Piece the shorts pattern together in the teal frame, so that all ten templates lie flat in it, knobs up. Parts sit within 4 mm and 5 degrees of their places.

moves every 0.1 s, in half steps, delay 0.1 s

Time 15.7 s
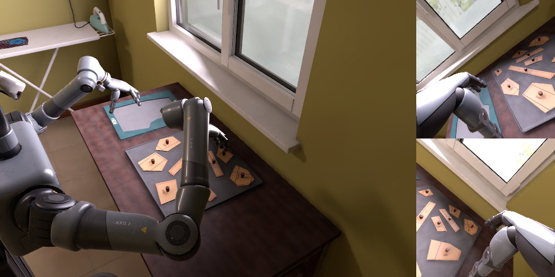C539 R502677459500600501582500558096t517487622i529606624m506607625r482607621e489655359 L418686536500600499418500443096t517513622i529394623m506393625r482393621e328694513

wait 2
Lr501511502
Lr504542495
Lr505564468
Lr504554450
Lr501527455
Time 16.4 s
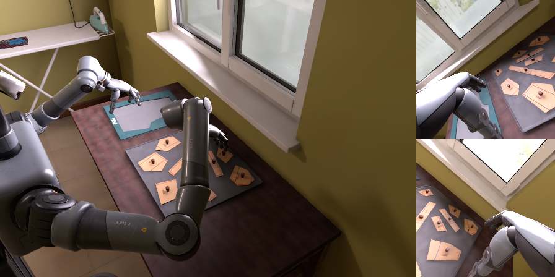C539 R502677459500600501582500558096t517487622i529606624m506607625r482607621e489655359 L418686536500600500418500443096t517513622i529394623m506393625r486434616e328694513

hold
Lr500501492
Lr500500495
Lr500499496 B501500495
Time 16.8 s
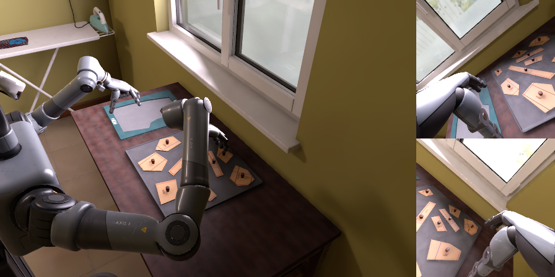C539 R502677459500600501582500558096t517487622i529606624m506607625r482607621e489655359 L418686536500600500418500443096t517513622i529394623m506393625r487461571e328694513

B503500482
R502500499 L502500499 B505500464
L506500498 B508500448
R505502494 B510499438
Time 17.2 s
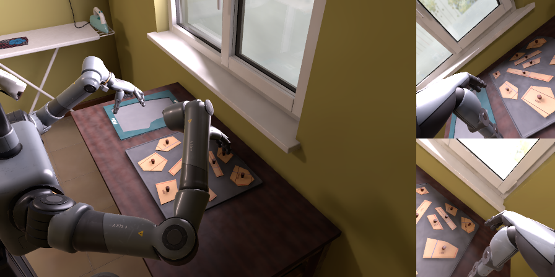C539 R505676453500600500584499554096t517487622i529606624m506607625r482607621e488655353 L425686535500600499415500447096t517513622i529394623m506393625r487460567e335694516

B510499433
B510499434
B509499441
B508500452
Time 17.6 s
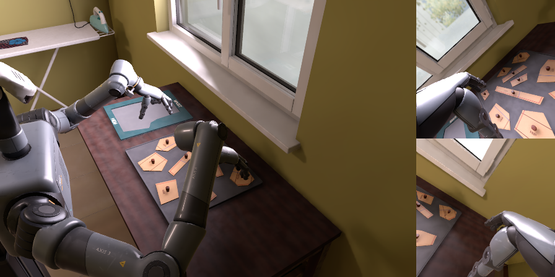C539 R517677427500600501593500536096t517487622i529606624m506607625r482607621e480655333 L455686522500600500407499464096t517513622i529394623m506393625r487460567e362693522

B505500467
R498498504 B503500484
R496498505 L495500504
hold
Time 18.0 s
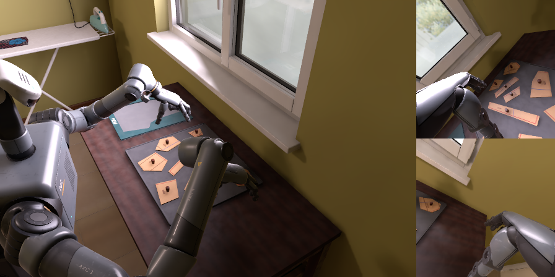C539 R521677411500600501597500526096t517487622i529606624m506607625r482607621e474655322 L470686513499600500403499475096t517513622i529394623m506393625r487460567e377693523

hold
hold
hold
hold
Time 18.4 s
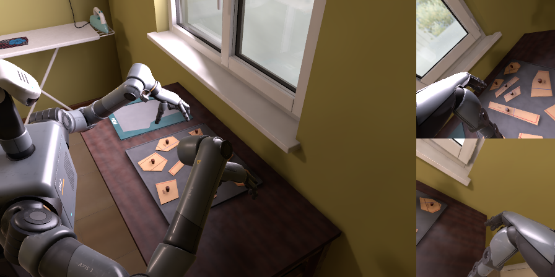C539 R521677412500600500597500526096t517487622i529606624m506607625r482607621e475655323 L469686514500600500403500475096t517513622i529394623m506393625r487460567e377694523

hold
R498500494 L510502500500498500500t500499500i500501500m500501500
R495500484500502500500 L523506497500494500500t500494502i499506501m500507500
R492500471500506500500 L536514495500486500500t500488502i499511501m500512500
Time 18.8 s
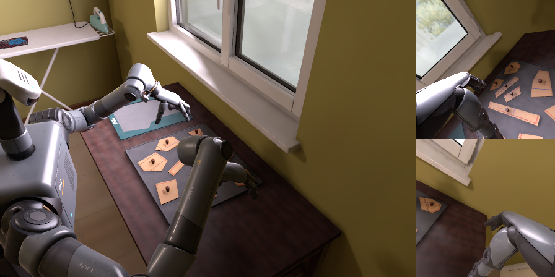C539 R521677412500600500597500526096t517487622i529606623m506607625r482607621e474655322 L470686514500600500403500474096t517513622i529394624m506393625r487460567e377693523

R490500457500508500500 L542522495500480500500t500486502i499514501m500512500
R484500444500508500500 L545532496502476499500t500489500i499513500m500512500
R482498435500510500500 L543542494502476499500t500491499i499512500m500512500
R479500428500512500500 L543550494499476498500t500491499i499511500m500512500
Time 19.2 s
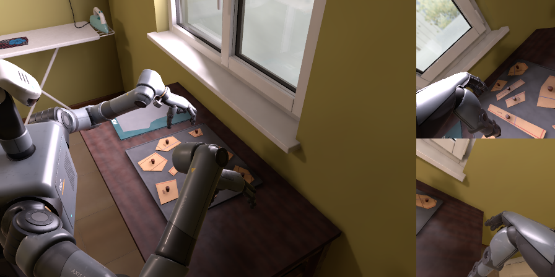C539 R519677403501600501598499521096t517487622i529606623m506607625r482607621e470654315 L479691513499600500408499461075t517499624i528409625m506407625r487460567e383692524

R477500422498514501500 L545554496499476498500t500488500i499512500m500512500
R477500419498514501500 L543556497502476499500t500487500i499512500m500512500
R480498422501512502500 L542556495502476499500t500489500i499511500m500512500
R479498425501512502500 L542556495502476499500t500490500i499505500m500505500
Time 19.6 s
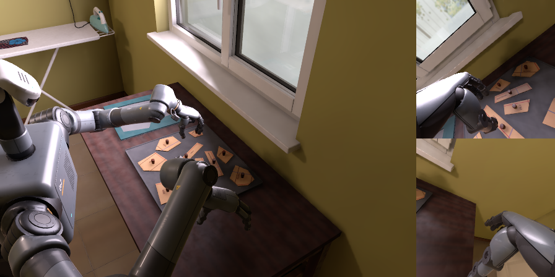C539 R514677386501600500599499511096t517487622i529606623m506607625r482607621e458650301 L489703512499600500417499445048t517487624i526423625m506421625r487460567e390694522

R481500431498512501500 L542556495499478498500t500493500i500504500m500505500
R484500441498510501500 L539554495499478498500t500499500i500503500r500500499
R487500454500508500500 L534550499502480499500t501491498i499508498m500508498r500500497
R491500469 L529544498502484499500t500498500i500501500m500502500r500500499
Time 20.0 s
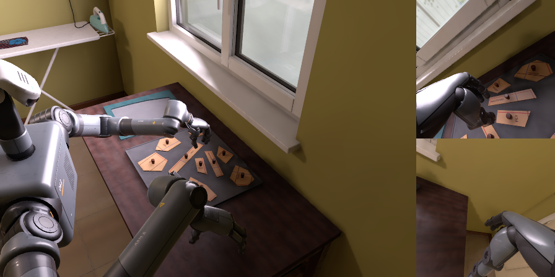C539 R510677371500600501600500503096t517487622i529606623m506607625r482607621e442640292 L498715511500600499427499431031t517477624i526430625m506429625r487460567e397698517

R494500482500502500500 L522536498500488500500t500492499i500503499m500503499
R497498492 L519528498500490500500t499502501i500496501m500498501r500500502
R500498497 L519522498500490500500
R500500497 L528516496499486498500
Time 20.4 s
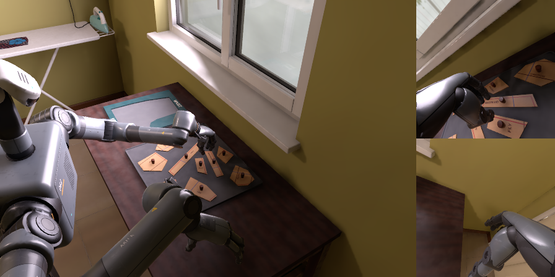C539 R508677367501600501600499500096t517487622i529606623m506607625r482607621e435633291 L503723510500600500435500424022t517472623i525434624m506433624r487460566e402700514

L535512496502484499500i500499500
L530516497
L523520497500498500500
L512520499
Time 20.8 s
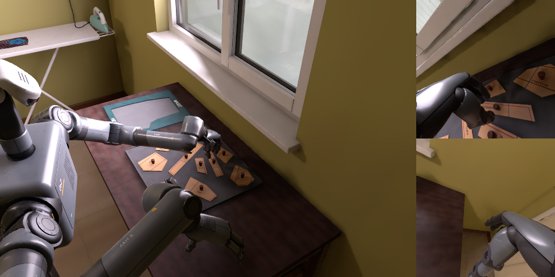C539 R508677366501600501600499500096t517487622i529606623m506607625r482607621e434632291 L509727510500600500442500418028t517475624i526431625m506431625r487460567e409701510

L503516500
L498510501
hold
hold
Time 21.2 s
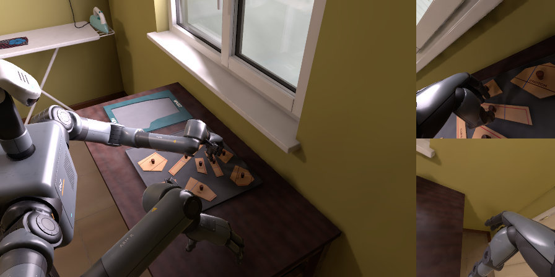C539 R508677366501600501600499500096t517487622i529606623m506607625r482607621e434632291 L511730510500600500442500418028t517475624i526431625m506431625r487460567e410701509

hold
L500508500t500494500i500505500m500505500
L498518501
L498524501m500505500
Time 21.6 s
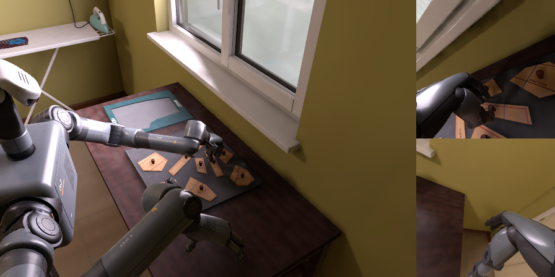C539 R508677366501600501600499500096t517487622i529606623m506607625r482607621e434632291 L511732510500600500442500418023t517473624i525433625m506433625r487460567e409701509

L500524503t500495500i500505500m500505500e494502502
L500518500t500496500i500505500m500505500e497500502
L500510500t500495500i500505500m500505500
Lt500495500i500505500m500505500
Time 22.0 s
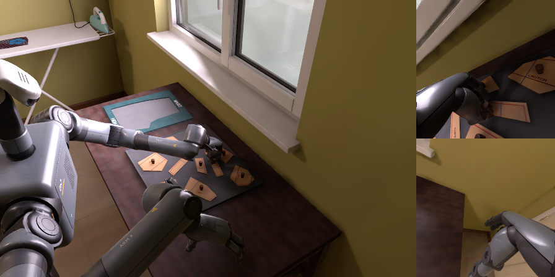C539 R508677366501600501600499500096t517487622i529606623m506607625r482607621e434632291 L511736510500600500442500418011t517467624i525439625m506440625r487460567e408702509

Lt500499500i500505500m500505500
Lt500498500i500501500m500501500
Lt501490497i500505498m500504498r500500498
Lt502480493i499508497m500507496r500500497
Lt503475489i499511495m500510494
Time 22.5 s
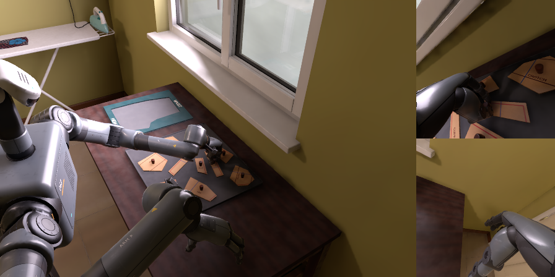C539 R508677366501600501600499500096t517487622i529606623m506607625r482607621e434632291 L511736510500600500442500418008t516466624i525441625m506443625r487460567e408702509

Lt503477490r500500497
Lt503477491i499513496m500511495r500500497
Li499513496
Lr500500497
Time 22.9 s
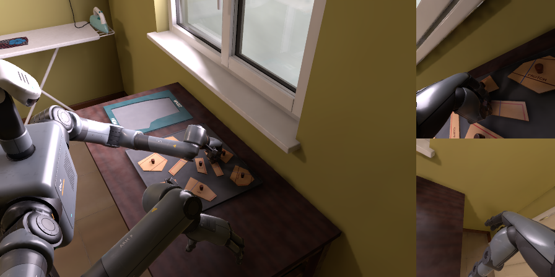C539 R508677366501600501600499500096t517487622i529606623m506607625r482607621e434632291 L511736510500600500442500418005t516463623i525441625m506443624r487460563e408702509

L500498500
L500482500
L498464504i499513495r500499497
L489454519
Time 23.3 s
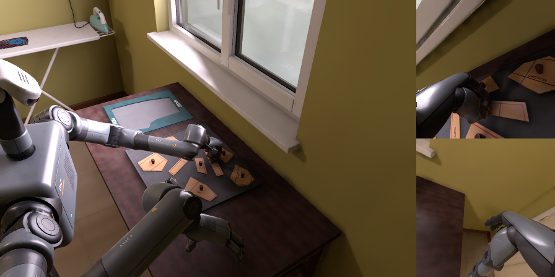C539 R508677366501600501600499500096t517487622i529606623m506607625r482607621e434632291 L511736510500600500442500418005t516463623i525441625m506443625r487460560e408702509

L480452539500498500500
L466466564
L456480583500496500500r500499499
L449492593e444484536
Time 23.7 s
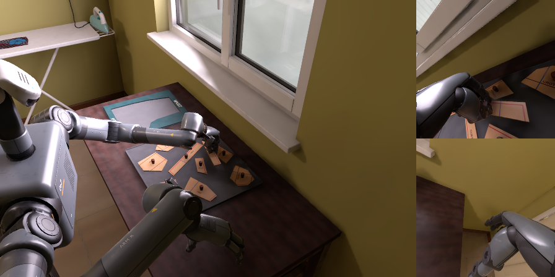C539 R508677366501600501600499500096t517487622i529606623m506607625r482607621e434632291 L507726518500600500443500418005t516463623i525441625m506443625r487459557e405700513

R500500503 L450498595500496500500e443482534
R500500500 L451500594e445484527
L452500591500496500500e450486521
L450498592e452484520
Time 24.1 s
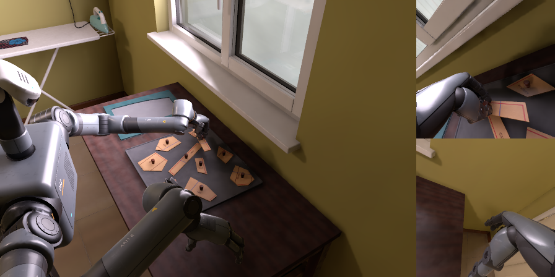C539 R508677367501600501600499501096t517487622i529606623m506607625r482607621e435632291 L497725536500600500445500416005t516463623i525441625m506443625r487458557e393696520

L449500593501496502500e456482519
L450500595501496502500e461482515
L451500594500496500500e464482513
L452500591502496499500e469482512
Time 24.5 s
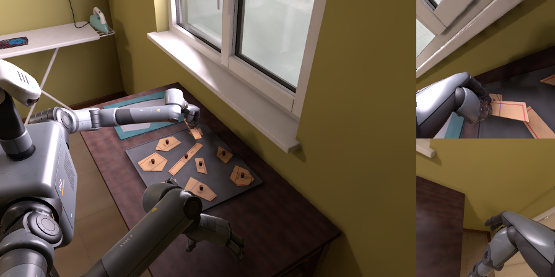C539 R508677366501600501600499501096t517487622i529606623m506607625r482607621e434632291 L485725559500600500447500415005t516463623i525441625m506443625r487458557e383693524

L450500592502496499500e473482511
L450498592500496500500e477482510
L450500592500496500500e485482509
L451500594501496502500e489480509
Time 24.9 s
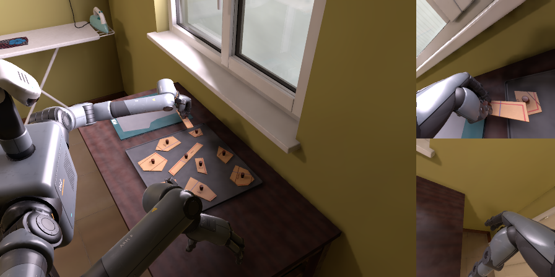C539 R508677366501600501600499500096t517487622i529606623m506607625r482607621e434632291 L474725579500600500450500413005t516463623i525441625m506443625r487458557e377689526

L450500592501496502500
L451498594502496499500
L452500591502496499500
L452500591500496500500
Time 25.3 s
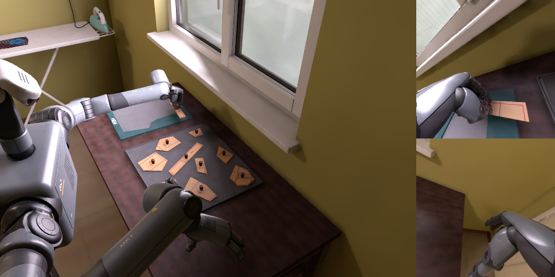C539 R509677366501600501600499500096t517487622i529606623m506607625r482607621e434632291 L464725600500600500452500412005t516463623i525441625m506443625r487458557e377684528

L454502584
L461506571503498500500
L470512556503498500500
L483518534
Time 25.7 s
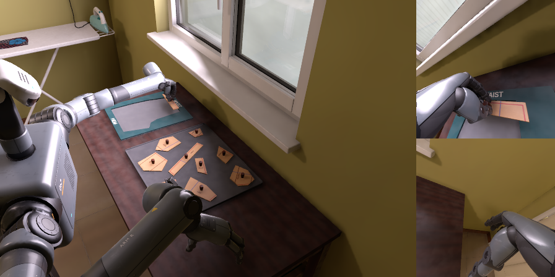C539 R509677366501600501600499500096t517487622i529606623m506607625r482607621e434632291 L454726618500600500454500411005t516463623i525441625m506443625r487458557e382681530

L494520512
L500512503
L500504500
hold
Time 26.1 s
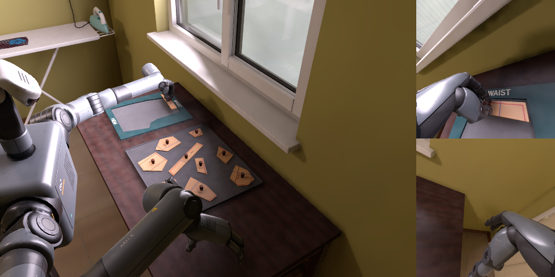C539 R509677366501600501600499500096t517487622i529606623m506607625r482607621e434632291 L452729623500600500454500411005t516463623i525441625m506443625r487458557e385680530

hold
L498508501502498499500
L496516501
L496522501503498500500
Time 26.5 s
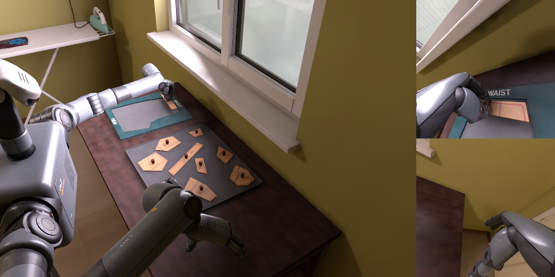C539 R509677366501600501600499500096t517487622i529606623m506607625r482607621e434632291 L452730623500600501455501411005t516463623i525441625m506443625r487458557e385681529

L498522501503498500500
L500520500
L500514500
L500510500t504478491i499514494r500499500
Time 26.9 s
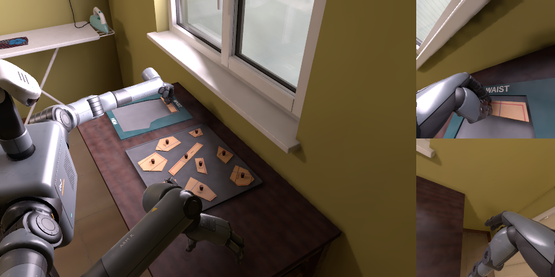C539 R508677366501600501600499500096t517487622i529606623m506607625r482607621e434632291 L451735623500600502456502410005t516463623i525441625m506443625r487458557e385683529

L503508500
L508504504
L512500506
R500500500 L515500506
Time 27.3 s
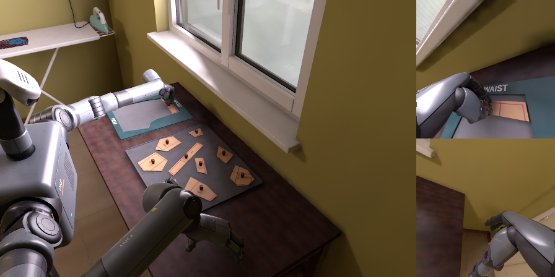C539 R508677366501600501600499500096t517487622i529606623m506607625r482607621e434632291 L451736623500600502456502410004t517463623i525442625m506443624r486457557e387683528

L514500505
L509500505
L505500504
L503502500
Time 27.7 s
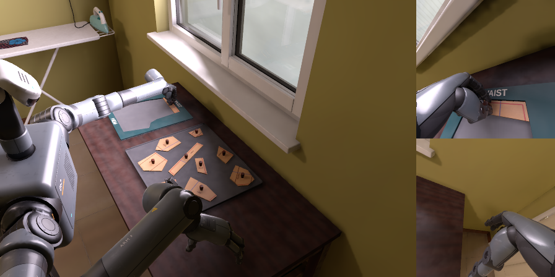C539 R508677366501600501600499500096t517487622i529606623m506607625r482607621e434632291 L454736625500600502456502410004t517463623i525442625m506443624r486457557e393682528

hold
hold
L500502500t502489497i499507498m500506498
Lt500501500i500501500m500501500
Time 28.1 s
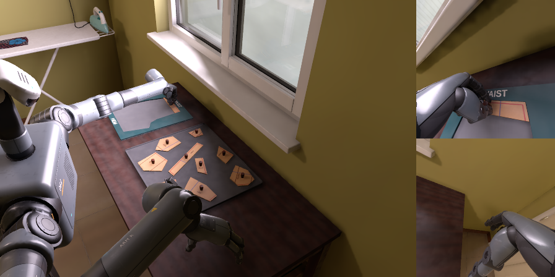C539 R508677366501600501600499501096t517487622i529606623m506607625r482607621e434632291 L455736625500600502456502410005t517463623i525442625m506443624r486457557e393682528

Li500499500m500499500
L500504500t500501500i500498500m500498500
Lt500501500i500498500m500498500
Lt500502500i500497500m500497500
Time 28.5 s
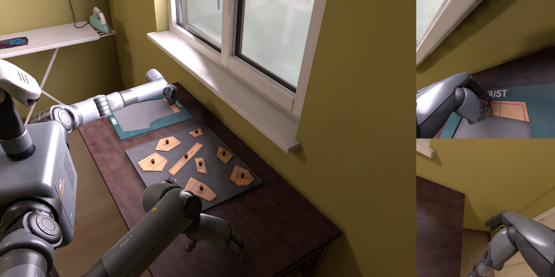C539 R508677366501600501600499500096t517487622i529606623m506607625r482607621e434632291 L455737625500600502456502410009t516466624i525440625m506441625r486457557e393682528

Lt500509499i501491499m500491499r500501504
Lt500510500i501490500m500488499r500501505
Lt500508500i501492500m500492500r500501505
L498498501t500503500i500498500r500501505
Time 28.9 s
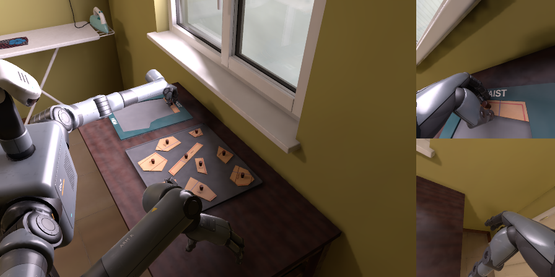C539 R508677366501600501600499500096t517487622i529606623m506607625r482607621e434632291 L455737625500600502456502410026t516474623i526431625m506432624r487458560e394682528

Lr500501504
Lm500501500r500501504
hold
L497500500500498500500r500501502
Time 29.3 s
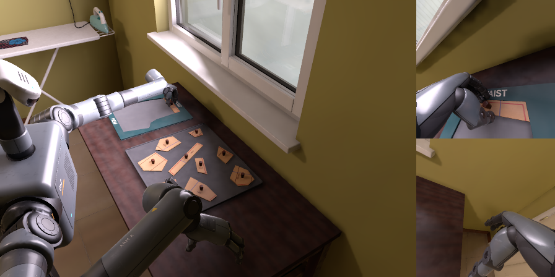C539 R508677366501600501600499500096t517487622i529606623m506607625r482607621e434632291 L455737625500600502456502410028t516475623i526431624m506431625r487459565e394682528

L497490500
L498472501
L505456491
L511452471
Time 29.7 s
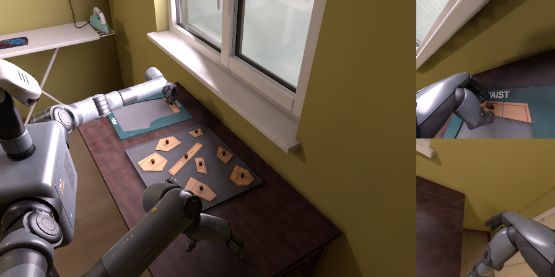C539 R508677366501600501600499500096t517487622i529606623m506607625r482607621e434632291 L454734625500600502457502410028t516475623i526431624m506431625r487460567e392681528

L518460448500496500500
L527476423500492500500e446514499
L533488409500490500500
L535496402497488500500
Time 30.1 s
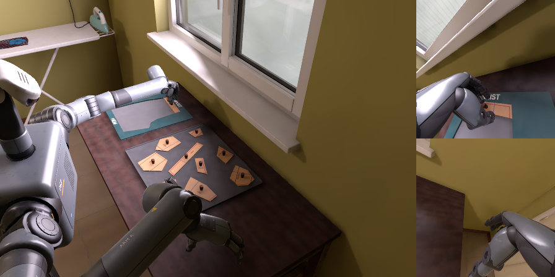C539 R508677366501600501600499500096t517487622i529606623m506607625r482607621e435632291 L459726612500600503460503408028t516475623i526431624m506431625r487460567e382683529

L537500400497488500500
L537502400497490500500
L537502400497490500500
L537502400497488500500
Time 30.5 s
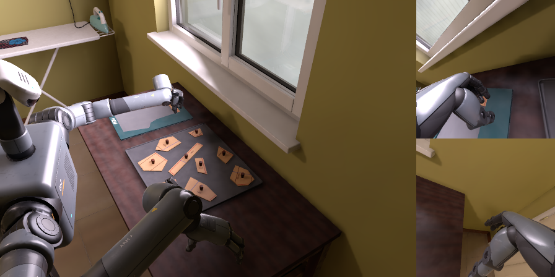C539 R508677366501600501600499500096t517487622i529606623m506607625r482607621e435632291 L467725590501600502468502405028t516475623i526431624m506431625r487460567e377688527

L537502400498488501500e514518489
L537502400498490501500
L537500400497490500500
L538500402497490500500
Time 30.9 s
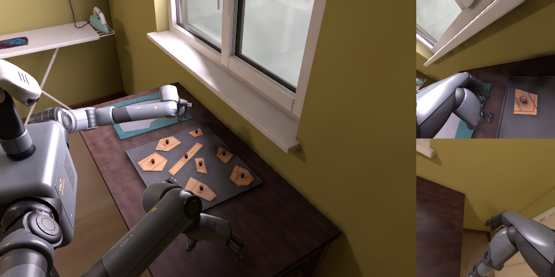C539 R508677366501600501600499500096t517487622i529606623m506607625r482607621e435632291 L474726568500600502477502403028t516475623i526431624m506431625r487460567e380693524

L538500402500490500500
L537500400500488500500
L537500400498488501500e548518477
L536500403498490501500
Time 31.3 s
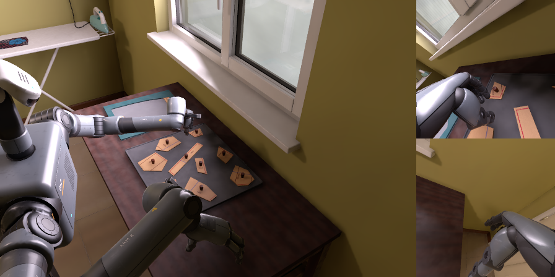C539 R508677366501600501600499500096t517487622i529606623m506607625r482607621e435632291 L482726547501600502485502401028t516475623i526431624m506431625r487460567e388699519

L535500402497490500500
L537500400497490500500
L536500403498490501500
L538500402500490500500e557472499
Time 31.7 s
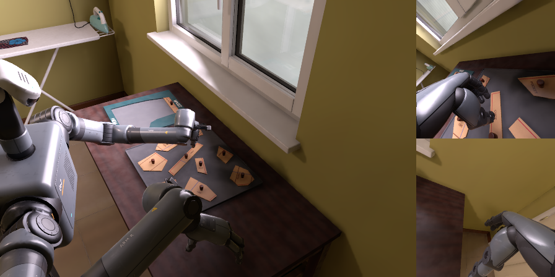C539 R508677366501600501600499500096t517487622i529606623m506607625r482607621e435632291 L490725525501600501493501400028t516475623i526431624m506431625r487460567e400703512

L534504413500490500500e549426540
L521510436498492501500e541428536
L512518457e527460515
L506522478e511488501
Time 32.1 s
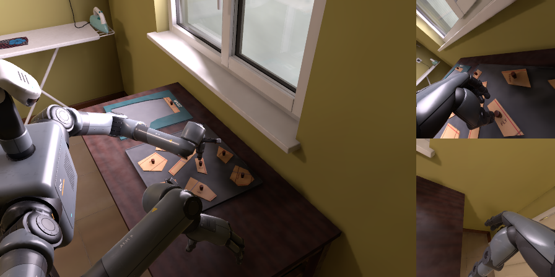C539 R508677366501600501600499500096t517487622i529606623m506607625r482607621e434632291 L496727508500600501499501400028t516475623i526431624m506431625r487460567e412693515

L502518493
L500510500
hold
L500500500
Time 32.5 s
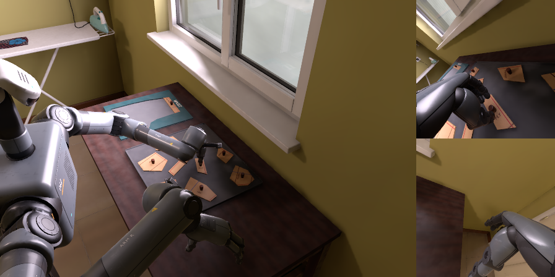C539 R508677366501600501600499500096t517487622i529606623m506607625r482607621e434632291 L497730506500600500499500400028t516475623i526431624m506431625r487460567e413692515

hold
hold
L500508500t500498500i500502500m500503500
L497518500t500496500i500504500m500505500
L497524500m500505500
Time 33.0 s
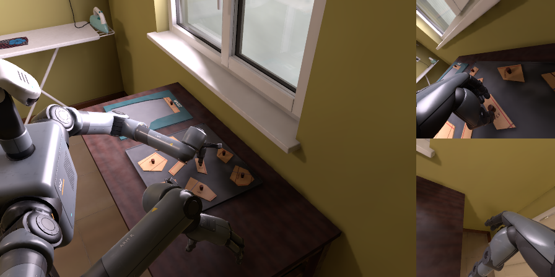C539 R508677366501600501600499500096t517487622i529606623m506607625r482607621e434632291 L497731506500600500499500400026t517475623i525431624m506432625r487460567e413692515

L500524500t500496500i500504500m500505500
L500518500t500497500i500504500m500505500
L500510500t500497500i500504500m500505500
Lt500497500i500504500m500505500
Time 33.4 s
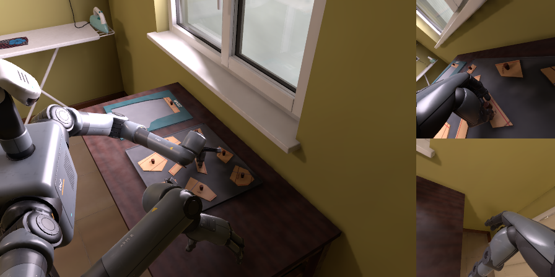C539 R508677366501600501600499500096t517487622i529606623m506607625r482607621e434632291 L497736506500600500499500400016t517470623i525436624m506439625r487460567e412693514

Lt500496500i500504500m500505500
Lt500496500i500504500m500505500
Lt500496500i500505500m500505500
Lt501500500i500501500m500501500
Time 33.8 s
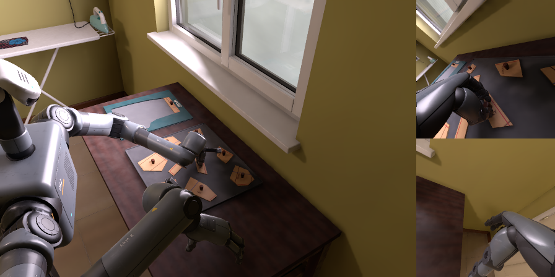C539 R508677366501600501600499500096t517487622i529606623m506607625r482607621e434632291 L497736506500600500499500400008t517467624i525441625m506444625r487460567e412694514

Lt501492497i500503498m500504497r500500499
Lt502483494i499507497m500507495r500500497
Lt502476491i499511496m500510494
Lt502479492r500500497
Li499512495m500508496r500500497
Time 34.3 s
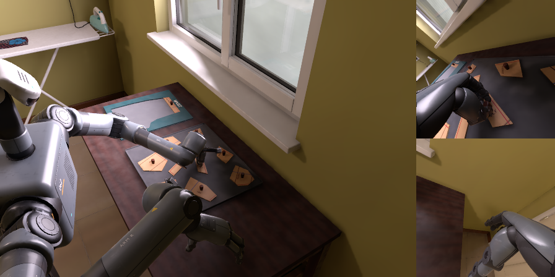C539 R508677366501600501600499500096t517487622i529606623m506607625r482607621e434632291 L497736506500600500499500400005t517465623i525441624m506446623r487460565e412694514

L500496500i499513495r500500497
L500482500m500507497r500500497
L498464504r500500497
L489452521500504500500
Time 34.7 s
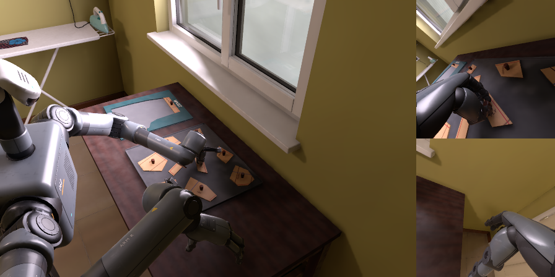C539 R508677366501600501600499500096t517487622i529606623m506607625r482607621e434632291 L497735506500600500499500400003t517464623i525441624m506447623r487460562e412693514

L478452543500512500500r500499497e467472539
L463468570500522500500e433464554
L452484591500532500500e407456560
L448494599500536500500
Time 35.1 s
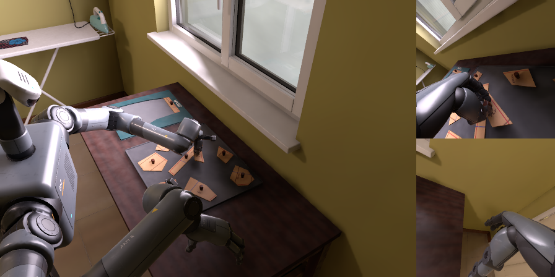C539 R509677366501600501600499500096t517487622i529606623m506607625r482607621e434632291 L492725515500600500490500400003t517464623i525441624m506447623r487459558e405688522

L449498598500538500500r500499499
L451498597500538500500
L451498594500536500500
L450500595500536500500e415420515
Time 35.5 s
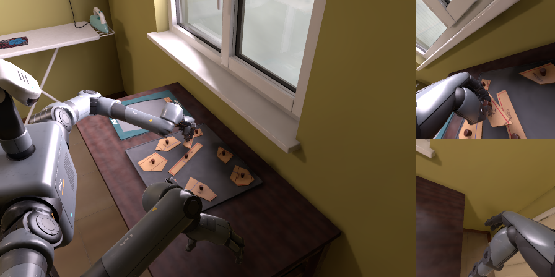C539 R508677367501600501600499501096t517487622i529606623m506607625r482607621e434632291 L481725537500600500463500407003t517464623i525441624m506447623r487458557e382676531

L449500598500538500500e425410508
L451500597500538500500e443412501
L451500597500536500500
L453500595500536500500
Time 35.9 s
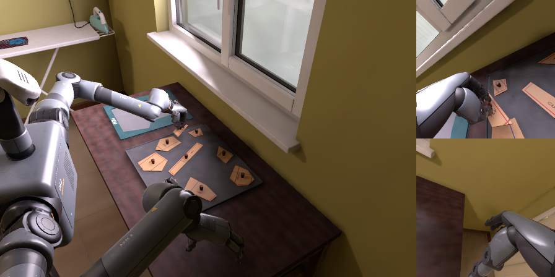C539 R508676366501600501600499501096t517487622i529606623m506607625r482607621e434632291 L470725558499600500438499421003t517464623i525441624m506447623r487458557e365658533

L451500594500538500500
L453498592499536498500
L455498591500534500500
L458498589502532499500
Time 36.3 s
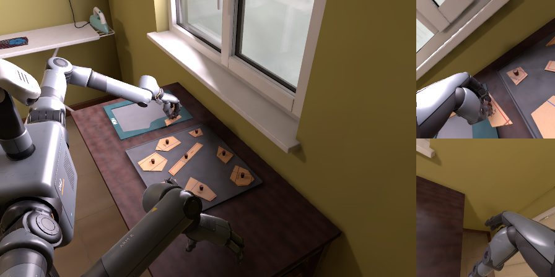C539 R508677366501600501600499500096t517487622i529606623m506607625r482607621e434632291 L459725579500600499419499441003t517464623i525441624m506447623r487458557e362644532

L458500586502532499500
L459506575500528500500
L464512564500522500500
L476518544501514502500
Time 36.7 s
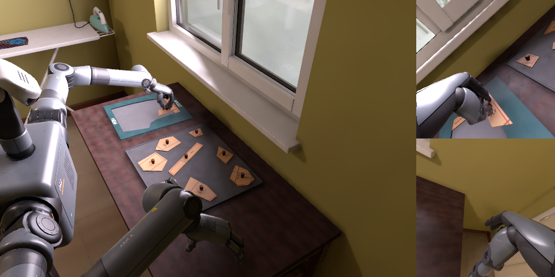C539 R508677366501600501600499500096t517487622i529606623m506607625r482607621e434632291 L450725597501600500408501461003t517464623i525441624m506447623r487458557e363652533

L489522521
L496518505501502502500
Lt501481493i499514495m500506498r500499500
hold
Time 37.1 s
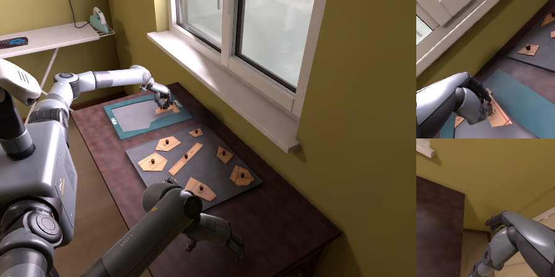C539 R509677366501600501600499500096t517487622i529606623m506607625r482607621e434632291 L447729604500600500406500467003t517464623i525441624m506447623r487458557e366661533

hold
L498502501
L498508501502498496500
L497516500501496492500
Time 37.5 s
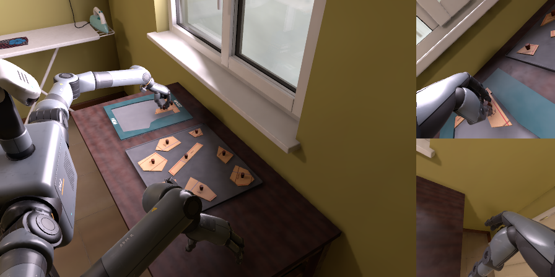C539 R508677366501600501600499500096t517487622i529606623m506607625r482607621e434632291 L447729604500600500406500467004t516464623i525441625m506447624r486457557e366661533

L498520497501496492500
L499520498501498494500
L500518500
L500516500
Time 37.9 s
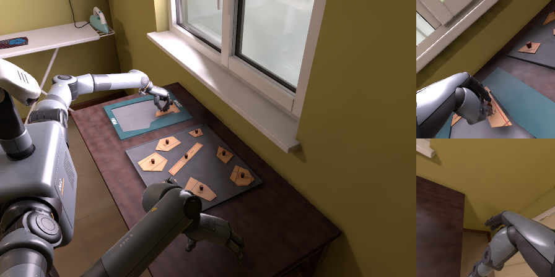C539 R508677366501600501600499500096t517487622i529606623m506607625r482607621e434632291 L447733604505600501407505464004t516464623i525441625m506447624r486457557e364663533

L502512499
L502506499
L503502500
L504502499
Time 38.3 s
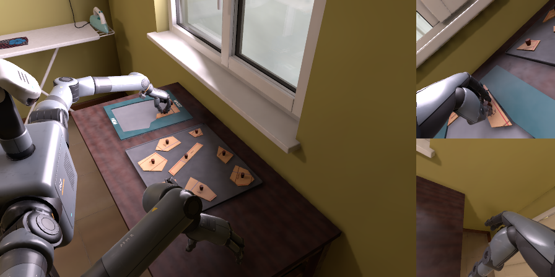C539 R508677366501600501600499500096t517487622i529606623m506607625r482607621e434632291 L447736603505600501407505464004t516464623i525441625m506447624r486457557e364665532

L506502498
hold
L502500499
hold
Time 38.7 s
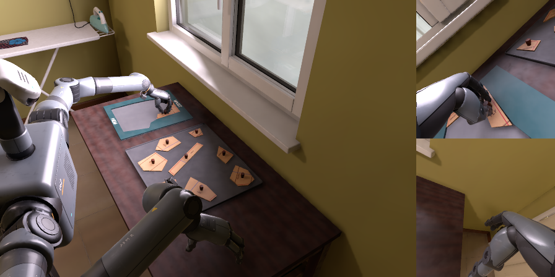C539 R508677366501600501600499500096t517487622i529606623m506607625r482607621e434632291 L448736603505600501407505465004t516464623i525441625m506447624r486457557e365665533

hold
L500502500t502485495i499511496m500505498
Lt501495498i500504499m500502499
Lt500501500i500499500m500499500
Lt500501500i500499500m500498500
Lt500501500i500498500m500498500
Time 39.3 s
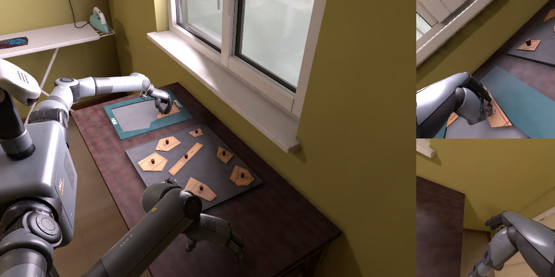C539 R508677366501600501600499500096t517487622i529606623m506607625r482607621e434632291 L448736603506600501407506465006t517465623i525440625m506446624r486457557e365665533

Lt500502500i500498500m500497500
Lt500506500i501495500m500492501r500501502
L500490500t500511500i501490499m500484500r500501505
L500470500t500508500i501492499m500487500r500503507
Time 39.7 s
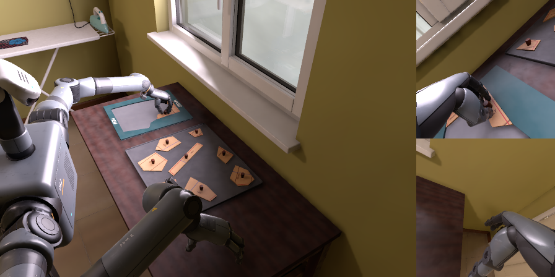C539 R508677366501600501600499500096t517487622i529606623m506607625r482607621e434632291 L448737603505600501407505464014t516469623i525436625m506441624r487458557e365665533

L508456491i500497500m500492500r500502507
L522452476m500499500r500501505
L540462456r500500503
L559476436500502500500e504462505
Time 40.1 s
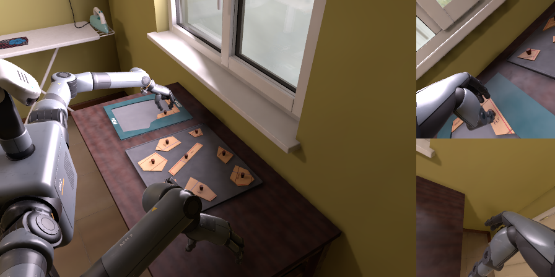C539 R508677366501600501600499500096t517487622i529606623m506607625r482607621e434632291 L451728600505600501407505464029t516476623i526431625m506431624r487460565e363660533

L569490423500504503500r500500501
L574496419
L575498421500504500500
L576500418500504500500
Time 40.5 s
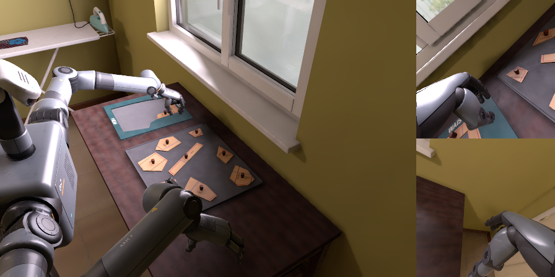C539 R508677366501600501600499500096t517487622i529606623m506607625r482607621e434632291 L466726583504600501406504466028t516476623i526431625m506431624r487460566e365654533

L574500419
L573500421498502501500
L574500419498504501500
L574500419
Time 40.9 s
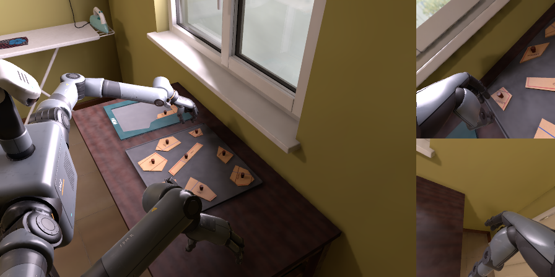C539 R508677366501600501600499500096t517487622i529606623m506607625r482607621e434632291 L482726566503600500405503469028t516476623i526431625m506431624r487460566e371661534

L573500421501504502500
L575498421
L575498421498504501500
L574500419498504501500
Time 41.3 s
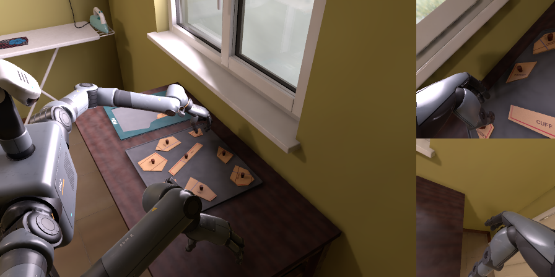C539 R508677366501600501600499500096t517487622i529606623m506607625r482607621e434632291 L499725548502600501404502471028t516476623i526431625m506431624r487460566e383671533

L571500422
L571502422500502500500
L564504430500504500500
L554510440
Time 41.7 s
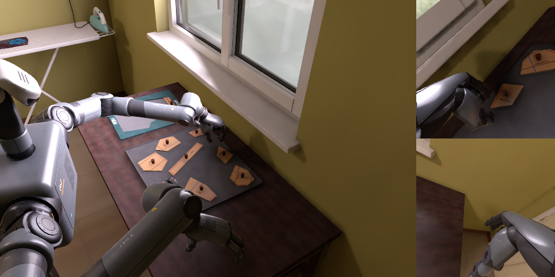C539 R508677366501600501600499500096t517487622i529606623m506607625r482607621e434632291 L514726531501600500404501473028t516476623i526431625m506431624r487460566e398678528

L538516458500502500500
L518522478
L504520495500500500500
L500510500
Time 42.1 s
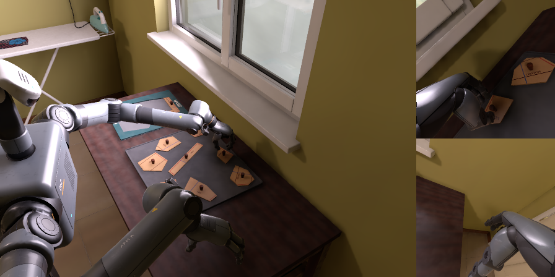C539 R509677366501600501600499500096t517487622i529606623m506607625r482607621e434632291 L521730523500600500403500475028t516476623i526431625m506431624r487460566e407682523

hold
R500500500
hold
L500504500t500496500i500505500m500504500
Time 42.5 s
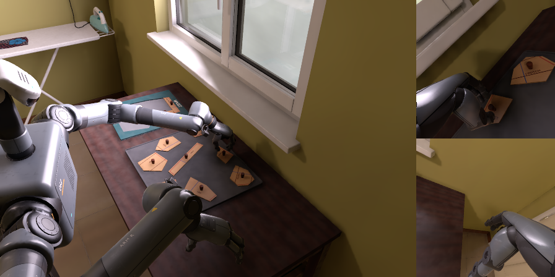C539 R508677366501600501600499500096t517487622i529606623m506607625r482607621e435632291 L521730523500600500403500475028t516476623i526431625m506431624r487460566e407683523

L501514502
L501522502i500505500m500504501e502502499
L501524502t500497501i499505500m500504500
L500518500i500505500m500505500
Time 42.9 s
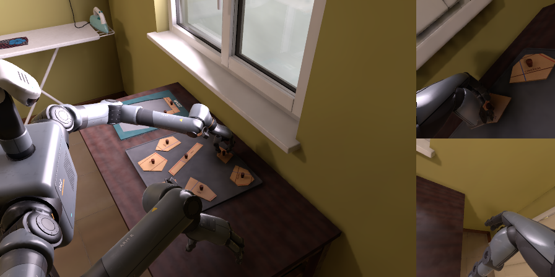C539 R508677366501600501600499500096t517487622i529606623m506607625r482607621e435632291 L521734523500600500403500475020t516472623i525436625m506435625r487460566e407683523

L500512500t500497501i499505500m500506500
L500506500t500495500i499506500m500505500
Lt500494500i499506500m500505500
Lt500494500i499506500m500506500
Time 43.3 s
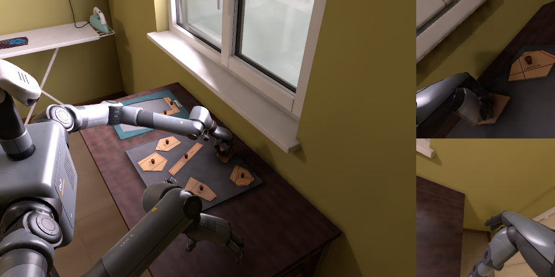C539 R508677366501600501600499500096t517487622i529606623m506607625r482607621e435632291 L522736523500600500403500475010t516468624i524442625m506441625r487460566e408684522

Lt501499500i500501500m500505500
Lt501493498i500505498m500502499
Lt502484494i499508496m500505496r500500498
Lt502479493i499510496m500506496r500500497
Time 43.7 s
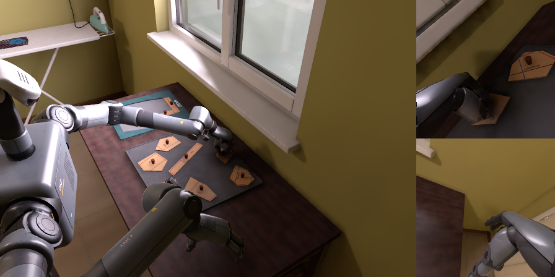C539 R508677366501600501600499500096t517487622i529606623m506607625r482607621e435632291 L522736523500600500403500475007t516468624i524444625m506444625r487460566e408684522

Lm500507496
L500500500i499511496m500508496r500500497
Lr500500497
hold
L500490500r500500497
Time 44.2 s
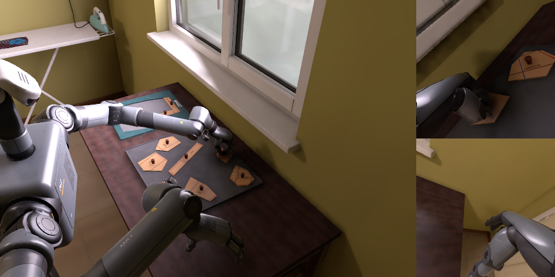C539 R508677366501600501600499500096t517487622i529606623m506607625r482607621e435632291 L522736523500600500403500475005t516466624i524444625m506444624r487460562e408684522

L500472500
L492458509500498500500
L480450523500496500500r500499498
L463458544500490500500
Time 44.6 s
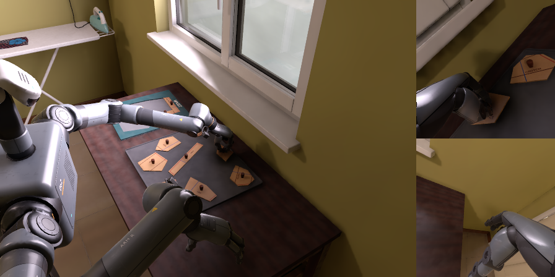C539 R509677366501600501600499500096t517487622i529606623m506607625r482607621e435632291 L521731524500600500403500474005t516466624i524444625m506444624r487460559e407682523

L448474566500482500500
L437488579498478501500r500499498
L433494583498478501500
L434498582500478500500e442474520
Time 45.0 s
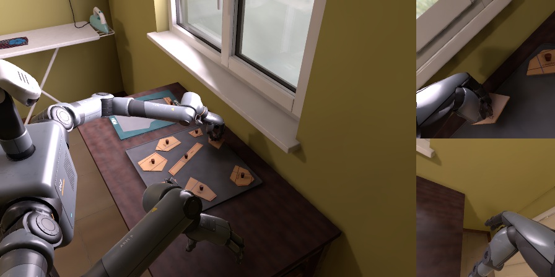C539 R508677366501600501600499501096t517487622i529606623m506607625r482607621e435632291 L511725537500600500407500463005t516466624i524444625m506444624r487459558e397678528

L436500580500476500500e447472516
L437500582500476500500
L434502584501476502500
L434500582501478502500
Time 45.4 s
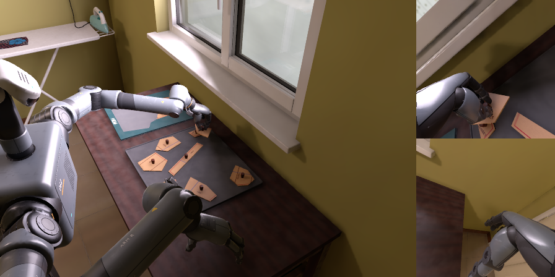C539 R508677366501600501600499501096t517487622i529606623m506607625r482607621e435632291 L498724553500600500414500449005t516466624i524444625m506444624r487458556e385673532

L434498582500478500500
L434500582500476500500
L436500580500476500500
L436500583501476502500
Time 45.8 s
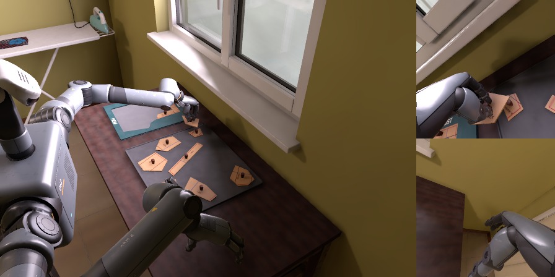C539 R508677366501600501600499500096t517487622i529606623m506607625r482607621e435632291 L482725573500600500426500433005t516466624i524444625m506444624r487458556e376668533

L434500582501478502500e478478502
L434500582500478500500e481474502
L434500582500476500500
L434500582500476500500
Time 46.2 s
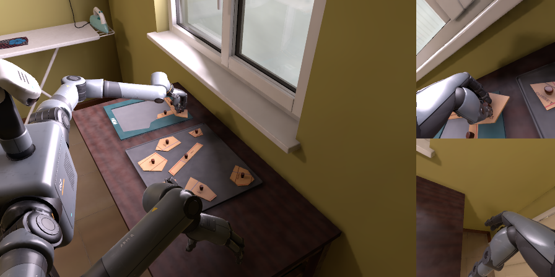C539 R508677366501600501600499500096t517487622i529606623m506607625r482607621e435632291 L468725591500600500438500421005t516466624i524444625m506444624r487458556e371663534

L436500580501476502500
L436500583501476502500
L436500583500476500500t503481493i499511496r500499500
L436500580502478499500t503480493i499512496m500509496
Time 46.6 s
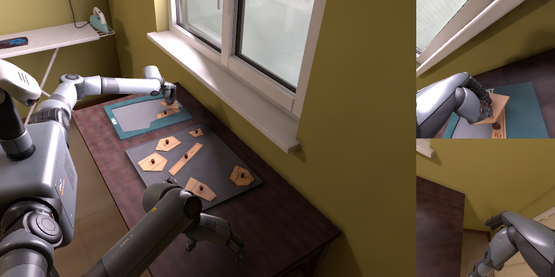C539 R508677366501600501600499500096t517487622i529606623m506607625r482607621e435633291 L454725609500600500454500411005t516466624i524444625m506444624r487458556e370663534

L438502576503478500500t504477491i499513495m500510495
L443504570501480502500t504476491i499514495m500511495
L453510557500486500500i499514494
L470516539500492500500
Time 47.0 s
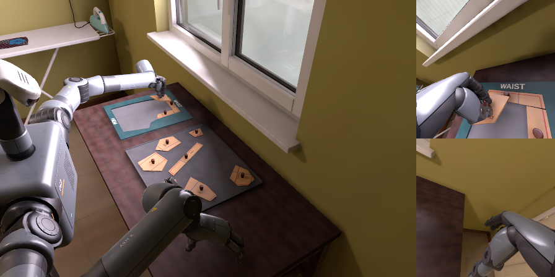C539 R508677367501600501600499501096t517487622i529606623m506607625r482607621e435632291 L440725626500600500469500405005t516465624i524444625m506444624r486457556e375666534

L485520519
L495518506
hold
hold
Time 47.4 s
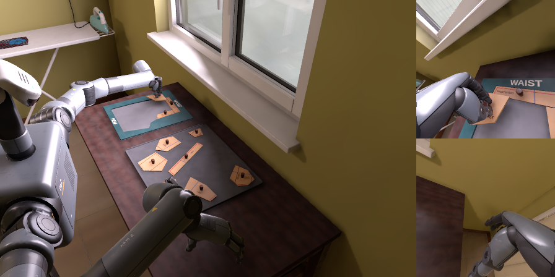C539 R508677367501600501600499500096t517487622i529606623m506607625r482607621e435633291 L436729632500600500472500404005t516465624i524445625m506444624r486457556e379669533

hold
L500506500504500499500
L502514499507500499500
L502520499
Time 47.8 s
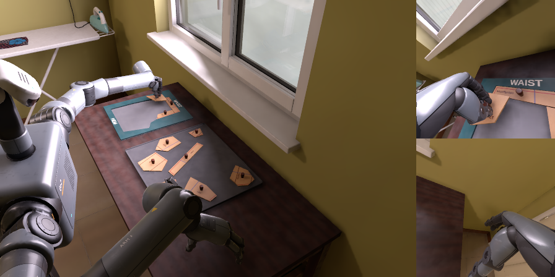C539 R508677366501600501600499500096t517487622i529606623m506607625r482607621e435633291 L436730632500600501472501404005t516465624i524445625m506444624r486457556e379669533

L502522499502502499500
L500520500502502499500
L500514500
L500510500
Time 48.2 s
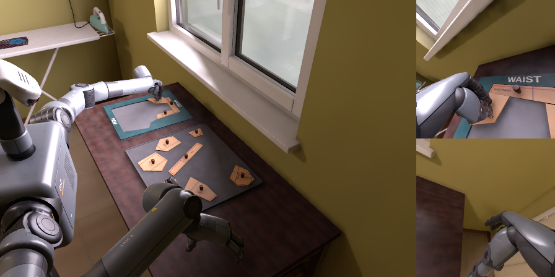C539 R508677367501600501600499500096t517487622i529606623m506607625r482607621e435633291 L436734632501600503471503404005t516465624i524445625m506444624r486457556e378672533

L501506502
L501504504
L502502506
hold
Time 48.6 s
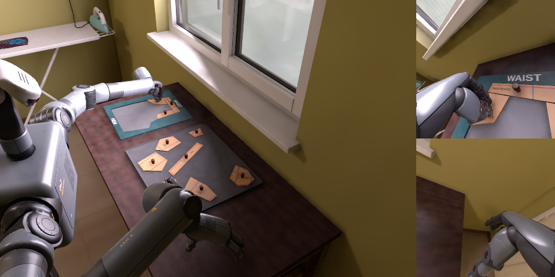C539 R508677367501600501600499500096t517487622i529606623m506607625r482607621e435633291 L436736632501600504471504404005t516465624i524445625m506444624r486457556e380673532

L502500503
L501500502
hold
hold
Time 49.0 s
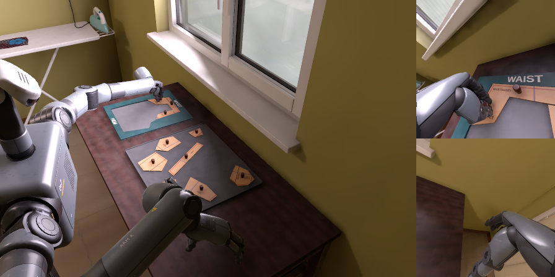C539 R508677366501600501600499500096t517487622i529606623m506607625r482607621e435633291 L437736633501600504471504404005t516465624i524445625m506444624r486457556e382673532

hold
Lt502488496i499507497m500505497
L500502500t501500500i500501500m500501500
Lt500501500i500499500m500499500
Lt500501500i500498500m500498500
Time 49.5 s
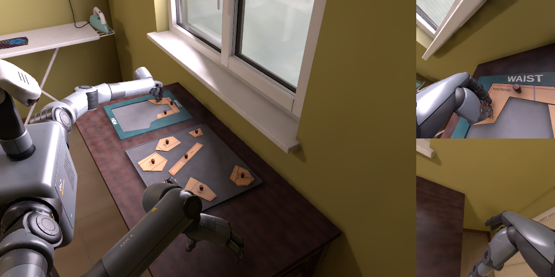C539 R508677366501600501600499500096t517487622i529606623m506607625r482607621e435633291 L437736633501600504471504404007t516467624i524444625m506444625r486457556e382673532

Lt500501500i500498500m500498500
Lt500502500i500497500m500497500
Lt500508499i501491499m500491499r500501504
L500488500t500510499i501488499m500488499r500501505
L500468500t501506500i501491500m500491500r500501505
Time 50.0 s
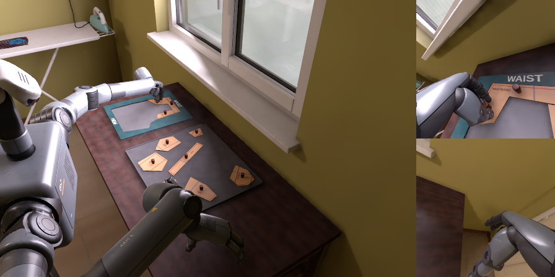C539 R508677367501600501600499500096t517487622i529606623m506607625r482607621e435633291 L437736633501600504471504404018t516472624i525438625m506437624r487458558e382673532

L501456489r500501505
L507454469i500499500r500501505e449460507
L511464443500502500500t500499500m500501500r500501504
L519478417498504501500m500501500r500501503
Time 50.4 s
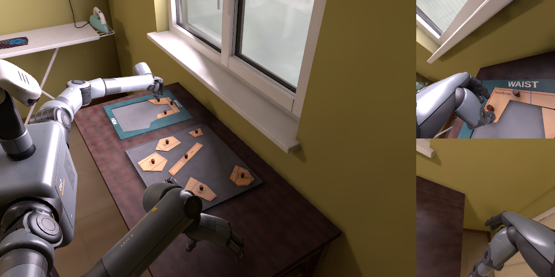C539 R508677367501600501600499500096t517487622i529606623m506607625r482607621e435633291 L438727629501600504471504404029t517476624i526431625m506430625r487459565e375668533

L524490400498506501500
L526496393497506500500
L526500393497506500500
L526500396497506500500e481436492
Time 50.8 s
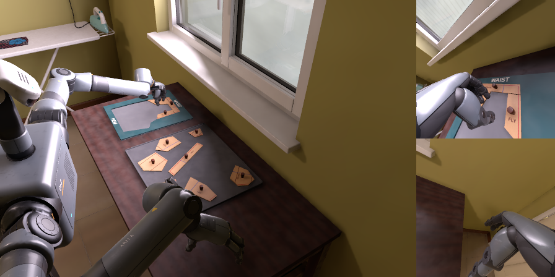C539 R508677366501600501600499500096t517487622i529606623m506607625r482607621e435633291 L442725607500600504468504405028t517476624i526431625m506431625r487460567e362656533

L524500395497506500500e488440491
L526500393497506500500e494454492
L524500395497504500500
L526498396497504500500
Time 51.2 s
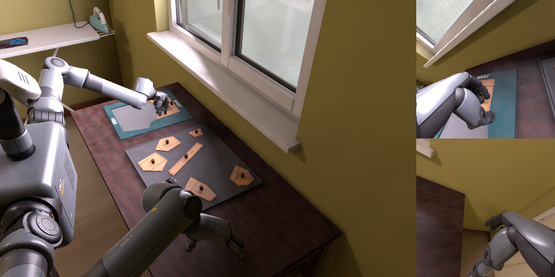C539 R508677366501600501600499500096t517487622i529606623m506607625r482607621e435633291 L448726584500600503464503407028t517476624i526431625m506431625r487460567e359644531

L524500398497506500500
L524500398497506500500e504490499
L524500398497506500500e520474500
L524502400498506501500e518492504
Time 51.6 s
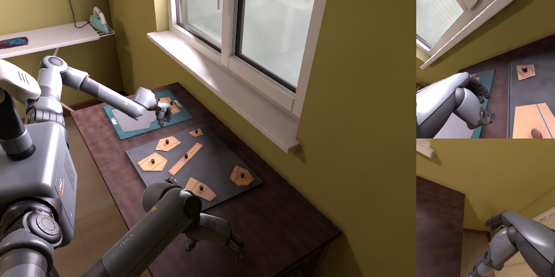C539 R508676367501600501600499500096t517487622i529606623m506607625r482607621e435633291 L453725561501600501460502408028t517476624i526431625m506431625r487460567e358643531

L521506413498504501500e513518507
L517510431
L510516454497502500500
L507522477
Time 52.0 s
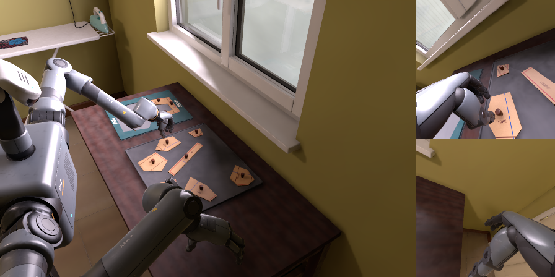C539 R508677366501600501600499500096t517487622i529606623m506607625r482607621e435632291 L457727544500600501458501409028t517476624i526431625m506431625r487460567e361645532

L503518490
L500508497
hold
hold
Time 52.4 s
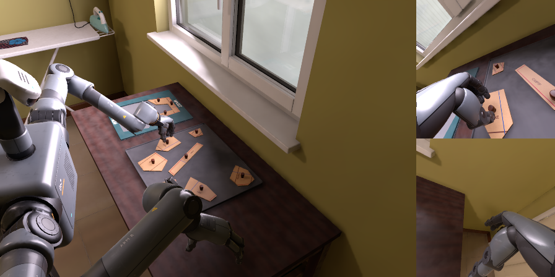C539 R508677366501600501600499500096t517487622i529606623m506607625r482607621e435632291 L458730542500600500457500410028t517476624i526431625m506431625r487460567e361651532

L500502500t500499500
L498510501t500495500i500504500m500505500
L497518502
L497524502t500495500i500504500m500505500
L498524501t500496500i500505500m500505500
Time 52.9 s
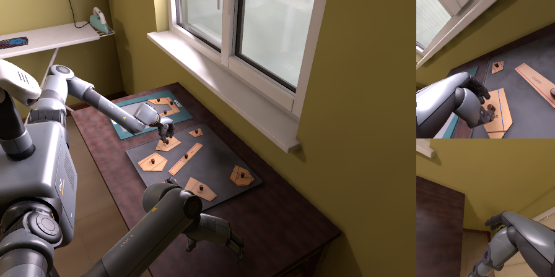C539 R508677366501600501600499500096t517487622i529606623m506607625r482607621e435632291 L457732542500600500457500409022t517472624i525433625m506435625r487460567e361653532

L500518500t500496500m500505500
L500510500t500496500i500505500m500505500
Lt500496500i500505500m500505500
Lt500496500i500505500m500505500
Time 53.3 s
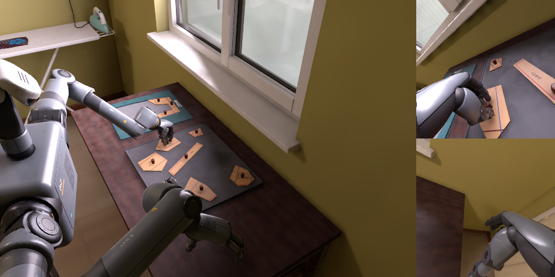C539 R508677367501600501600499500096t517487622i529606623m506607625r482607621e435632291 L457736542500600500457500410012t517468624i525438625m506440625r487460567e361657532

Lt499500500i500501500m500505500
Lm500503500
Lt501490497i500505498m500503498r500500499
Lt502482494i499509497m500505496r500500497
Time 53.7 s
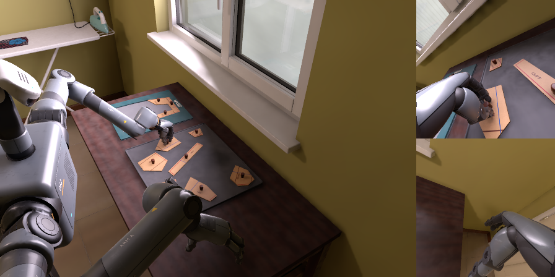C539 R508677366501600501600499500096t517487622i529606623m506607625r482607621e435632291 L457736542501600500457500410009t517467624i525440625m506444625r487460567e361657532

Lt502481494i499509497m500506496
Lt502484494i499510497r500500497
Lr500500497
Lr500500497
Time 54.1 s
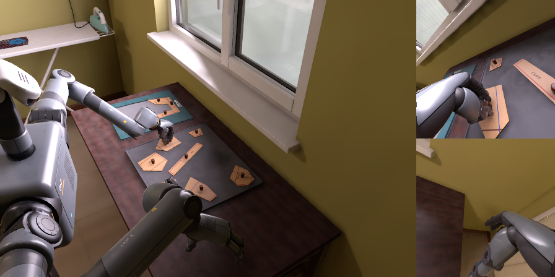C539 R508677366501600501600499500096t517487622i529606623m506607625r482607621e435632291 L457736542501600500457500410005t516464623i525441625m506445624r487460564e361657532

L500496500r500500497
L500480500
L498464504t503485495r500500497
L495460516
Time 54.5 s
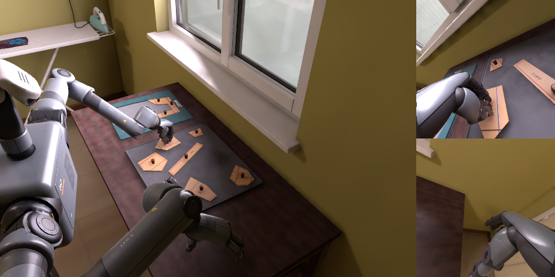C539 R508677367501600501600499500096t517487622i529606623m506607625r482607621e435632291 L457734542501600500457500410005t516464623i525440625m506445624r487460560e361655532

L491466527500502500500
L490470536498504501500i499511496r500499499e497440490
L486478559498506501500e468498492
L474484591501508502500e451538493
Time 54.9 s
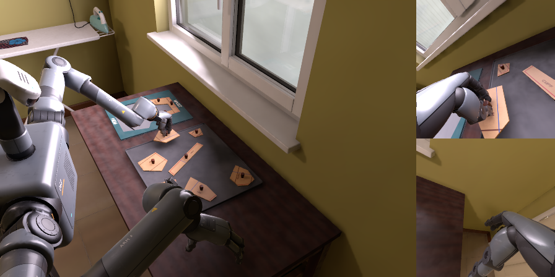C539 R508677366501600501600499500096t517487622i529606623m506607625r482607621e435632291 L455727548500600500456500410005t517464623i525440625m506446624r487460558e360642531

L468492609502510499500t502484495r500499499e453538491
L468498611500510500500t503482493i499513495m500506497e472522494
Re507514499 L468500609500510500500t503479493i499514495m500507497r500499499e487508493
L471498606503510500500t503479491m500508496r500499499e500500500
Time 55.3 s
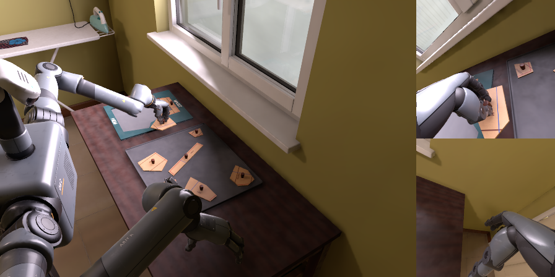C539 R508676367501600501600499501096t517487622i529606623m506607625r482607621e435632291 L449725569500600499450499413004t517464623i525441625m506446624r487458557e352649530

L472500603503510500500t503479492e512490503
L472500603500512500500i499515494m500507497
L470500605500512500500
L472498603502510499500
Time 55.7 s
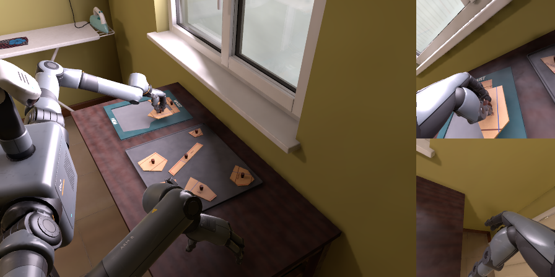C539 R508677366501600501600499500096t517487622i529606623m506607625r482607621e435634290 L443725592500600499443499418003t517463623i525440625m506447623r486457556e354646530

L474502591503506500500
L481510570501504502500
L488520543
L494524518500502500500
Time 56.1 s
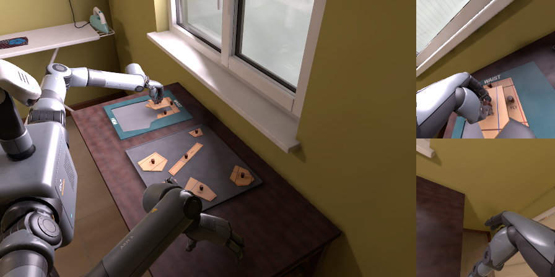C539 R508677367501600501600499500096t517487622i529606623m506607625r482607621e435634290 L438726612500600500438500421003t517463623i525440625m506447623r486457556e360653532

L498516504t503482493m500504498
L500506500503500500500t503486495i499512495m500502499
hold
hold
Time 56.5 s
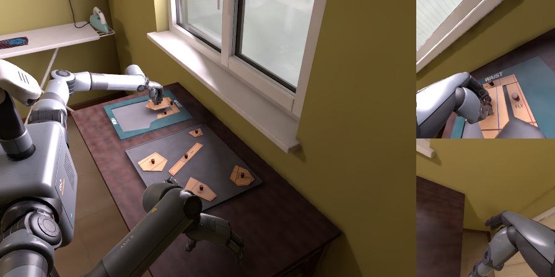C539 R508677366501600501600499500096t517487622i529606623m506607625r482607621e435634290 L437729614500600500438500422003t517463623i525440625m506447624r486457556e362657533

L497508500502500496500t502486495
L496516498504500489500
L495520496504500489500
L498520497502500493500
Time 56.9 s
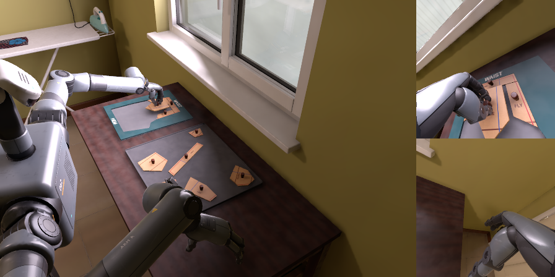C539 R509677366501600501600499500096t517487622i529606623m506607625r482607621e435634290 L437731614504600502438504422004t517463623i525440625m506447624r486457556e360658532

L502518499
L503514500
L500510500
L501508502
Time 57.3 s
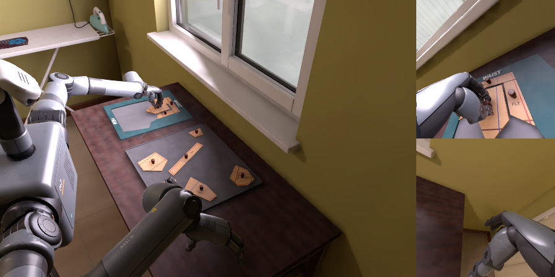C539 R508677367501600501600499500096t517487622i529606623m506607625r482607621e435634290 L437735614507600503438506422004t517463623i525440625m506447624r486457556e359660532

L505502504
L510500503
L512502503
L511500504
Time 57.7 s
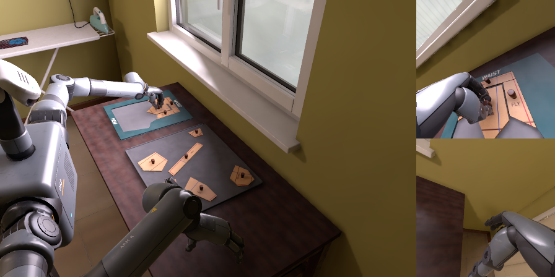C539 R508677366501600501600499500096t517487622i529606623m506607625r482607621e435634290 L438736614507600503438506422004t517463623i525440625m506447624r486457556e360662532

L507500502
hold
L501500502
L501500502
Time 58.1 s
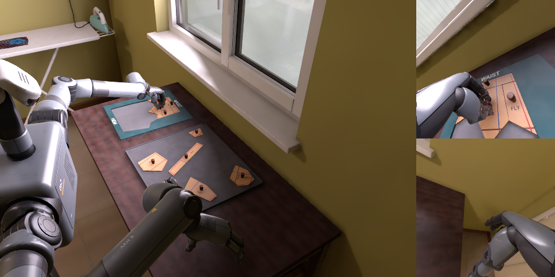C539 R508677366501600501600499500096t517487622i529606623m506607625r482607621e435634290 L440736615506600503438506422004t517463623i525440625m506447624r486457556e362664532

hold
hold
Lt501490497i499510497m500501500
L499502498t500496499i500503499
Lt500501500i500499500m500499500
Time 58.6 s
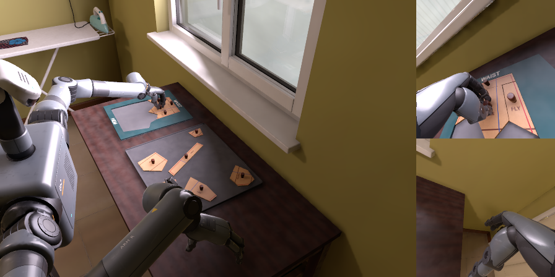C539 R508677366501600501600499500096t517487622i529606623m506607625r482607621e435634290 L440736615507600503438506422004t517464623i525439625m506446624r486457556e362664532

L500502500t500501500i500499500m500499500
Lt500502500i500498500m500498500
Lt500502500i500498500m500497500
Lt500506500i501495500m500491501r500501502
L500488500t500509500i501491499m500486500r500501505
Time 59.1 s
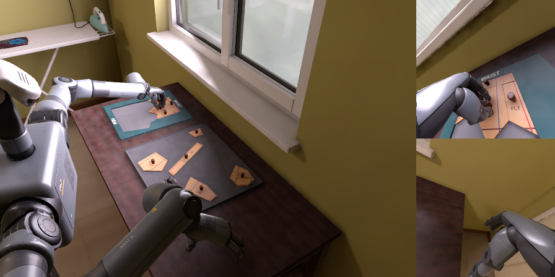C539 R508677367501600501600499500096t517487622i529606623m506607625r482607621e435634290 L440737615507600503438506422010t517466623i525436625m506444624r486457556e362664532

L500468500t500508500i501494499m500487500r500503506
L500454487500504500500i500498500m500493500r500502506
L500452467500508500500r500501505
L502462450501512502500t500501500r500500504e484416495
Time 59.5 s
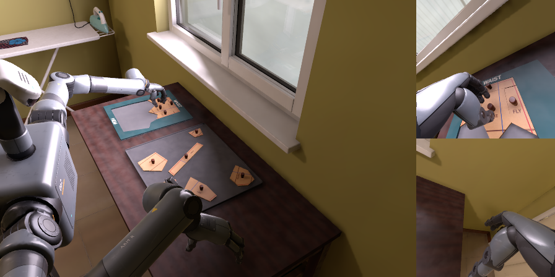C539 R508677367501600501600499500096t517487622i529606623m506607625r482607621e435634290 L440730613507600503437506423028t517474623i526430625m506431624r487460563e361660532

L503478439501520502500
L506492432498524501500r500500502e486440488
L507500424500526503500e463492488
L504500414500530503500e439526484
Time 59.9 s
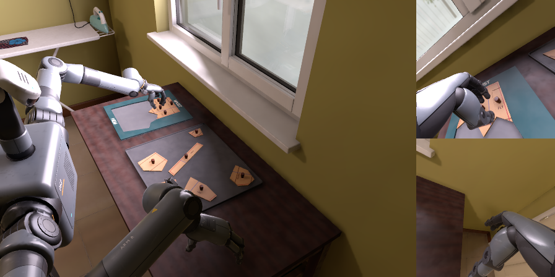C539 R509677366501600501600499500096t517487622i529606623m506607625r482607621e435634290 L441725600506600503426506433028t517475623i526431625m506431624r487460566e357643530

L501498403500536503500e431548480
L501498398500538503500e433552476
L502498395500538503500e446548476
L503500396500538503500e456548476
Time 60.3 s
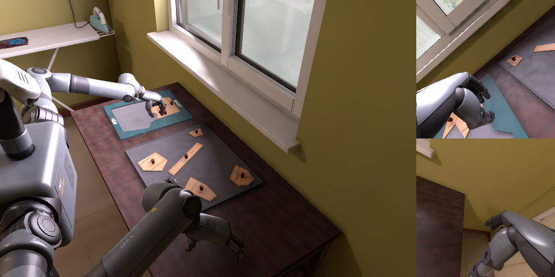C539 R508676366501600501600499500096t517487622i529606623m506607625r482607621e435634290 L441725578505600502411505455028t517475623i526431625m506431624r487460567e343652526

L507502395500538503500e466542479
L507504395500538503500e475542481
L506502394500538503500e479532483
L506500394498538504500e487512490
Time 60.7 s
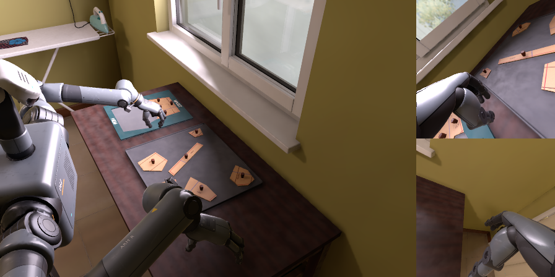C539 R508677366501600501600499500096t517487622i529606623m506607625r482607621e435634290 L443725556503600502402504482028t517475623i526431625m506431624r487460567e335661521

L505502392498538504500e491496495
L506502394497538502500e497492500
L507502395498538501500e501494502
L506502397500538503500e506494505
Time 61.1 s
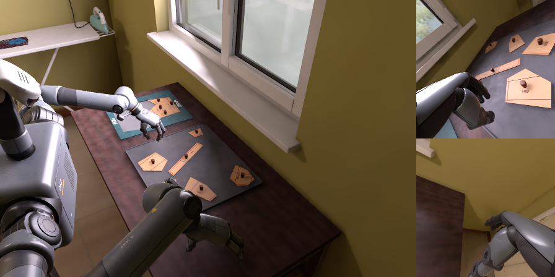C539 R508677366501600501600499500096t517487622i529606623m506607625r482607621e435634290 L444725532502600501401502511028t517475623i526431625m506431624r487460567e333661520

L505504405498534504500e513490510
L504508418497526502500e510490510
L503514439498516501500e512492509
L501520466
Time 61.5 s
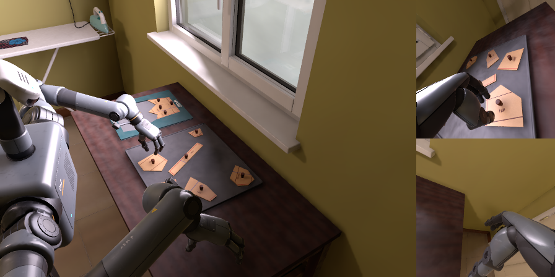C539 R508677366501600501600499500096t517487622i529606623m506607625r482607621e435634290 L444726514500600500405500532028t517475623i526431625m506431624r487460567e335660521

L500520487
L499512496
L502504499499500498500
hold
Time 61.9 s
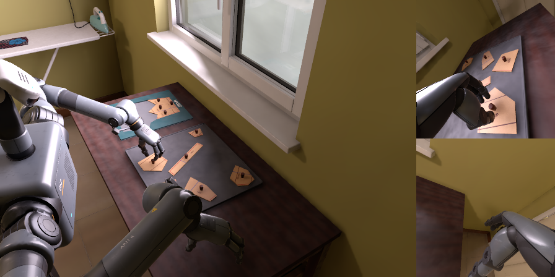C539 R508677367501600501600499500096t517487622i529606623m506607625r482607621e435634290 L444730510500600500406500534028t517475623i526431625m506431624r487460567e336659522

hold
hold
L500510500t500499501i500503500m500501501
L502518499t500496500i499506499m500504500
L502524499i499506500m500505500
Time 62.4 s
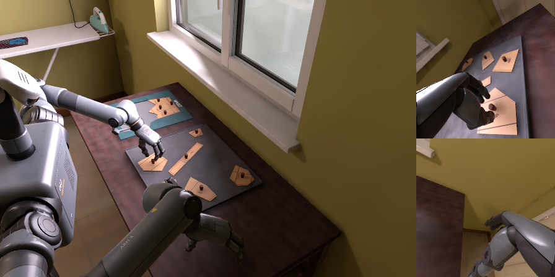C539 R508677366501600501600499500096t517487622i529606623m506607625r482607621e435634290 L445731510500600500406500534027t517475623i525431625m506431624r487460567e337659522

L502524499t500495500i499505500m500505500
L500518500t500496500i500504500m500505500
L500510500t500496500i499506500m500505500
Lt500496500m500505500
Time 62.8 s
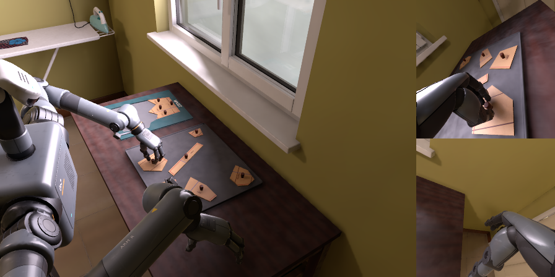C539 R508677366501600501600499500096t517487622i529606623m506607625r482607621e435634290 L445735509500600500406500534016t517470624i525438625m506437625r487460567e338660523

Lt500495500i500505500m500505500
Lt501500500i500503500m500505500
L500500500t500501500i500501500m500505500
Lt501495499i500504499m500502499
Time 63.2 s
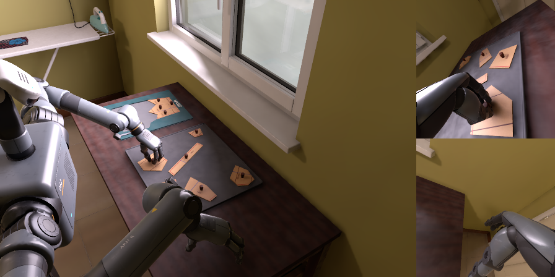C539 R508677366501600501600499500096t517487622i529606623m506607625r482607621e435634290 L445736509500600500406500534009t516467624i524442625m506442625r487460567e338660523

Lt501484495i499507497m500504497r500499498
Lt502479493i499509496m500505496r500500497
Lt502482494m500506497
Li499509497m500507497r500500497
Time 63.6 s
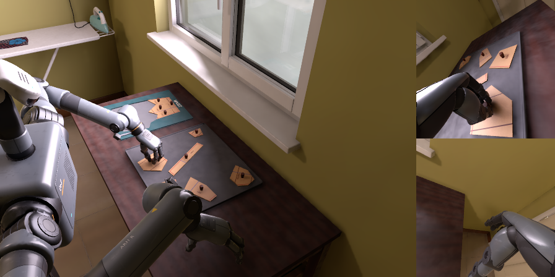C539 R508677366501600501600499500096t517487622i529606623m506607625r482607621e435634290 L445736509500600500406500534006t516466623i524443625m506443624r487460565e338660523

Lr500500497
L500496500r500500497
L500480500
L498462504r500500497
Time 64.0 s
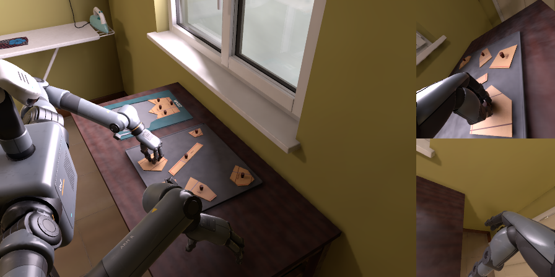C539 R508677366501600501600499500096t517487622i529606623m506607625r482607621e435634290 L445736509500600500406500534006t516465623i524443625m506443624r487460562e338660523

L493452523500494500500
L487454551500488500500
L479468580498478501500r500499498e468530475
L473484599498468501500e472536474
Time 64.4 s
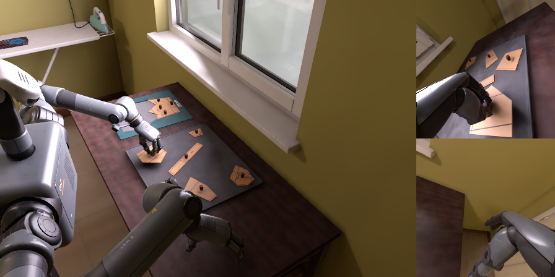C539 R508677366501600501600499500096t517487622i529606623m506607625r482607621e435634290 L444726515501600500405501530006t516465623i524443625m506443624r487460559e334660521

L472494608500466500500t503481494i499511496m500508496e478526479
L471498609501464502500t503479492i499512495m500509495r500499499e487538480
L472500608501464502500t503482494i499511496m500508496e495536486
L472500608500464500500t503480492i499512495m500509495r500499499
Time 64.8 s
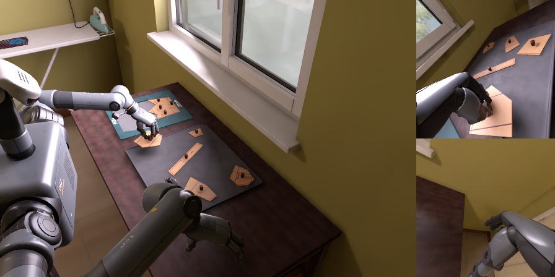C539 R508676367501600501600499500096t517487622i529606623m506607625r482607621e435634290 L438724538500600499400500506005t516465623i524443625m506443624r487459557e329668515

L471500609502466499500t503477491i499513495m500510495r500499499
L472500608503466500500t503480493i499511496m500509496
L472500608501464502500t503479492i499512495m500510496
L472498608500464500500t503478491i499513495m500510495e517494515
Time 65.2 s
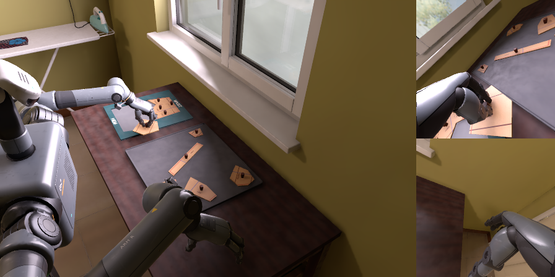C539 R508677367501600501600499500096t517487622i529606623m506607625r482607621e435634290 L431725561500600500402500479005t516465623i524443625m506443624r486457556e329672515

L472498608502464499500
L472500608503466500500
L471500606501466502500
L472498608501464502500
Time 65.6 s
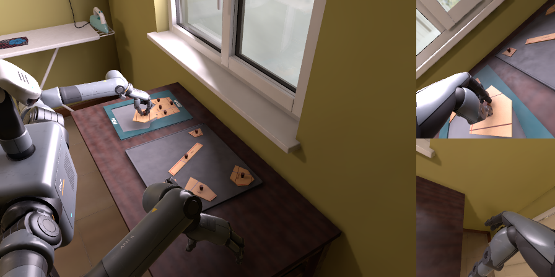C539 R508677366501600501600499500096t517487622i529606623m506607625r482607621e435634290 L425725585500600499411500454005t516464623i524443625m506443624r486457556e334671519

L474500607503464500500e542492528
L474500604503466500500e545486528
L476506590503474500500
L483512572503482500500
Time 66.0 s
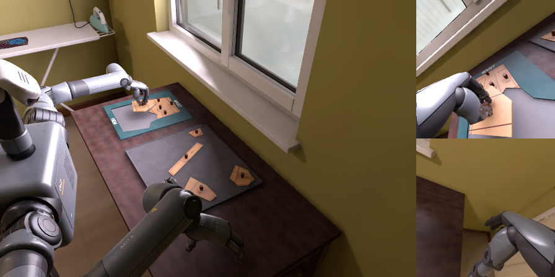C539 R508677367501600501600499500096t517487622i529606623m506607625r482607621e435634290 L419725608500600499426499432005t516464623i524443625m506443624r486457556e343669525

L492518545502490499500
L498522520
L498516504t503481493i499512495m500509496
Lt502485495i499510496m500507497
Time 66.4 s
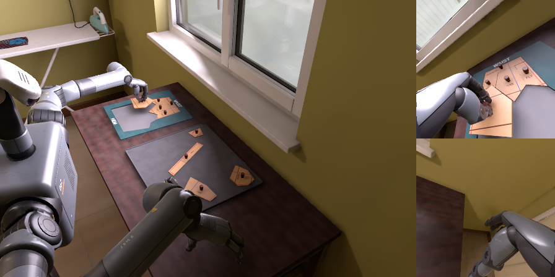C539 R508677367501600501600499500096t517487622i529606623m506607625r482607621e435634290 L417729619501600499432500426005t516464623i524443625m506443624r486457556e351671527

L500498500501500502500
L500500500
hold
hold
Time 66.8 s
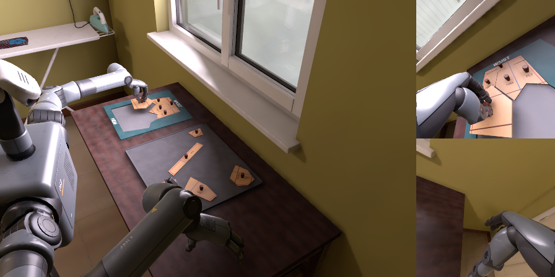C539 R508677366501600501600499500096t517487622i529606623m506607625r482607621e435634290 L416729619500600500432500426005t516465623i524444625m506443624r486457556e351671527

L502506499502500499500
L503514498503500498500
L503520500503498498500
L503522500
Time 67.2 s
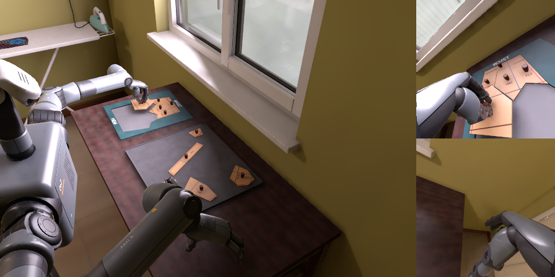C539 R508677366501600501600499500096t517487622i529606623m506607625r482607621e435634290 L417731619501600501432501426005t516465623i524444625m506443624r486457556e350672527

L502518499
L500514500
L500508500
L501506502
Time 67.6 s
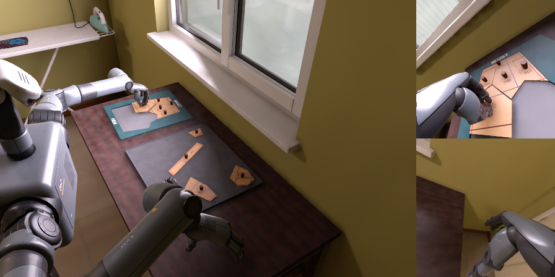C539 R508677367501600501600499500096t517487622i529606623m506607625r482607621e435634290 L417735619501600502433502426005t516465623i524444625m506443624r486457556e351674527

L504504505
L506502508
L506500508
L504500505
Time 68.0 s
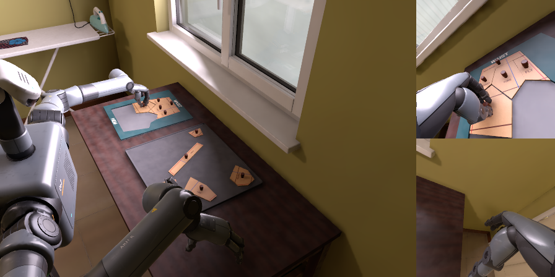C539 R508677367501600501600499500096t517487622i529606623m506607625r482607621e435634290 L418736620501600502433502426005t516465623i524444625m506443624r486457556e353675527

L501500502
hold
L500500500
hold
Lt502488496i499507497m500506497
L500500500t501496499i500502499m500502499
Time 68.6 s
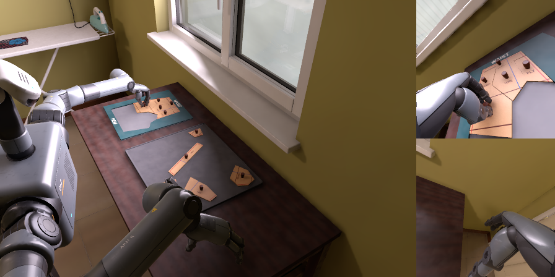C539 R508677366501600501600499500096t517487622i529606623m506607625r482607621e435634290 L419736621501600502433502426005t516465623i524444625m506443624r486457556e354675528

L500502500t500501500i500499500m500499500
Lt500501500i500499500
Lt500502500i500498500m500498500
R500500500 Lt500502500i500498500m500497500
Lt500505500i501493500m500493500r500501502
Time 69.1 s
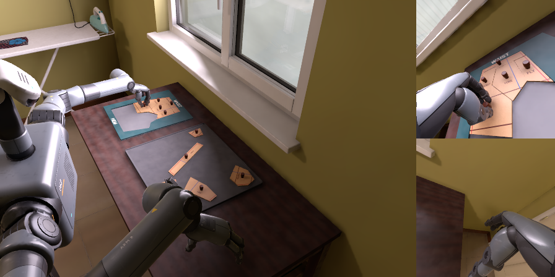C539 R508677366501600501600499500096t517487622i529606623m506607625r482607621e435634290 L419736621501600502433502426009t516467624i525442625m506442625r486457556e354675528

Lt500509500i501489500m500489500r500501505
L500490500t500507500i501491500m500492500r500502508
L500472500r500502507
L505458494i500499500r500501505
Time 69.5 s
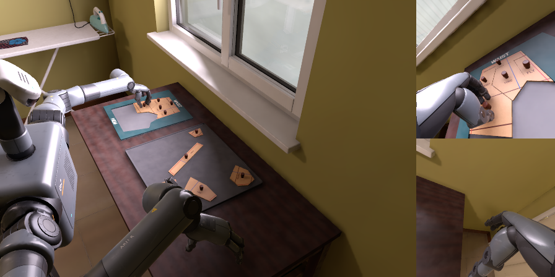C539 R508677366501600501600499500096t517487622i529606623m506607625r482607621e435634290 L419736621501600502433502426026t516475624i525432625m506432624r487459560e354675528

L518454478500502500500t501500500r500500503
L536460459500506500500r500500502
L556474439500508500500
L569488426500510500500e489492499
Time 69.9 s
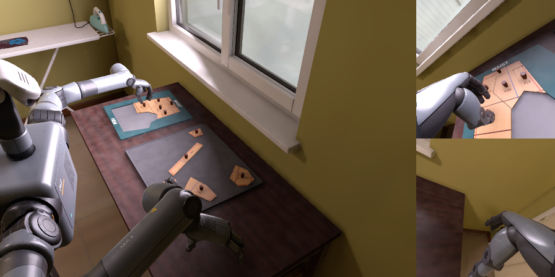C539 R508677366501600501600499500096t517487622i529606623m506607625r482607621e435634290 L423727616501600502432502427028t517476624i526431625m506431624r487460566e350671527

L574496419498512501500e494492499
L575498421500512500500e500498500
L574500422499512498500e507502502
L573500421497512500500
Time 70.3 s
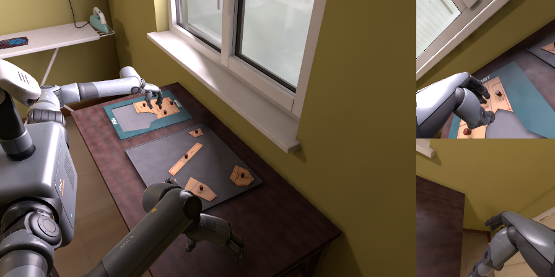C539 R508677366501600501600499500096t517487622i529606623m506607625r482607621e435634290 L438725599501600502426502433028t517476624i526431625m506431624r487460566e349670527

L573500421498512501500
L573500421500512500500
L574500422500512500500
L573500421500512500500
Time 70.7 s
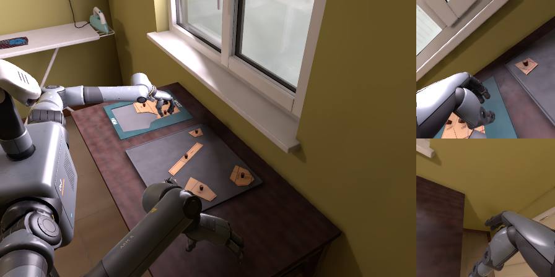C539 R508677366501600501600499500096t517487622i529606623m506607625r482607621e435634290 L454726582501600501420501440028t517476624i526431625m506431624r487460566e353671528

L573498421499512498500
L573500421499514498500
L572500423500512500500
L574500422500512500500
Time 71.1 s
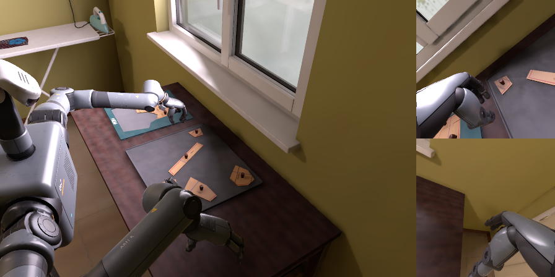C539 R508677366501600501600499500096t517487622i529606623m506607625r482607621e435634290 L470726564501600501415501448028t517476624i526431625m506431624r487460566e361674530

L573500421499512498500
L573500421499512498500
L574498419498512501500
L574498422498512501500
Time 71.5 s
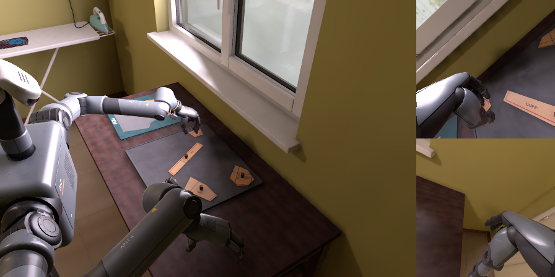C539 R508677366501600501600499500096t517487622i529606623m506607625r482607621e435634290 L484726549501600501411501454028t517476624i526431625m506431624r487460566e373680530

L573500421500512500500
L573500421500512500500
L573500421499512498500
L574500422499512498500
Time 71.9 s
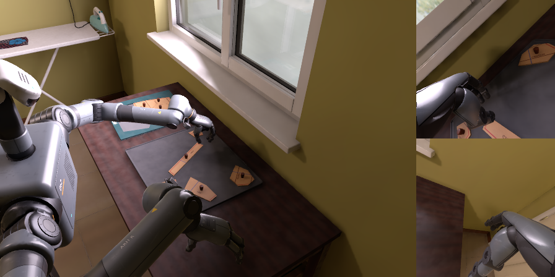C539 R508677366501600501600499500096t517487622i529606623m506607625r482607621e435634290 L500726531500600501407500463028t517476624i526431625m506431624r487460566e389686527

L573500421500512500500
L573498421500512500500
L573500421499512498500
L572500423499512498500e572498462
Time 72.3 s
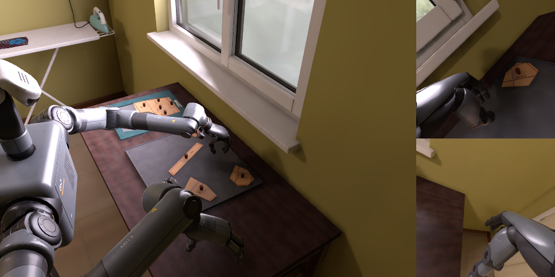C539 R508677366501600501600499500096t517487622i529606623m506607625r482607621e435634290 L518726512500600500404500472028t517476624i526431625m506431624r487460566e406689520

L571500425500512500500e572492459
L563502431500510500500
L553508441500508497500
L538514458500504497500
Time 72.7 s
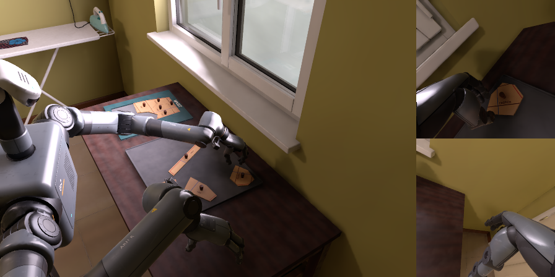C539 R508677366501600501600499500096t517487622i529606623m506607625r482607621e435634290 L534726495499600500402499481028t517476624i526431625m506431624r487460566e422689511

L520520477
L507518492
Re501498502 L500510500
L500504503500500500500
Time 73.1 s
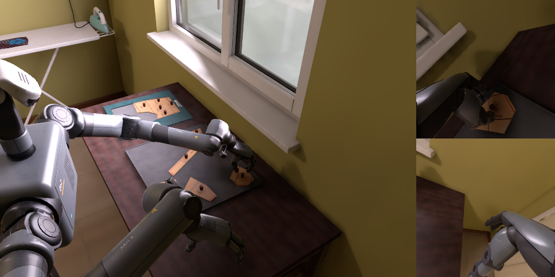C539 R508677366501600501600499500096t517487622i529606623m506607625r482607621e435634290 L539730489500600500401500483028t517476624i526431625m506431624r487460566e427689505

L500500500
hold
L500504500t500495500i499506500m500505500
L500514500
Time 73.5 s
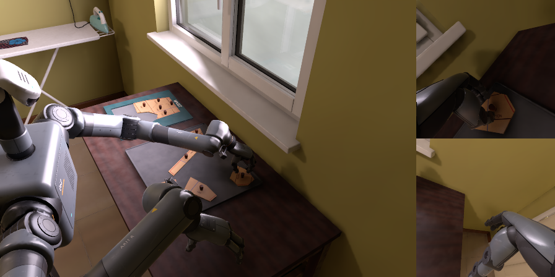C539 R508677366501600501600499500096t517487622i529606623m506607625r482607621e435633290 L539730489500600500401500483028t517476624i526431625m506431624r487460566e427689505

L502522499t500495500i499506500m500505500
L502524499t500496500i499506500m500505500
L500522500t500496500i499506500m500505500
L500516500t500496500i499506500m500505500
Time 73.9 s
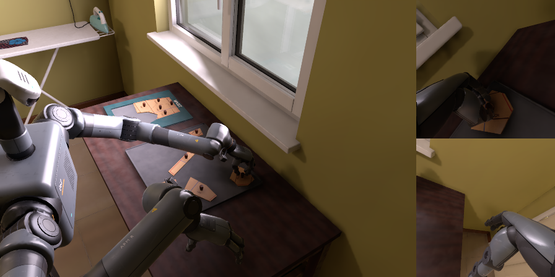C539 R508677366501600501600499500096t517487622i529606623m506607625r482607621e435633290 L540734489500600500401500483017t517470624i525438625m506437625r487460566e427690504

L500508500t500496500i499507500m500505500
Lt500498500i499507500m500505500
Lt500501500i500501499m500505500
Lt501491497i500505497m500503498
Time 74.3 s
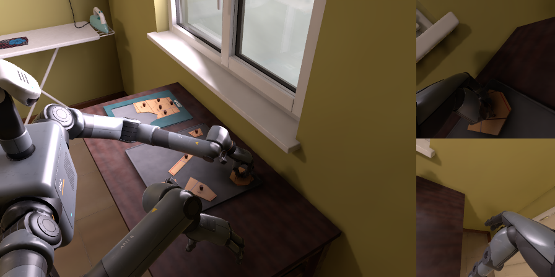C539 R508677366501600501600499500096t517487622i529606623m506607625r482607621e435633290 L540736489500600500401500483008t517468624i524444626m506442625r487460566e427691504

Lt502481494i499508496m500505496r500500497
Lt502479493i499509497m500506496
Lt502483494m500506497r500500497
Lt502484495m500507497r500500497
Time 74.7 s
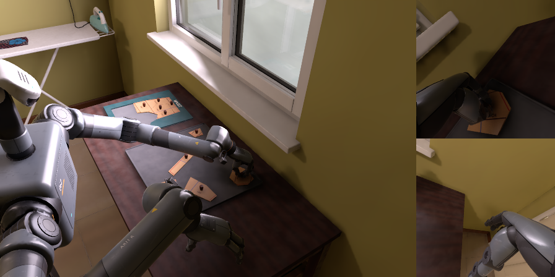C539 R508677366501600501600499500096t517487622i529606623m506607625r482607621e435633290 L540736489500600500401500483006t517466623i524445625m506443624r487460565e427691504

Lr500500497
hold
Lr500500497
L500492500
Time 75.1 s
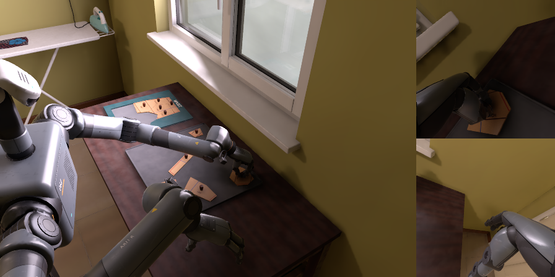C539 R508677366501600501600499500096t517487622i529606623m506607625r482607621e435633290 L540736489500600500402500483005t517466623i524445625m506443624r487460561e427691504

L500474500
L492456506r500499498
L476450521500498500500
L455458540500494500500
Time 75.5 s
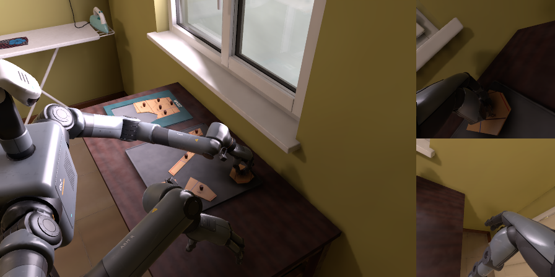C539 R509677366501600501600499500096t517487622i529606623m506607625r482607621e435633290 L539733489500600500401500483005t517465623i524445625m506443624r487460559e427690505

L436472560500488500500t502483494i499509496m500508496r500499499
L424488572498484501500t502481493i499511496m500509496e428500554
L419496576498484501500t503479492i499512495m500510495r500499499
L420498573500486500500t503478491m500511495r500499499
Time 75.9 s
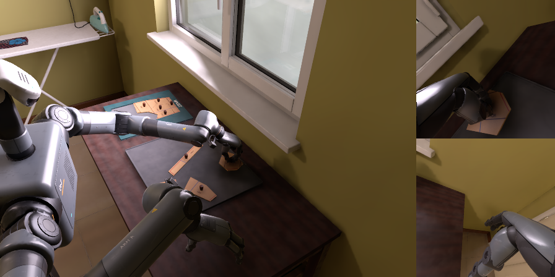C539 R508677366501600501600499500096t517487622i529606623m506607625r482607621e435634290 L529725499501600500403501476005t517465623i524445625m506443624r487458557e415690515

L421500571501486502500
L421500574501484502500
L421500574498484501500
L421502571498484501500
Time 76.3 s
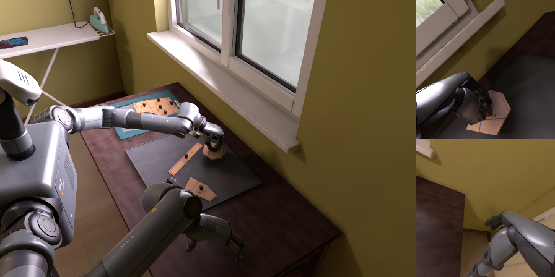C539 R508677366501600501600499500096t517487622i529606623m506607625r482607621e435634290 L509725518501600500407501464004t517465623i524445625m506443624r486457556e397689524

L421500571501484502500e422472523
L421500574501486502500
L421500574500486500500
L421500571500484500500
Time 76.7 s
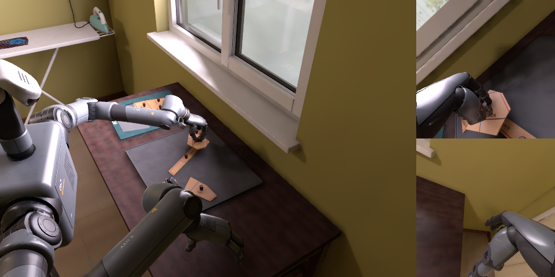C539 R508677366501600501600499500096t517487622i529606623m506607625r482607621e435634290 L492725534500600500412500453004t517465623i524445625m506443624r486457556e379684529

L420500573498484501500
L423500573500484503500
L423500573501484502500
L421500574500484500500
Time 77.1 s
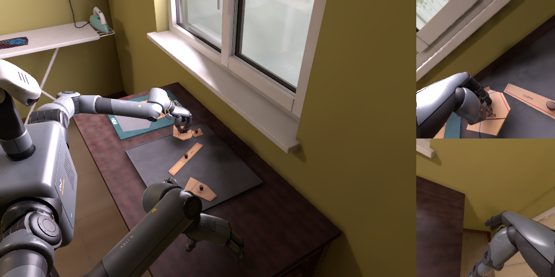C539 R508677366501600501600499500096t517487622i529606623m506607625r482607621e435634290 L474725550500600500418500443004t517465623i524445625m506443624r486457556e363677529

L420500573500486500500
L420500573501486502500
L420502573501484502500
L423500573501484502500
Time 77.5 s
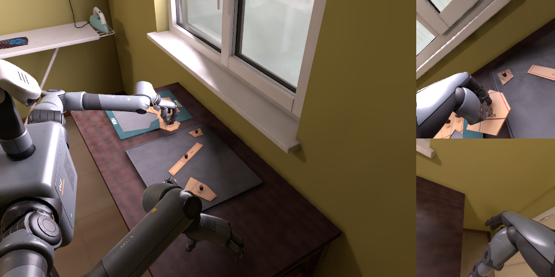C539 R508677366501600501600499500096t517487622i529606623m506607625r482607621e435634290 L457725566501600500425500434004t517465623i524445625m506443624r486457556e350674526

L423500573500484500500e465496484
L421500574500484500500e469492486
L421502571501484502500
L431506564501486502500
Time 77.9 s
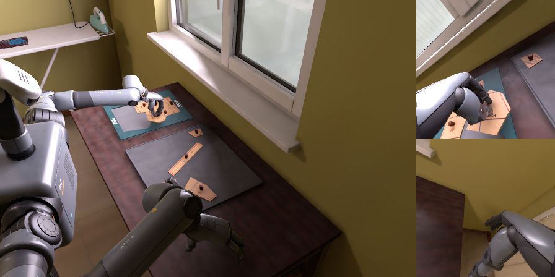C539 R508677366501600501600499500096t517487622i529606623m506607625r482607621e435633290 L442725580501600500432500427004t517465623i524445625m506443624r486457556e342674523

L442510553500490500500
L458514538500494500500
L478520520
L493518508
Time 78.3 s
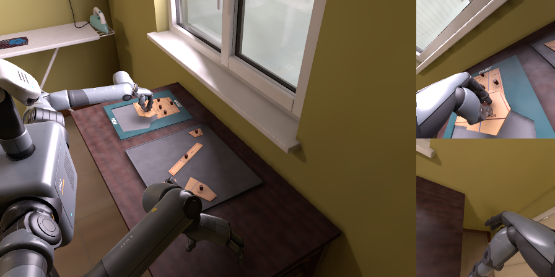C539 R508677366501600501600499500096t517487622i529606623m506607625r482607621e435633290 L427727594501600500439500421004t517465623i524445625m506443624r486457556e339674521

L498510501
hold
hold
hold
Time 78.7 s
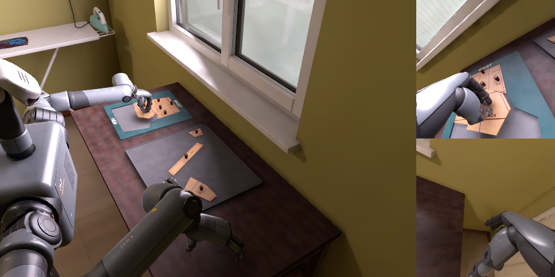C539 R508677366501600501600499500096t517487622i529606623m506607625r482607621e435633290 L426729595500600500439500421004t517465623i524445625m506443624r486457556e339675521

L499506498503500498500
L500514497506498495500
L499520496
L500522497502500496500
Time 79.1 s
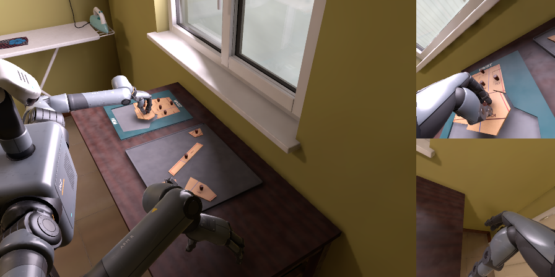C539 R508677366501600501600499500096t517487622i529606623m506607625r482607621e435633290 L426731595502600502440503420004t517465623i524445625m506443624r486457556e338677519

L500520500
L500516500
L501508502
L503506500
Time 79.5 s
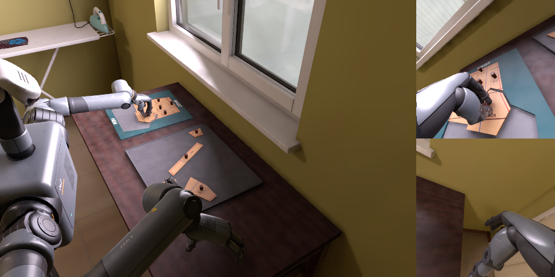C539 R508677366501600501600499500096t517487622i529606623m506607625r482607621e435633290 L426735594504600503440505420004t517465623i524445625m506443624r486457556e338679518

L504502502
L507500502
L508500504
L508500504t504479492m500512494
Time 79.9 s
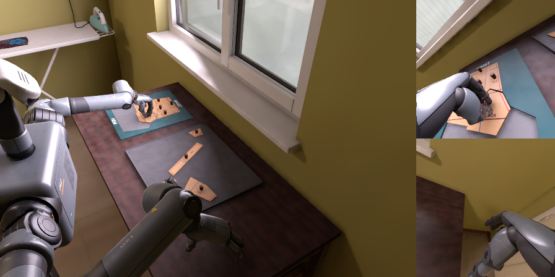C539 R508677366501600501600499500096t517487622i529606623m506607625r482607621e435633290 L427736595504600503440505420004t517465623i524445625m506443624r486457556e339680519

L505500504
hold
L500502500
hold
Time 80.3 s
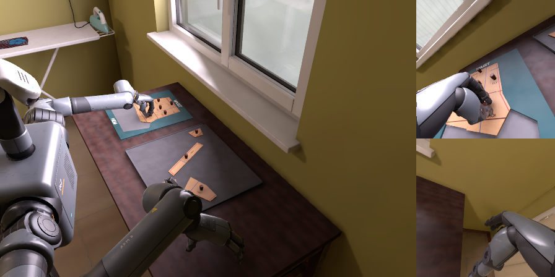C539 R508677366501600501600499500096t517487622i529606623m506607625r482607621e435633290 L428736596504600503440505420004t517465623i524445625m506443624r486457556e340680519

hold
hold
Lt501489497i500506498m500506497
L500502500t501500500i500501500m500501500
Lt500501500i500499500m500499500
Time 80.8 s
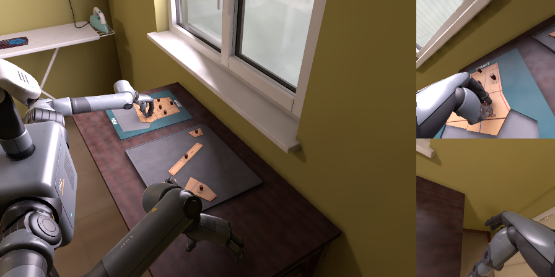C539 R508677366501600501600499500096t517487622i529606623m506607625r482607621e435633290 L428736596504600503440505420005t517466623i524445625m506443624r486457556e341680519

Lt500501500i500498500m500498500
Lt500501500i500498500m500498500
Lt500502500i500497500m500497500
Lt500509500i501486501m500491500r500501504
L500490500t500510500i501487500m500489500r500501505
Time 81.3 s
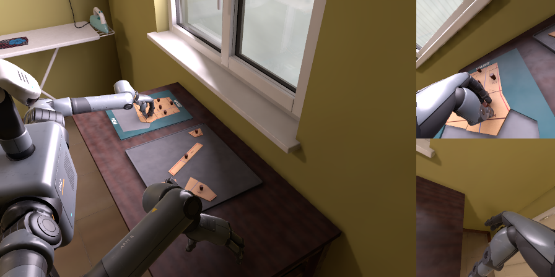C539 R508677366501600501600499500096t517487622i529606623m506607625r482607621e435633290 L428737596504600503440505420010t517468624i524443625m506440625r486457556e341680519

L500470500t500507500i501491499m500493500r500500506e494482505
L511458494t500502500r500501506e496476508
L526454485500504500500r500501505
L549462475501514502500
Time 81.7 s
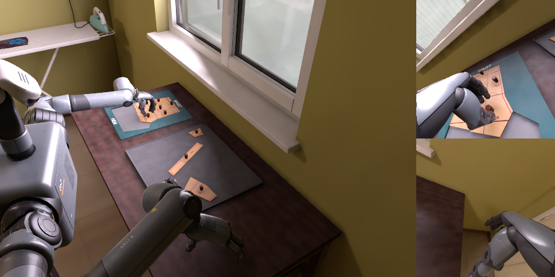C539 R508677366501600501600499500096t517487622i529606623m506607625r482607621e435634290 L429732595504600503440505420029t517476624i526431625m506431625r487458562e340677520

L575476462500524503500r500501502
L591488454500528503500
L596496451500530503500
L595498449498532501500
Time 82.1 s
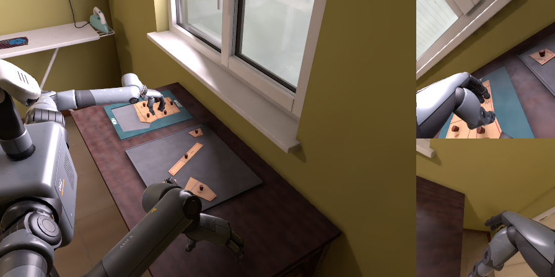C539 R508677366501600501600499500096t517487622i529606623m506607625r482607621e435634290 L443726588503600503429504430029t517476624i526431624m506431625r487460566e346674525

L593498450498532501500
L594498452498532501500
L594498452498532501500
L593500450498532501500
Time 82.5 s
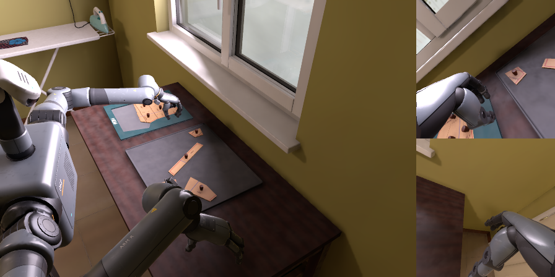C539 R508677366501600501600499500096t517487622i529606623m506607625r482607621e435634290 L464726576501600501414502449029t517476624i526431624m506431625r487460566e359673530

L592502451498530501500
L581504457500526500500
L566508464499518498500
L546516474499510498500
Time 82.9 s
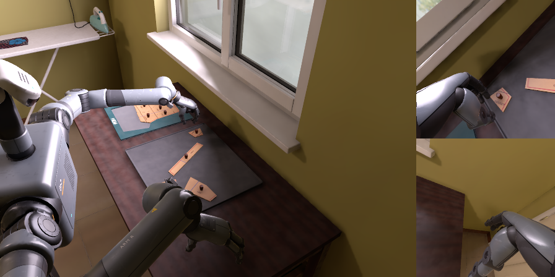C539 R508677366501600501600499500096t517487622i529606623m506607625r482607621e435634290 L482726567500600500405500468029t517476624i526431624m506431625r487460566e375677531

L524520489500504500500
L508518497
hold
hold
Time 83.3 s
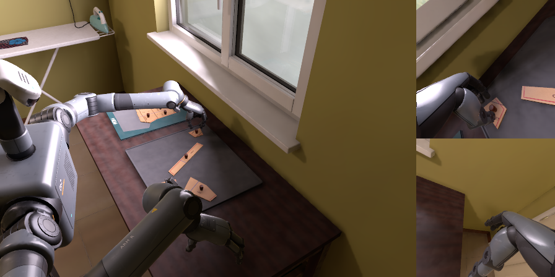C539 R508677366501600501600499500096t517487622i529606623m506607625r482607621e435634290 L490730563500600500403500474029t517476624i526431624m506431625r487460566e381680530

L500500500
hold
L500506500t500495500i500504500m500505500
L498512501
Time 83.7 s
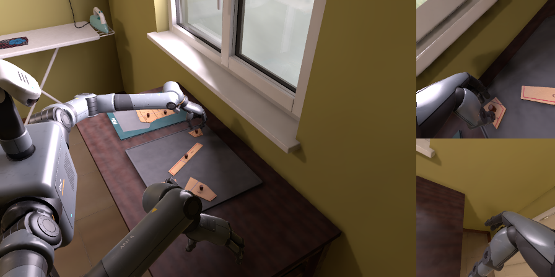C539 R508677366501600501600499500096t517487622i529606623m506607625r482607621e435634290 L490730563500600500403500474029t517476624i526431624m506431625r487460566e381680530

L497520500t500495500i500504500m500505500
L500524500t500495500i500504500m500505500
L500520500i500504500m500505500
L500512500t499496500i500504500m500505500
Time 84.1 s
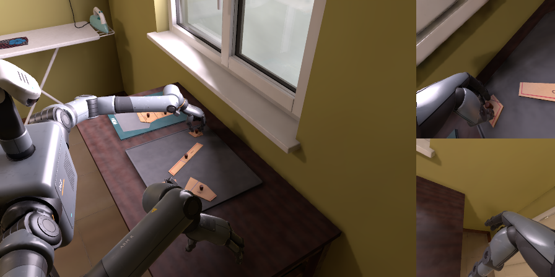C539 R508677366501600501600499500096t517487622i529606623m506607625r482607621e435634290 L490735563500600500403500474016t517470624i525436624m506438625r487460566e382682529

Lt499495500i500504500m500506500
Li500504500m500506500
Lt500495500i500504500m500506500
L500500500t501496499i500501500m500502499
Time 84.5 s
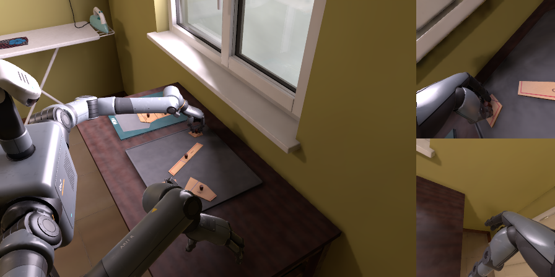C539 R508677366501600501600499500096t517487622i529606623m506607625r482607621e435634290 L490736563500600500403500474008t516466624i525440625m506443625r487460566e382683529

Lt502486495i500505498m500505496r500500498
Lt503478491i499509496m500509494r500500497
Lt503477490i499511495m500511494
Lt502482493i499511496m500509496r500500497
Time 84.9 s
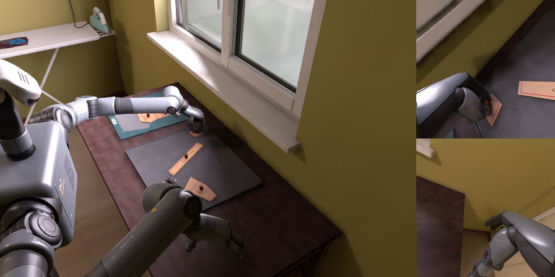C539 R508677366501600501600499500096t517487622i529606623m506607625r482607621e435634290 L490736563500600500403500474004t517463623i525440625m506445624r487460564e382683529

Lt501487496i499510497m500506498r500500497
hold
Lt501486495r500500497
L500490500
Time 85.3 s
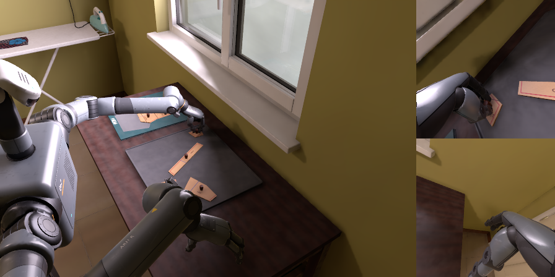C539 R508677366501600501600499500096t517487622i529606623m506607625r482607621e435634290 L490736563500600500403500474004t517463623i525440625m506446624r487460561e382683529

L500474500
L491460502500498500500r500499498
L474452505500492500500
L452460510500484500500
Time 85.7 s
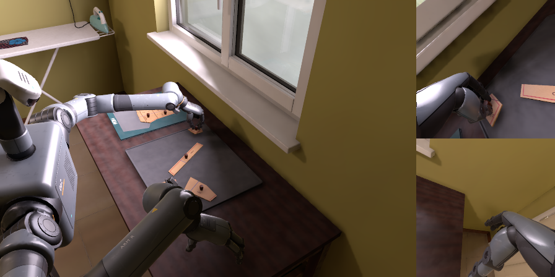C539 R509677366501600501600499500096t517487622i529606623m506607625r482607621e435634290 L489730563500600500404500473004t517463623i525440625m506446624r487459558e381681530

L434474513500474500500t501485494i499511496r500499499
L425486515499466498500t501483494m500506497
L427494514499466498500t501481492i499513495m500507496r500499499
L428498515498466501500t501479492i499514495m500508496r500499499
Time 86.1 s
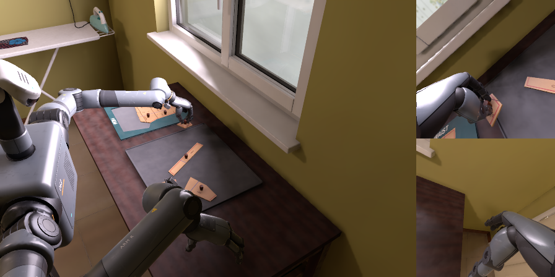C539 R508677366501600501600499500096t517487622i529606623m506607625r482607621e435634290 L474725566501600500411501454004t517463623i525440625m506446624r487458557e367675531

L427500517500464503500
L427500517501464502500
L425502515500466500500e448500482
L425500515500466500500e450500481
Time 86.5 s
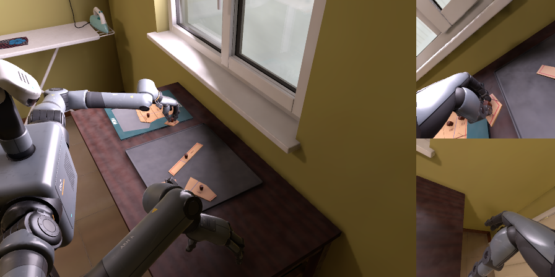C539 R509677366501600501600499500096t517487622i529606623m506607625r482607621e435634290 L460724569500600500425500434003t516463623i525440625m506446624r486457556e354674528

L425500515500464500500
L427502517498464501500
L427502517498466501500
L425502515500466503500
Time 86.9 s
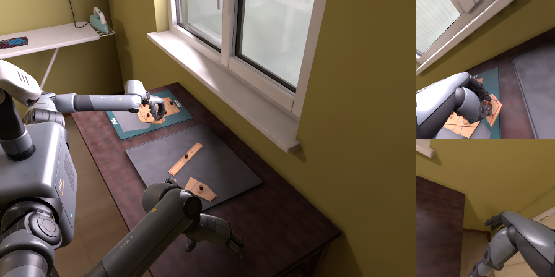C539 R508677366501600501600499500096t517487622i529606623m506607625r482607621e435634290 L442724573501600500447500415003t516463623i525440625m506446624r486457556e344675523

L425502515501464502500
L433506514500470500500e469506476
L439512512500478500500
L453518508500486503500
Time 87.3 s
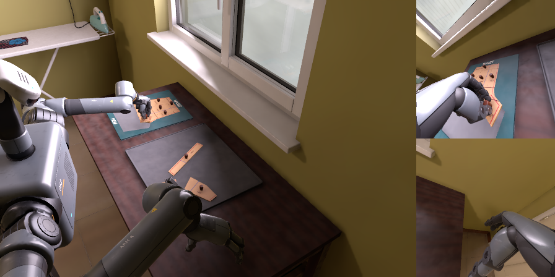C539 R508676366501600501600499500096t517487622i529606623m506607625r482607621e435634290 L427725576501600500469500405003t516463623i525440625m506446624r486457556e335678517

L478524504
L494520502
L498510501500500500500
hold
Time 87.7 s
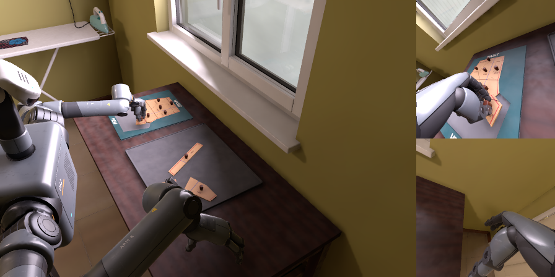C539 R508677366501600501600499500096t517487622i529606623m506607625r482607621e435634290 L422729577500600500473500404003t516463623i525440625m506446624r486457556e333679515

hold
L499508498503498500500
L500516497507496499500
L500520497506496498500
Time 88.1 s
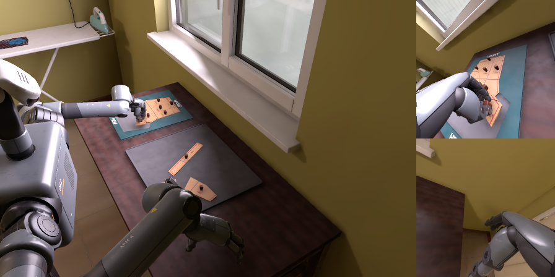C539 R508677366501600501600499500096t517487622i529606623m506607625r482607621e435633290 L422731577500600502474501403003t516463623i525440625m506446624r486457556e333680514

L500520497
L500520500502498499500
L500516500
L502510499
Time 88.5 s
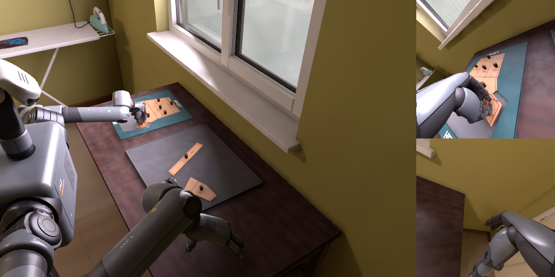C539 R508677366501600501600499500096t517487622i529606623m506607625r482607621e435634290 L422735577501600504476504403003t516463623i525440625m506446624r486457556e333682513

L503506500
L508502501
L511502501
L513500500m500507497
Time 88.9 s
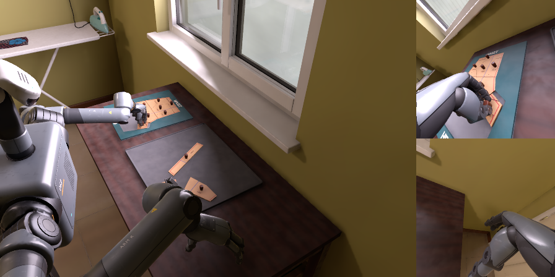C539 R508677366501600501600499500096t517487622i529606623m506607625r482607621e435634290 L423736577501600504476504403003t516463623i525440625m506446624r486457556e333683513

L512500499e507494509
L509500498
L506502501
hold
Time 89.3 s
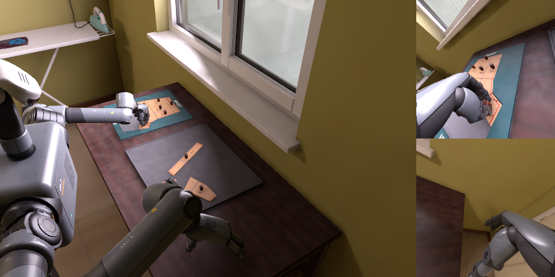C539 R508677366501600501600499500096t517487622i529606623m506607625r482607621e435634290 L425736577501600504476504403003t516462623i525440625m506446624r486457556e335683515

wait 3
L500502500t502485494i499511496m500505497
Lt500495498i500504499m500502499
Lt500501500i500499500m500499500
Lt500501500
Lt500501500i500498500m500498500
Lt500502500i500498500m500497500
L500502500t500506500i501495500m500491501r500501502
L500490500t500511500i501490499m500486500r500501505
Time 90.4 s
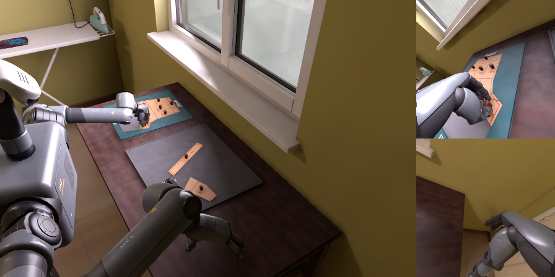C539 R508677366501600501600499500096t517487622i529606623m506607625r482607621e435634290 L425737577501600504476504403009t516465623i525437625m506444624r486457556e335683515

L500470500t500509500i501492500m500487500r500503506
L508456491500502500500i500497500m500493500r500502506
L520452477500506500500i500502500m500499500r500501505
L538460458500516503500r500500504
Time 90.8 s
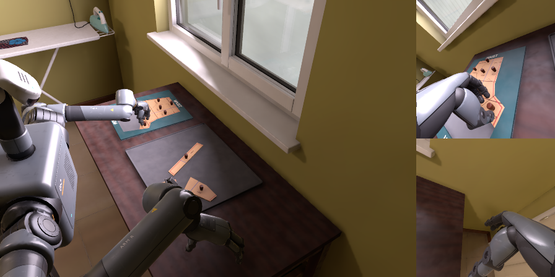C539 R508677366501600501600499500096t517487622i529606623m506607625r482607621e435634290 L426731576501600504476504403029t516475623i526428625m506430624r487460562e335682515

L557476440500528503500m500501500e512484516
L570488427498534501500e520484520
L572496423498536501500e526488520
L571498422498536501500e529492521
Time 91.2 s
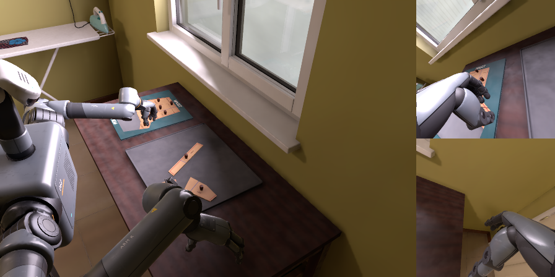C539 R508677366501600501600499500096t517487622i529606623m506607625r482607621e435633290 L437725564501600504459503409028t516476623i526431624m506431624r487460566e338679519

L571500422497536500500e536492523
L574500422497536500500
L572498423498536501500
L572498423497536500500
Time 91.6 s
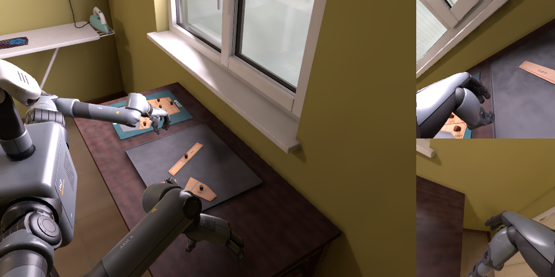C539 R508677366501600501600499500096t517487622i529606623m506607625r482607621e435634290 L453725547500600502436502424028t516476623i526431624m506431624r487460566e346677524

L572500423497536500500
L571500425497536500500
L569500426497536500500
L561504435497528500500
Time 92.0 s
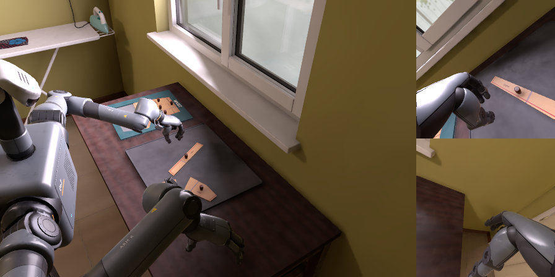C539 R508677366501600501600499500096t517487622i529606623m506607625r482607621e435634290 L469725530500600501417501444028t516476623i526431624m506431624r487460566e358676528

L551510448497520500500
L534516466499512498500
L516522482
L504518495
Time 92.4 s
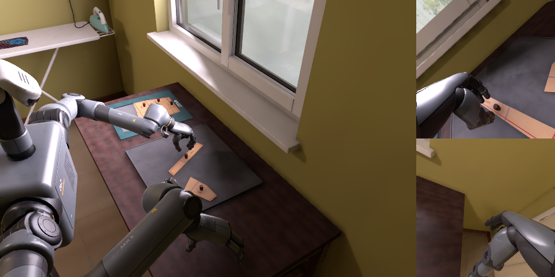C539 R509677366501600501600499500096t517487622i529606623m506607625r482607621e435634290 L480727519500600500409500458028t516476623i526431624m506431624r487460566e368681529

hold
L499502498
hold
L500500500
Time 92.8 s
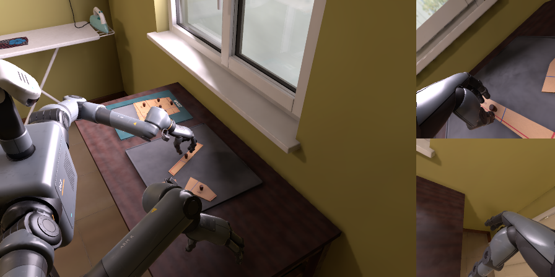C539 R508677366501600501600499500096t517487622i529606623m506607625r482607621e435634290 L480730518500600500409500458028t516476623i526431624m506431624r487460566e369682528

L500506500t500496500i500504500m500505500
L500516500
L500524500i500504500
L501526502t500497500i500504500m500505500
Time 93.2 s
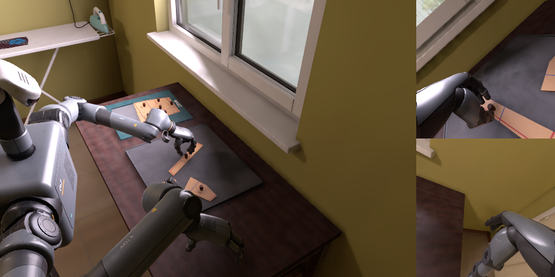C539 R508677366501600501600499500096t517487622i529606623m506607625r482607621e435634290 L480732518500600500409500458021t516472623i525434624m506435624r487460566e369683528

L500522500t500497500i500504500m500505500
L500514500t500497500i500504500
L500506500t500496500i500505500m500505500
Lt500496500i500505500m500505500
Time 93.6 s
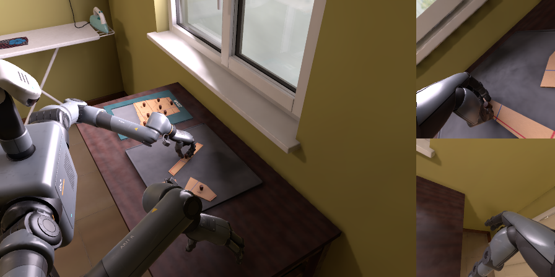C539 R508677366501600501600499500096t517487622i529606623m506607625r482607621e435634290 L480736518500600500409500458014t517469623i525439625m506440624r487460566e369685527

Lt500496500i500505500m500505500
Lt500501500i500501500m500505500
Lt501496499i500503499m500502499
Lt502486496i499506498m500505497r500499498
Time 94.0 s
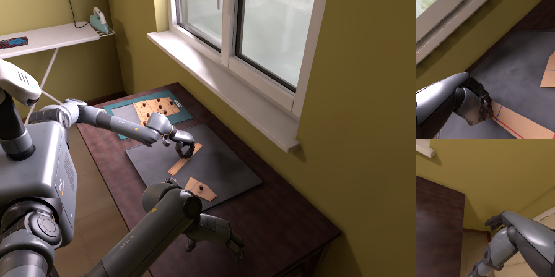C539 R508677366501600501600499500096t517487622i529606623m506607625r482607621e435634290 L480736518500600500409500458009t516469624i524442625m506445625r487460566e369686527

Lt503478492i499510496m500507495r500500497
Lt502483495i499508497m500506497
Li499510497r500500497
Lr500500497
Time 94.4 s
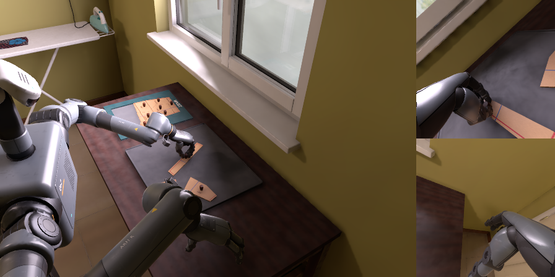C539 R508677366501600501600499500096t517487622i529606623m506607625r482607621e435634290 L480736518500600500409500458005t517465623i524442625m506446624r487460564e369686527

Lt501484494i499511496m500507497
L500488500r500500497
L498470501t502483494e502478509
L487454510500496500500r500499497
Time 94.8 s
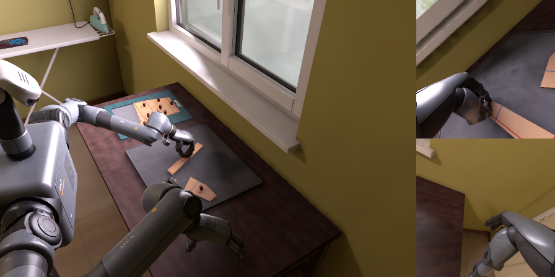C539 R508677366501600501600499500096t517487622i529606623m506607625r482607621e435634290 L480734518500600500409500458005t516465623i524442625m506446624r487460560e369685527

L470450526500492500500
L447462546500484500500r500499498
L427478562500476500500
L419490571500470500500t503481493i499511495r500499499
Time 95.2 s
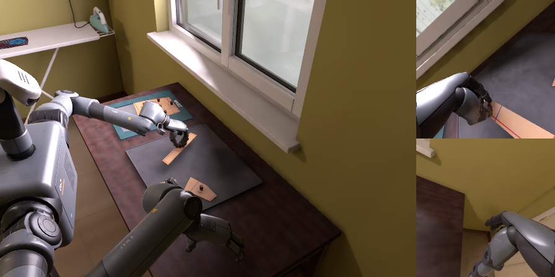C539 R509677366501600501600499500096t517487622i529606623m506607625r482607621e435633290 L472725525501600500413501450005t516465623i524442625m506446624r487459557e362677529

L415496574501470502500t503479492i499513495m500508496r500499499
L417500575500470503500t503478492m500509496
L417502575500468503500
L417502575500468500500t503479492
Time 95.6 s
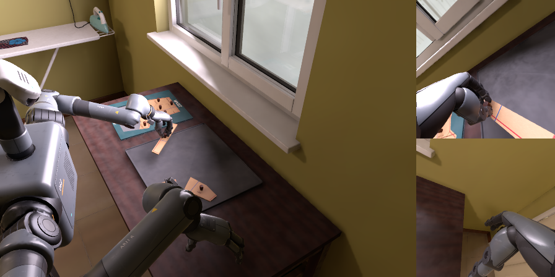C539 R508677366501600501600499501096t517487622i529606623m506607625r482607621e435633290 L456724539500600500425500434005t516465623i524442625m506446624r486458556e346674525

L415502574500468500500
L414502575501468502500e453508466
L415500574501468502500e458502469
L417500575501468502500e465504471
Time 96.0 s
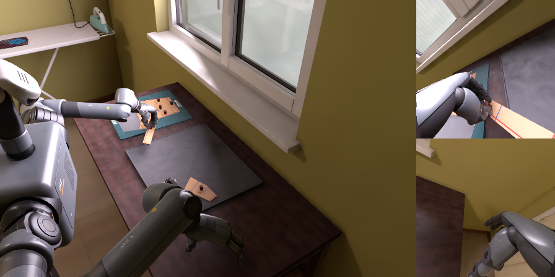C539 R508677366501600501600499500096t517487622i529606623m506607625r482607621e435633290 L435725558501600500445500416004t516465623i524442625m506446624r486458556e334676517

L417502575501468502500e472506474
L417502572501468502500e477504477
L417500572500470500500e481500482
L417500572500470500500
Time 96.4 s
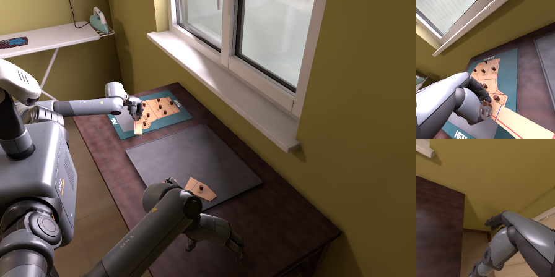C539 R508677366501600501600499500096t517487622i529606623m506607625r482607621e435633290 L417725574500600500467500406004t516465623i524442625m506446624r486458556e327677511

L419500571501470502500
L428504564501474502500
L441512554501480502500
L460518536500488500500
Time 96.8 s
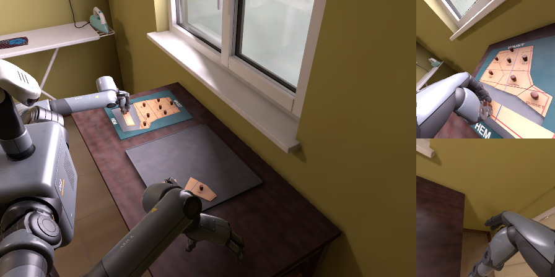C539 R508677366501600501600499500096t517487622i529606623m506607625r482607621e435634290 L400725589500600500487500401004t516465623i524442625m506446624r486458556e325678508

L479524519
L492520506
hold
hold
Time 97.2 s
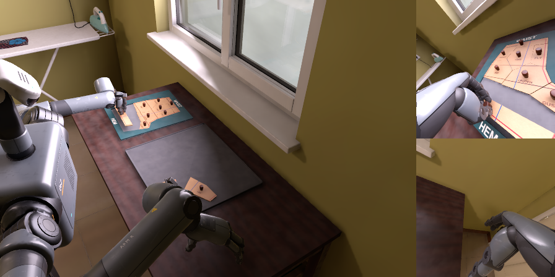C539 R508677366501600501600499500096t517487622i529606623m506607625r482607621e435634290 L396730593500600499490499400004t516465623i524442625m506446624r486458556e325680508

hold
hold
L500508497506498501500e496496498
L502514496508496501500e496502495
L504518495508496501500
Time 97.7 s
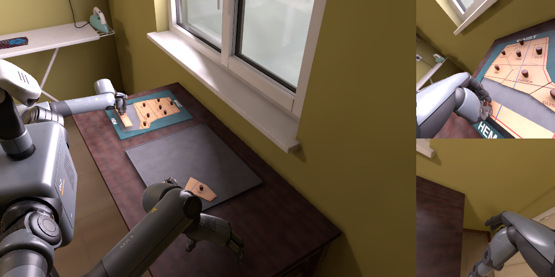C539 R508677366501600501600499500096t517487622i529606623m506607625r482607621e435634290 L396731592500600502491502400004t516465623i524442625m506446624r486458556e325679507

L503520498
L502518499
L499514498
L499512498
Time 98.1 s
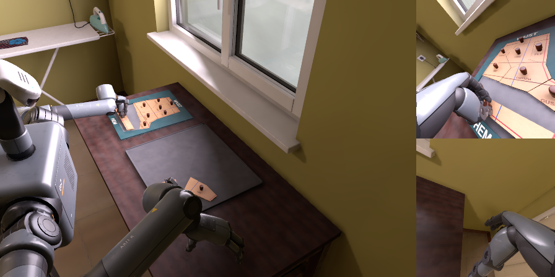C539 R508677366501600501600499500096t517487622i529606623m506607625r482607621e435634290 L397735592499600505493505400004t516465623i524442625m506446624r486458556e325681507

L497508500
L493502498
L486500495
L485498494
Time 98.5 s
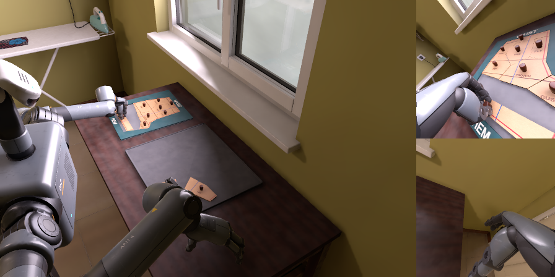C539 R508677366501600501600499500096t517487622i529606623m506607625r482607621e435634290 L396736592499600505493505400004t516465623i524442625m506446624r486458556e325682506

L485500494
L489502496
L495502496
hold
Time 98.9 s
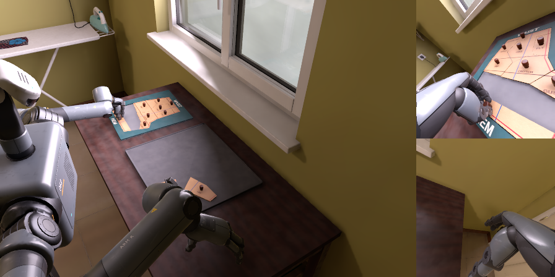C539 R508677366501600501600499500096t517487622i529606623m506607625r482607621e435634290 L393736590500600505493505400004t516465623i524442625m506446624r486458556e323682504

hold
L499502498t502484495i499511496m500507497
Lt501495499i500504499m500502499
Lt500501500i500499500m500499500
Lt500501500i500499500m500499500
L500504500t500502500i500498500m500498500
Lt500502500i500498500m500498500
Lt500506500i501495500m500492500r500501502
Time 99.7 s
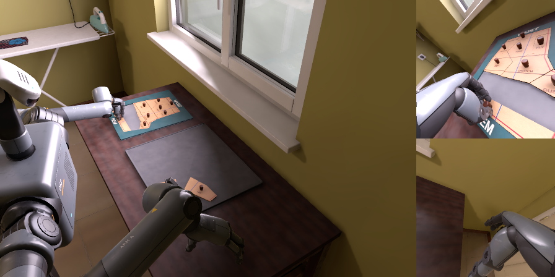C539 R508677366501600501600499500096t517487622i529606623m506607625r482607621e435634290 L392737590499600505493505400009t516467623i525440625m506444625r486458556e322682503

L500490500t500510500i501490499m500487499r500501505
L500470500t500508500i501492499m500488500r500500506
L511456494t500504500i500496499m500493500r500501505
L529454482500504500500i500499500r500501505e500482510
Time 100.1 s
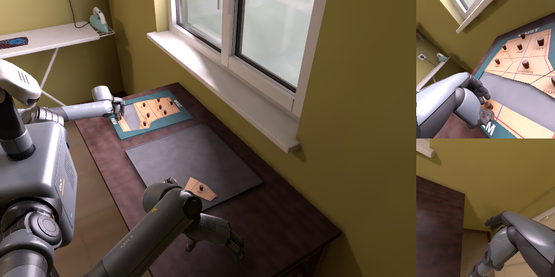C539 R508677366501600501600499500096t517487622i529606623m506607625r482607621e435634290 L392734590500600505493505400027t516475623i525431625m506433624r487459560e322681503

L551462468500508500500r500501504e504484515
L573476453500514500500m500501500
L589488441498518501500r500500502
L592494436498520501500
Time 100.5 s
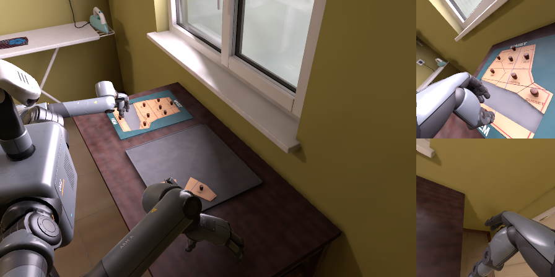C539 R508677366501600501600499500096t517487622i529606623m506607625r482607621e435634290 L403726583500600505487505401029t516476623i526430624m506430624r487459566e323679506

L592498433498520501500e528496529
L590500433498520501500e533494533
L587500430497520500500e535496531
L586500428497522500500
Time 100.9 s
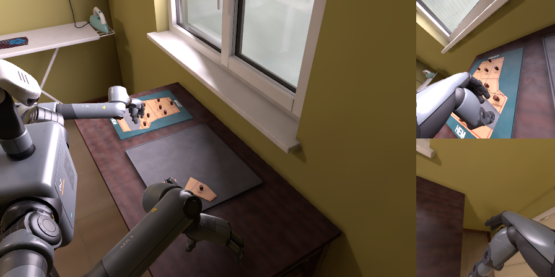C539 R508676366501600501600499500096t517487622i529606623m506607625r482607621e435633290 L423725569499600504472504404028t516476623i526430624m506431624r487459567e330678513

L583500428500522500500
L583498425500520500500
L579498423497520500500e551494533
L577500420497522500500e556492533
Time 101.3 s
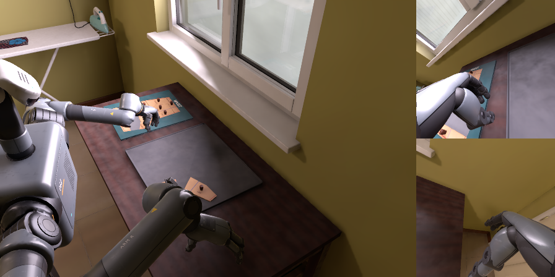C539 R508677366501600501600499500096t517487622i529606623m506607625r482607621e435633290 L441726553499600504457503410028t516476623i526430624m506431624r487459567e340678520

L574500419497520500500e561498529
L574498417497520500500
L573500415497520500500
L570500415499520498500
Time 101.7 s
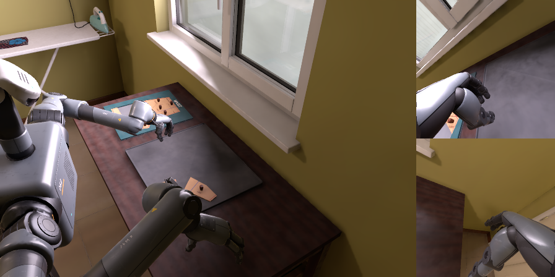C539 R508676366501600501600499500096t517487622i529606623m506607625r482607621e435633290 L458725535499600503444502417028t516476623i526430624m506431624r487459567e354678526

L568500412499522498500
L565500411497522500500
L563500408497520500500
L561498406497520500500
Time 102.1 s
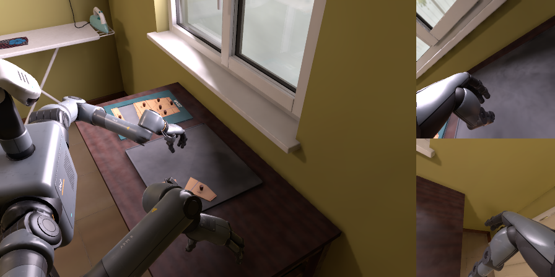C539 R508677366501600501600499500096t517487622i529606623m506607625r482607621e435633290 L473726515500600502431501427028t516476623i526430624m506431624r487459567e370684528

L559498406497520500500
L557500405497520500500e580528479
L555500404499520498500e580522476
L550500405499520498500e575522469
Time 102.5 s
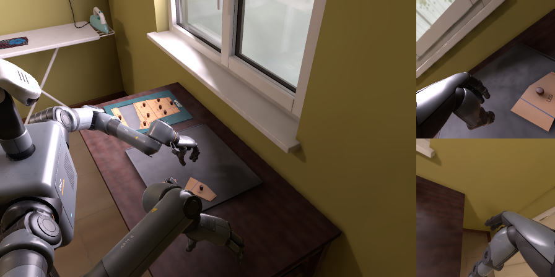C539 R508677366501600501600499500096t517487622i529606623m506607625r482607621e435633290 L486726495500600501421500438028t516476623i526430624m506431624r487459567e388692524

L545504412497518500500e567520466
L538508425497512500500e555516467
L525514445499508498500
L512520470
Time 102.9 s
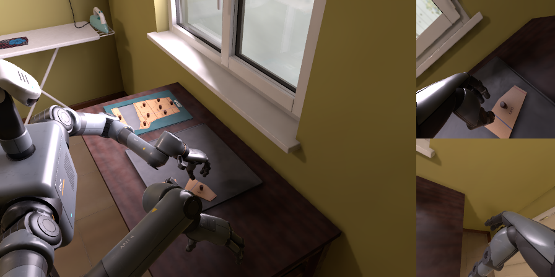C539 R508677366501600501600499500096t517487622i529606623m506607625r482607621e435633290 L496726475500600500414500449028t516476623i526430624m506431624r487459567e403696517

L504520489
hold
hold
L500498500500500500500
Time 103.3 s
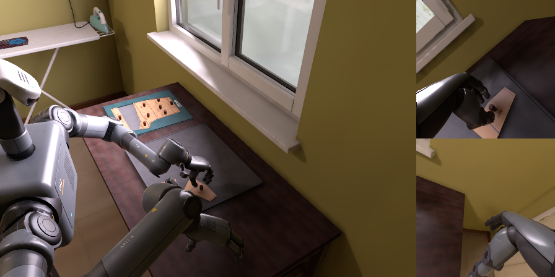C539 R508677366501600501600499500096t517487622i529606623m506607625r482607621e435633290 L498730471500600500413500450028t516476623i526430624m506431624r487459567e405698514

L500500500
L500504500t500495500i500504500m500504500
L500514500
L500520500i500504500m500504500
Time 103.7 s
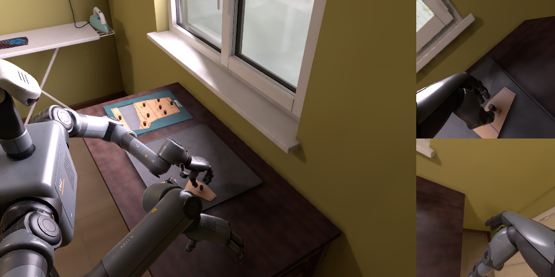C539 R508677366501600501600499500096t517487622i529606623m506607625r482607621e435633290 L498731471500600500413500450025t516474623i525432625m506433624r487459567e405698514

L500524500t500496500i500505500m500505500
L500524500t500496500
L500516500i500505500m500505500
L498506501t500496500i500505500m500505500
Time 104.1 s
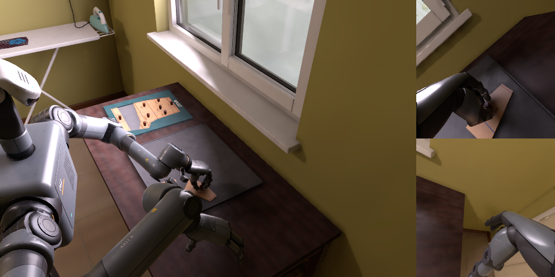C539 R508677366501600501600499500096t517487622i529606623m506607625r482607621e435633290 L498736471500600500413500450014t516469623i525437625m506438624r487459567e404699513

L498502501t500496500i500505500m500505500
Lt500496500i500505500m500505500
Lt501500500i500501500m500501500
Lt501492497i500504498m500503498r500500499
Lt502483494i499508497m500506496r500500497
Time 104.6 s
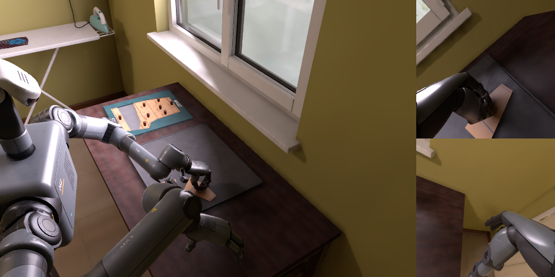C539 R508677366501600501600499500096t517487622i529606623m506607625r482607621e435633290 L498736471500600500413500450008t516467624i525441625m506443625r487459567e404700513

Lt503476491i499512496m500510495
Lt503478492i499512496r500500497
Li499513495r500500497
Lr500500497
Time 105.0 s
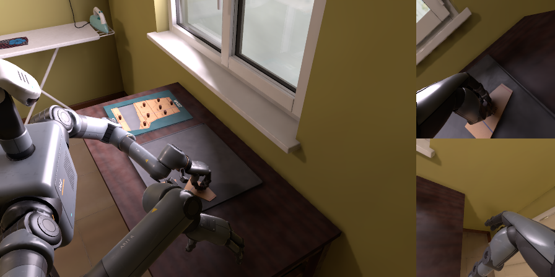C539 R508677366501600501600499500096t517487622i529606623m506607625r482607621e435633290 L498736471500600500413500450005t516464623i525442625m506444624r487459564e404700513

Lr500500497
L500492500r500500497
L500472500
L496456511r500499497
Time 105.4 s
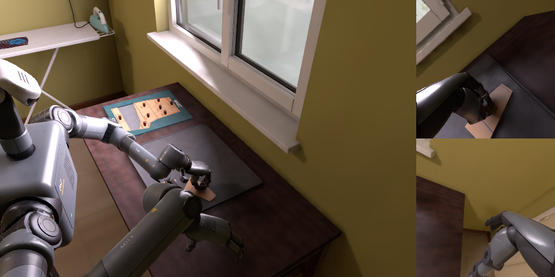C539 R508677366501600501600499500096t517487622i529606623m506607625r482607621e435633290 L498736471500600500413500450005t516464623i524442625m506444624r487459560e404700513

L483452531500502500500e484476528
L470460556500506500500
L459474580500510500500
L450486595500510500500r500499499
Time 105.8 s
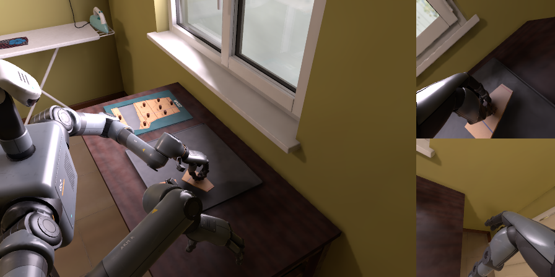C539 R509677366501600501600499500096t517487622i529606623m506607625r482607621e435634290 L494726478500600500412500452005t516464623i524442625m506444624r487458557e400695519

L444496597500510500500
L444500594501512502500e398436539
L445500591501512502500
L443498593500512500500
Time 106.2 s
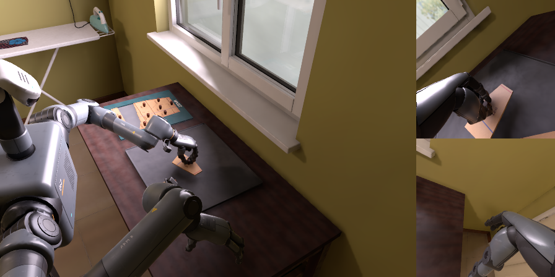C539 R508677367501600501600499501096t517487622i529606623m506607625r482607621e435634290 L483725499500600500409500460005t516464623i524442625m506444624r486458556e378684528

L439500594500512500500
L437500592501512502500
L438500589501512502500
L438500589500510500500
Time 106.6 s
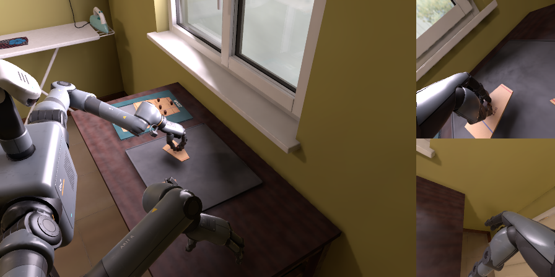C539 R508677366501600501600499501096t517487622i529606623m506607625r482607621e435634290 L472725516500600500406500467005t516464623i524442625m506444624r486457556e358666531

L433500590500510500500
L430500590501510502500
L429500588501512502500
L430500585501512502500
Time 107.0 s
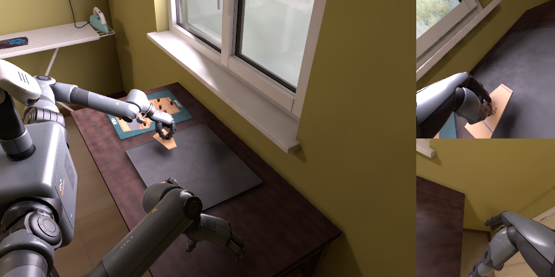C539 R508677366501600501600499500096t517487622i529606623m506607625r482607621e435634290 L456725538501600500403500476005t516464623i524442625m506444624r486457556e343660526

L427500585501512502500
L427500582501512502500
L426502581500512503500
L423502580500512503500
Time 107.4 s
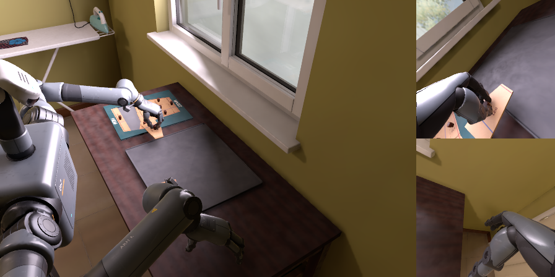C539 R508677366501600501600499500096t517487622i529606623m506607625r482607621e435634290 L440724557501600500401501485005t516464623i524442625m506444624r486457556e335661521

L425500579500512500500
L423500577500512500500
L423502573501512502500e502512499
L429504565501510502500e509510505
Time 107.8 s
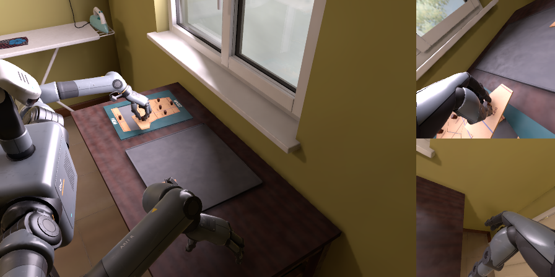C539 R508677366501600501600499500096t517487622i529606623m506607625r482607621e435634290 L423725574501600500400501494005t516464623i524442625m506444624r486457556e332666518

L439508555501508502500e509508505
L457514539
L476520521501502502500
L492520509
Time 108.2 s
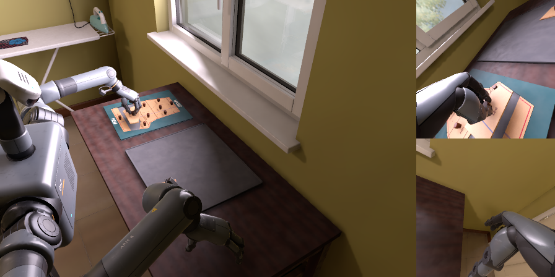C539 R508677366501600501600499500096t517487622i529606623m506607625r482607621e435634290 L411726586500600500400500499005t516464623i524442625m506444624r486457556e333668519

hold
hold
L499500498500500500500
hold
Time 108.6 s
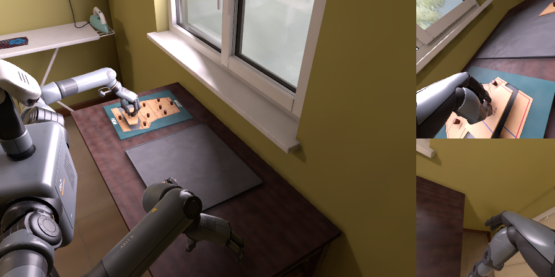C539 R508677366501600501600499500096t517487622i529606623m506607625r482607621e435634290 L409729588500600500400500500005t516464623i524442625m506444624r486457556e334669519

L500504500499500498500
L502510499498500497500
L502516499498500497500
L502520499499500496500
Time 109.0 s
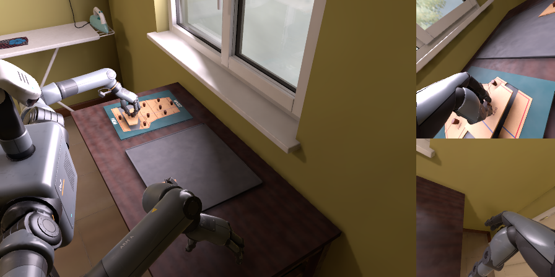C539 R508677366501600501600499500096t517487622i529606623m506607625r482607621e435634290 L409730587501600499400501500005t516464623i524442625m506444624r486457556e334670519

L502520499
L500516500
L500512500
L500508500
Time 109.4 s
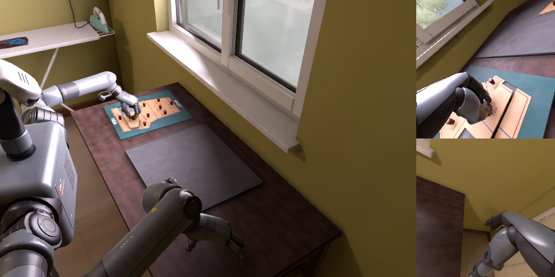C539 R508677366501600501600499500096t517487622i529606623m506607625r482607621e435634290 L409735587503600499400503500005t516464623i524442625m506444624r486457556e335672519

L502506496
L505502491
L506500488
L506500488
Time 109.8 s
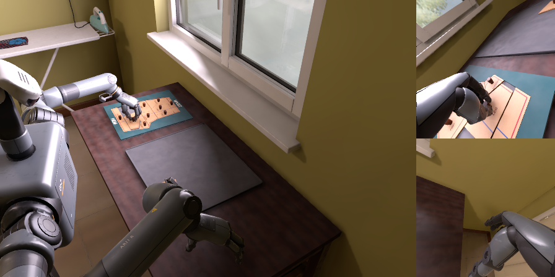C539 R508677366501600501600499500096t517487622i529606623m506607625r482607621e435634290 L410736586503600499400503500005t516464623i524442625m506444624r486457556e335673519

L506500488500502500500m500508497
L504500492
L502502496
hold
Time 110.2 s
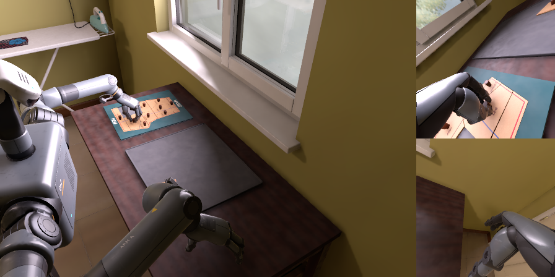C539 R508677366501600501600499500096t517487622i529606623m506607625r482607621e435634290 L411736584503600499400503501005t516464623i524442625m506444624r486457556e334673518

hold
Lt501488496i499507497m500504498
L500502500t500499500i500501500m500501500
Lt500501500i500499500m500499500
Lt500502500i500499500m500498500
Lt500502500i500498500m500498500
Lt500502500i500497500m500497500
Lt500508500i501492500m500490500r500501503
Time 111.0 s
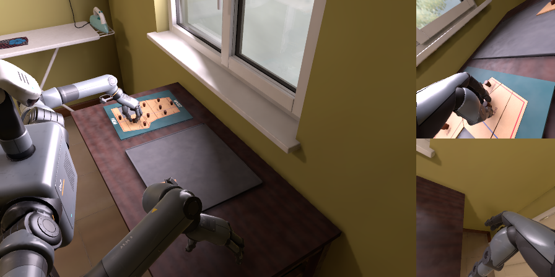C539 R508677366501600501600499500096t517487622i529606623m506607625r482607621e435634290 L411736584503600499400503501010t516467623i525440625m506442624r486457556e334673518

L500490500t500509500i501491500m500486500r500501505
L500470500t501507500i501494500m500491500r500500506e496484501
L511458494500498500500r500501506e494478502
L527458486500496500500r500501505e496476505
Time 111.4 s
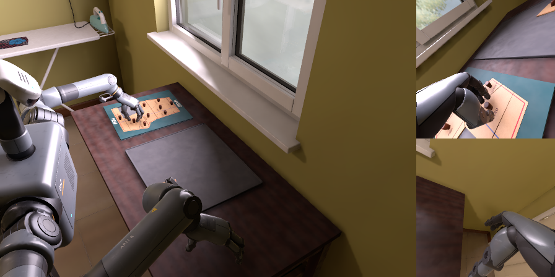C539 R508676366501600501600499500096t517487622i529606623m506607625r482607621e435634290 L411734584503600499400503501028t516475624i525431625m506430625r487458561e333672518

L552466475500490500500m500501500r500501504
L575474462498484501500
L589486451498478501500
L592494446500474500500
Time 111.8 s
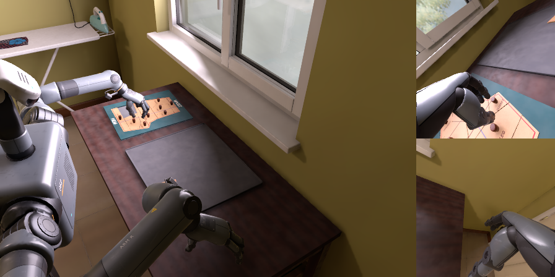C539 R508677366501600501600499500096t517487622i529606623m506607625r482607621e435634290 L422726579503600498400502493029t517476623i526431625m506431624r487459566e333667519

L590498440500472500500
L585500434500472500500
L581500429500472500500
L578500424500470500500
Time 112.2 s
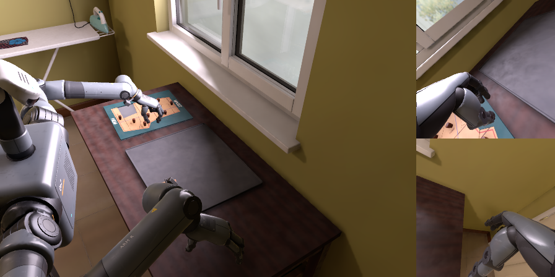C539 R508677366501600501600499500096t517487622i529606623m506607625r482607621e435634290 L441726566501600499404501474029t517476623i526431625m506431624r487459566e338660523

L573498421500470497500
L568500414500468497500
L560500410500468500500e549508520
L553498408500468500500e557508521
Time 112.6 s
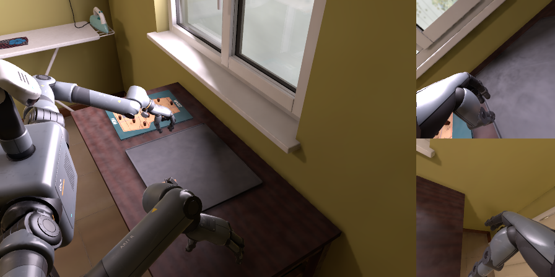C539 R508677366501600501600499500096t517487622i529606623m506607625r482607621e435634290 L457726548501600499412501453029t517476623i526431625m506431624r487459566e346660527

L546498406499468498500
L538500402499468498500
L528500399498470501500
L520500396498470501500
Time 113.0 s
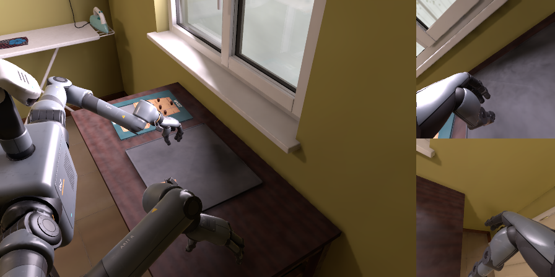C539 R508677366501600501600499500096t517487622i529606623m506607625r482607621e435633290 L466726530501600500424501435029t517476623i526431625m506431624r487459566e359665531

L513500393500470500500
L508500393500472500500
L500500393498472501500
L494500391498474501500e586570464
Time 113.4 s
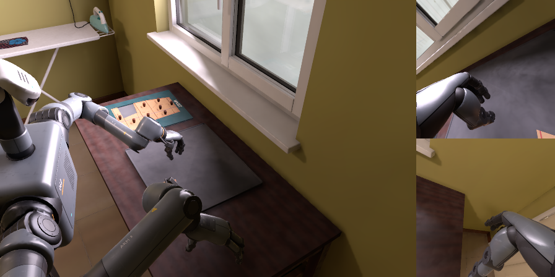C539 R508677366501600501600499500096t517487622i529606623m506607625r482607621e435633290 L470726504501600500442501418029t517476623i526431625m506431624r487459566e375683529

L489500402500476503500e580554463
L489502415500482503500e585488492
L489504427498484501500e597410523
L486508440498486501500e596394522
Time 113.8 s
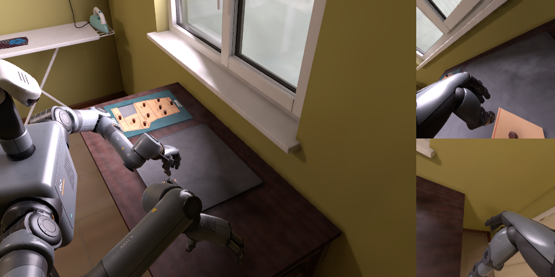C539 R508676366501600501600499500096t517487622i529606623m506607625r482607621e435634290 L468725482501600500457500410029t517476624i526431625m506431624r487459566e394691523

L483510445500488503500e584418503
L486516460500492503500e558452493
L491520479e529474495
L495518494
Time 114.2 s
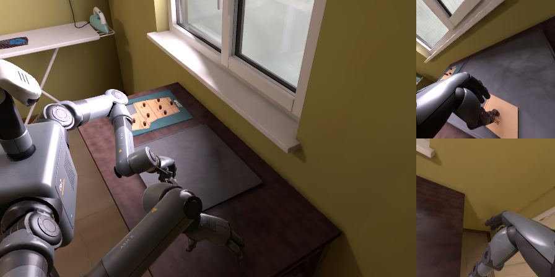C539 R509677366501600501600499500096t517487622i529606623m506607625r482607621e435634290 L466728470501600501465501406029t517476624i526431625m506431624r487459566e412674524

hold
hold
L502500499
hold
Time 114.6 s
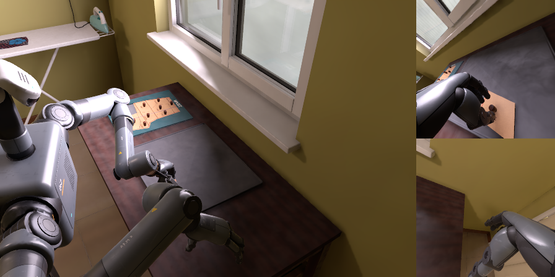C539 R508677367501600501600499500096t517487622i529606623m506607625r482607621e435634290 L465730469500600500466501406029t517476624i526431625m506431624r487459566e413673524

L500500500
hold
L498502501t500497500i500504500m500503500
L498510501t500495500i499506500m500505500
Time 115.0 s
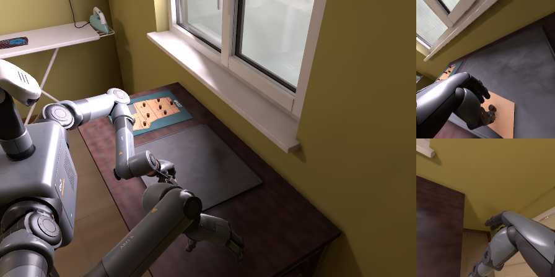C539 R508677366501600501600499500096t517487622i529606623m506607625r482607621e435634290 L465730469500600500466500406029t517476624i526431625m506431624r487459566e413673524

L497520500
L499524498t500496500i499506500m500505500
L500524500t500496500i499506500m500505500
L498518501t500496500i499506500m500505500
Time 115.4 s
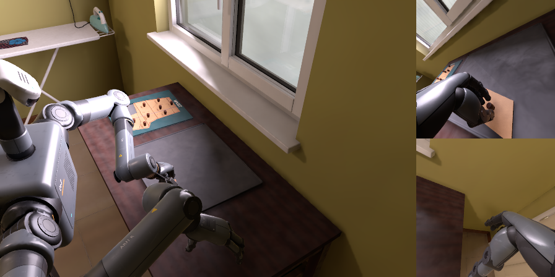C539 R508677366501600501600499500096t517487622i529606623m506607625r482607621e435634290 L465734469500600500466500406018t517471623i525437625m506436624r487459566e413675524

L498508501t500496500i499507499m500505500
L500502500t500496500i499507499m500505500
Lt500501500i500501499m500505500
Lm500505500
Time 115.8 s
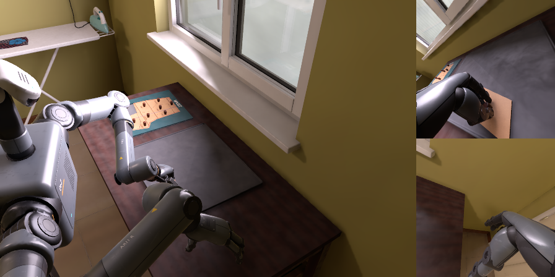C539 R508677366501600501600499500096t517487622i529606623m506607625r482607621e435634290 L465736469500600500466500406009t517468624i524443625m506442625r487459566e413676524

Lt500497499i500503499m500501499
Lt501487497i499507499m500503498r500500499
Lt501483495i499509498m500504497r500500497
Lt502482495i499509497m500506497
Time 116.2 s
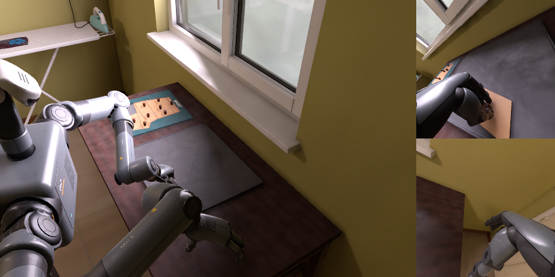C539 R508677366501600501600499500096t517487622i529606623m506607625r482607621e435634290 L465736469500600500466500406008t517468624i524444625m506444624r487459566e413676524

Lt502483494i499510496m500507496r500500497
Lr500500497
hold
L500496500r500500497
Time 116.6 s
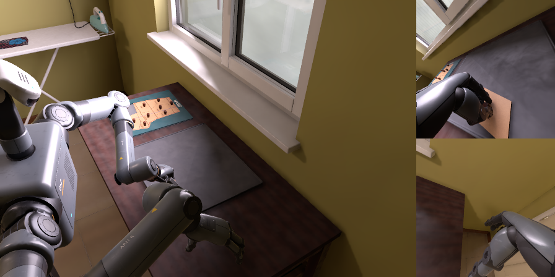C539 R508677366501600501600499500096t517487622i529606623m506607625r482607621e435634290 L465736469500600500466500406005t516466623i524445625m506445624r487459563e413676524

L500480500
L501462507r500500497
L505454529e485462519
L511456553e468452527
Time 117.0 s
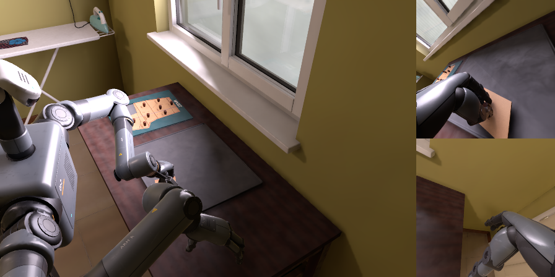C539 R508677366501600501600499500096t517487622i529606623m506607625r482607621e435634290 L465731470500600500465500406005t516466623i524445625m506445624r487459559e412674524

L514468580500498500500m500506497r500499498e449446532
L512482600500496500500e433446532
L511492608500496500500e428446528
L509496609500496500500e430448521
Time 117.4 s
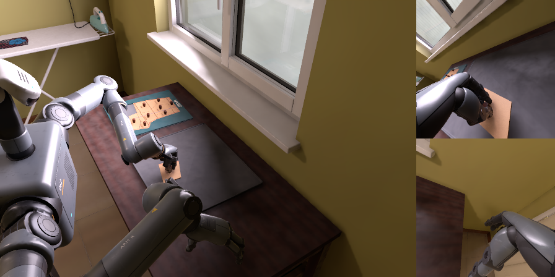C539 R508677366501600501600499500096t517487622i529606623m506607625r482607621e435633290 L468725489500600500467500405005t516466623i524445625m506444624r487458557e402663531

L505498610500496500500e435450515
L499498610500496500500t503483495i499511496m500507497r500499500e437450511
L494500609500496500500t503480493i499512495m500508496
L488500608502496499500t504478492i499513494m500509495
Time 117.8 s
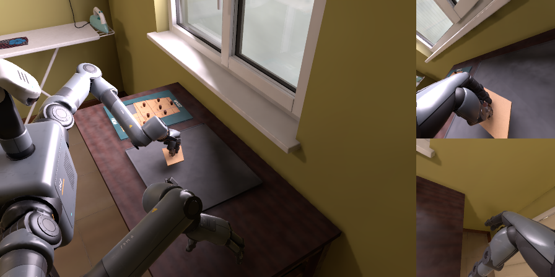C539 R509676366501600501600499500096t517487622i529606623m506607625r482607621e435633290 L468724513500600500470499405005t516466623i524445625m506444624r487458557e387652535

L484500609502496499500t504477491i499514494m500510495
L478500606500496500500
L473500605500496500500m500509496
L466498603502494499500
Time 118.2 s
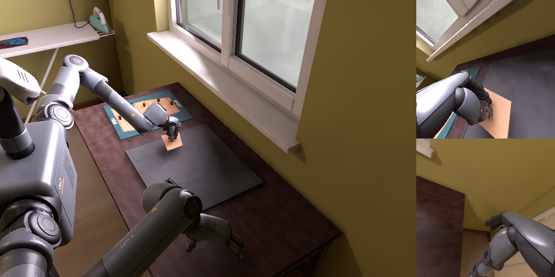C539 R508677366501600501600499500096t517487622i529606623m506607625r482607621e435633290 L465725537500600500473500404005t517466623i524445625m506445624r486457557e377643534

L460498602
L453500600500496500500
L448500596500496500500
L443498593500494500500
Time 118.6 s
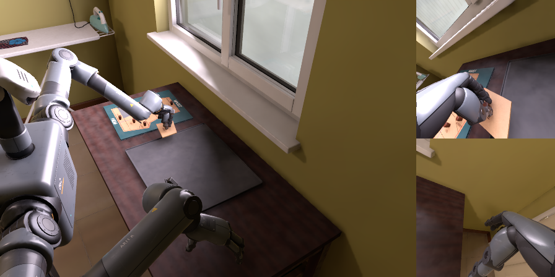C539 R508677366501600501600499500096t517487622i529606623m506607625r482607621e435633290 L455725559500600500476500403005t517466623i524445625m506444624r486457557e369636532

L438500589
L432500586500496500500
L429500581502496499500e475482484
L425498579502494499500
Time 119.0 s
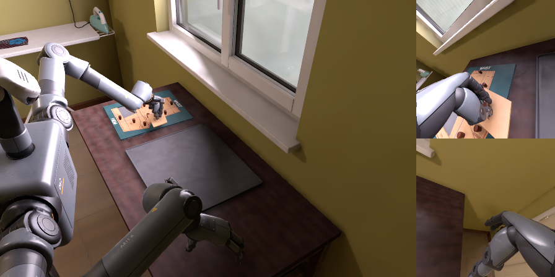C539 R508677366501600501600499500096t517487622i529606623m506607625r482607621e435633290 L442725579500600500480500402005t517466623i524445625m506444624r486457557e363629529

L421498574
L417500572501496502500
L413500568500496500500
L411500564500496500500
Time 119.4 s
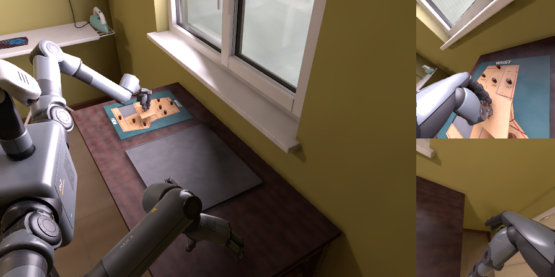C539 R508677366501600501600499500096t517487622i529606623m506607625r482607621e435634290 L424725595500600500483500402005t517466623i524445625m506444624r486457557e359626526

L410500560500496500500
L415504554500496500500
L425508543501496502500
L442512533
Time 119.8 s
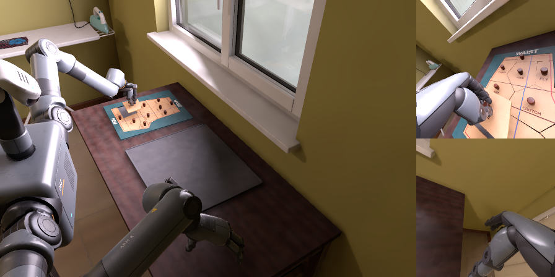C539 R508677366501600501600499500096t517487622i529606623m506607625r482607621e435634290 L405725607501600500485500401005t517466623i524445625m506444624r486457557e358624524

L466518519
L488520507t504478492i499515493
L497514500
hold
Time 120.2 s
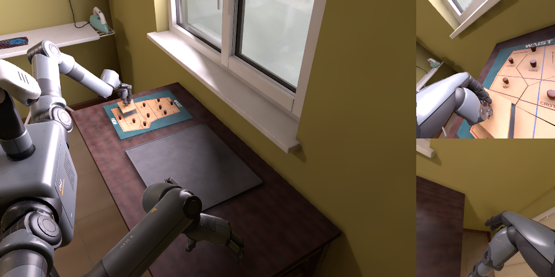C539 R508677366501600501600499500096t517487622i529606623m506607625r482607621e435634290 L399729611500600500486500401005t517466623i524445625m506445624r486457557e358625525

hold
L500498500
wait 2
L498504501
L497510502503500498500
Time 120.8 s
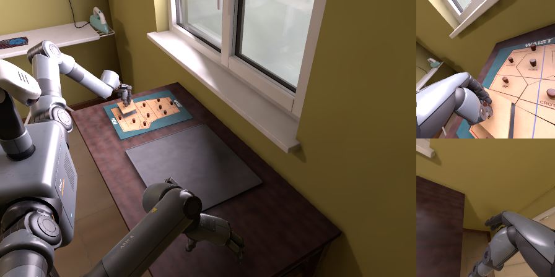C539 R508677366501600501600499500096t517487622i529606623m506607625r482607621e435634290 L399729611500600500486500401005t517466623i524445624m506445624r486457557e358626525

L497516502504498499500
L498520501
L500520500502500499500
L500516500
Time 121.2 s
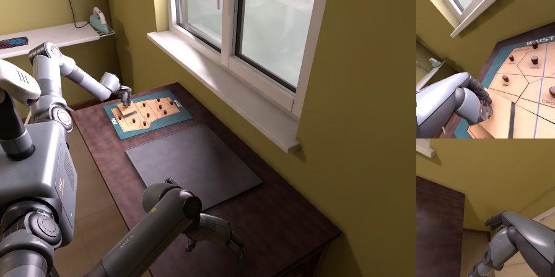C539 R508677366501600501600499500096t517487622i529606623m506607625r482607621e435634290 L398732611500600502487502401005t517466623i524445624m506445624r486457557e359628526

L500510500
L499508498
L499506498
L500504500
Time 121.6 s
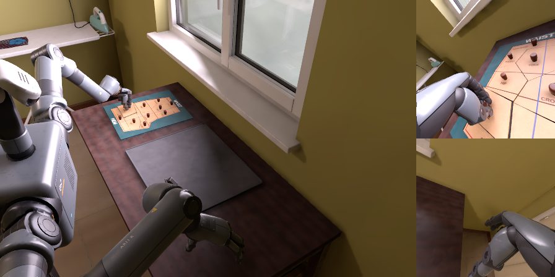C539 R508677366501600501600499500096t517487622i529606623m506607625r482607621e435634290 L398735611501600503487503401005t517466623i524445624m506445624r486457557e359629527

L500504500
hold
hold
hold
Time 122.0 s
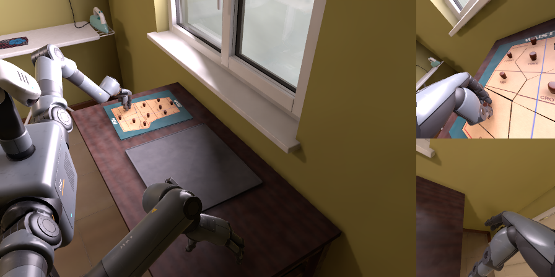C539 R508677366501600501600499500096t517487622i529606623m506607625r482607621e435634290 L398736611501600503487503401005t517466623i524446624m506445624r486457557e359630527

Lt504479492i499514494m500508496
Lt502490497i499507497m500504498
L500502500t500501500i500499500m500500501
Lm500499500
Lt500501500i500499500m500498500
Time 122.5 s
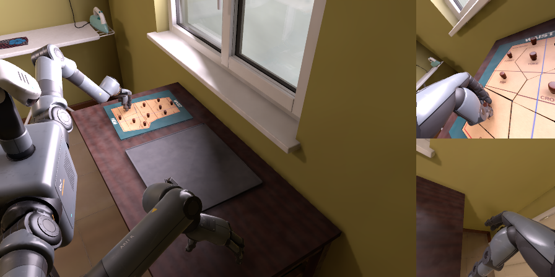C539 R508677366501600501600499500096t517487622i529606623m506607625r482607621e435634290 L398736611501600503487503401006t517467623i524445625m506444624r486457557e359630527

Lt500502500i500498500m500498499
Lt500503500i500497500m500497500
Lt500509500i501488500m500489500r500501504
L500490500t500504500i501492500m500493500r500501505
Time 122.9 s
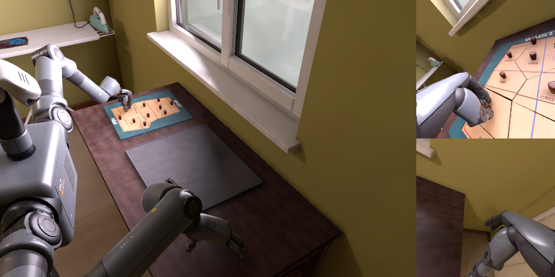C539 R508677366501600501600499500096t517487622i529606623m506607625r482607621e435634290 L398736611501600503487503401013t516470624i525441625m506441624r486457557e359630527

L500476500t500508500i501490500m500490500r500501505
L500456500t500509500i501490500m500490500r500501505
L500436500t500507500r500501505
L499416496
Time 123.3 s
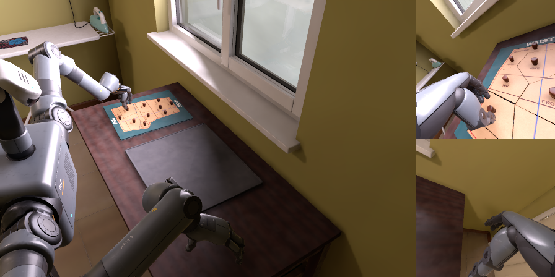C539 R508677366501600501600499500096t517487622i529606623m506607625r482607621e435634290 L398729612501600503487503401035t516480624i526428625m506428624r487459563e358627526

L499406488
L497410477r500500501
L496428462e477454457
L493454452
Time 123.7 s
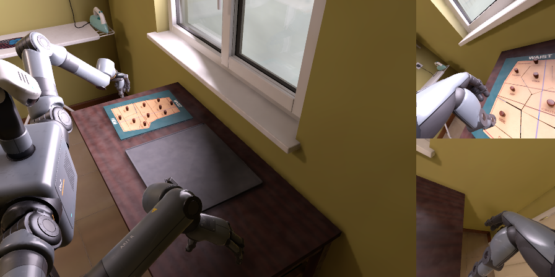C539 R508677366501600501600499500096t517487622i529606623m506607625r482607621e435634290 L398710608501600503487503401041t516482624i526425625m506425624r487459566e355615518

L493480442
L494496444
L497500457
L498500474
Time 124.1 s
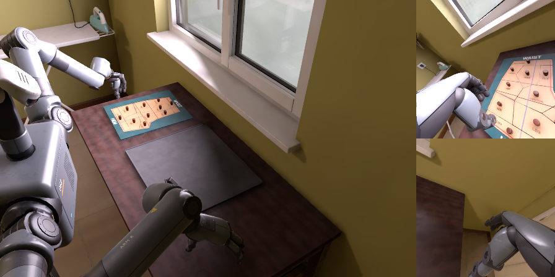C539 R508677366501600501600499500096t517487622i529606623m506607625r482607621e435634290 L396706596501600503487503401041t516482624i526425625m506425624r487459566e350608510

L499502488
hold
hold
hold
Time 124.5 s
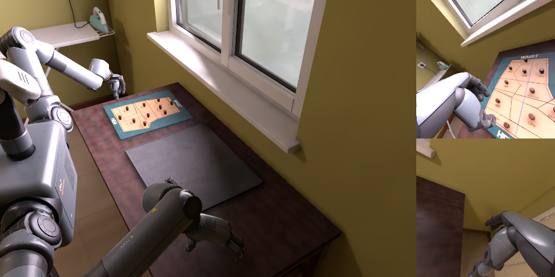C539 R508677366501600501600499500096t517487622i529606623m506607625r482607621e435634290 L396706594501600503487503401041t516482624i526425625m506425624r487459566e348607508

hold
hold
hold
hold
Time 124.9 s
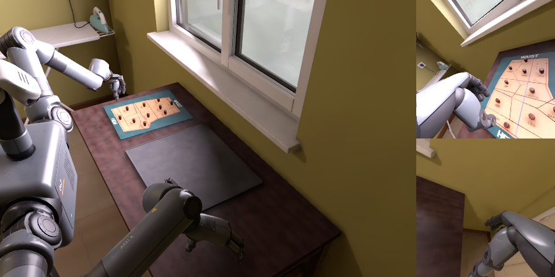C539 R508677366501600501600499500096t517487622i529606623m506607625r482607621e435634290 L396706594501600503487503401041t516482624i526425625m506425624r487459566e348607508

hold
hold
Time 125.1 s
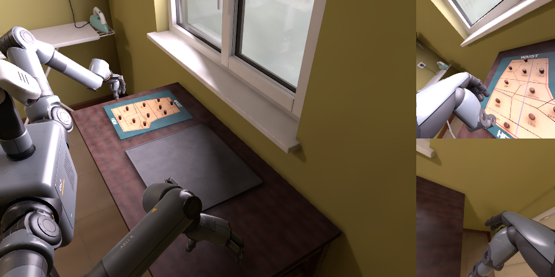C539 R508677366501600501600499500096t517487622i529606623m506607625r482607621e435634290 L396706594501600503487503401041t516482624i526425625m506425624r487459566e348607508

hold
hold
hold
hold
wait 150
done
